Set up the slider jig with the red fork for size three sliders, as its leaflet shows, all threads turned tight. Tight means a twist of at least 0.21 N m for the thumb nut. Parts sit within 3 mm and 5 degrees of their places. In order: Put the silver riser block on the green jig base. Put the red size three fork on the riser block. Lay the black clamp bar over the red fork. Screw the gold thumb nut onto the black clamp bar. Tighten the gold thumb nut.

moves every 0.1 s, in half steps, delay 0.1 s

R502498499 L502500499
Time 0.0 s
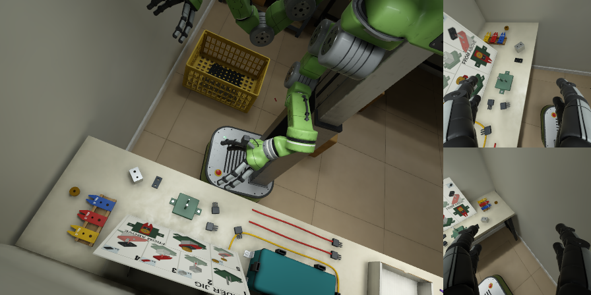C561 R496659437443564449439508579126t518426647i518574647m482574647r482426647e587673469 L554692331436577495512516598126t518574647i518426647m482426647r482574647e616662405

B501500502
B503499507
B506497515
R501500502 L501498502 B509496524
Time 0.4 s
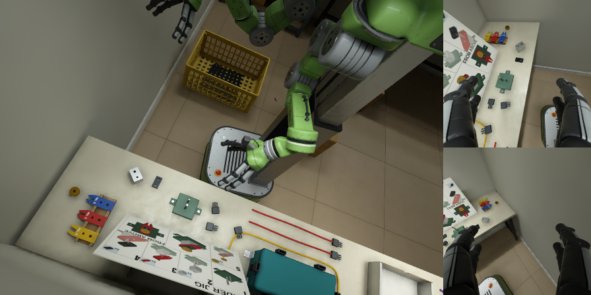C561 R495659435444564448438508578126t518426647i518574647m482574647r482426647e585673469 L555692330437577494510516598126t518574647i518426647m482426647r482574647e615662405

B512495532
B516494539
B519493546
B521492553
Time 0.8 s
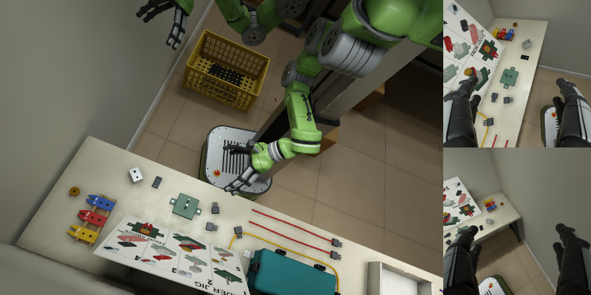C561 R488659424449564442430508571126t518426647i518574647m482574647r482426647e574673466 L559692326438577487500516599126t518574647i518426647m482426647r482574647e611662407

B523491559
L502500499 B526490565
B528490570
B529490575
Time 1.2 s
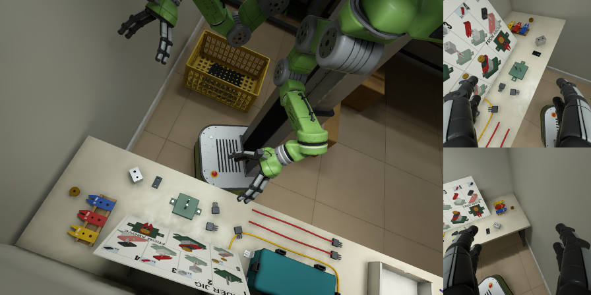C561 R479659402461564434418508557126t518426647i518574647m482574647r482426647e556673460 L567692319441577476482516597126t518574647i518426647m482426647r482574647e603662408

B531489579
B533488582
B534488585
B534488586
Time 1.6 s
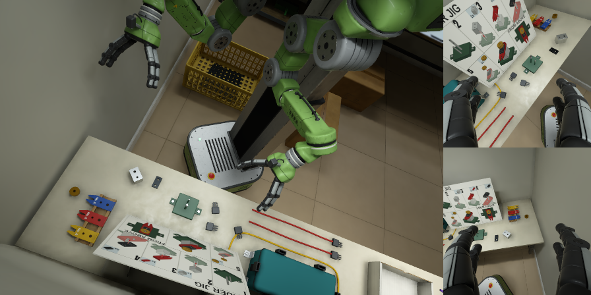C561 R474659373477564427407509536126t518426647i518574647m482574647r482426647e536673447 L579692312448577463460516590126t518574647i518426647m482426647r482574647e593662408

B535488587
B535488588
B535488588
B534488586
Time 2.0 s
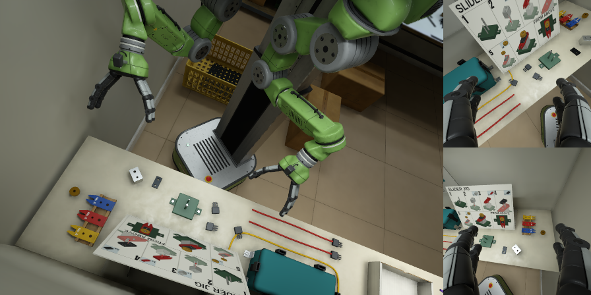C561 R476659341497564423401509512126t518426647i518574647m482574647r482426647e518673428 L593692309459577451438516577126t518574647i518426647m482426647r482574647e583662405

B534489584
B533489582
B531489578
B529489574
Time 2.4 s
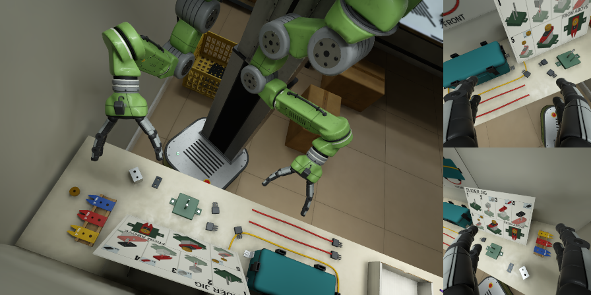C561 R486659313515564425401509488126t518426647i518574647m482574647r482426647e505673407 L607692308472577443422516560126t518574647i518426647m482426647r482574647e574662399

B527490569
B525491564
B523492558
B521492553
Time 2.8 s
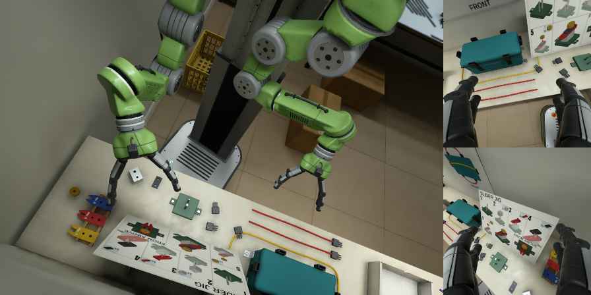C561 R498659292528564429405509470126t518426647i518574647m482574647r482426647e499673389 L618692311483577439412516545126t518574647i518426647m482426647r482574647e569662394

B518493545
B515494538
B512495530
B509496523
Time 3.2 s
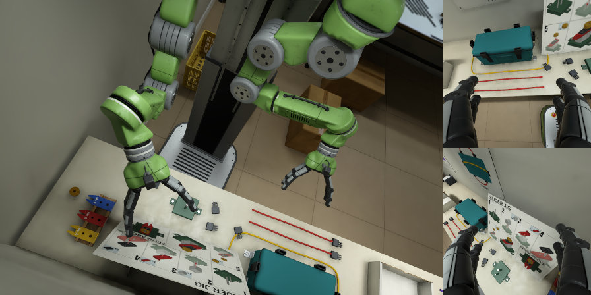C561 R507659281536564433409509459126t518426647i518574647m482574647r482426647e497673377 L624692313490577437407516534126t518574647i518426647m482426647r482574647e566662390

B505498514
B502499506
hold
hold
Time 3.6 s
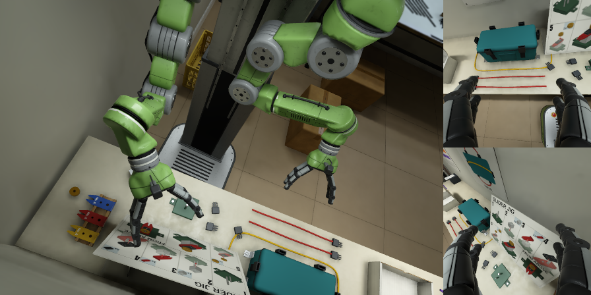C561 R509659279538564434410508457126t518426647i518574647m482574647r482426647e497673374 L625692314492577437407516532126t518574647i518426647m482426647r482574647e565662389

hold
hold
R494500514505500506500t500502500i500498500m500498500r500502500
R488498529512502514500t500508500i500492500m500492500r500508500
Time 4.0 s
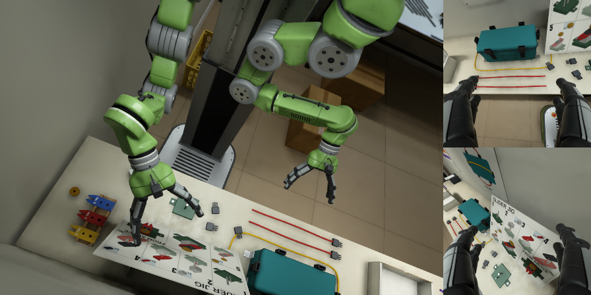C561 R509659280537566434410508457126t518427647i518573647m482573647r482427647e497672374 L625692314492577437407516532126t518574647i518426647m482426647r482574647e565662389

R485498544519504524500t500512500i500488500m500488500r500512500
R481500550524506533500t500511500i500489500m500489500r500511500
R480502549521506532500t500508499i500489499m500489499r500510499
R483506541516504526500t500505500i500489500m500489500r500511500
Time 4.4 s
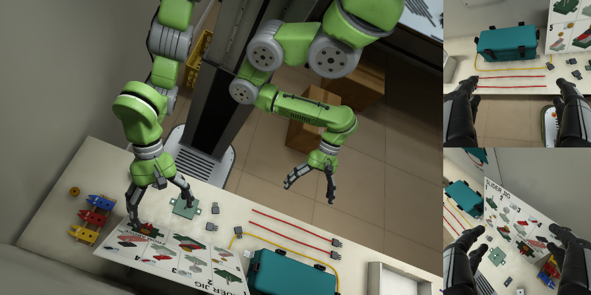C561 R504660289521580443408496461102t518440647i518559647m482559647r482441647e499671371 L625692314492577437407516532126t518574647i518426647m482426647r482574647e565662389

R485510535512504523500t500505500i500489500m500489500r500511500
R483510536511504521500t500506500i500488500m500488500r500512500
R478518552511504526500t500507500i500489500m500489500r500511500
R470530572510504528500t500508500i500488500m500488500r500511500
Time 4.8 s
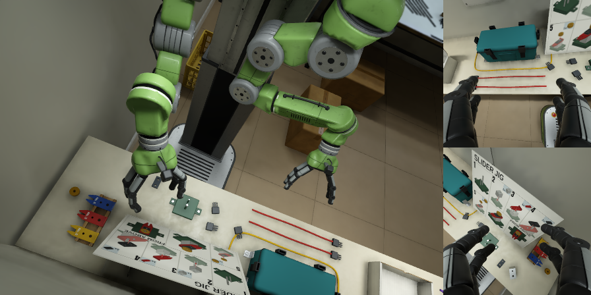C561 R500663297506586450409484462081t518448647i518545647m482545647r482455647e501669377 L625692313492577437407516532126t518574647i518426647m482426647r482574647e565662389

R467544578508502523500t500509500i500488500m500488500r500512500e509518586
R465558575505498513500t500509500i500495500m500495500r500505500e503526593
R467570567509498504500t500509500i500495500m500495500r500505500e502524587
R470578559514498502500t500510500r500503500e503520571
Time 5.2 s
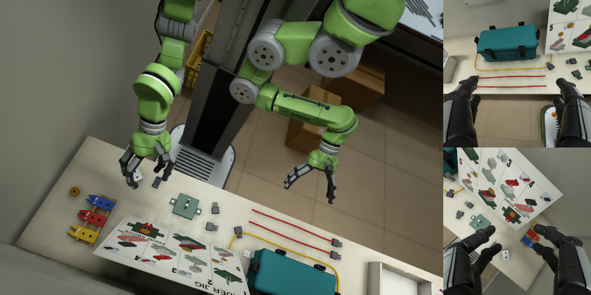C561 R493675313496589454411476461061t518459647i518535647m482535647r482464647e503674395 L625692314492577437407516532126t518574647i518426647m482426647r482574647e565662389

R475580551520496499500t500503500i500493499m500493499r500507499
R477584546523496497500t500514497i500477494m500477494r500524494
R479586542528498497500t500503500i500501500m500501500r500500499
R480586540529498499500r500494501
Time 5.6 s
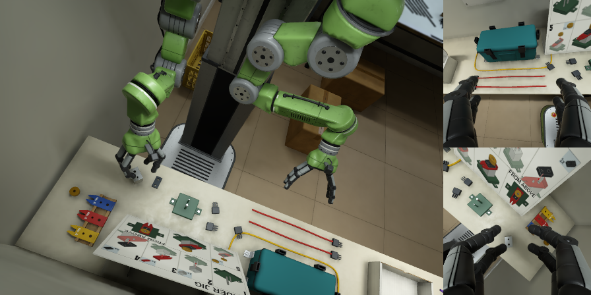C561 R488692323499595469412484456035t518471645i518521644m482521644r482479644e503676404 L625692314492577437407516532126t518574647i518426647m482426647r482574647e565662389

R483586536529498499500
R484588531529500499500
R487582527524500499500
R488574524520500499500
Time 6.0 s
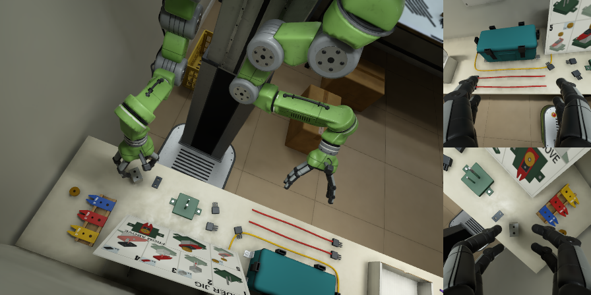C561 R484710330500599488412495453050t518467647i518533647m482533647r482468646e504677406 L625692314492577437407516532126t518574647i518426647m482426647r482574647e565662389

R491566521516500501500
R493558517512498501500
R493548513507498501500
R495540512505500502500
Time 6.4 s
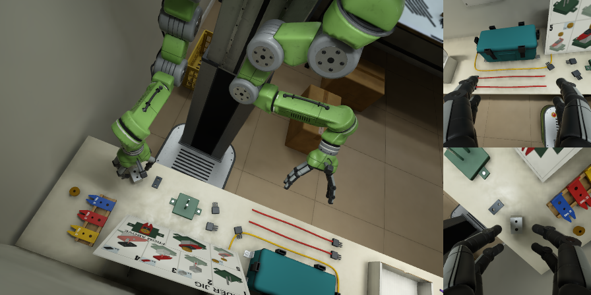C561 R482723333501600498412499452050t518467647i518533647m482533647r482468646e504678407 L625692314492577437407516532126t518574647i518426647m482426647r482574647e565662389

R496532509505500502500
R499522507
R500512504
hold
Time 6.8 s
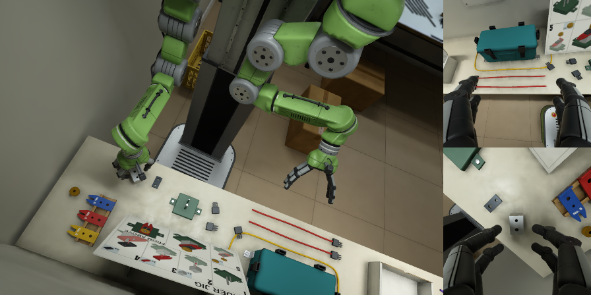C561 R482728335500600500412500452050t518467647i518533647m482533647r482468646e504678407 L625692314492577437407516532126t518574647i518426647m482426647r482574647e565662389

hold
hold
hold
R502514499
R504530498
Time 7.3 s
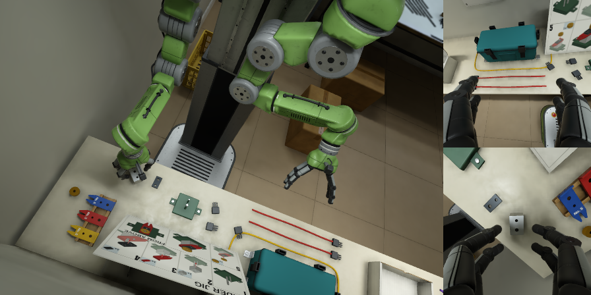C561 R482729335500600500412500452050t518467647i518533647m482533647r482468646e504679407 L625692314492577437407516532126t518574647i518426647m482426647r482574647e565662389

R505544497
R505550497t500503500i500497500m500497500r500502500
R504550498t500505499i500494499m500494499r500506499
R502542499t500514496i500480495m500480495r500520495
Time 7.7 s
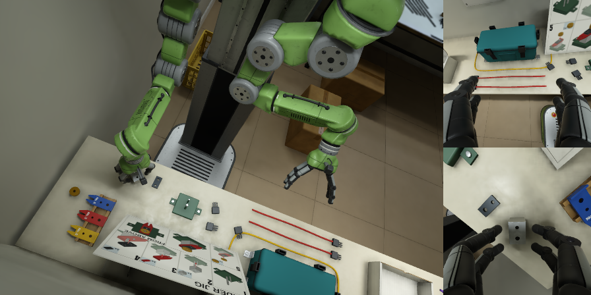C561 R482739334500600500412500452045t518470647i518531646m482531646r482469646e504679408 L625692314492577437407516532126t518574647i518426647m482426647r482574647e565662389

R501530502t500503499i500496499m500496499r500504499
R501518502t500496501i500504501m500504501r500495501
Rt500493502i500508502m500508502r500492502
R501502502t500496502
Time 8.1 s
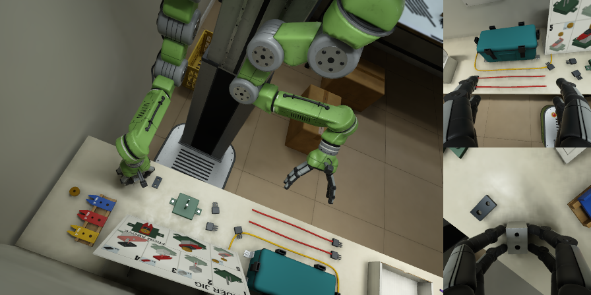C561 R482744334500600500412500452042t518471646i518528646m482528646r482472646e504679408 L625692314492577437407516532126t518574647i518426647m482426647r482574647e565662389

Rt500499501i500502501m500502501r500498501
Rt500505500i500496500m500495500r500506500
R500498500t500506499i500495500m500490500r500510500
Rt500506500i500495500m500495500r500505500
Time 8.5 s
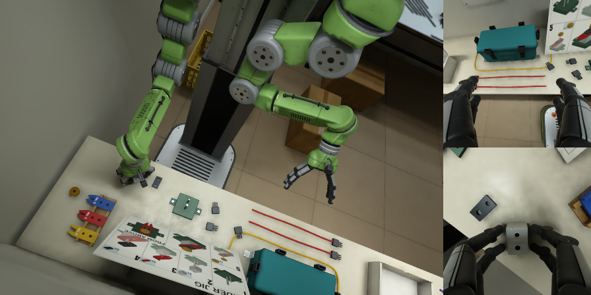C561 R483744334500600500412500452038t518473647i518527647m482526647r482474647e504679408 L625692314492577437407516532126t518574647i518426647m482426647r482574647e565662389

Rt500505500i500495500m500495500r500505500
Rt500505500i500495500m500499500r500501500
Rt500506498i500491497m500489497r500510497
Rt500519492i500473488m500470487r500529488
Rt500530485i500459477m500457476r500542476
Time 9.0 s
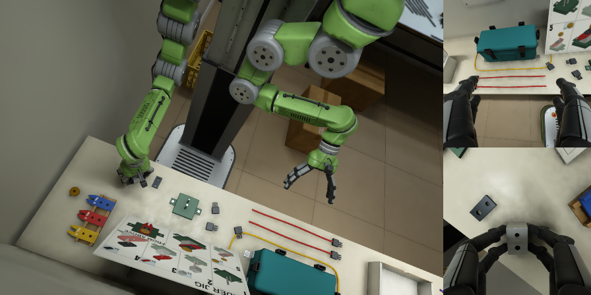C561 R482744334500600500412500452030t518477647i518523646m482523647r482477646e504679408 L625692314492577437407516532126t518574647i518426647m482426647r482574647e565662389

Rt500528486i500462480m500460478r500540478
Rt500526488i500463482m500461480r500538480
Rt500525488i500464482m500462480r500537481
hold
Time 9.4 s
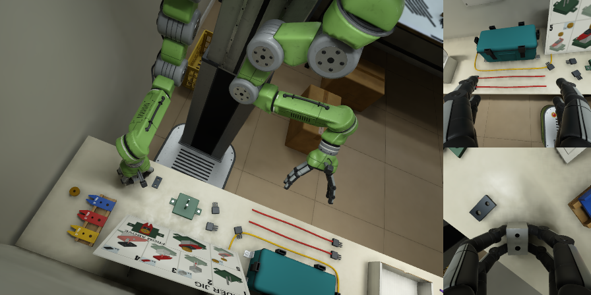C561 R482744334500600500412500452027t518479646i518522646m482522646r482479646e504679408 L625692314492577437407516532126t518574647i518426647m482426647r482574647e565662389

hold
hold
hold
R501496502
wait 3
R501484502
R501466502
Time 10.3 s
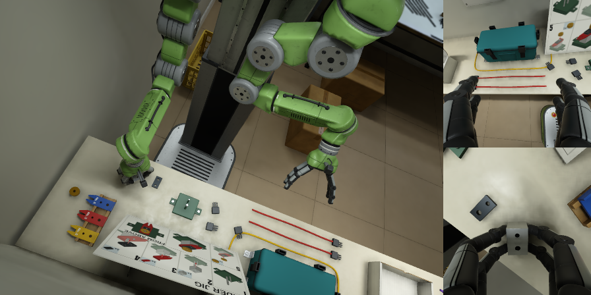C561 R483743334500600500412500452027t518479646i518522646m482522646r482479646e504679408 L625692314492577437407516532126t518574647i518426647m482426647r482574647e565662389

R501440502500496500500
R504420500500488500500
R518412491500464500500
R534418482502438499500
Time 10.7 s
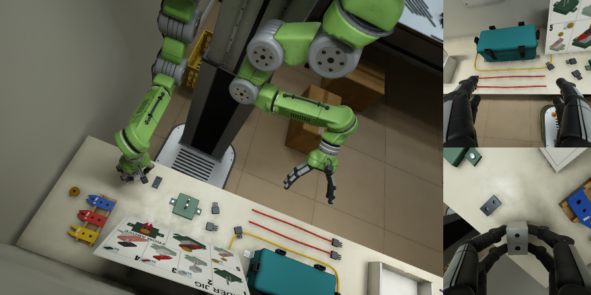C561 R483730334500600499416499446027t518479646i518522646m482522646r482479646e504678407 L625692314492577437407516532126t518574647i518426647m482426647r482574647e565662389

R550432474502420499500e497498468
R560446468500412500500e499498464
R567462465500412500500e502498461
R571470463502412499500e506494459
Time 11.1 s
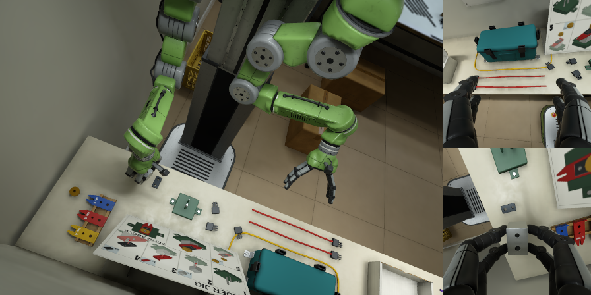C561 R494717328500600499458499409027t518479646i518522646m482522646r482479646e504678401 L625692314492577437407516532126t518574647i518426647m482426647r482574647e565663389

R574478461502412499500e509494457
R574484461502412499500
R575490463500414500500
R574492464499414498500
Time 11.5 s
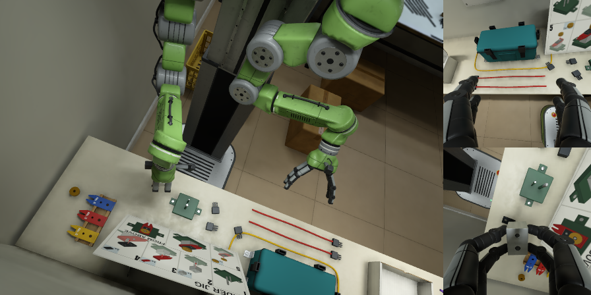C561 R509714320499600500519501402027t518479646i518522646m482522646r482479646e506676392 L625692314492577437407516532126t518574647i518426647m482426647r482574647e565663389

R572498465499414498500
R568502467499416498500
R561510470500418500500
R552514475499420498500
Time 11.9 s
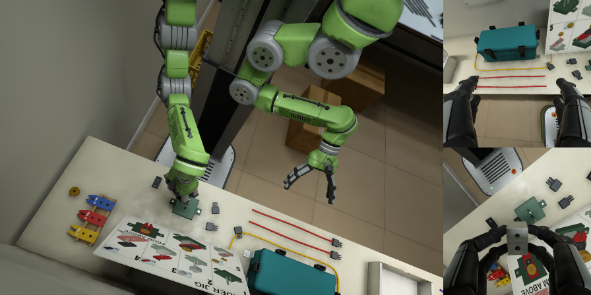C561 R524714313500600500572500431027t518479646i518522646m482522646r482479646e510675384 L625692314492577437407516532126t518574647i518426647m482426647r482574647e565663389

R536524483499434498500
R520530492499454498500
R506528499500474500500
R501520502
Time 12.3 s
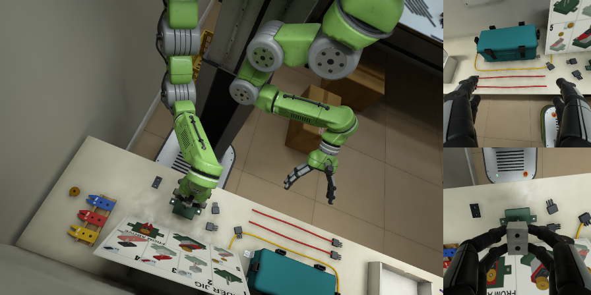C561 R530720309500600501594500466027t518479646i518522646m482522646r482479646e512675381 L625692314492577437407516532126t518574647i518426647m482426647r482574647e565663389

R499508503
R499502503
hold
hold
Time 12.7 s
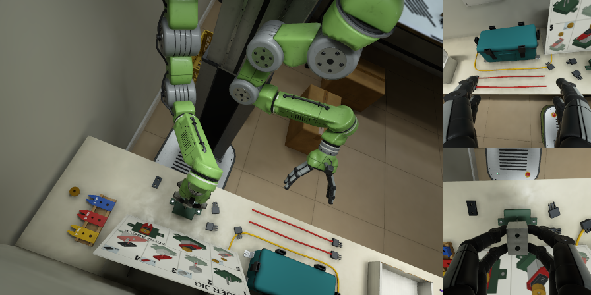C561 R530722309500600500595500468027t518479646i518522646m482522646r482479646e512676382 L625692314492577437407516532126t518574647i518426647m482426647r482574647e565663389

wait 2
R499500503497500499500
R500504500
R500508500497500499500
R500510500
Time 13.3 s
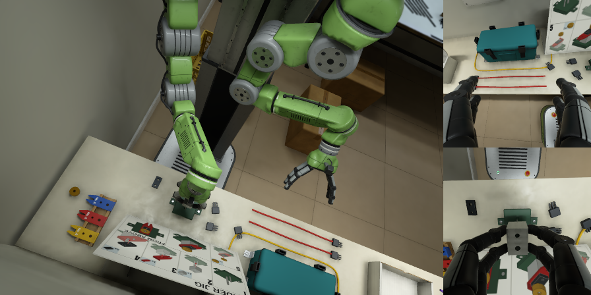C561 R530723309500600499595500468027t518479646i518522646m482522646r482479646e511676382 L625692314492577437407516532126t518574647i518426647m482426647r482574647e565663389

R499510503
R501510502
R501510502
R499508503
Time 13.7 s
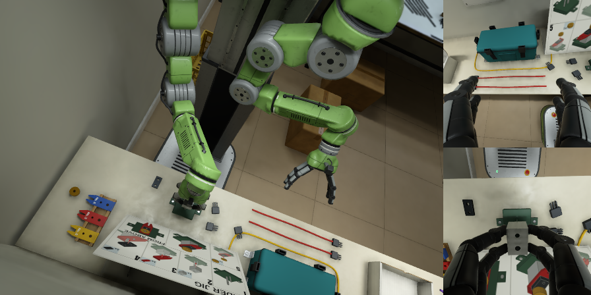C561 R530725309500600499595500468027t518479646i518522646m482522646r482479646e511676383 L625692314492577437407516532126t518574647i518426647m482426647r482574647e565663389

R499506503
R499504503
R501504502
R501506502
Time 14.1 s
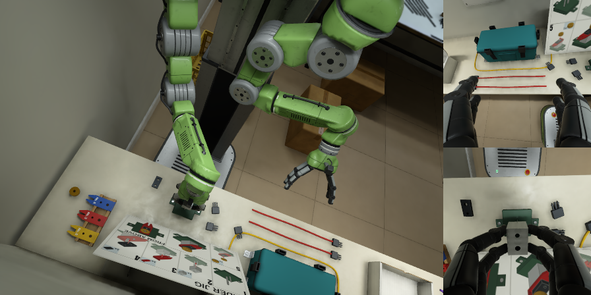C561 R530727309500600499595500468027t518479646i518522646m482522646r482479646e511676383 L625692314492577437407516532126t518574647i518426647m482426647r482574647e565663389

R501510502
R499510503
R499510503
R499510503
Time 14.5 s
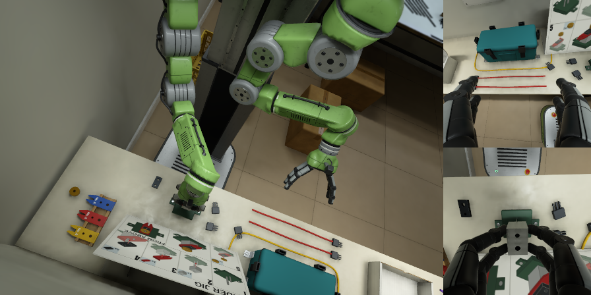C561 R530729309500600499595499468027t518479646i518522646m482522646r482479646e511677384 L625692314492577437407516532126t518574647i518426647m482426647r482574647e565663389

R501510502
R501510502
R499510503
R499510503
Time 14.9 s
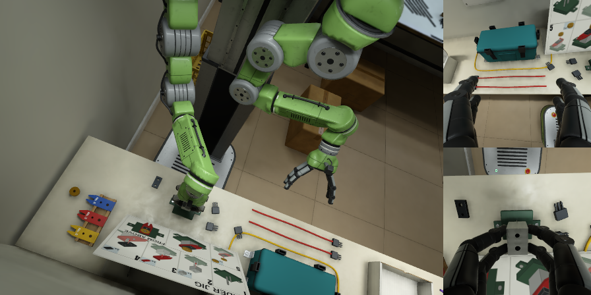C561 R530732309500600499595500468027t518479646i518522646m482522646r482479646e511677384 L625692314492577437407516532126t518574647i518426647m482426647r482574647e565663389

R499510503
R501510502
R501510502
R499510503
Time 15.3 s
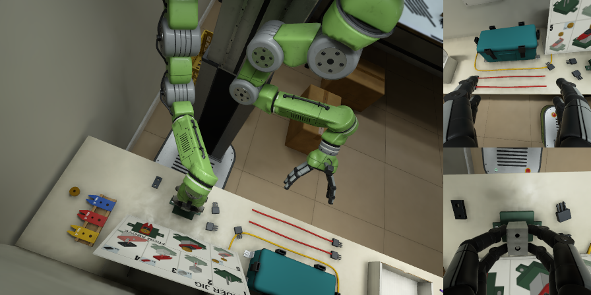C561 R530734309500600499595500468027t518479646i518522646m482522646r482479646e511677384 L625692314492577437407516532126t518574647i518426647m482426647r482574647e565663389

R499510503
R499510503
R501510502
R501510502
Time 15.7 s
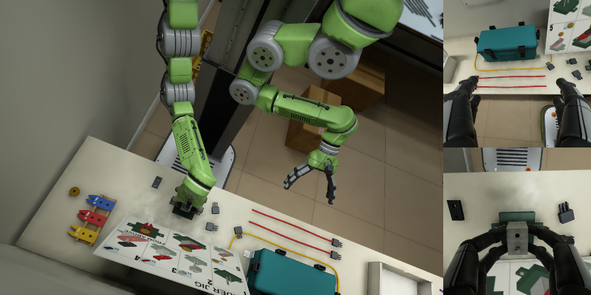C561 R530737309500600499595499468027t518479646i518522646m482522646r482479646e511677384 L625692314492577437407516532126t518574647i518426647m482426647r482574647e565663389

R501508502
R499508503
R499510503t500525489m500461479r500537480
R499510503
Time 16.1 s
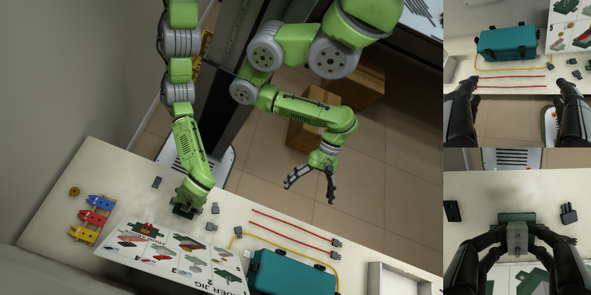C561 R530739309500600499595499468027t518479646i518522646m482522646r482479646e511677384 L625692314492577437407516532126t518574647i518426647m482426647r482574647e565663389

R501506502
R501502502
R501500502
hold
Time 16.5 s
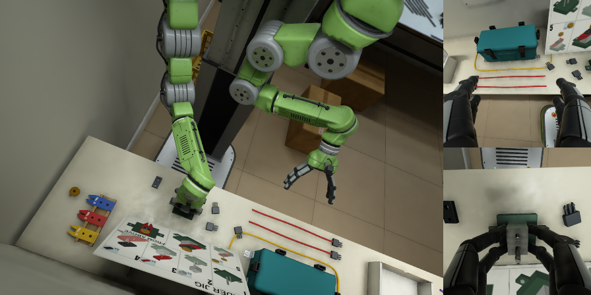C561 R530740309500600499595500468029t519478646i518523646m482523646r482478646e511677384 L625692314492577437407516532126t518574647i518426647m482426647r482574647e565663389

hold
Rt500513495i500481493m500479492r500520492
Rt501500500i500499500m500499500r500501500
R499500503t500499500i500501500m500501500r500499500
Rt500499500i500501500m500501500r500499500
Rt500499500i500501500m500501500r500499500
Rt500498500i500502500m500502500r500498500
Rt500494500i500506500m500506500r500493500
Rr500494500
Ri500503500
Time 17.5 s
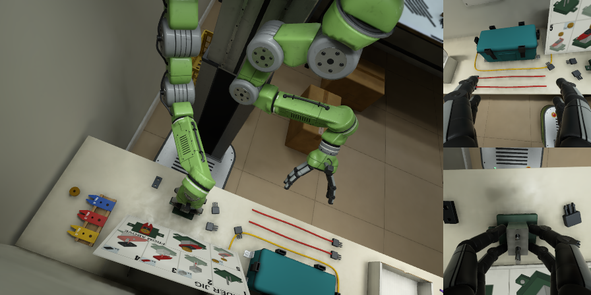C561 R530741309500600499595499468040t519473646i518528646m482528647r482473646e511677384 L625692314492577437407516532126t518574647i518426647m482426647r482574647e565663389

Rt500498500m500501500
hold
hold
R500480500
R501458502
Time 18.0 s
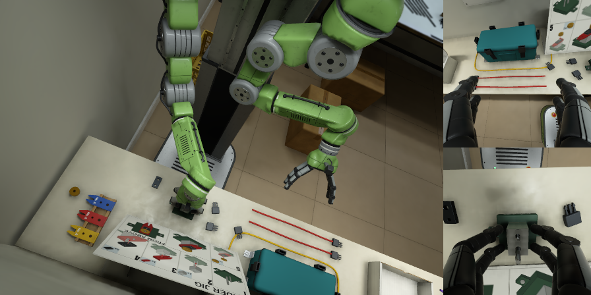C561 R530740309500600499595499468045t519470646i518530646m482531647r482470646e511677384 L625692314492577437407516532126t518574647i518426647m482426647r482574647e565663389

R499430507498500501500
R494418519493496499500
R478436545469482496500
R460466571444468493500t500502500i500498500m500497500r500502500
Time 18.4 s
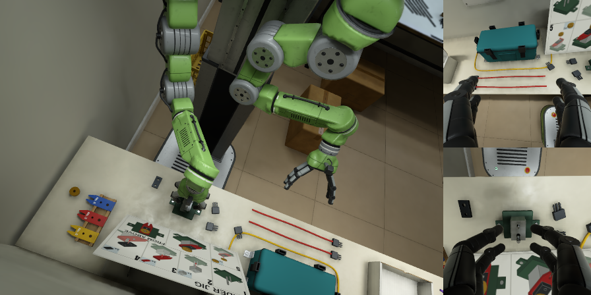C561 R529725312502599489596495473045t519470646i518530646m482531647r482470646e509679392 L625692313492577437407516532126t518574647i518426647m482426647r482574647e565663389

R446484573432462499500t500503500i500495500m500494499r500505500
R441486556429462506500t500500501i500500501m500499500r500500501
R433492540429464519500t500503500i500495499m500494499r500505499
R424496528429466533500t500517495i500477492m500477492r500523492
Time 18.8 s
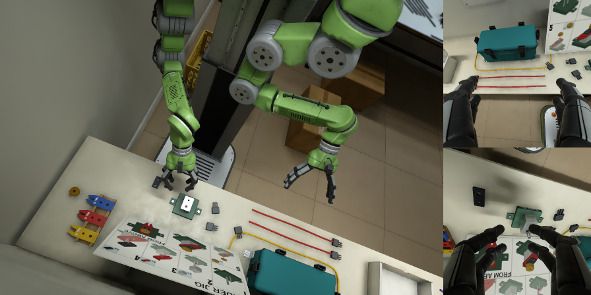C561 R517722323508584446600493503040t519471647i518528646m482527646r482473647e501678432 L625692314492577437407516532126t518574647i518426647m482426647r482574647e565663389

R414498518438466550500t500505499i500493499m500494499r500507499
R405500509450470564500t500496501i500506502m500507502r500494502
R399504496472472571500
R394508488496474574500
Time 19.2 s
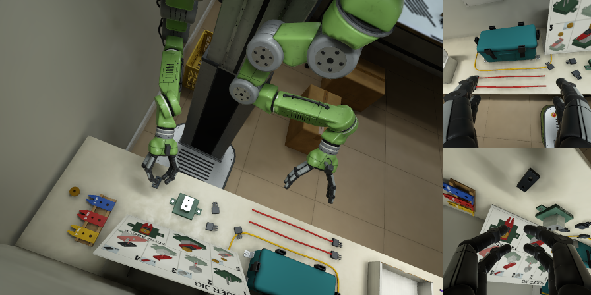C561 R498722324495562422591536523034t519474646i518524646m482524646r482476646e508671449 L625692314492577437407516532126t518574647i518426647m482426647r482574647e565663389

R393510472522474568500
R395516463543474556500
R396518453558470542500
R402522447569468529500
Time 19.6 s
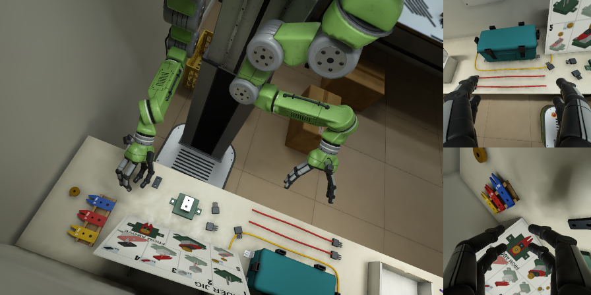C561 R477725317483575436564558551038t519473646i518527646m482527647r482473647e511678430 L625692314492577437407516532126t518574647i518426647m482426647r482574647e565663389

R409524442573466514500
R413524437573466502500
R422524437566468493500
R434522439555472489500
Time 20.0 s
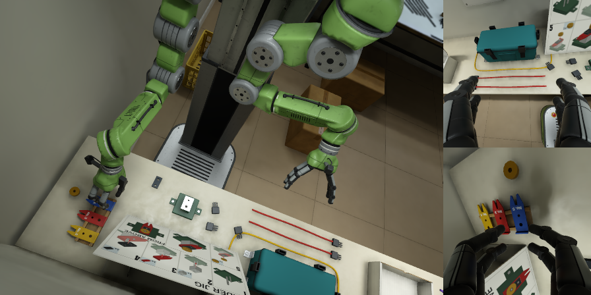C561 R460732306491597476545526586038t519473646i518527647m482527647r482473647e497679391 L625692314492577437407516532126t518574647i518426647m482426647r482574647e565663389

R450522447542478489500
R461520455529484491500
R473516466517490493500
R483510477509494495500
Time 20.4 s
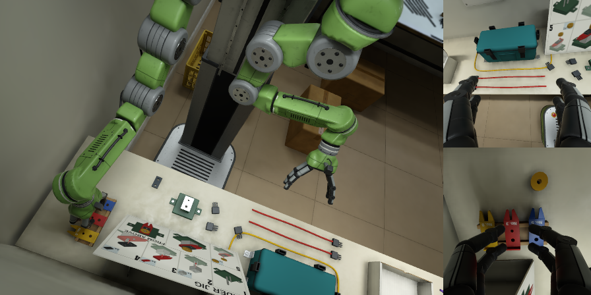C561 R451737296500600498534502594038t519473646i518527647m482527647r482473647e485667367 L625692314492577437407516532126t518574647i518426647m482426647r482574647e565663389

R492506489504496498500
R498502496
hold
hold
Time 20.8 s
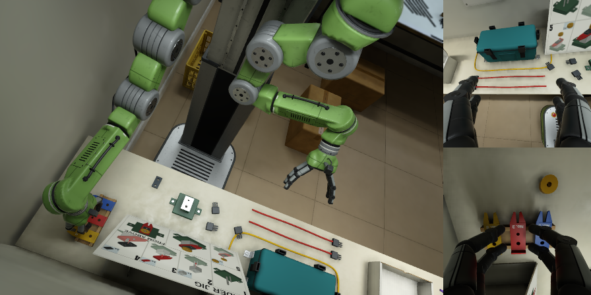C561 R450737295501600500532500595038t519473646i518527647m482527647r482473647e483665364 L625692314492577437407516532126t518574647i518426647m482426647r482574647e565663389

R501500502
R501504502
R503508501
R503510501
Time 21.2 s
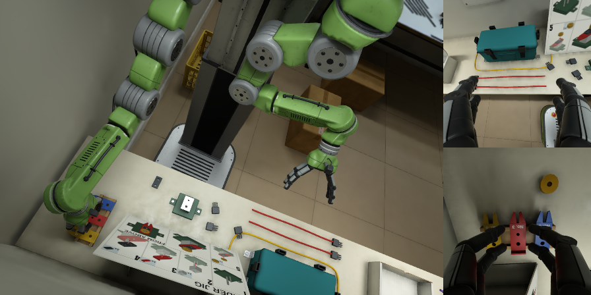C561 R450739295501600500532500595038t519473646i518527647m482527647r482473647e483665364 L625692314492577437407516532126t518574647i518426647m482426647r482574647e565663389

R503510501499500503500
R502510504
R502510504
R502510504
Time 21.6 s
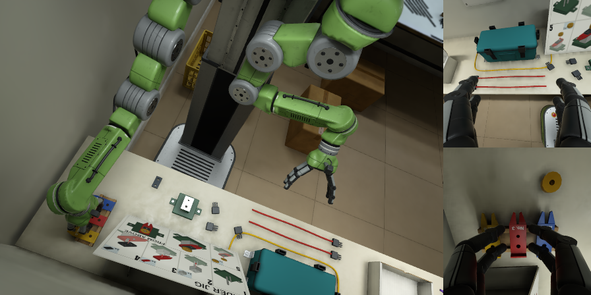C561 R450741295500600500532500595038t519473646i518527647m482527647r482473647e483665364 L625692314492577437407516532126t518574647i518426647m482426647r482574647e565663389

R501510502
R503510501
R501510502
R501510502
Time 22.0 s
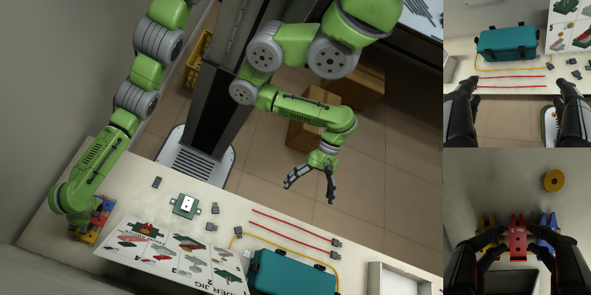C561 R450743295500600500532500595038t519473646i518527647m482527647r482473647e483665363 L625692314492577437407516532126t518574647i518426647m482426647r482574647e565663389

R501510502
R501506502
hold
R501500502
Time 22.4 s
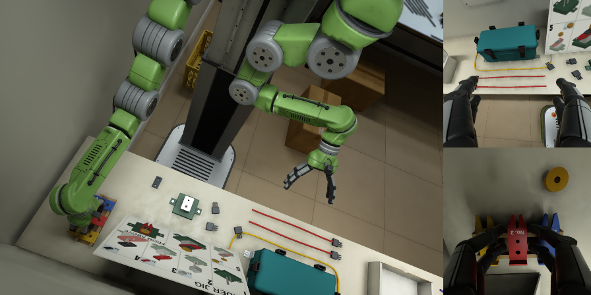C561 R450745295500600500532500595038t519473646i518527647m482527647r482473647e483664363 L625692314492577437407516532126t518574647i518426647m482426647r482574647e565663389

R501502502t500501500i500499500m500499500r500501500
Rt500505500i500495500m500495500r500505500
Rr500505500
Rt500505500i500495500m500495500r500505500
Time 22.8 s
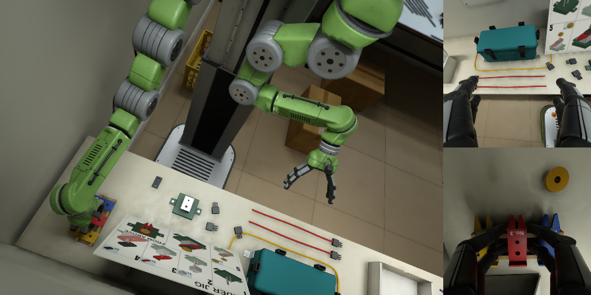C561 R450746295500600500532500595032t519476647i518524647m482524647r482476647e483664363 L625692314492577437407516532126t518574647i518426647m482426647r482574647e565663389

Rt500502499i500496499m500496499r500504499
Rt500516494i500475490m500475490r500524490
Rt500529486i500459478m500459478r500540478
Rt500534482i500454471m500453471r500547471
R502498499r500546471
hold
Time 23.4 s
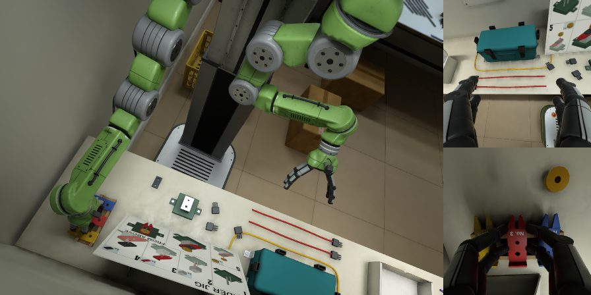C561 R450746295500600500532500595027t519479645i518522646m482522646r482479646e483664363 L625692314492577437407516532126t518574647i518426647m482426647r482574647e565663389

hold
hold
R501480502
R500462504
R498440514500502500500
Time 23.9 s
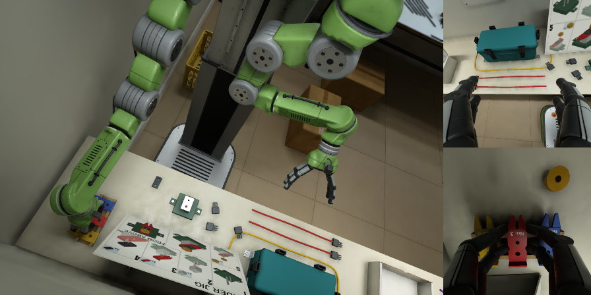C561 R450743295499600500532501595027t519479645i518522646m482522646r482479646e483665364 L625692314492577437407516532126t518574647i518426647m482426647r482574647e565663389

R501430533500510500500
R517428559500524500500
R539436583502540499500
R564448588502550499500
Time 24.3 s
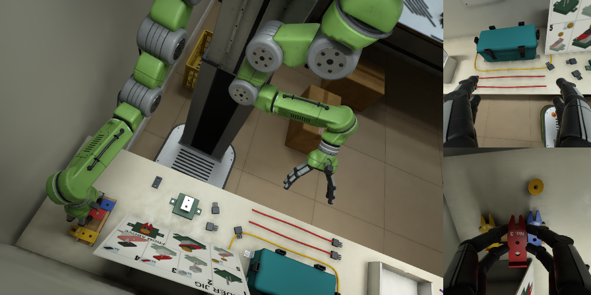C561 R452730303499600499543502590027t519479645i518522646m482522646r482479646e488672376 L625692314492577437407516532126t518574647i518426647m482426647r482574647e565663389

R584460578502554499500
R600470565503554496500
R607478554503556496500
R614484544504556498500
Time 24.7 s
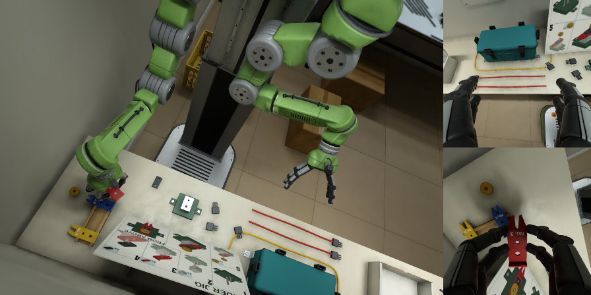C561 R470722318499600499574502568027t519479645i518522646m482522646r482479646e498677391 L625692314492577437407516532126t518574647i518426647m482426647r482574647e565663389

R619488537504556498500
R623492528501556497500
R624496521501556497500
R625500511501558497500
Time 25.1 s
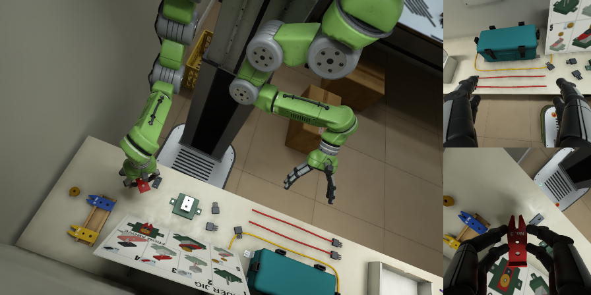C561 R494719325498600499594502534027t519479645i518522646m482522646r482479646e504677400 L625692314492577437407516532126t518574647i518426647m482426647r482574647e565663389

R624504500501558497500e513498495
R619508485501556497500e515498476
R608512473501552497500e518494461
R590514460501546497500e521490450
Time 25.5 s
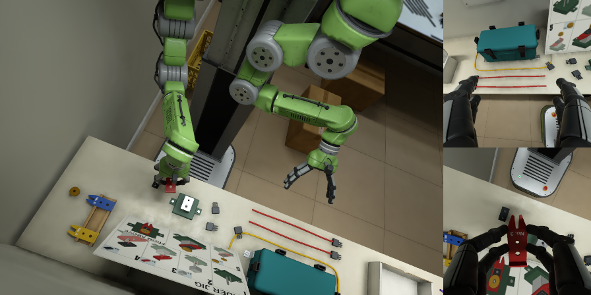C561 R519720324498600500600502495027t519479645i518522646m482522646r482479646e507676396 L625692314492577437407516532126t518574647i518426647m482426647r482574647e565663389

R572518451501540497500e523490445
R546522454499528498500e518492452
R523526463499518498500e510496468
R510524481e503500485
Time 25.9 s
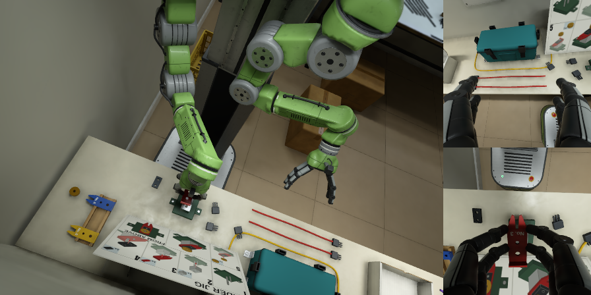C561 R531725315498600501596502471027t519479645i518522646m482522646r482479646e511674387 L625692314492577437407516532126t518574647i518426647m482426647r482574647e565663389

R503518494e501502497
R499510503e498502505
R499504503e498502505
Re499502503
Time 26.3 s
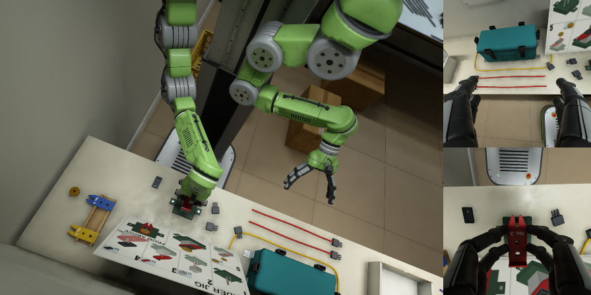C561 R532728313499600501595501468027t519479645i518522646m482522646r482479646e511675386 L625692314492577437407516532126t518574647i518426647m482426647r482574647e565663389

hold
hold
R499504503499500498500
R499508503
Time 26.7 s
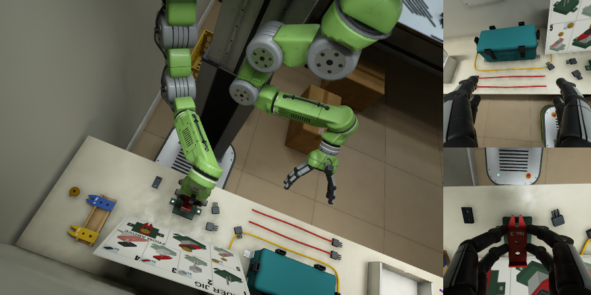C561 R532728313500600501595501468027t519479645i518522646m482522646r482479646e511675386 L625692314492577437407516532126t518574647i518426647m482426647r482574647e565664389

R499510503
R500510500
R501510502
R501508502
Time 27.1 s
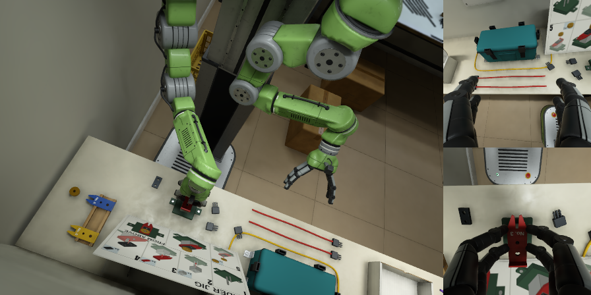C561 R532731313500600501595500468027t519479645i518522646m482522646r482479646e511675386 L625692314492577437407516532126t518574647i518426647m482426647r482574647e565664389

R501506502
R501504502
R499506503
R499508503
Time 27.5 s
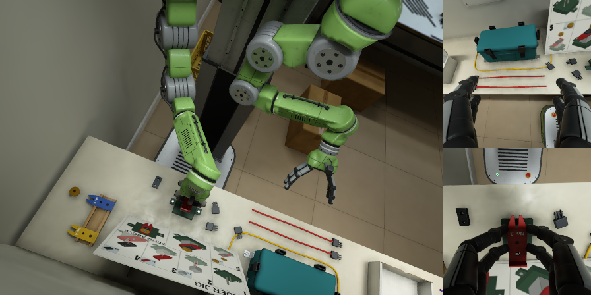C561 R532732313500600501595500468027t519479645i518522646m482522646r482479646e511676387 L625692314492577437407516532126t518574647i518426647m482426647r482574647e565664389

R500510500
R500510500
R499510503
R499510503
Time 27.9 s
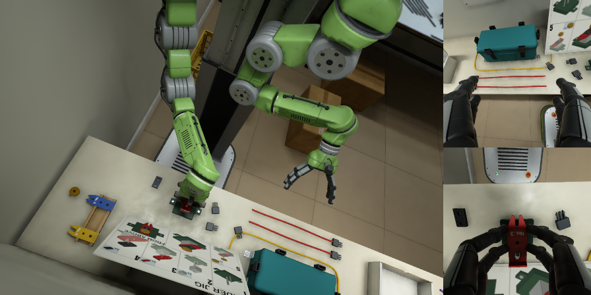C561 R532735313500600501595500468027t519479645i518522646m482522646r482479646e511676387 L625692314492577437407516532126t518574647i518426647m482426647r482574647e565664389

R501510502
R501508502
R501506502
R501504502
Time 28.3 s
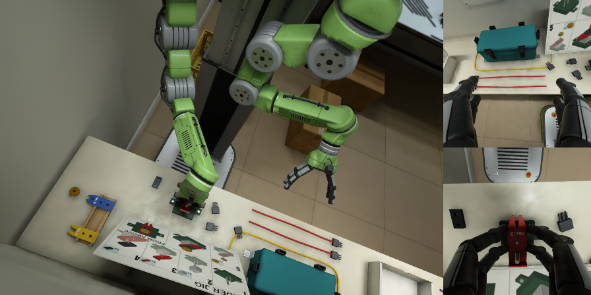C561 R532737313500600501595500468027t519479645i518522646m482522646r482479646e511676387 L625692314492577437407516532126t518574647i518426647m482426647r482574647e565664389

hold
hold
Rt499526488i500460478m500460478r500540478
Rt499515495i500472489m500472489r500529488
Rt500492505i500500504m500501504r500499504
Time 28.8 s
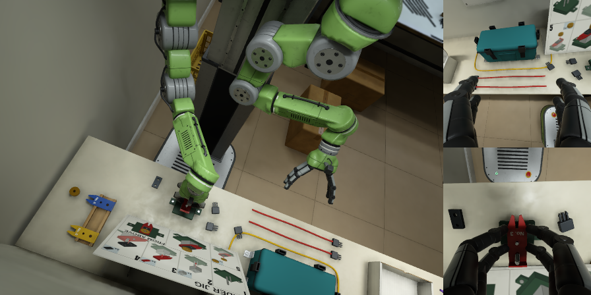C561 R532737313500600500595500468028t518478646i518522646m482522646r482478646e511676387 L625692314492577437407516532126t518574647i518426647m482426647r482574647e565664389

Rt500462505i500531505m500531505r500467505
Rt500452500i500546502m500545502r500455501
R498502501i500544497m500545497r500459497
Rt500483496i500528495m500527495r500474495
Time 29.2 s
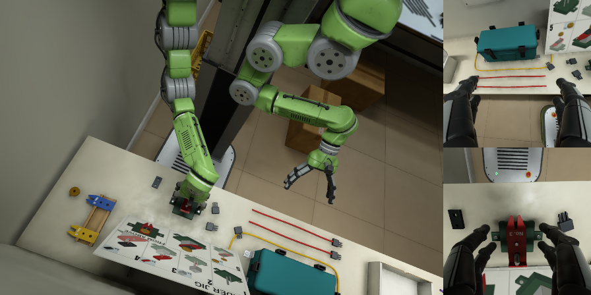C561 R532737313500600500595500468113t518433649i518561650m482562650r482439650e511676387 L625692314492577437407516532126t518574647i518426647m482426647r482574647e565664389

Rt500494499r500487497
Rt500496499m500505498
hold
Rt500498499
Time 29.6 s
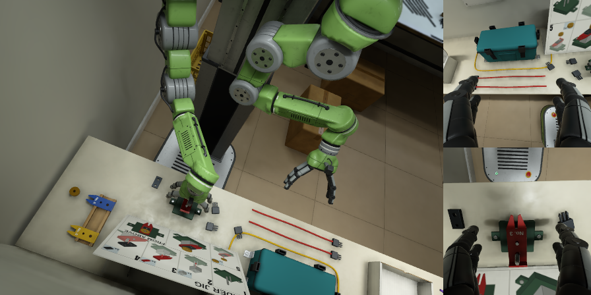C561 R532737313500600500595500468126t518426647i518574647m482574647r482426647e511676387 L625692314492577437407516532126t518574647i518426647m482426647r482574647e565664389

R499494503t500507500i500496500m500496500r500504500
R499478503t500513500i500490500m500490500r500510500
R499460503497504499500t500512500i500489500m500488500r500511500
R499442503495512498500t500509499i500490499m500489499r500511499
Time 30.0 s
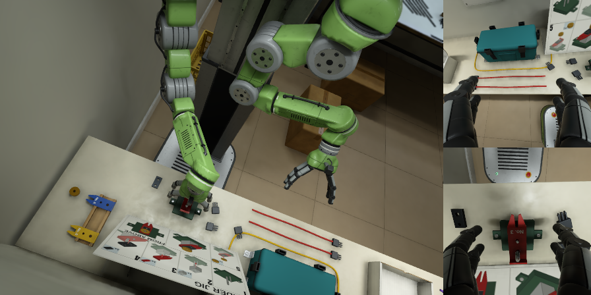C561 R532733313500600500595500468111t518437647i518565647m482564647r482435647e511676387 L625692314492577437407516532126t518574647i518426647m482426647r482574647e565664389

R497434504491524496500t500506500i500490499m500489500r500511500
R494436505482540491500t500505500i500490499m500488500r500511500
R489446510476556488500t500504500i500489500m500488500r500512500
R485458515472568481500t500506500i500488499m500488498r500511499
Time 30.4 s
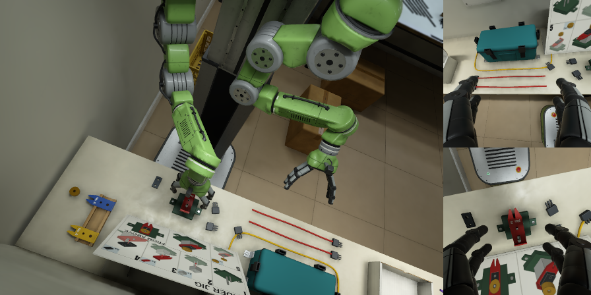C561 R531721314504599487583490445092t518445647i518552646m482550647r482449647e508676394 L625692314492577437407516532126t518574647i518426647m482426647r482574647e565664389

R483468516470574477500t500507500i500488495m500488492r500511494
R479478516472578472500t500508500i500488490m500487487r500512489
R477482517474578468500t500509499i500487486m500488487r500513486
R475488517478578466500t500509494i500489489m500489491r500511489
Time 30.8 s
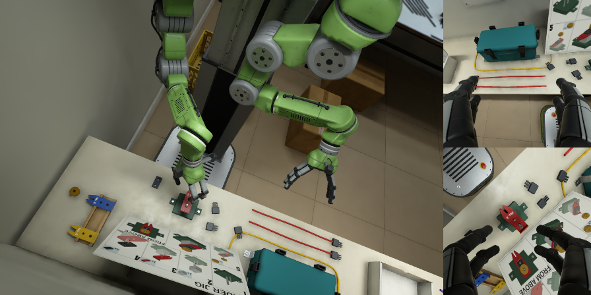C561 R527715316510593464538464415065t518454646i518535637m482533634r482465636e504677411 L625692314492577437407516532126t518574647i518426647m482426647r482574647e565664389

R475494517484578465500t500509491i500491494m500497496r500509494
R475500517490576464500t500509488i500497498m500498499r500502498
R473502518494576463500t500511490i500497500m500498500r500503500
R473508517501578463500t500509493i500498500
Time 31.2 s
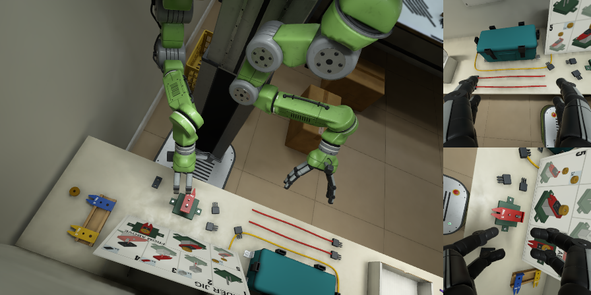C561 R522714319509587452478455414044t518468634i518528631m482528631r482472631e502676423 L625692314492577437407516532126t518574647i518426647m482426647r482574647e565664389

R473512517507578462500t500505500i500494498m500494498r500506498
R473518517514576466500t500494503i500499500m500499500r500501500
R470522516519576467500t500500499
R470528516524576472500t500503497r500498501
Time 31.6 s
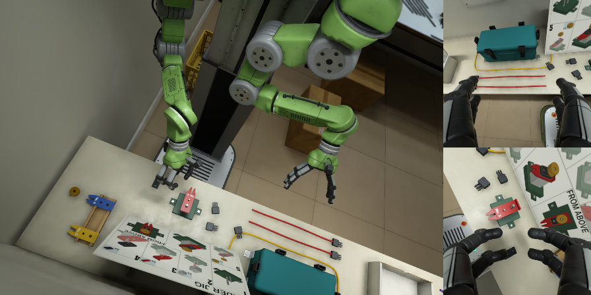C561 R515718322506590456426474438040t518468634i518525631m482525630r482475630e502675425 L625692314492577437407516532126t518574647i518426647m482426647r482574647e565664389

R470532516528576476500
R472538515531574482500t500503499i500501500
R472544515532572483500
R472550512532568488500
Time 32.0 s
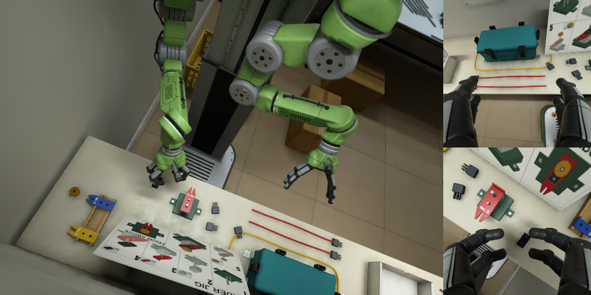C561 R509726326501597474402496482036t518474631i518526631m482526631r482474631e504675419 L625692314492577437407516532126t518574647i518426647m482426647r482574647e565664389

R472552512531562490500
R477554512529554494500
R481552510523546497500
R484546508517536498500
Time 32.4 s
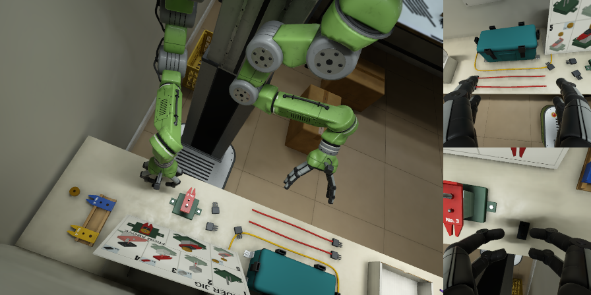C561 R504737329500600494402501522036t518474631i518526631m482526631r482474631e504675410 L625692314492577437407516532126t518574647i518426647m482426647r482574647e565664389

R488538506512526498500
R492528506506516499500
R496520505503508501500
hold
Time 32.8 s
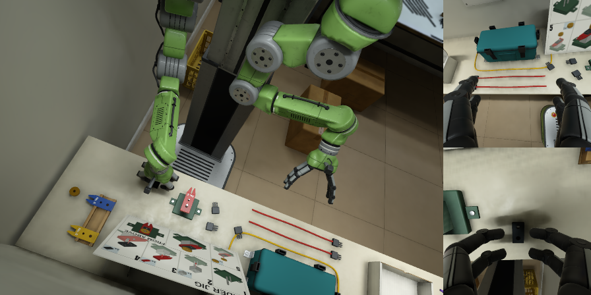C561 R502744330500600500406500535036t518474631i518526631m482526631r482474631e504675407 L625692314492577437407516532126t518574647i518426647m482426647r482574647e565664389

R499502503
hold
hold
R500500500
R500506500
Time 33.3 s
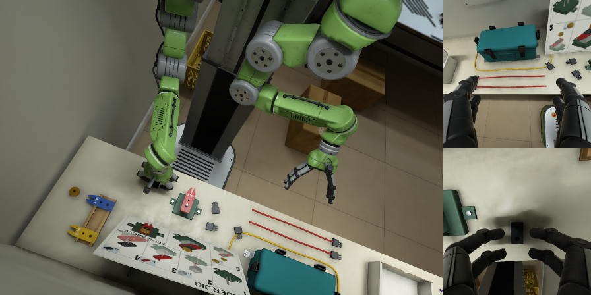C561 R502744330500600500406500535036t518474631i518526631m482526631r482474631e504675407 L625692314492577437407516532126t518574647i518426647m482426647r482574647e565664389

R500510500
R500510500
R500510500
R500512500
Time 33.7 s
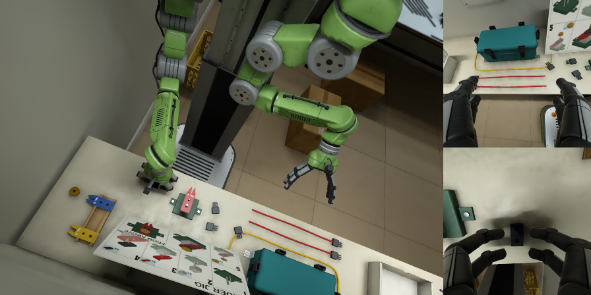C561 R502746330500600501406500535036t518474631i518526631m482526631r482474631e504676406 L625692314492577437407516532126t518574647i518426647m482426647r482574647e565664389

R500512500
R500510500
R501510502
R501510502
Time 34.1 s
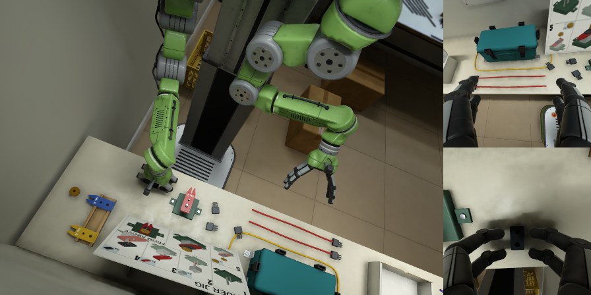C561 R502749330500600501406500535036t518474631i518526631m482526631r482474631e504676406 L625692314492577437407516532126t518574647i518426647m482426647r482574647e565664389

R501510502
R500508500
R500506500
R500506500
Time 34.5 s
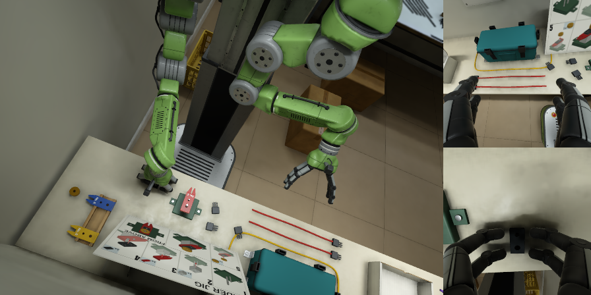C561 R502751330500600501406500535036t518474631i518526631m482526631r482474631e504676405 L625692314492577437407516532126t518574647i518426647m482426647r482574647e565664389

R501506502
R501506502
hold
hold
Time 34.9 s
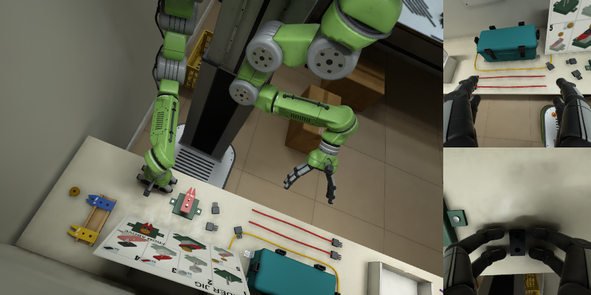C561 R502752330500600500406500535036t518474630i518526630m482526630r482475630e504676405 L625692314492577437407516532126t518574647i518426647m482426647r482574647e565663389

Rt500501500i500499500m500498500r500501500
Rt500505500i500495500m500495500r500505500
hold
Ri500495500m500495500r500505500
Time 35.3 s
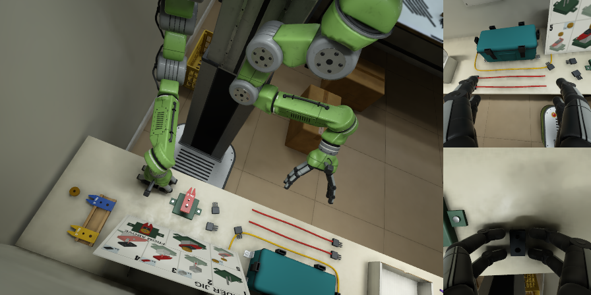C561 R502752330500600500406500535029t518478630i518523630m482522630r482478630e504676405 L625692314492577437407516532126t518574647i518426647m482426647r482574647e565664389

Rt500502500i500496500m500495500r500504500
R499502503500502500500i500496501r500504501
Rt500502501i500496501m500496501r500504501
R499502503500500500500t500503500i500496500m500501500r500499500
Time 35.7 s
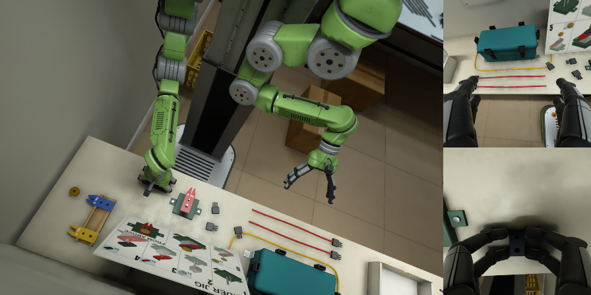C561 R502752330500600500407500536023t518480630i518519631m482519631r482481631e504676405 L625692314492577437407516532126t518574647i518426647m482426647r482574647e565664389

Rt500504500i500501500m500501500r500499500
Rt500500499i500497499m500497499r500503499
Rt500502498i500494497m500493497r500508497
Rt500504498i500490496m500490496r500510496
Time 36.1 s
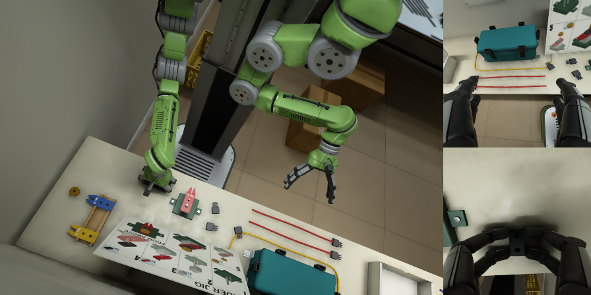C561 R502752330500600500406500535021t518481630i518518630m482518630r482482630e504676406 L625692314492577437407516532126t518574647i518426647m482426647r482574647e565664389

Ri500492496
Rt500504498i500493497
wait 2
R499486503
R501468502500498500500
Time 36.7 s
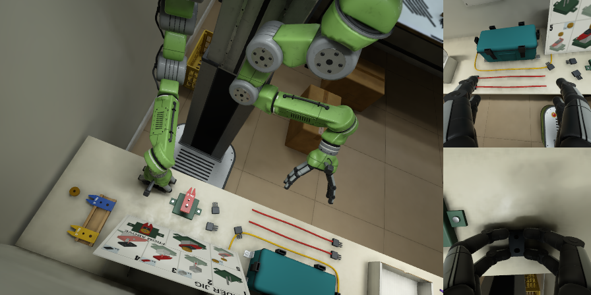C561 R502752330500600500406500535020t518481630i518517630m482517630r482482630e504676406 L625692314492577437407516532126t518574647i518426647m482426647r482574647e565664389

R502440499500484500500
R505422497500464500500
R513420491500438500500
R521430484500416500500
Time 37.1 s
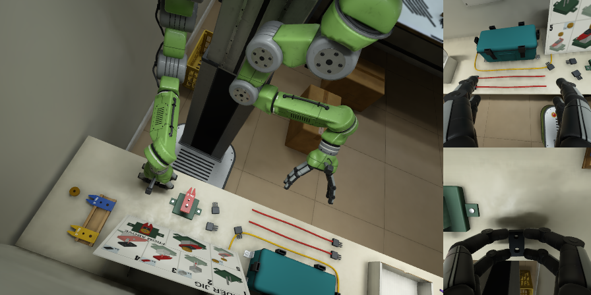C561 R503739329500600499402500519020t518481630i518517630m482517630r482482630e504674406 L625692314492577437407516532126t518574647i518426647m482426647r482574647e565664389

R527442479502406499500
R533452476502402499500
R534464475500400500500
R536470474500400500500e505504466 Le500498500
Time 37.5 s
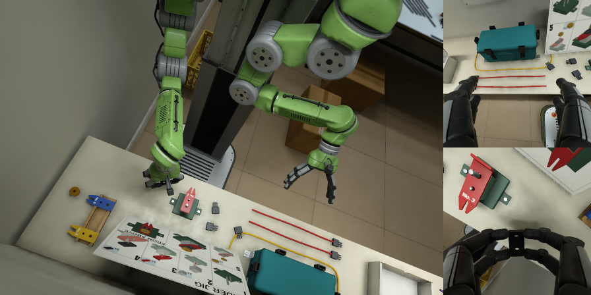C561 R508728325500600500412500453020t518481630i518517630m482517630r482482630e505673401 L625692314492577437407516532126t518574647i518426647m482426647r482574647e565664389

R535476473500402500500
R536482474502402499500
R538486473502402499500
R538490473500402500500
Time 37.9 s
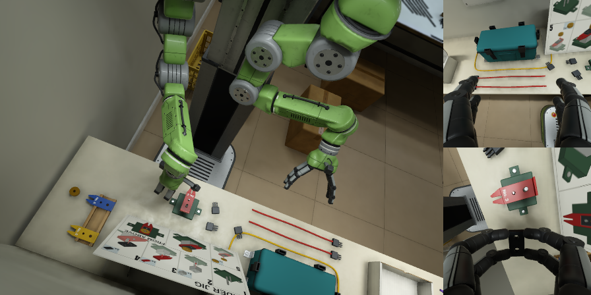C561 R516724319500600500464500407020t518481630i518517630m482517630r482482630e507673394 L625692314492577437407516532126t518574647i518426647m482426647r482574647e565663389

R536494474499402498500
R536496474499400498500
R534500475500402500500
R534504478500402500500
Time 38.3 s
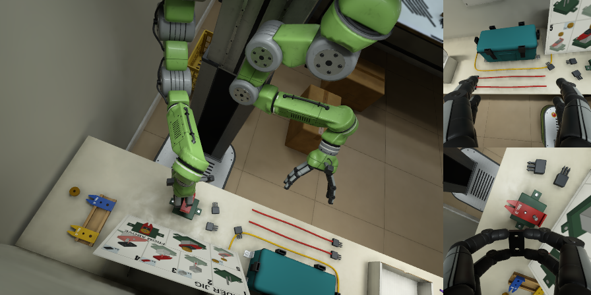C561 R524723313500600500534500406020t518481630i518517630m482517630r482482630e509673387 L625692314492577437407516532126t518574647i518426647m482426647r482574647e565663389

R530510480500404500500
R527514482499406498500
R517522489499420498500
R511530494500440500500
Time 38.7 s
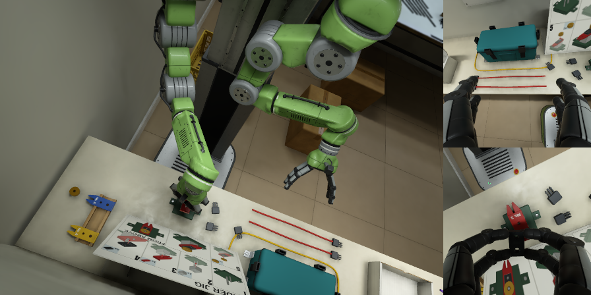C561 R530725309500600500585500447020t518481630i518517630m482517630r482482630e511673383 L625692314492577437407516532126t518574647i518426647m482426647r482574647e565663389

R504528500498466501500
R501520502
R499510503
hold
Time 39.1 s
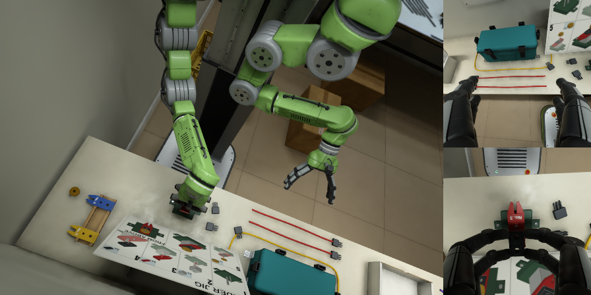C561 R530731309500600500594500467020t518481630i518517630m482517630r482482630e511674383 L625692314492577437407516532126t518574647i518426647m482426647r482574647e565663389

hold
R499500503
hold
R499504503
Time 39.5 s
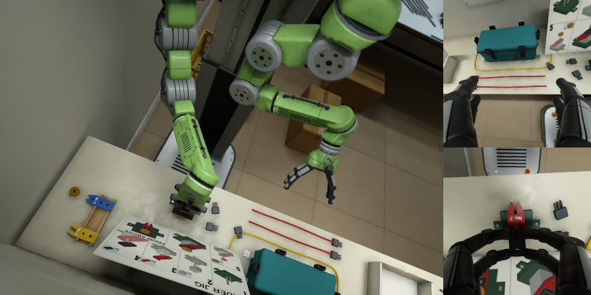C561 R530731308500600500594500466020t518481630i518517630m482517630r482482630e511674383 L625692314492577437407516532126t518574647i518426647m482426647r482574647e565663389

R499508503
R499510503
R499510503
R501508502
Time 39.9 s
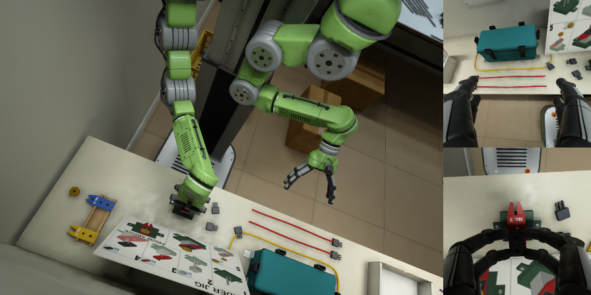C561 R530733309500600500594500466020t518481630i518517630m482517630r482482630e511675383 L625692314492577437407516532126t518574647i518426647m482426647r482574647e565663389

R501508502
R501506502
R499506503
R499506503
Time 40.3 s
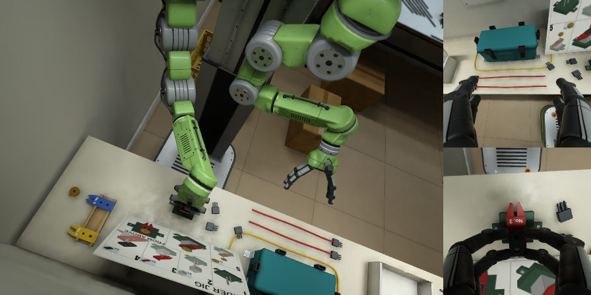C561 R530735309500600500594500466020t518481630i518517630m482517630r482482630e511675383 L625692314492577437407516532126t518574647i518426647m482426647r482574647e565663389

R499508503
R501510502
R501510502
R501510502
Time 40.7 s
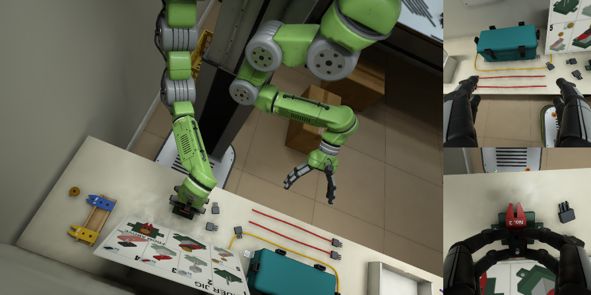C561 R530737309500600500594500466020t518481630i518517630m482517630r482482630e511675383 L625692314492577437407516532126t518574647i518426647m482426647r482574647e565663389

R499510503
R499508503
R499506503
hold
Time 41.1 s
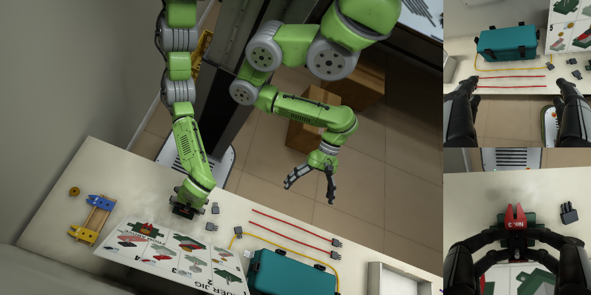C561 R530739309500600500594500466020t518481630i518517630m482517630r482482630e511675383 L625692314492577437407516532126t518574647i518426647m482426647r482574647e565663389

hold
Rt500502499i500496499m500495499r500505498
Rt500501500i500499500m500499500r500501500
Rt500499500i500501500m500501500r500499500
Rt500498500i500502500m500502500r500499500
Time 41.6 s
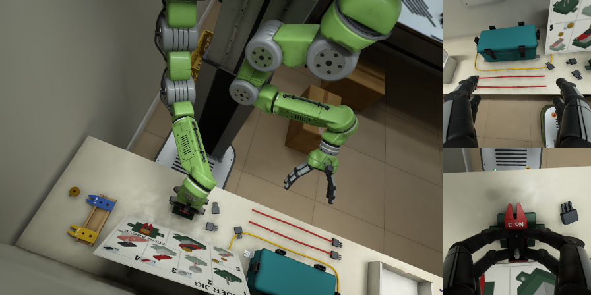C561 R530739309500600500594500466023t518479630i518518630m482519630r482481630e511675384 L625692314492577437407516532126t518574647i518426647m482426647r482574647e565663389

Rt500498500i500502500m500502500r500498500
Rt500497500i500503500m500503500r500497500
Rt500494501i500507500m500506500r500494500
Rt500494501i500508501m500507501r500493501
Rt500495501i500507501m500507501r500494501
Rt500499500i500502500r500498500
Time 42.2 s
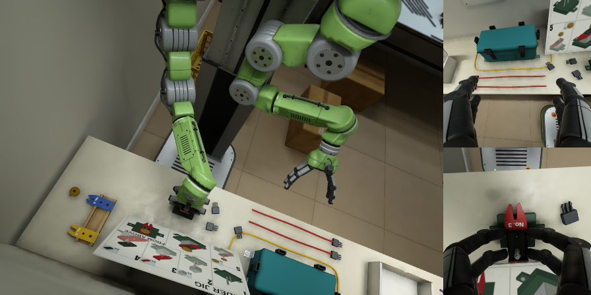C561 R530739309500600500594500466035t518474631i518525630m482524630r482475630e511675384 L625692314492577437407516532126t518574647i518426647m482426647r482574647e565663389

R500500500t500502500m500501500r500501500
Ri500499500m500499500
R501496502m500498500
R501478502
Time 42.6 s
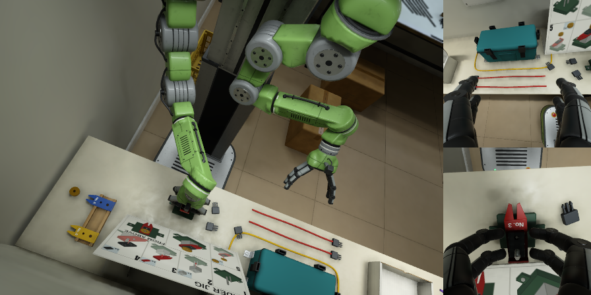C561 R530739309500600500594500466035t518475631i518526630m482526630r482475630e511675383 L625692314492577437407516532126t518574647i518426647m482426647r482574647e565663389

R498460501496502497500
R488450504478512493500
R478450509458522488500
R458462515439530482500
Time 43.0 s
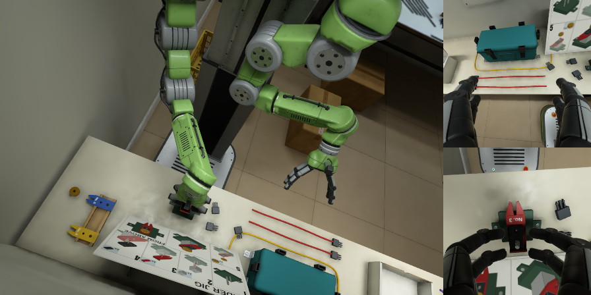C561 R529732309503599490592494462035t518475631i518526630m482525630r482475630e508677393 L625692313492577437407516532126t518574647i518426647m482426647r482574647e565663389

R439476516425534478500t500501500i500498500m500498500r500502500
R416490517420538481500t500500499m500498499
R402494515422540484500t500503498i500495498m500494498r500505498
R392496514434542490500t500499500i500499500m500499500r500501500
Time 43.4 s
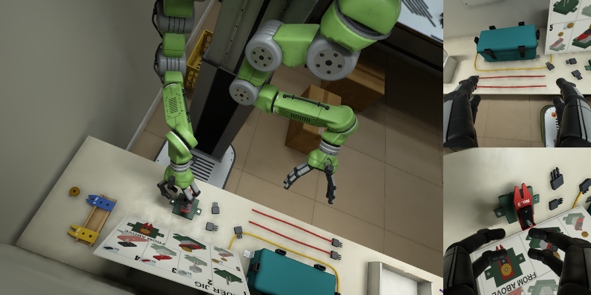C561 R516727310507582443578459452033t518476630i518524630m482524630r482477630e503679426 L625692314492577437407516532126t518574647i518426647m482426647r482574647e565663389

R383500514450544495500t500502500i500497499m500497500r500503499
R379506511473544496500t500500501i500501501m500502501r500499501
R377510510493544495500
R376512509514544493500r500498501
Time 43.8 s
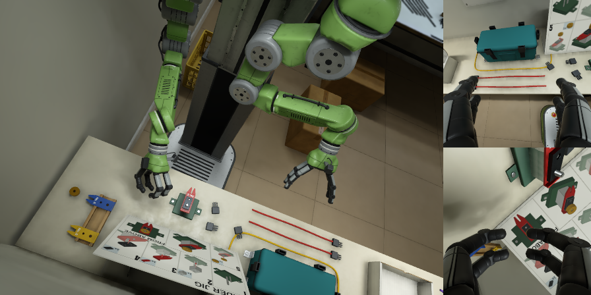C561 R492727312491562422560441445029t518477630i518522630m482522630r482479630e509677435 L625692314492577437407516532126t518574647i518426647m482426647r482574647e565663389

R375516507530542489500
R378518505544540484500
R382522503554536478500
R386524503559534474500
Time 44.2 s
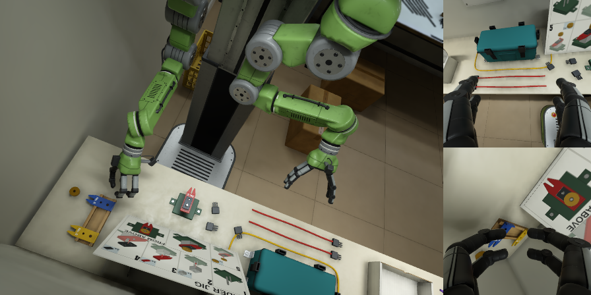C561 R467731314479579443536452420030t518477630i518523630m482523630r482477630e508680417 L625692314492577437407516532126t518574647i518426647m482426647r482574647e565663389

R390526501559532471500
R400528503555528471500
R411526502549524472500
R428526504538518478500
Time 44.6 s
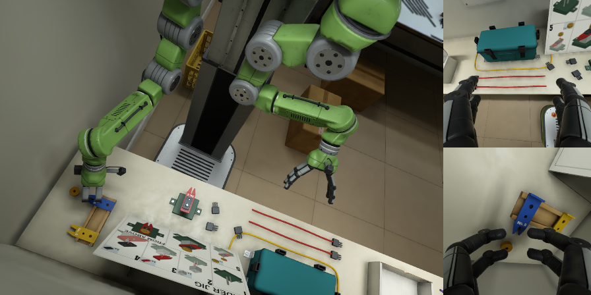C561 R446738315489598481510482402030t518477630i518523630m482523630r482477631e491676389 L625692314492577437407516532126t518574647i518426647m482426647r482574647e565663389

R441522504527514483500
R460518505517510489500
R475512504509506495500
R491506505
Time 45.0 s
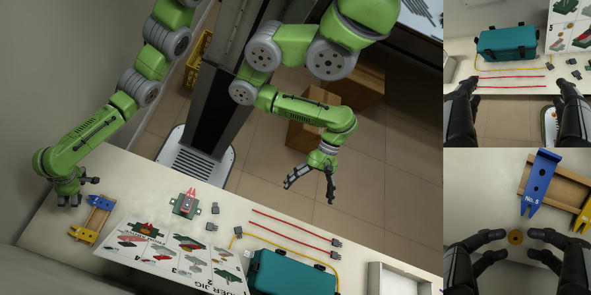C561 R435742316500600499500499400030t518477630i518523630m482523630r482477631e481670377 L625692314492577437407516532126t518574647i518426647m482426647r482574647e565663389

hold
hold
R500498500
R500500500e495484496 Le496486502
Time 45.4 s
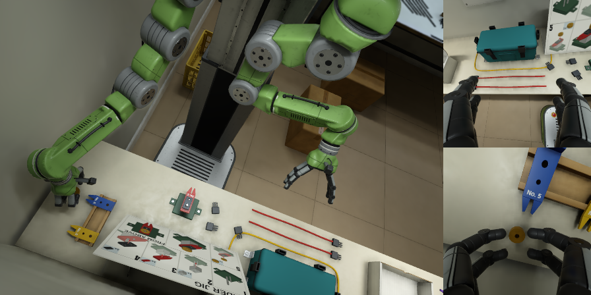C561 R434743316500600500500500400030t518477630i518523630m482523630r482477631e480670377 L625692314492577437407516532126t518574647i518426647m482426647r482574647e565663389

R500510500
R499522503499500498500t500503500i500498500m500498500r500502500
R501534506i500497499r500503499
R499530503t500508497i500489496m500489496r500511495
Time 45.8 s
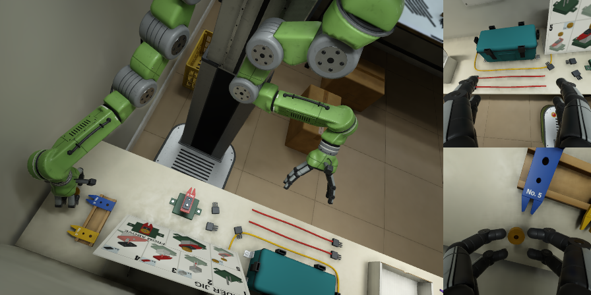C561 R433746316501600500500500400028t518478630i518522630m482522630r482478630e479668376 L625692314492577437407516532126t518574647i518426647m482426647r482574647e565661389

R503526501t500499500i500499500m500499500r500501500
R503516501t500505498i500492497m500492497r500508497
R503506501t500498502i500504503m500503503r500496503
Ri500503502m500503502
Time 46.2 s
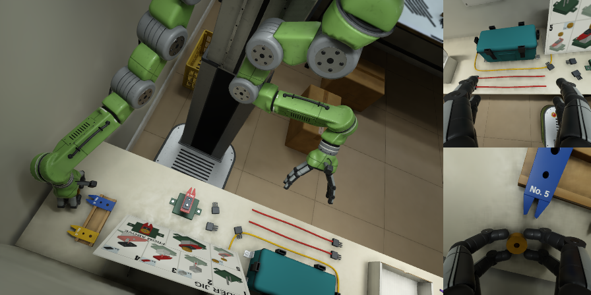C561 R434751316501600500500500400017t518483629i518515628m482516628r482485628e479668375 L625692314492577437407516532126t518574647i518426647m482426647r482574647e565661389

hold
Rt500503501i500498501m500498501r500502501
Rt500506500i500495500m500495500r500505500
Rr500505500
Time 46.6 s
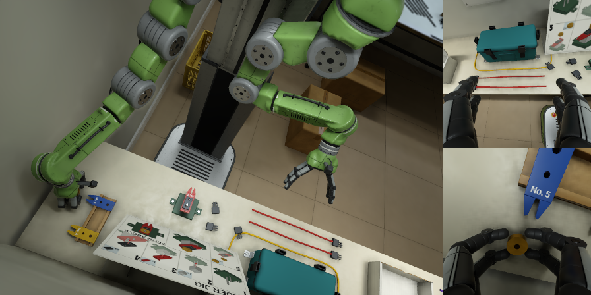C561 R434751316501600500500500400020t518482631i518518631m482518631r482482631e479668375 L625692314492577437407516532126t518574647i518426647m482426647r482574647e565661389

Rt500504500i500495500m500495500r500505500
Rt500503500i500495500m500495500r500505500
Rt500503500i500495500m500495500r500505500
Rt500498500i500498500m500500499r500505500
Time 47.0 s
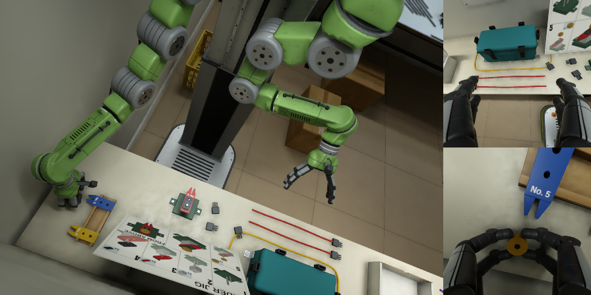C561 R434751316501600500500500400009t518488631i518512631m482513631r482488631e479668376 L625692314492577437407516532126t518574647i518426647m482426647r482574647e565661389

Rt500505496i500490494m500490494r500510494
Rt500514490i500479485m500479485r500521485
Rt500520484i500472476m500471476r500528475
Rt500517487i500475479m500475480r500525479
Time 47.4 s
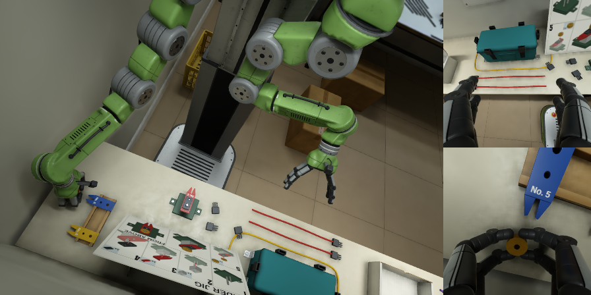C561 R434751316501600500500500400000t518492628i518506627m482506627r482494628e479668376 L625692314492577437407516532126t518574647i518426647m482426647r482574647e565661389

Rt500515490i500476482m500476482r500525481
Rt500515491
Rt500515490i500475482m500475482r500526481
Rt500516489i500474481m500475481r500527480
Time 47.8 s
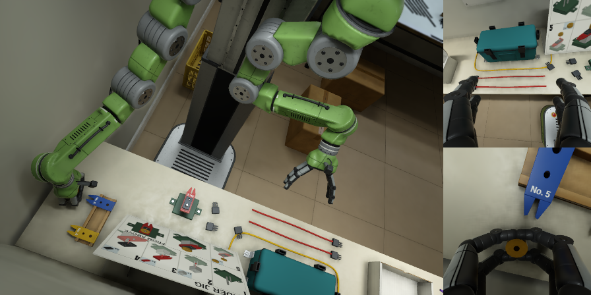C561 R434751316501600500500500400000t519494627i518505627m482505627r482494628e479668376 L625692314492577437407516532126t518574647i518426647m482426647r482574647e565661389

R501496502i500474479m500474479r500528478
R501484502t499517487
R503466501500498500500
R511444499500476500500i500473478m500473478r500529477
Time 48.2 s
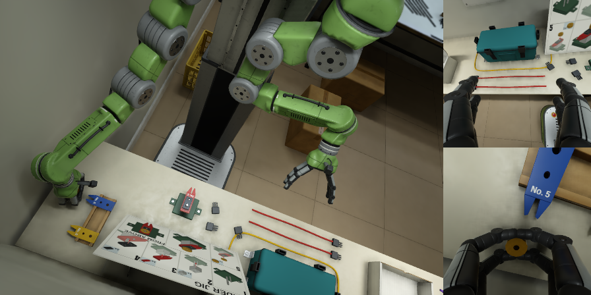C561 R433749316500600500500500400000t519495628i518505628m482505628r482494629e479668376 L625692314492577437407516532126t518574647i518426647m482426647r482574647e565661389

R522428500500450500500
R541428497500426500500
R561436495500412500500
R578450493502406499500
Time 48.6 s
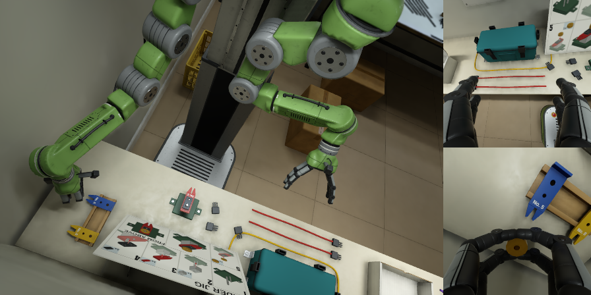C561 R439736316500600499537499407000t518495628i518505629m482505629r482494630e485669380 L625692314492577437407516532126t518574647i518426647m482426647r482574647e565661389

R586458491502406499500
R590466491502406499500
R594472489502404499500
R596476490502404499500
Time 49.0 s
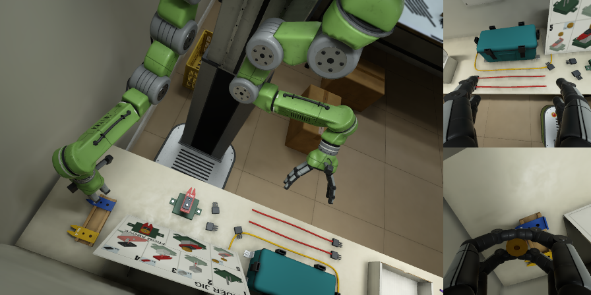C561 R457728314500600500587500450000t518495628i518505629m482505629r482494630e492671383 L625692314492577437407516532126t518574647i518426647m482426647r482574647e565661389

R596480490501406497500
R598484489501406497500
R601488490501406497500
R599488491499408498500
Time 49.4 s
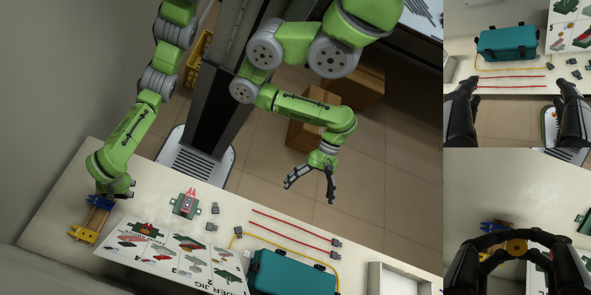C561 R476724312500600500599500516000t518495628i518505629m482505629r482495630e498672385 L625692314492577437407516532126t518574647i518426647m482426647r482574647e565661390

R597490492499408498500
R597494492500408500500
R596496490500406500500e522508491 Le500498500
R595498491501408497500
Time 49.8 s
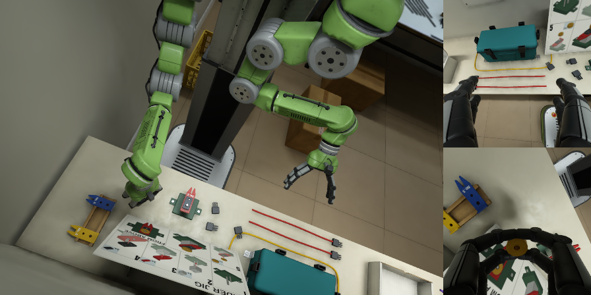C561 R497722310499600500568500573000t518495628i518505629m482505629r482495630e503673385 L625692314492577437407516532126t518574647i518426647m482426647r482574647e565661390

R593500492501408497500
R588502492499408498500
R584506492499408498500
R576508494499408498500
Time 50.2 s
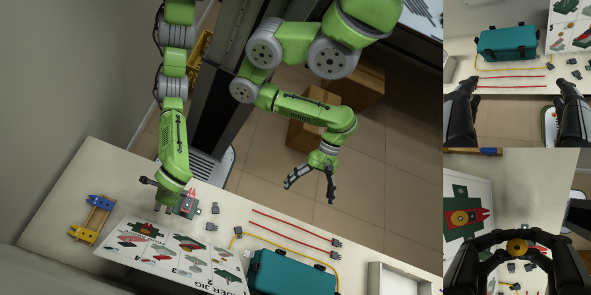C561 R516723307500600500508500600000t518495628i518505629m482505629r482495630e508673382 L625692314492577437407516532126t518574647i518426647m482426647r482574647e565661390

R567512494499412498500
R548520497499424498500
R530528498499438498500
R513526500499462498500
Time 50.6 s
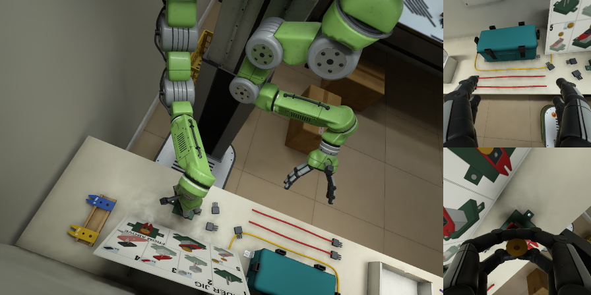C561 R528727306500600500451500587000t518495628i518505629m482505629r482495630e511674380 L625692314492577437407516532126t518574647i518426647m482426647r482574647e565661390

R503520501
R499512503
hold
hold
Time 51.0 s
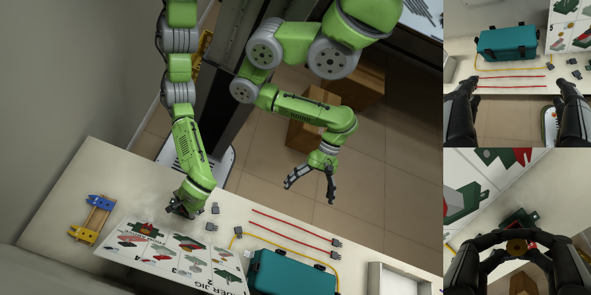C561 R529731306500600500442500581000t518495628i518505629m482505629r482495630e511674381 L625692314492577437407516532126t518574647i518426647m482426647r482574647e565661390

hold
R499498503
hold
R498498505
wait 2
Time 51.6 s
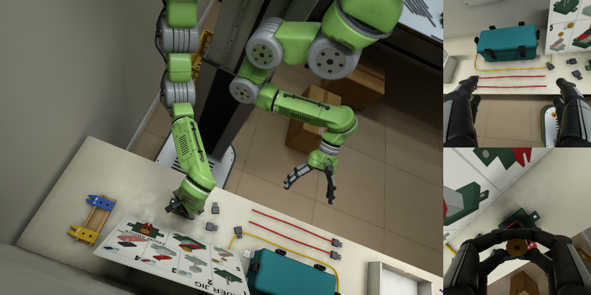C561 R529731306500600500442500581000t518495628i518505629m482505629r482495630e511674381 L625692314492577437407516532126t518574647i518426647m482426647r482574647e565661390

hold
R500502500
R502506499
R504508500
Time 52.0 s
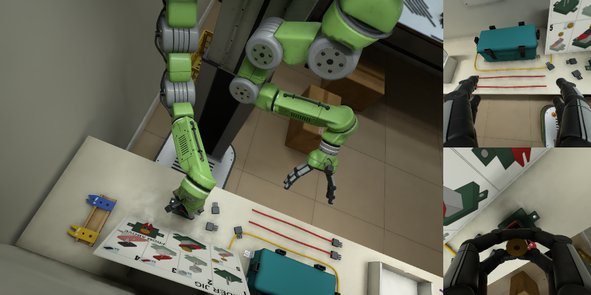C561 R529731306500600500442500581000t518495628i518505629m482505629r482495630e511674381 L625692314492577437407516532126t518574647i518426647m482426647r482574647e565661390

R503510501
R501510502
R499508503
R501506502
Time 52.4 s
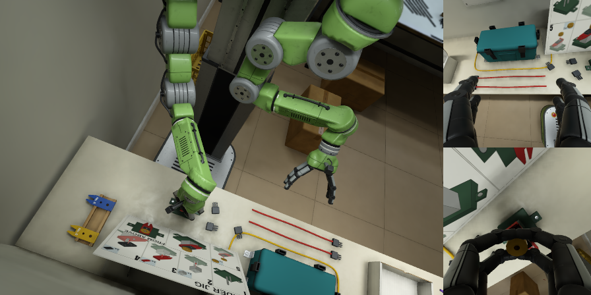C561 R529734306500600500442500581000t518495628i518505629m482505629r482495630e511674381 L625692314492577437407516532126t518574647i518426647m482426647r482574647e565661390

R499506503
R500506500
R498504501
R499502503
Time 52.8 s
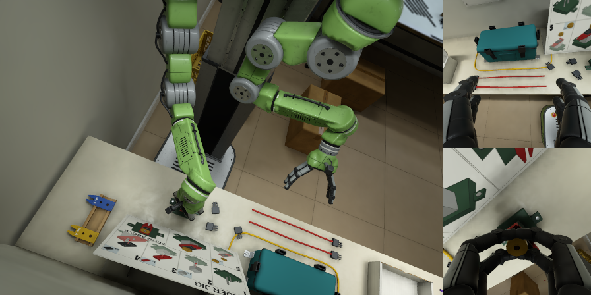C561 R529735306501600500442500581000t518495628i518505629m482505629r482495630e511674381 L625692314492577437407516532126t518574647i518426647m482426647r482574647e565661390

R499502503
R498504501
hold
R498502501
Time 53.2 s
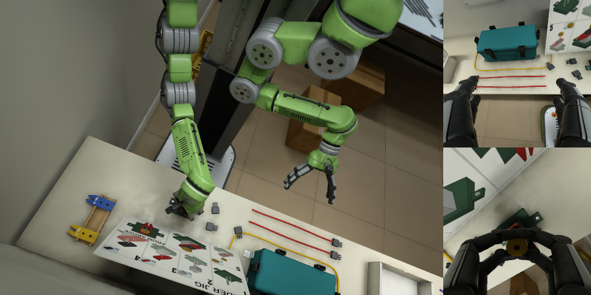C561 R529736306501600500442500581000t518495629i518505629m482505629r482495630e511674381 L625692314492577437407516532126t518574647i518426647m482426647r482574647e565661390

R498502501499500503500
hold
hold
R498502501500544500500
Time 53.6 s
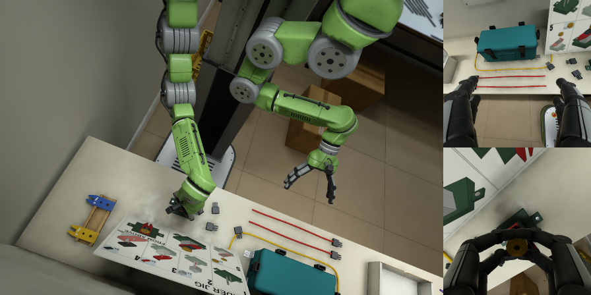C561 R529736306500600500442500581000t518495629i518505629m482505629r482495630e511674381 L625692314492577437407516532126t518574647i518426647m482426647r482574647e565661390

R498502501500590500500
R498502501500612500500
R498502501501616502500
R498502501501616502500
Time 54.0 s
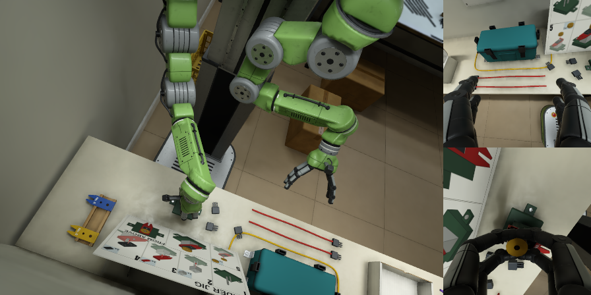C561 R529736306501600500508500600000t518495629i518505629m482505629r482495630e511674381 L625692314492577437407516532126t518574647i518426647m482426647r482574647e565661390

R498502501501616502500
R498502501501616502500
R498502501501616502500
R498502501501616502500
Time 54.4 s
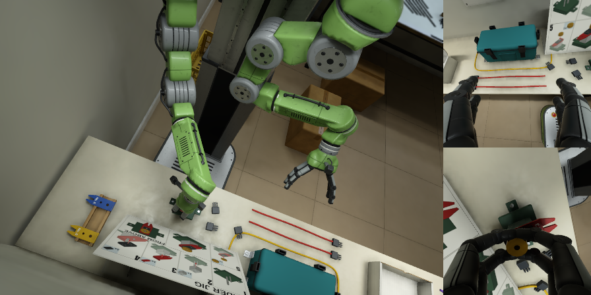C561 R529736306500600500578500562000t518495629i518505629m482505629r482495630e511673381 L625692314492577437407516532126t518574647i518426647m482426647r482574647e565661390

R498502501501614502500
R498502501500614500500
R498502501502616499500
R498502501502616499500
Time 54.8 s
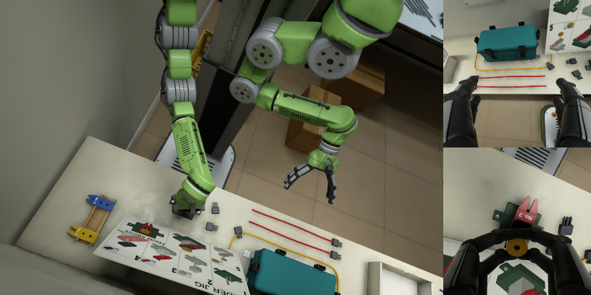C561 R529736306500600499599500486000t518495629i518505629m482505629r482495630e511672381 L625692314492577437407516532126t518574647i518426647m482426647r482574647e565661390

R498502501502616499500
R498502501502616499500
R498502501502616499500
R498502501502614499500
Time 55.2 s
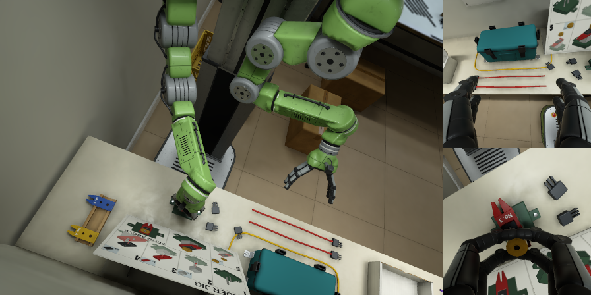C561 R529736306500600499557499418000t518495629i518504629m482505629r482495630e511671381 L625692314492577437407516532126t518574647i518426647m482426647r482574647e565661390

R498502501502614499500
R498502501502616499500
R498502501500616500500
R498502501499616498500
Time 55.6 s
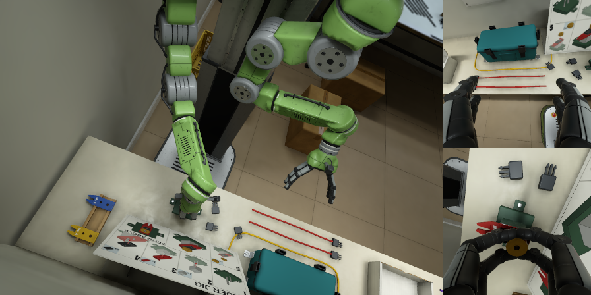C561 R529736306499600500480500402000t518495629i518504629m482505629r482495630e511669381 L625692314492577437407516532126t518574647i518426647m482426647r482574647e565661390

R499502503499614498500
R499502503499616498500
R499502503499614498500
R499502503499614498500
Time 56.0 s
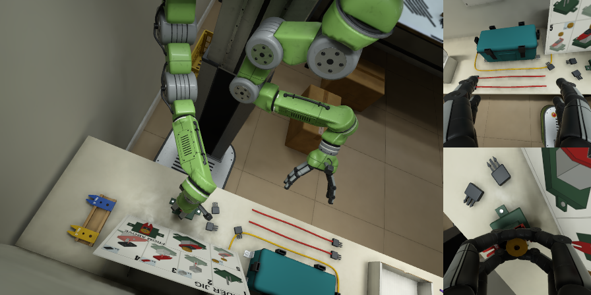C561 R529736306500600500415499447000t518495629i518504629m482505629r482495630e511667381 L625692314492577437407516532126t518574647i518426647m482426647r482574647e565661390

R499502503500614500500
R499502503500616500500t500512491i500481485m500480484r500520484
R498502501499608498500t500499498i500498496m500497496r500504495
R498502501499570498500t500490502i500511502m500510501r500490501
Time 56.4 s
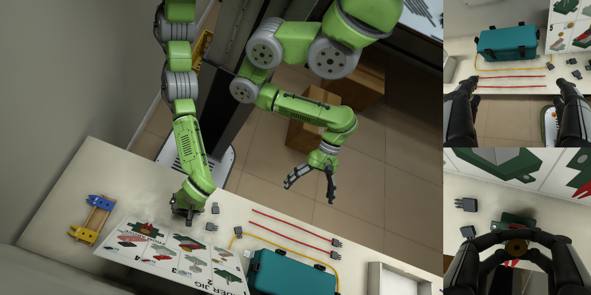C561 R529736306500600500403500524000t518493629i518505629m482505629r482494629e511665380 L625692314492577437407516532126t518574647i518426647m482426647r482574647e565661390

Rt500489502i500513502m500512502r500488501
Rt500489503i500514503m500513503r500488502
Rt500493502i500510502m500510502r500491502
R501500502t500499501i500502501m500503501r500496501
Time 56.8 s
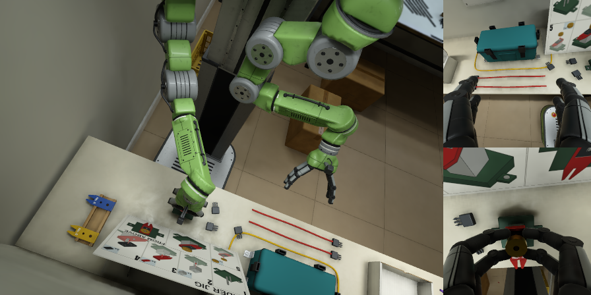C561 R529736306500600500407500536021t518481631i518519631m482518631r482482631e511664380 L625692314492577437407516532126t518574647i518426647m482426647r482574647e565661390

Rt500502500i500498500m500499500r500501500
hold
R502500504t500502499i500497499m500498499
Ri500497499r500502500
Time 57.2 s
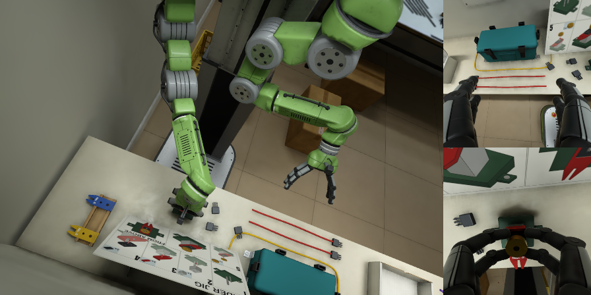C561 R529736306500600500407500536020t518483631i518519631m482518631r482482631e511664380 L625692314492577437407516532126t518574647i518426647m482426647r482574647e565661390

Ri500496499m500499500
hold
Ri500496498
Ri500495498
hold
R503500501500476500500
R503500501500432500500i500495498
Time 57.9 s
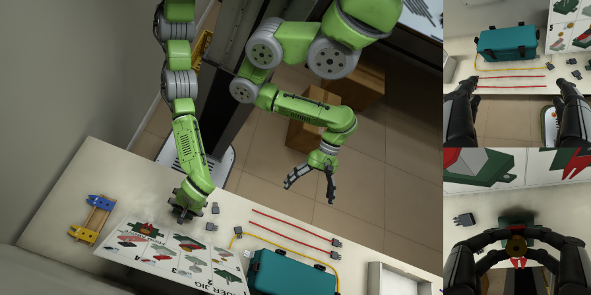C561 R529736306500600500406500535019t518484630i518518631m482517631r482483631e511665380 L625692314492577437407516532126t518574647i518426647m482426647r482574647e565661390

R503498501500398500500i500494498
R504498500499384498500t500499501i500491497
R506500499499382498500i500488495
R505500502500384500500i500487494
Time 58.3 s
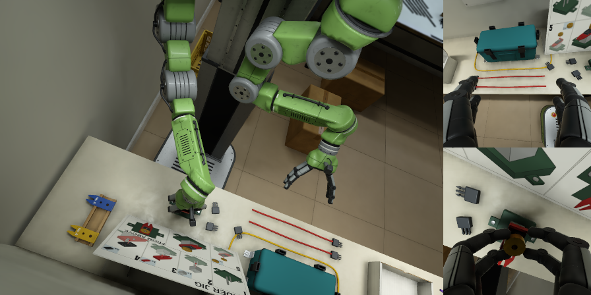C561 R529736306500600500406500466021t518483631i518520632m482517631r482483631e511666380 L625692314492577437407516532126t518574647i518426647m482426647r482574647e565661390

R505498504500384500500
R503498505500384500500t500501499i500490495
R501500506500384500500
R502500508500384500500i500488494
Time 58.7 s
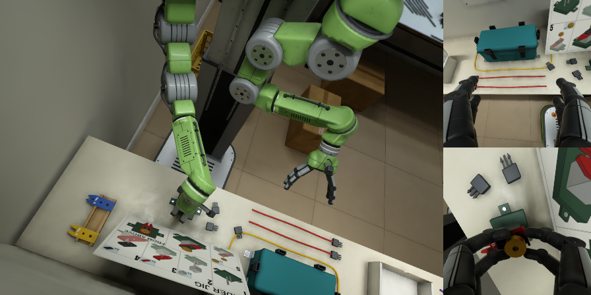C561 R529736305500600500460500409021t518483631i518521632m482517631r482483631e511667380 L625692313492577437407516532126t518574647i518426647m482426647r482574647e565661389

R503500510502384499500i500486493r500501499e499514503 Le501498502
R501502511502384499500i500483492
R499498503500384500500i500501501
R498498501500386500500i500504503
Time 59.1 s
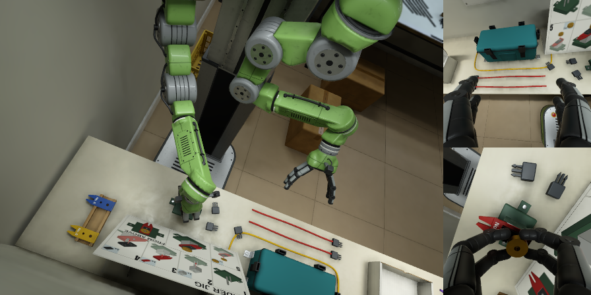C561 R530736306500600500540500408010t518484630i518510627m482517631r482484630e511669381 L626692314492577437407516532126t518574647i518426647m482426647r482574647e565661389

R498498501500386500500i500506503
R498500501500386500500i500505502
R501500502500386500500i500503501
R501498502500388500500
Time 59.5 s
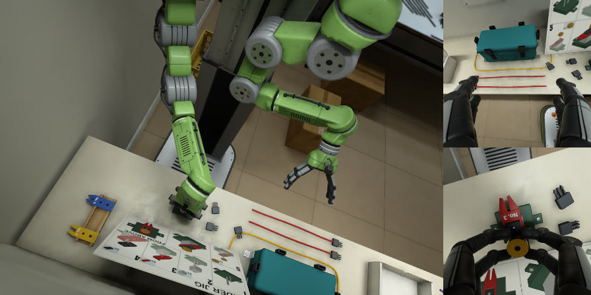C561 R529736306500600500594500466016t518484630i518516630m482517631r482484630e511670381 L625692314492577437407516532126t518574647i518426647m482426647r482574647e565661390

R501498502500386500500
R501498502500386500500
R501498502500386500500
R499498503500386500500
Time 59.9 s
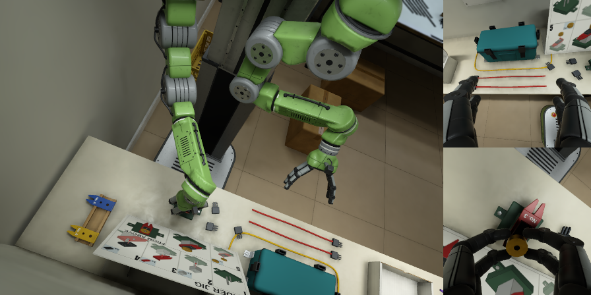C561 R530736306500600500589500545017t518484630i518516630m482517631r482484630e511671381 L625692314492577437407516532126t518574647i518426647m482426647r482574647e565661390

R498498501499386498500
R500498500499386498500
R501498502500386500500
R501498502500386500500
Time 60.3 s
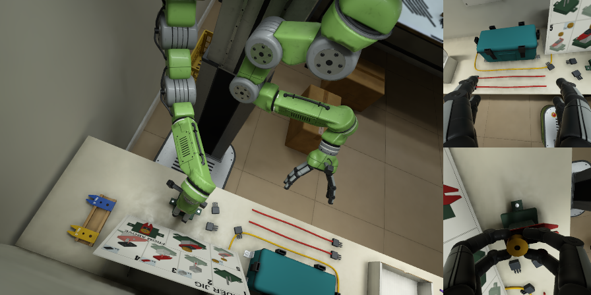C561 R529736306500600500528500596017t518484630i518516631m482517631r482484630e511672381 L625692314492577437407516532126t518574647i518426647m482426647r482574647e565661390

R499500503500388500500t500505500i500495500m500495500r500505500
R499498503500388500500
R499498503498410501500i500495500m500495500
R501498502498454501500t500500501i500499500m500495500r500500501
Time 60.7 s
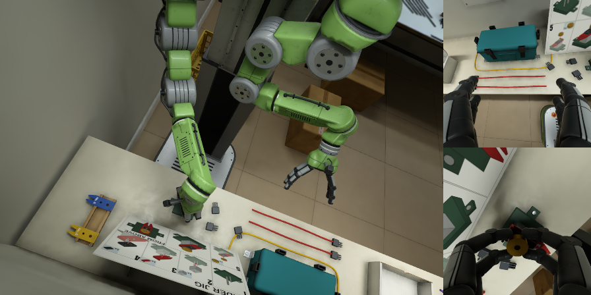C561 R529736306500600501451499587010t518488630i518513631m482513631r482487631e511673381 L625692314492577437407516532126t518574647i518426647m482426647r482574647e565661390

R499500503500486500500t500497501m500495500r500499500
Rt500497500i500501500m500495500
Rm500494500
Rt500504498i500494497m500494496r500506497
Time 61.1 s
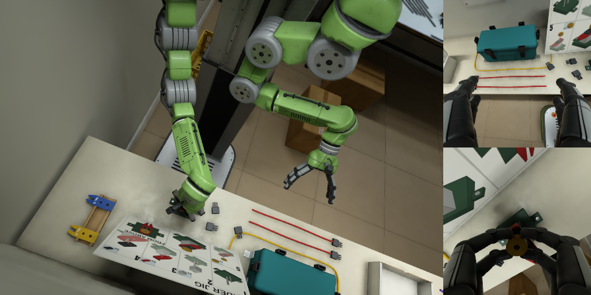C561 R529736306500600500441499581012t518486631i518513631m482509632r482486631e511673381 L625692314492577437407516532126t518574647i518426647m482426647r482574647e565661390

R500498500500514500500t500513493i500482489m500483488r500518489
R502498499500534500500t500519487i500473480m500474478r500527480
R502498499498560501500t500516490i500478484m500478482r500522485
R500494500498586501500t500512493i500482489m500480486r500518489
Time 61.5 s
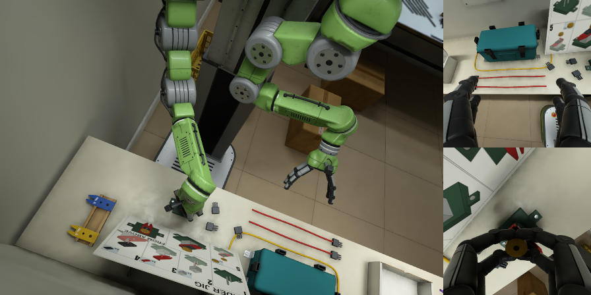C561 R529737306499600501461499592000t518493627i518505627m482505628r482493627e511673381 L625692314492577437407516532126t518574647i518426647m482426647r482574647e565661390

R500494500498604501500t500513492i500481487m500478484r500520486
R500494500500610500500t500516490i500478484m500475481r500523483
R500496500500610500500t500518487i500475480m500472477r500526480
R500496500500610500500r500527479
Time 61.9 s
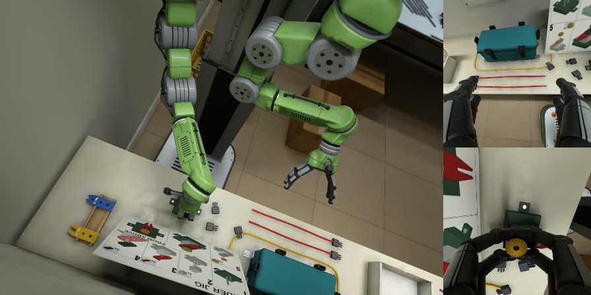C561 R529736306500600501535500594000t519494628i518505628m482504629r482493628e511671381 L625692314492577437407516532126t518574647i518426647m482426647r482574647e565661390

R500496500500608500500t500517487i500474479m500472476
R500496500500610500500r500527478
R498496501500610500500
R498498501500610500500
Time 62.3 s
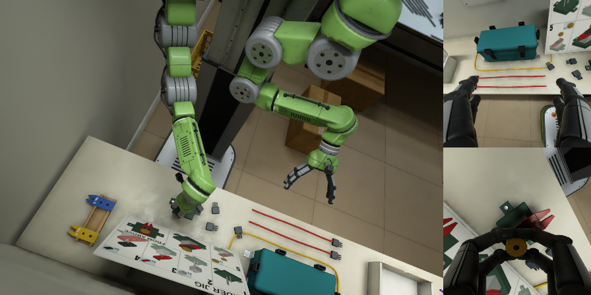C561 R530736306500600500591500542000t520495629i518505629m482504629r482493629e511670381 L625692314492577437407516532126t518574647i518426647m482426647r482574647e565661390

R498498501501608502500t499517486i500473477m500472475r500528477
R498498501501608502500
R498498501500608500500
R499498503500610500500
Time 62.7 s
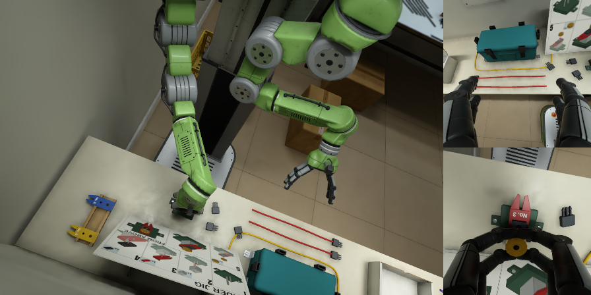C561 R530736306500600501594500467000t519495629i518505629m482504629r482493629e511668380 L625692314492577437407516532126t518574647i518426647m482426647r482574647e565661390

R497498504500610500500
R499498503500610500500
R499498503500608500500
R499498503500610500500
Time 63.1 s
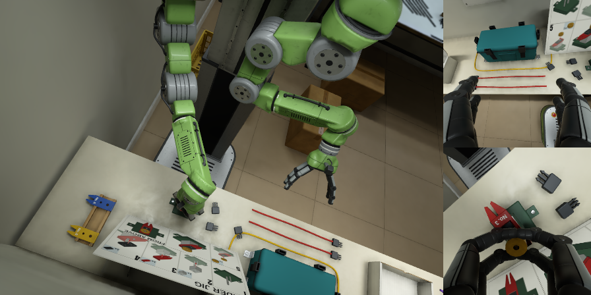C561 R529736306500600501544500410000t519495629i518505629m482504630r482493629e511666380 L625692314492577437407516532126t518574647i518426647m482426647r482574647e565661390

R500498504500610500500
R500498504500608500500
R500498504500608500500
R500498504500610500500
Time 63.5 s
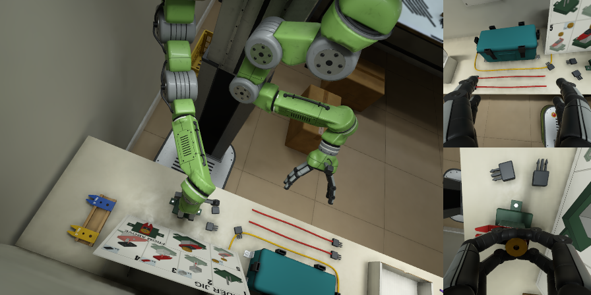C561 R529736306500600500468501405000t519495629i518505629m482504630r482493629e511664380 L625692313492577437407516532126t518574647i518426647m482426647r482574647e565661389

R502498504498610501500
R502498504499608503500
R502498504500608500500
R502498504500608500500
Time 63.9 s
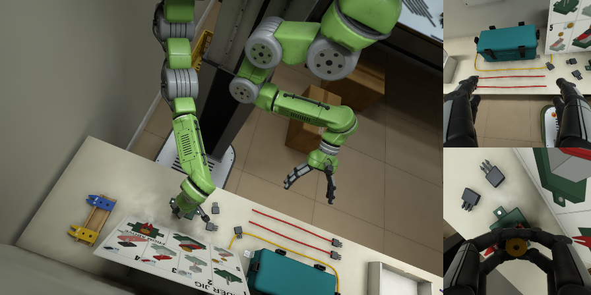C561 R529736306500600500411500455000t519495629i518505629m482504630r482494629e511662380 L625692314492577437407516532126t518574647i518426647m482426647r482574647e565661389

R502498504500610500500t499515488i500476480m500475478r500525480
R503498501500610500500t499505495i500488491m500488490r500513491
R503498501500586500500t500493501i500505500m500506499r500496499
R503498501498544501500t500488503i500512502m500513501r500490502
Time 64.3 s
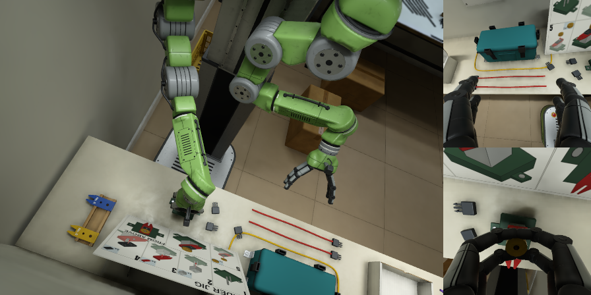C561 R529736306500600500404500526000t519493629i518506629m482506630r482493629e512659380 L625692314492577437407516532126t518574647i518426647m482426647r482574647e565661390

Rt500488502i500513502m500513500r500489501
Rt499491501i500512502m500512501r500489502e499538503
Rt499498500m500508501r500495501
Ri500501500m500501500r500499500
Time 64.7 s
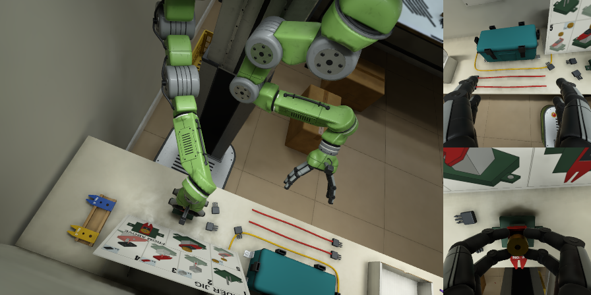C561 R530736306500600500405500532023t518481631i518520631m482520630r482481631e512659380 L625692314492577437407516532126t518574647i518426647m482426647r482574647e565661390

Rt500502500i500497500m500497500r500502500
R496498502
hold
hold
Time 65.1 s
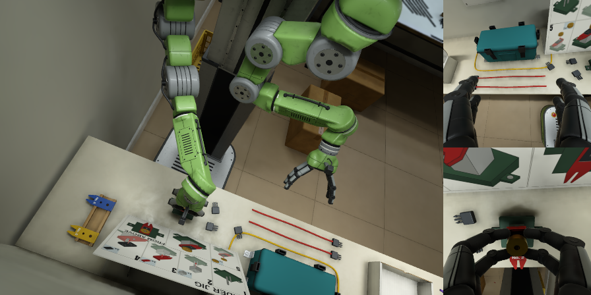C561 R529736306500600500405500531018t518483631i518517631m482517630r482483631e512659380 L625692314492577437407516532126t518574647i518426647m482426647r482574647e565661390

R501500502
hold
R501500502500492500500
R499498503500456500500
R499498503500416500500
R499498503500392500500
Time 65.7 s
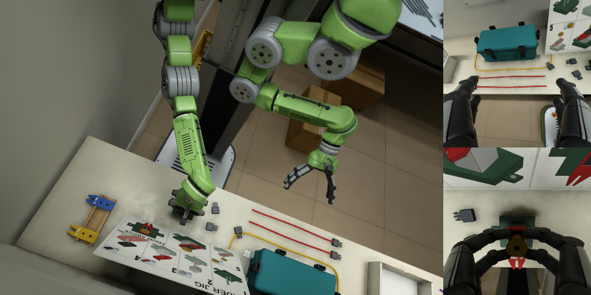C561 R529736306500600500401500511018t518483631i518517631m482517630r482483631e511660380 L625692314492577437407516532126t518574647i518426647m482426647r482574647e565661390

R500498500500388500500
R500498500500388500500
R500498500500388500500
R499500503500388500500
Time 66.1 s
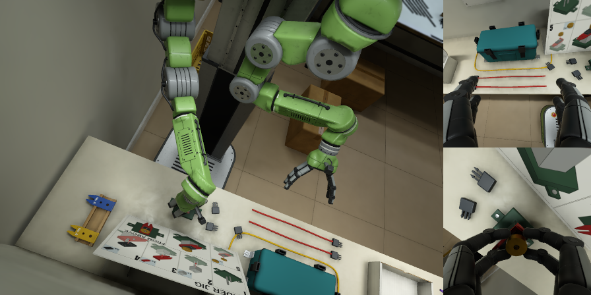C561 R529736306500600500422500437018t518483631i518517631m482517630r482483631e511662380 L625692314492577437407516532126t518574647i518426647m482426647r482574647e565661390

R499500503500388500500
R499498503500388500500
R501498502500388500500
R501498502500388500500e500516500 Le500498500
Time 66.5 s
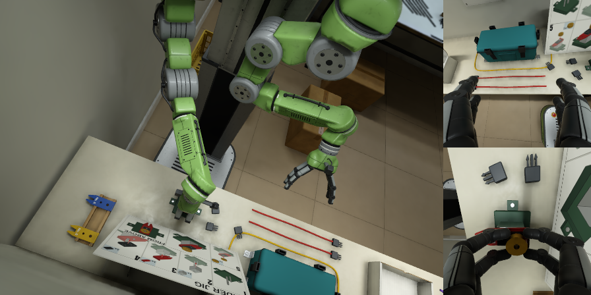C561 R529736306500600500492500400018t518483631i518517631m482517630r482483631e511663380 L625692314492577437407516532126t518574647i518426647m482426647r482574647e565661390

R501500502502388499500
R498498501500388500500
R500498500500388500500
R499500503500388500500
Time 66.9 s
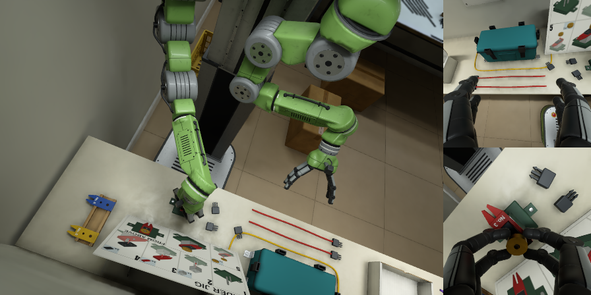C561 R529736306500600500566500425018t518483631i518517631m482517630r482483631e511666381 L625692314492577437407516532126t518574647i518426647m482426647r482574647e565661390

R501498502500388500500
R499498503500388500500
R501498502500388500500
R499500503500388500500
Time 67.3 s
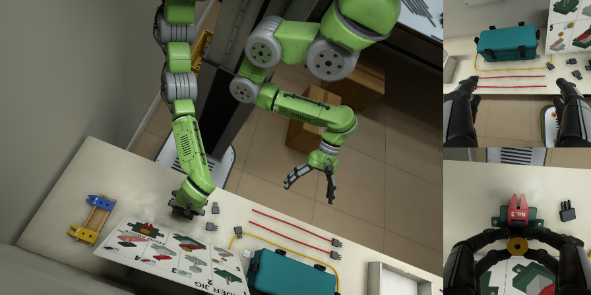C561 R529736306500600500600500495018t518483631i518517631m482517630r482483631e511667381 L625692314492577437407516532126t518574647i518426647m482426647r482574647e565661390

R501498502500388500500
R499498503500388500500
R500498500500388500500
R499500503500386500500
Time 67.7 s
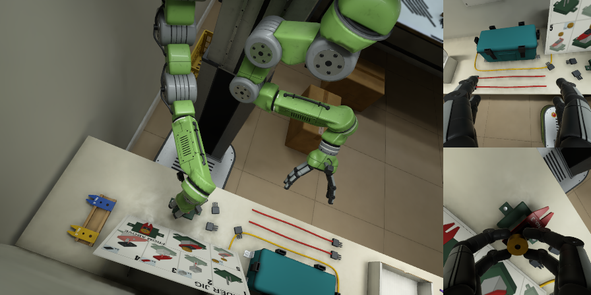C561 R529736306500600500573500568018t518483631i518517631m482517630r482483631e511669381 L625692314492577437407516532126t518574647i518426647m482426647r482574647e565661390

R501498502500386500500
R501498502500388500500
R500498500500388500500t500502500i500497500m500498500r500503500
R499500503500388500500t500504500i500495500m500495500r500505500
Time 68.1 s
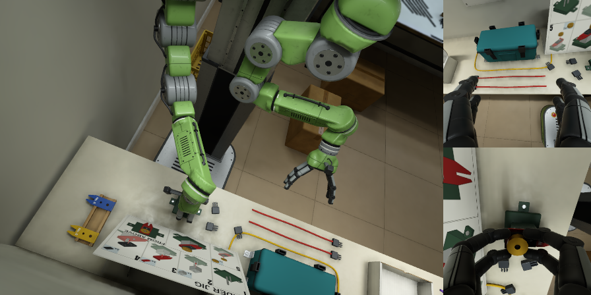C561 R529736306500600500501500600018t518483631i518517631m482517630r482483631e511670380 L625692314492577437407516532126t518574647i518426647m482426647r482574647e565661390

R499500503500396500500i500495500r500505500
R499498503499432498500t500504500i500495500m500495501r500501500
Rt500504500i500495500m500495500
Ri500495500m500495500
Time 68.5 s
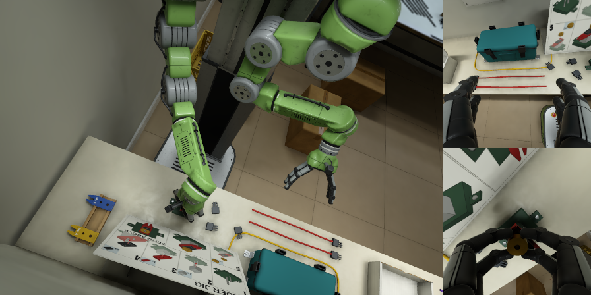C561 R529736306500600500444500583008t518487631i518511631m482512631r482487631e511671381 L625692314492577437407516532126t518574647i518426647m482426647r482574647e565661390

Rt500505499i500494499m500494499
R500500500500504500500t500505499i500494499m500494499
R500500500500522500500t500505499m500494499
R502500499500546500500t500506499
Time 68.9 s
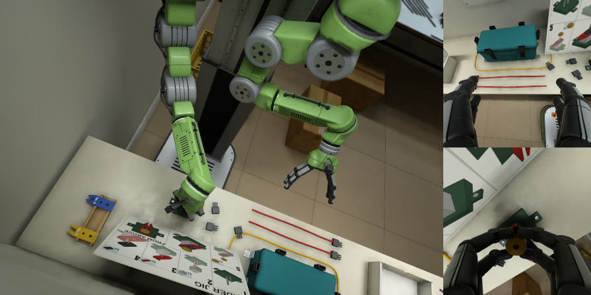C561 R529736306500600500446500584001t519490632i518508632m482510632r482486631e511671381 L625692314492577437407516532126t518574647i518426647m482426647r482574647e565661390

R502500499500576500500t500501498i500498498m500497498r500502499
R500500500500598500500t500509493i500486490m500485490r500514492
R500500500500608500500t500516487i500475480m500474480r500525483
R499498498499610503500t500521483i500470473m500469472r500530476
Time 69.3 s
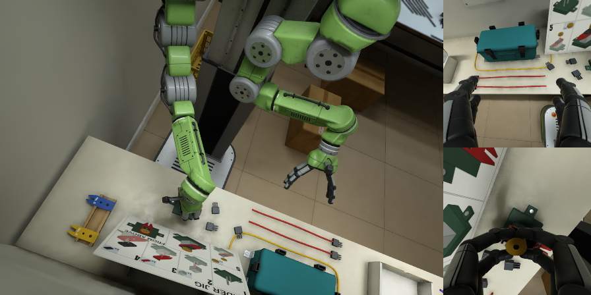C561 R529736306500600500499500600000t519493630i518505630m482508631r482489629e511670381 L625692314492577437407516532126t518574647i518426647m482426647r482574647e565661390

R499496498499610503500i500472476m500471475r500527479e501498497 Le500498500
R497496499500612500500m500473477
R497496499499612498500i500471475
R497496499500612500500t499519485r500525480
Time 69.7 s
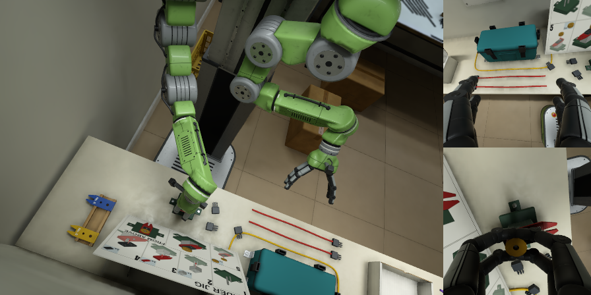C561 R530736306500600501569500572000t520495629i518504629m482504628r482493628e511669381 L626692314492577437407516532126t518574647i518426647m482426647r482574647e565661390

R497496499500610500500
R496496500498610501500
R496496500498610501500
R496496500498612501500
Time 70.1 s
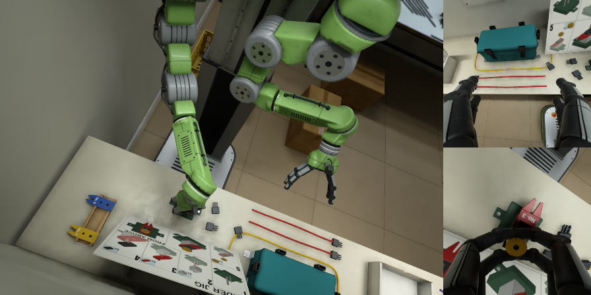C561 R530736306499600501600501503000t519495630i518504630m482504629r482493628e512667380 L626692314492577437407516532126t518574647i518426647m482426647r482574647e565661390

R496496502499610498500
R496496502497612499500
R496496502498612501500
R496496502498610501500
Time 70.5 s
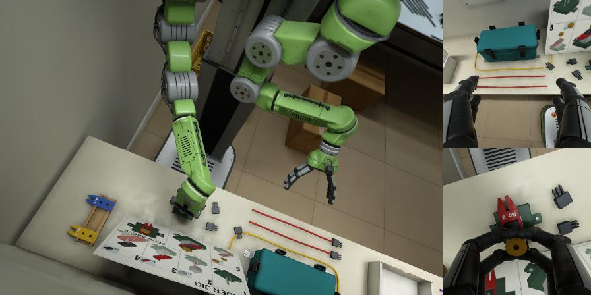C561 R530736306500600500573500431000t519495630i518504630m482504629r482493628e512665380 L625692313492577437407516532126t518574647i518426647m482426647r482574647e565661390

R496496502500610500500
R497496504500610500500
R497496504499610503500
R497496504499610503500
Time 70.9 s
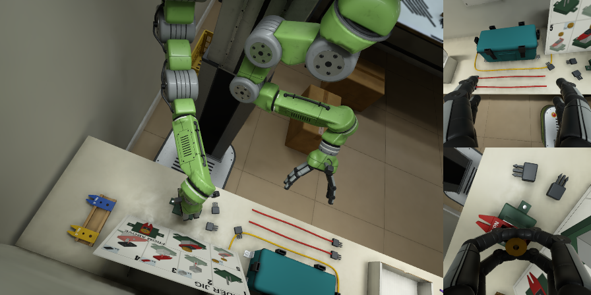C561 R529736306501600501504501400000t519495630i518504630m482503629r482493628e511662380 L625692313492577437407516532126t518574647i518426647m482426647r482574647e565661390

R497496504498612501500
R499498503500610500500
R499498503500610500500
R499496503501610502500
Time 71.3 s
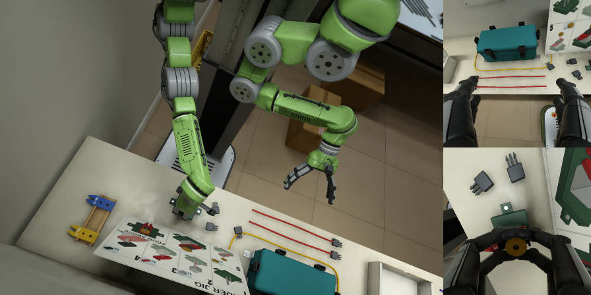C561 R529736306501600500432501427000t519495630i518504630m482503629r482493628e511660380 L625692314492577437407516532126t518574647i518426647m482426647r482574647e565660390

R499496503501610502500
R501498502501610502500r500526479
R501498502501608502500t499512489i500479483m500481485r500519486
R501496502500602500500t499499497i500497495m500498496r500504497
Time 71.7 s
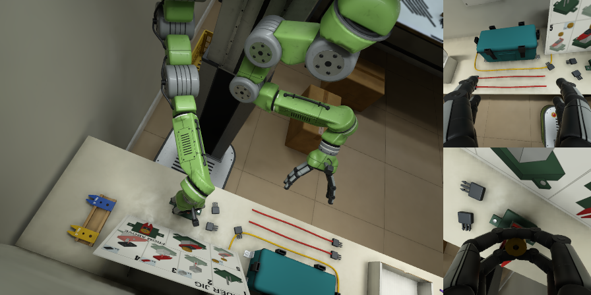C561 R529736306500600500400500496000t519495630i518504630m482503629r482493628e512657379 L625692314492577437407516532126t518574647i518426647m482426647r482574647e565661390

R501496502500566500500t499489501i500511500m500512501r500492501
Rt499488502i500513501m500513501r500490502
Rt500489502i500514502m500513502r500490503
R500498500500500500500t500493500i500510501m500510501r500492502
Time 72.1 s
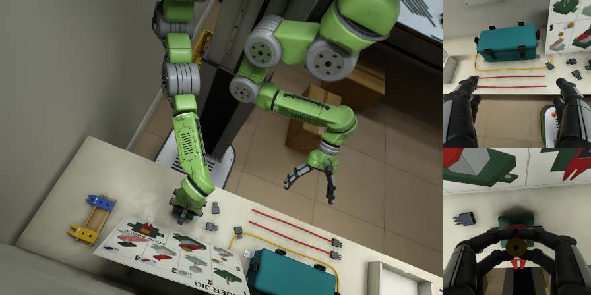C561 R529736306500600500406500534014t518484631i518514630m482514630r482485630e512656379 L625692314492577437407516532126t518574647i518426647m482426647r482574647e565660390

Rt500499499i500502500m500503500r500497500
R499500503500492500500t500502499i500498500m500499500r500501500
R499500503500454500500t500503500m500497500
R501500502500414500500r500502500
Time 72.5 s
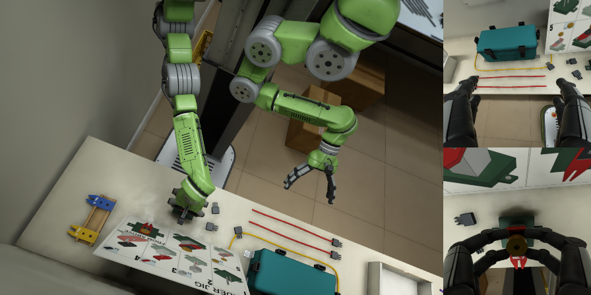C561 R529736306500600500404500530020t518482630i518518631m482519631r482482631e512657379 L625692314492577437407516532126t518574647i518426647m482426647r482574647e565661390

R501498502500394500500
R501498502500388500500
R499498503500388500500
R499500503500388500500
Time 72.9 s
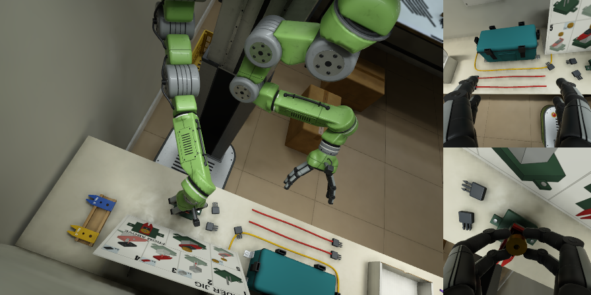C561 R529736306500600500410500456018t518483631i518517631m482517631r482483631e512658379 L625692314492577437407516532126t518574647i518426647m482426647r482574647e565661390

R499500503500388500500
R501498502500388500500
R501498502499388498500
R499498503500388500500
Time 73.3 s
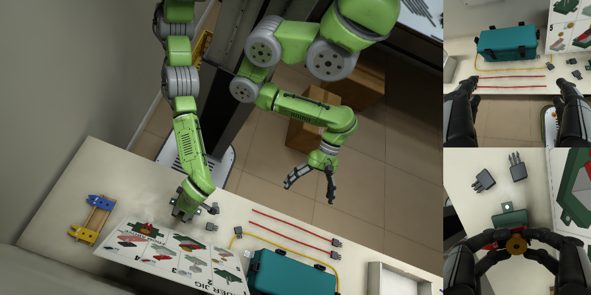C561 R529736306500600500469500405017t518483631i518517631m482517631r482483631e512660380 L625692314492577437407516532126t518574647i518426647m482426647r482574647e565661390

R498500501500388500500
R500500500500388500500e500516500 Le500498500
R500498500500388500500
R499498503500388500500
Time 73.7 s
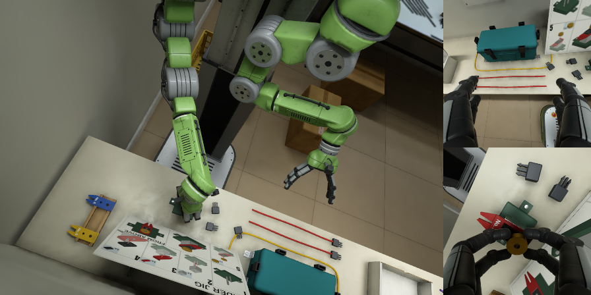C561 R529736306500600500547500412017t518483631i518517631m482517631r482483631e511663380 L625692314492577437407516532126t518574647i518426647m482426647r482574647e565660390

R499498503500386500500
R499498503500386500500
R501498502500388500500
R501498502500388500500
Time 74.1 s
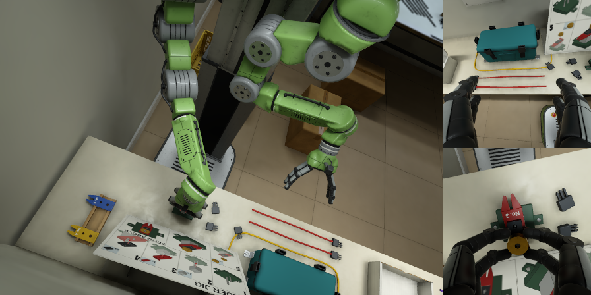C561 R529736306500600500596500473018t518483631i518517631m482517631r482483631e511665380 L625692314492577437407516532126t518574647i518426647m482426647r482574647e565660390

R501500502500388500500
R501500502500388500500
R501498502500388500500
R499498503500388500500
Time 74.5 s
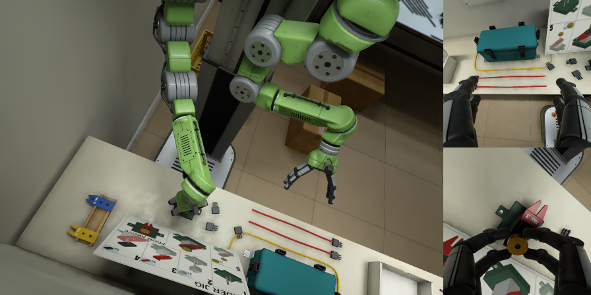C561 R529736306500600500586500550018t518483631i518517631m482517631r482483631e511667380 L625692314492577437407516532126t518574647i518426647m482426647r482574647e565660390

R498498501500388500500
R498500501500388500500
R501498502499388498500
R500500504500388500500t500502500i500497500m500497500r500503500
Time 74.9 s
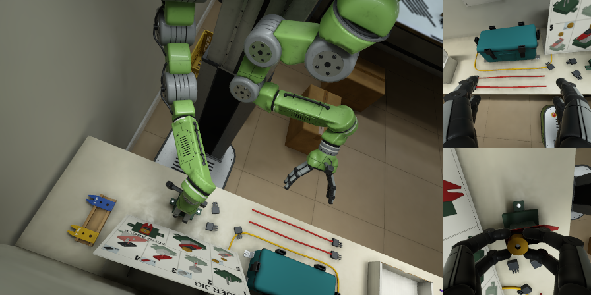C561 R529736306500600500524500597018t518483631i518517631m482517631r482483631e511668380 L625692314492577437407516532126t518574647i518426647m482426647r482574647e565660390

R501498502500388500500t500504500i500495500m500495500r500505500
R501498502500394500500t500504500i500495500m500495500r500505500
R500498500499432498500t500504500i500495500m500495500r500500499
Rt500503500i500495500m500495500r500499500
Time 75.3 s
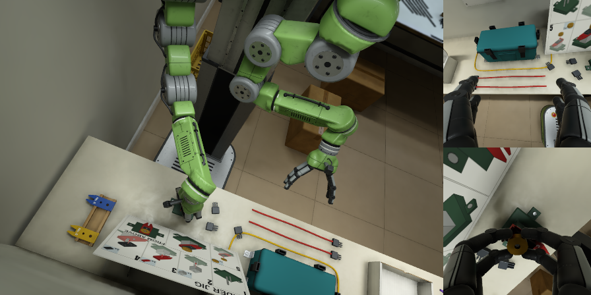C561 R529736306500600501451499587010t518487631i518512631m482512631r482487631e511669380 L625692314492577437407516532126t518574647i518426647m482426647r482574647e565660390

R498498501498496501500t500503500i500494500m500495500
Rt500504499i500494499m500494499
Rt500505499i500494499m500494499
R500500500500504500500t500505499m500494499
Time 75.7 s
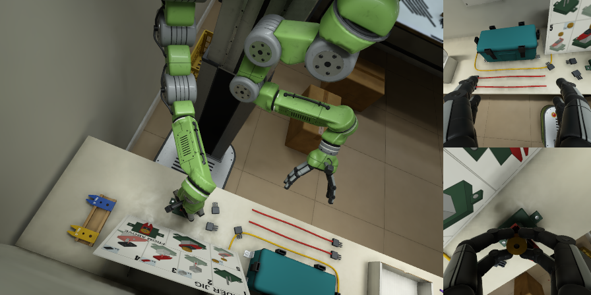C561 R529736306500600500446500584004t518489631i518509632m482510632r482485631e511670381 L625692314492577437407516532126t518574647i518426647m482426647r482574647e565660390

R500500500500524500500t500505499
R500500500500548500500t500505499
R500500500500576500500t500505496i500491494m500491494r500507496
R502500499500598500500t500513490i500480485m500479485r500520488
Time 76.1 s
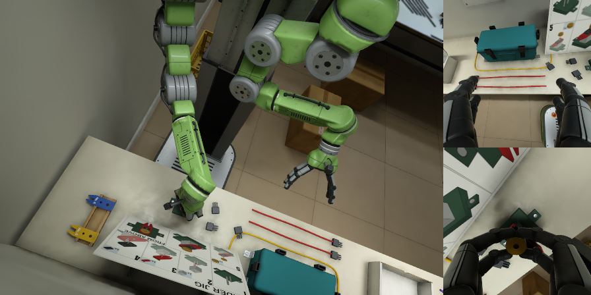C561 R529736306500600500466500594000t519492632i518507632m482509632r482485631e511669381 L625692314492577437407516532126t518574647i518426647m482426647r482574647e565660390

R501500497500608500500t500519484i500471475m500470475r500528479
R499498498500612500500t500519484i500472474m500470474r500528478
R499496498498612501500t499519485i500472475m500472476r500525481e500498500 Le500498500
R496496497498612501500
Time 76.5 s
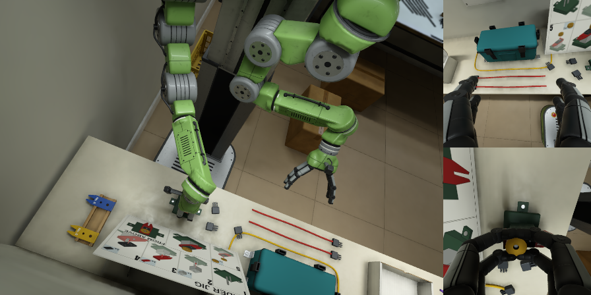C561 R530736306500600501539500592000t519495629i518504629m482503628r482492628e511668381 L626692314492577437407516532126t518574647i518426647m482426647r482574647e565660390

R496496497499612498500r500525481
R497496499499612498500
R497496499499612498500
R497496499498610501500
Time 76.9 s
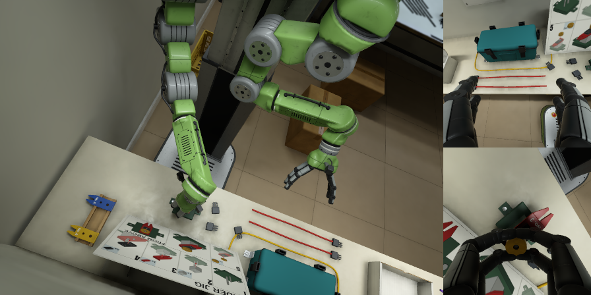C561 R530736306500600500593500538000t518495629i518504630m482504629r482492628e511666381 L626692314492577437407516532126t518574647i518426647m482426647r482574647e565660390

R496496500498612501500
R496496500500612500500
R496496500499612498500
R496496502497612499500
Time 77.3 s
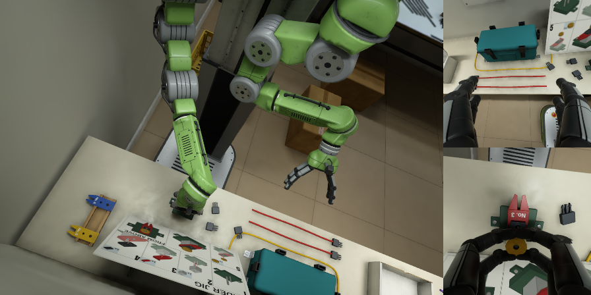C561 R530736306500600501592500462000t518495630i518504630m482504629r482492628e512664380 L626692314492577437407516532126t518574647i518426647m482426647r482574647e565660390

R496496502498612501500
R496496502500610500500
R496496502500612500500
R497496504498612501500e499496503 Le500498500
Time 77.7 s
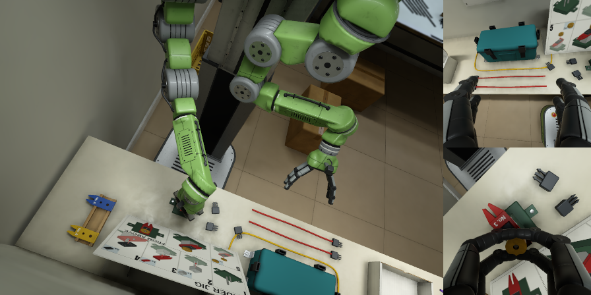C561 R530736306500600500539500408000t518495630i518504630m482504629r482492628e512662380 L625692313492577437407516532126t518574647i518426647m482426647r482574647e565660390

R497496504498612501500
R497496504500610500500
R497496504500610500500
R497496504501612502500
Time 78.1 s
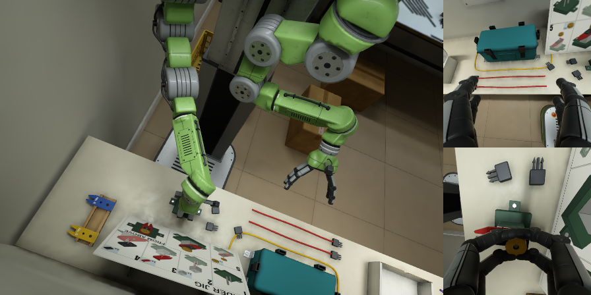C561 R529736306501600500463500407000t518495630i518504630m482503629r482492628e511660380 L625692313492577437407516532126t518574647i518426647m482426647r482574647e564660390

R500496504499612503500
R500496504498612501500
R499496503500610500500
R501496502500610500500m500473477
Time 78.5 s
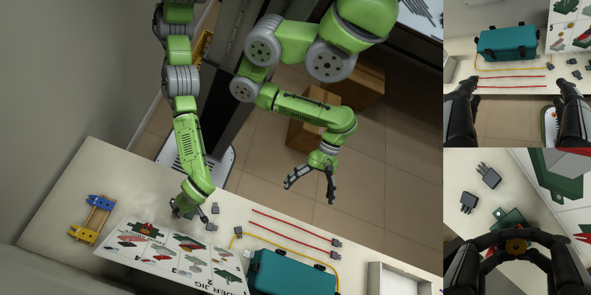C561 R529736306500600500408500461000t518495630i518504630m482504629r482492628e512657379 L625692314492577437407516532126t518574647i518426647m482426647r482574647e564660390

R501496502501610502500t500512490i500480483m500481485r500518487
R501496502500602500500t500500497i500498495m500498496r500504497
R501496502500566500500t500490501i500511500m500511501r500493502
R501498502500528500500t500489501i500514501m500513501r500491502
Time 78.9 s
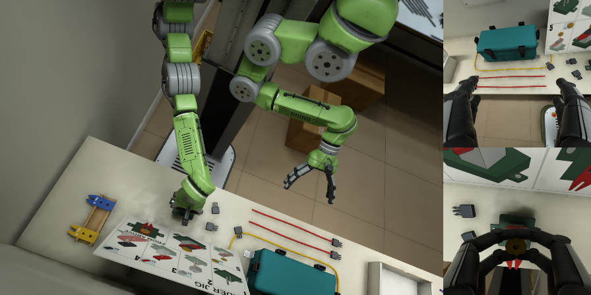C561 R529736306500600500405500532000t519493629i518505629m482505629r482492628e512655379 L625692314492577437407516532126t518574647i518426647m482426647r482574647e565660390

R500496500t500489502i500514502m500513502r500490503
Rt500493501i500510502m500510502r500492503
Rt500499500i500503500m500503500r500496501
Rt500502500i500498500m500499500r500501500
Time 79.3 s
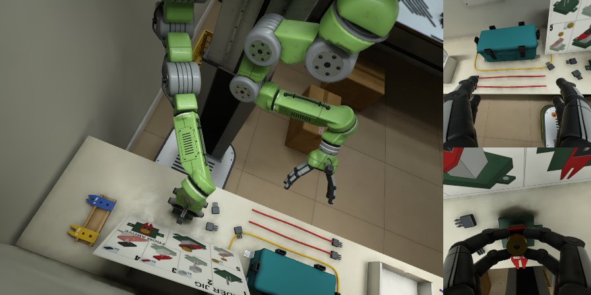C561 R529736306500600500407500538023t519481631i518519631m482519631r482482631e512655379 L625692314492577437407516532126t518574647i518426647m482426647r482574647e565660390

R501500502500474500500m500497500
R501500502500432500500
R501498502500400500500
R499498503500388500500
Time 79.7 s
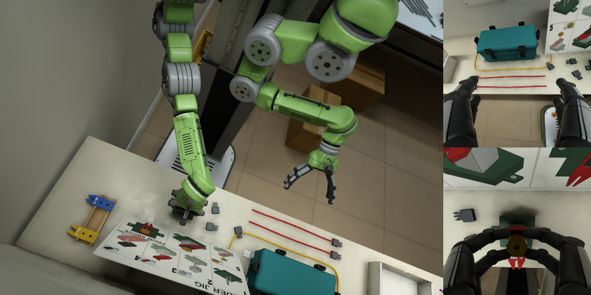C561 R529736306500600500400500508018t519483631i518517631m482517631r482483631e512656379 L625692314492577437407516532126t518574647i518426647m482426647r482574647e565660390

R499498503500386500500
R499500503500386500500
R501498502500386500500
R501498502500388500500
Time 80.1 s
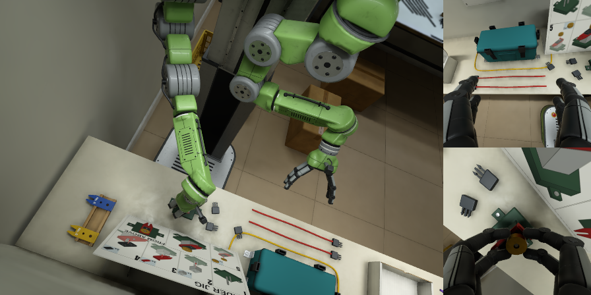C561 R529736306500600500426500433018t519483631i518517631m482517631r482483631e512658379 L625692314492577437407516532126t518574647i518426647m482426647r482574647e565660390

R501498502500388500500
R499500503500386500500
R499500503500386500500
R500498500500386500500
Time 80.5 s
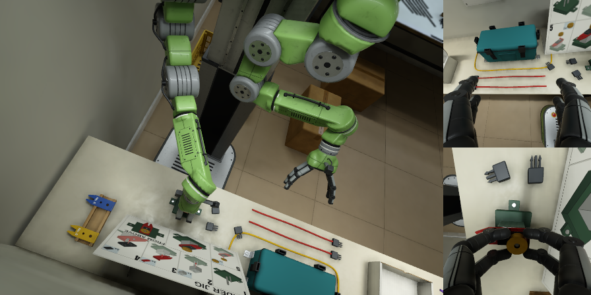C561 R529736306499600500498500400018t519483631i518517631m482517631r482483631e512660380 L625692314492577437407516532126t518574647i518426647m482426647r482574647e565660390

R500498500500388500500
R499498503500388500500
R499500503500388500500
R499500503500386500500
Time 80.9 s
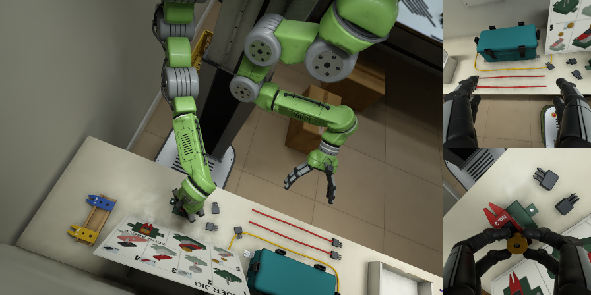C561 R529736306500600499570500429018t519483631i518517631m482517631r482483631e511662380 L625692314492577437407516532126t518574647i518426647m482426647r482574647e565660390

R501498502500386500500
R501498502500386500500
R500498500500386500500
R498498501500386500500
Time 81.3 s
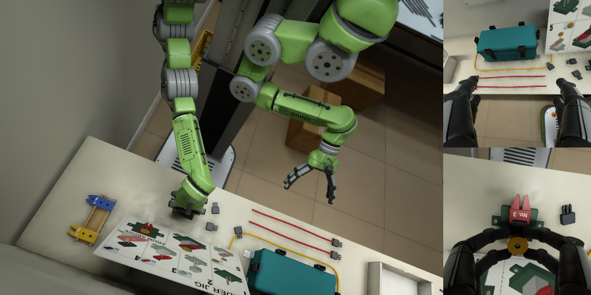C561 R529736306500600500600500503018t519483631i518517631m482517631r482483631e511664381 L625692314492577437407516532126t518574647i518426647m482426647r482574647e565660390

R499498503500388500500
R499500503500388500500
R501498502500388500500
R501500502500386500500
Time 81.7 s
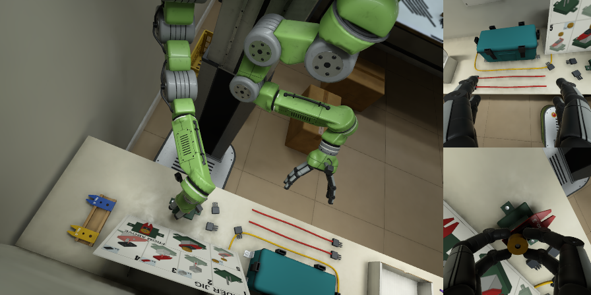C561 R529736306501600500567500574018t519483631i518517631m482517631r482483631e511666380 L625692314492577437407516532126t518574647i518426647m482426647r482574647e565660390

R501498502498386501500
R499498503498386501500
R499498503500386500500t500504500i500495500m500495500r500505500
R500500500500388500500
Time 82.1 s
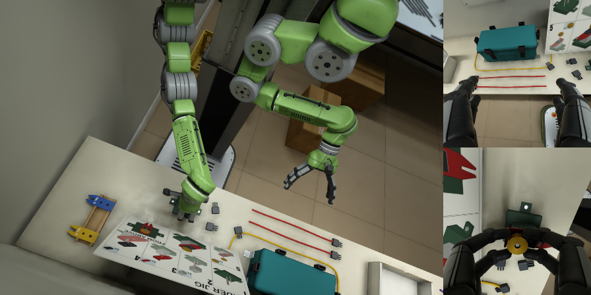C561 R529736306500600500492500600017t519483631i518517631m482516631r482483631e511668381 L625692314492577437407516532126t518574647i518426647m482426647r482574647e565660390

R500500500500412500500t500504500i500495500m500495500r500505500
R499498503500454500500t500504500i500495500m500495500r500500499
Ri500495500m500495500
Rt500504499i500497499m500494499
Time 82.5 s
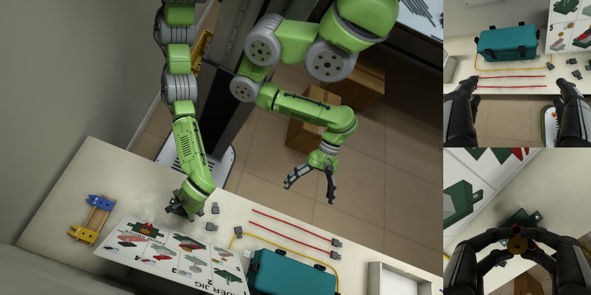C561 R529736306500600500444500583008t519488632i518511631m482511631r482487631e511668381 L625692314492577437407516532126t518574647i518426647m482426647r482574647e565660390

Rt500505499i500500499m500494499
R500500500500512500500t500505499m500494499
R500500500500534500500t500505499
R500500500500562500500t500506499
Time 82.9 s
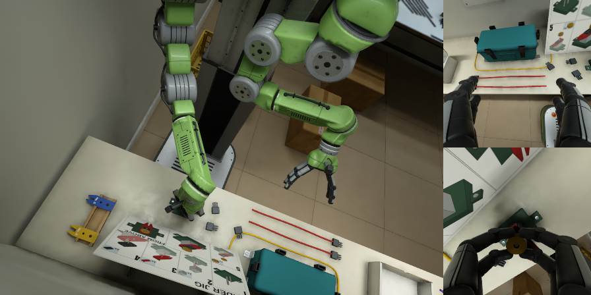C561 R529736306500600500449500586004t519491632i518511631m482509632r482486630e511668381 L625692314492577437407516532126t518574647i518426647m482426647r482574647e565660390

R500500500500586500500t500508494i500488493m500486491r500512494
R498500501500602500500t499515487i500477484m500475481r500523485
R498500501498608501500t499520481i500470475m500468471r500529477
R498498501499608503500t499519484i500472477m500471475r500527479
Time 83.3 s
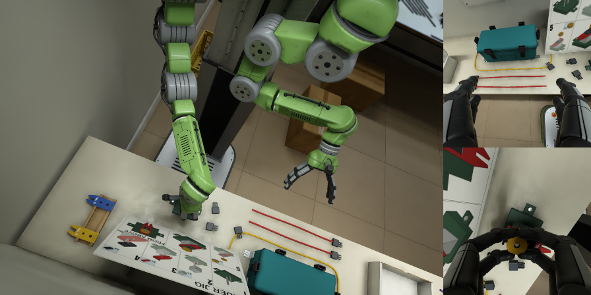C561 R529736306501600500509500600000t519494630i518507629m482505630r482490629e511667381 L625692314492577437407516532126t518574647i518426647m482426647r482574647e565660390

R498496501501608502500t500519485
R498496501500608500500
R498496501500608500500r500527480
R498496501500608500500
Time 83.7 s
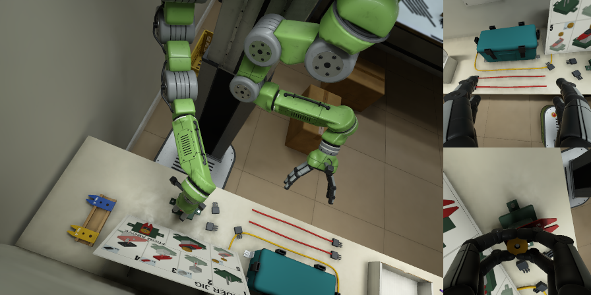C561 R529736306500600499576500565000t519496629i518506629m482504629r482490628e511665381 L625692314492577437407516532126t518574647i518426647m482426647r482574647e565660390

R498496501502610499500
R498496501502610499500
R498496501502608499500
R498496501502608499500
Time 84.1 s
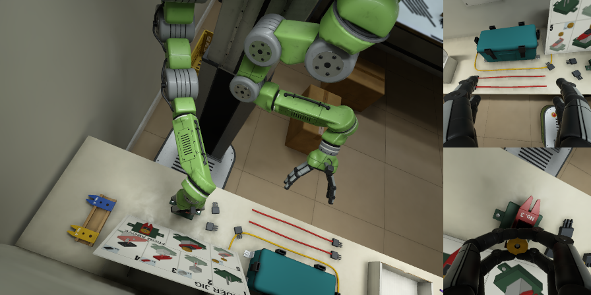C561 R529736306500600499600500492000t519496629i518507629m482504629r482490629e511662380 L625692314492577437407516532126t518574647i518426647m482426647r482574647e565660390

R498496501502608499500
R498496501500608500500
R498496501500608500500
R498496501499610498500
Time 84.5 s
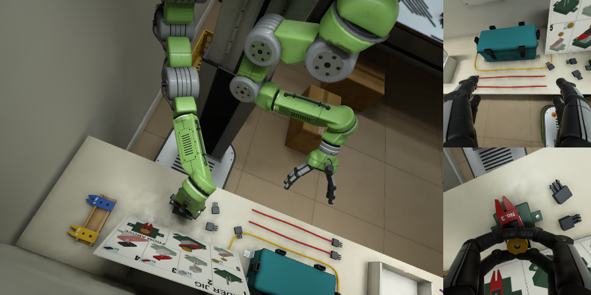C561 R529736306499600500566501425000t519496629i518507629m482504629r482490629e512660380 L625692314492577437407516532126t518574647i518426647m482426647r482574647e565660390

R498496501499608498500t500518485i500472477r500528479
R498496501499608498500
R498496501499608498500e499494498
R498496501499610498500
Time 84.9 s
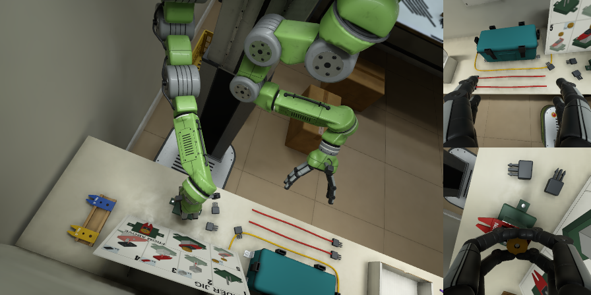C561 R529736306499600501495501400000t520497629i518506629m482503629r482490629e512658379 L625692314492577437407516532126t518574647i518426647m482426647r482574647e565660390

R498496501497610499500
R498496501497608499500
R500496500498608501500
R500496500498608501500i500472476m500472475r500528478
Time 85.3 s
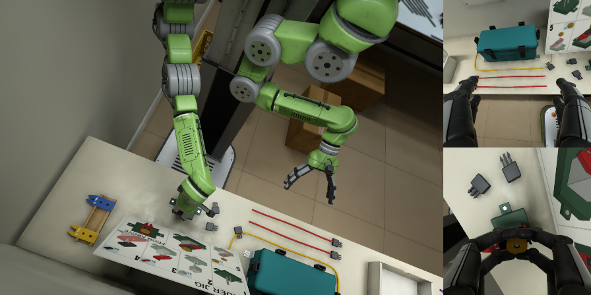C561 R529736306500600501427500432000t520497630i518506629m482503630r482490629e512655378 L625692314492577437407516532126t518574647i518426647m482426647r482574647e565660390

R500496500497604499500
R500496500497596499500
R500496500498588501500t498519484r500528477
R498496501498570501500
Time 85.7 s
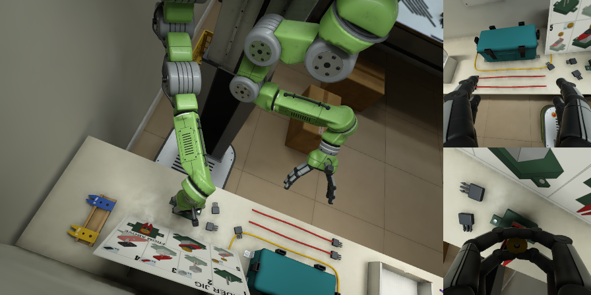C561 R529736306500600501400500495000t520496630i518505630m482504630r482492629e512653378 L625692314492577437407516532126t518574647i518426647m482426647r482574647e565660390

R497496499497546499500
R497498499497528499500
R499498503500498500500m500469473r500525477
hold
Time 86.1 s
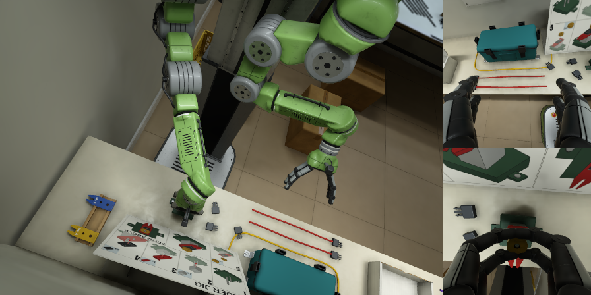C561 R529736306500600501402500522000t519494630i518503630m482507631r482495630e512652377 L625692314492577437407516532126t518574647i518426647m482426647r482574647e565660390

hold
hold
hold
Rt500518487i500479481m500473478r500520482
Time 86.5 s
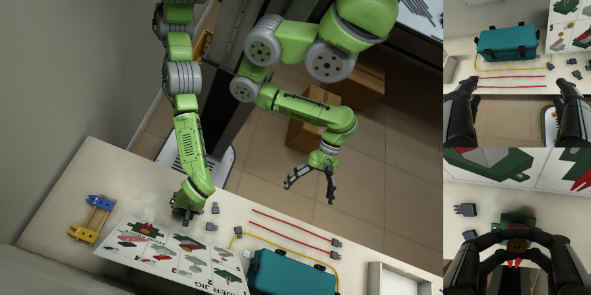C561 R529736306500600502401500517000t519494630i518503630m482506631r482495630e512652377 L625692314492577437407516532126t518574647i518426647m482426647r482574647e565660390

R500498504500500500500t500507496i500491494m500488493r500509494
Rt500499500i500500501m500499500r500501500
R500500504500502500500t500499500i500501500m500500501r500499500
Rt500499499i500501499m500501499r500499499
Rt500498499i500502499m500501499r500498499
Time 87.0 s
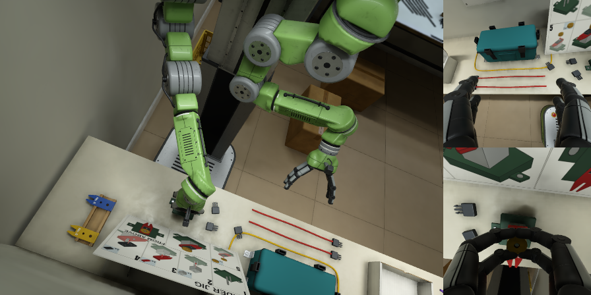C561 R529736306500600501401500517000t519492631i518504631m482508632r482493631e512652377 L625692314492577437407516532126t518574647i518426647m482426647r482574647e565660390

Rt499495500i500507499m500505499r500494499
Rt499488500i500516500m500512499r500487500
R500498504t499481501i500525500m500519499r500479500
Rt500480499i500528500m500517499r500474500
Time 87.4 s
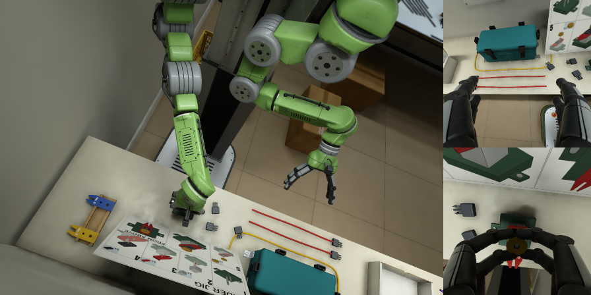C561 R529736306500600502401500517013t518483631i518512629m482516630r482488629e512652378 L625692313492577437407516532126t518574647i518426647m482426647r482574647e565660390

Rt500491499i500517500m500509500r500483500
Rt500501500i500503501m500502501r500497501
R500500500i500495501r500504501
hold
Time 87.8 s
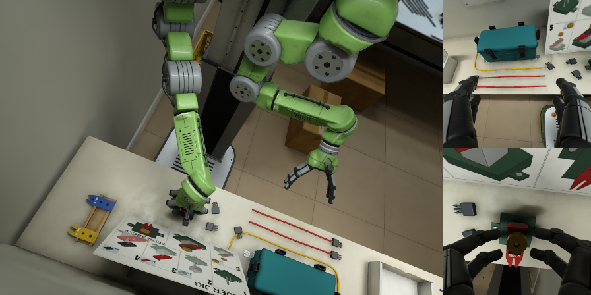C561 R529736306500600501401500517044t518471631i518531630m482528631r482469630e512652377 L625692314492577437407516532126t518574647i518426647m482426647r482574647e565660390

Rt500502500m500499500
R499492503t500497500i500503501m500503500r500497501
R499476503
R500454504495500498500i500503500r500497500
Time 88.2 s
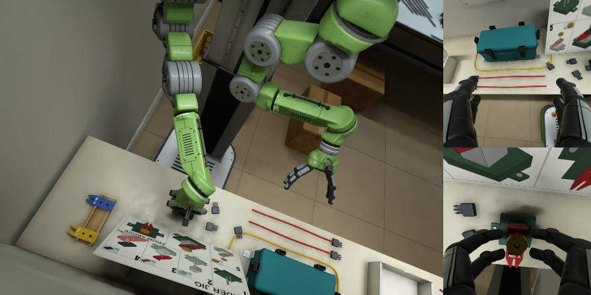C561 R529735306500600501401500517041t518471631i518528631m482528631r482472631e512652378 L625692314492577437407516532126t518574647i518426647m482426647r482574647e565660390

R499430507485500497500
R497418515472500494500e482502582 Le500498500
R495424525459500490500e473524616 Le500496500
R491434534451500487500
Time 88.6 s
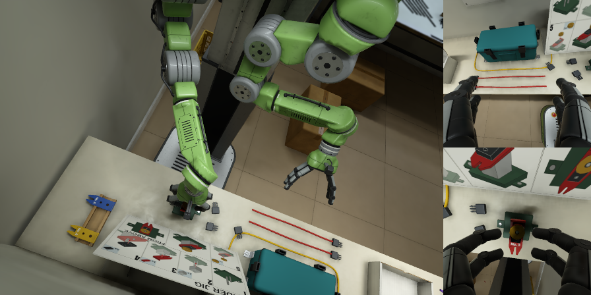C561 R529721307504599487402506517045t518470631i518530630m482530631r482470631e508652394 L625692313492577437407516532126t518574647i518426647m482426647r482574647e565660390

R490448541443500487500e464522652 Le500496500
R488462547436500486500
R489476553433500483500
R488484554434500485500
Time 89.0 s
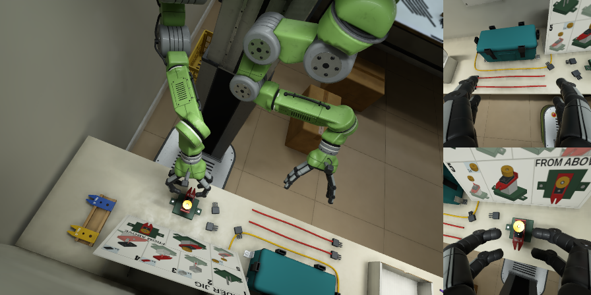C561 R527711315513585448403522511045t518470631i518530630m482530631r482470631e500655426 L625692314492577437407516532126t518574647i518426647m482426647r482574647e565659390

R487492549443500487500
R491496534459500490500
R495500521475500495500
hold
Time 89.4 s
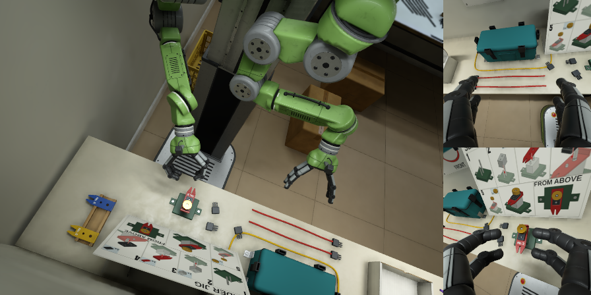C561 R525708323519561423405532502045t518470631i518530630m482530631r482470631e496659446 L625692314492577437407516532126t518574647i518426647m482426647r482574647e564659390

hold
hold
hold
hold
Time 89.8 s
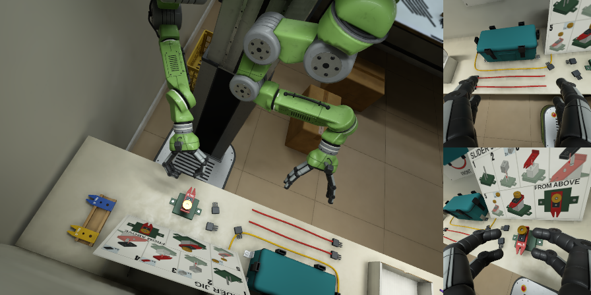C561 R525708323519559421405532501045t518470631i518530630m482530631r482470631e495659446 L625692314492577437407516532126t518574647i518426647m482426647r482574647e564659390

hold
hold
hold
hold
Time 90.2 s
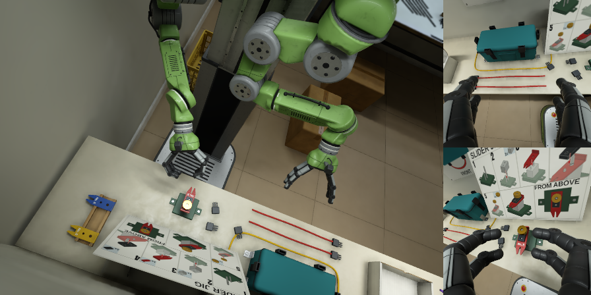C561 R525708323519559421405532501045t518470631i518530630m482530631r482470631e495659446 L625692314492577437407516532126t518574647i518426647m482426647r482574647e564659390

hold
hold
hold
hold
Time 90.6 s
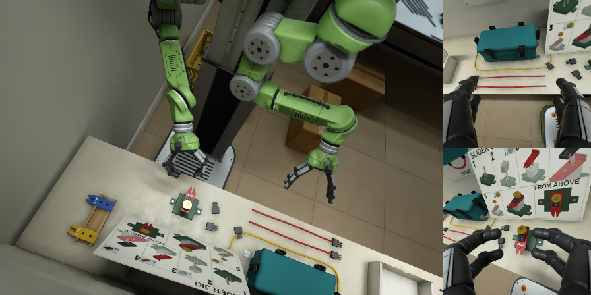C561 R525708323519559421405532501045t518470631i518530630m482530631r482470631e495659446 L625692314492577437407516532126t518574647i518426647m482426647r482574647e564659390

done
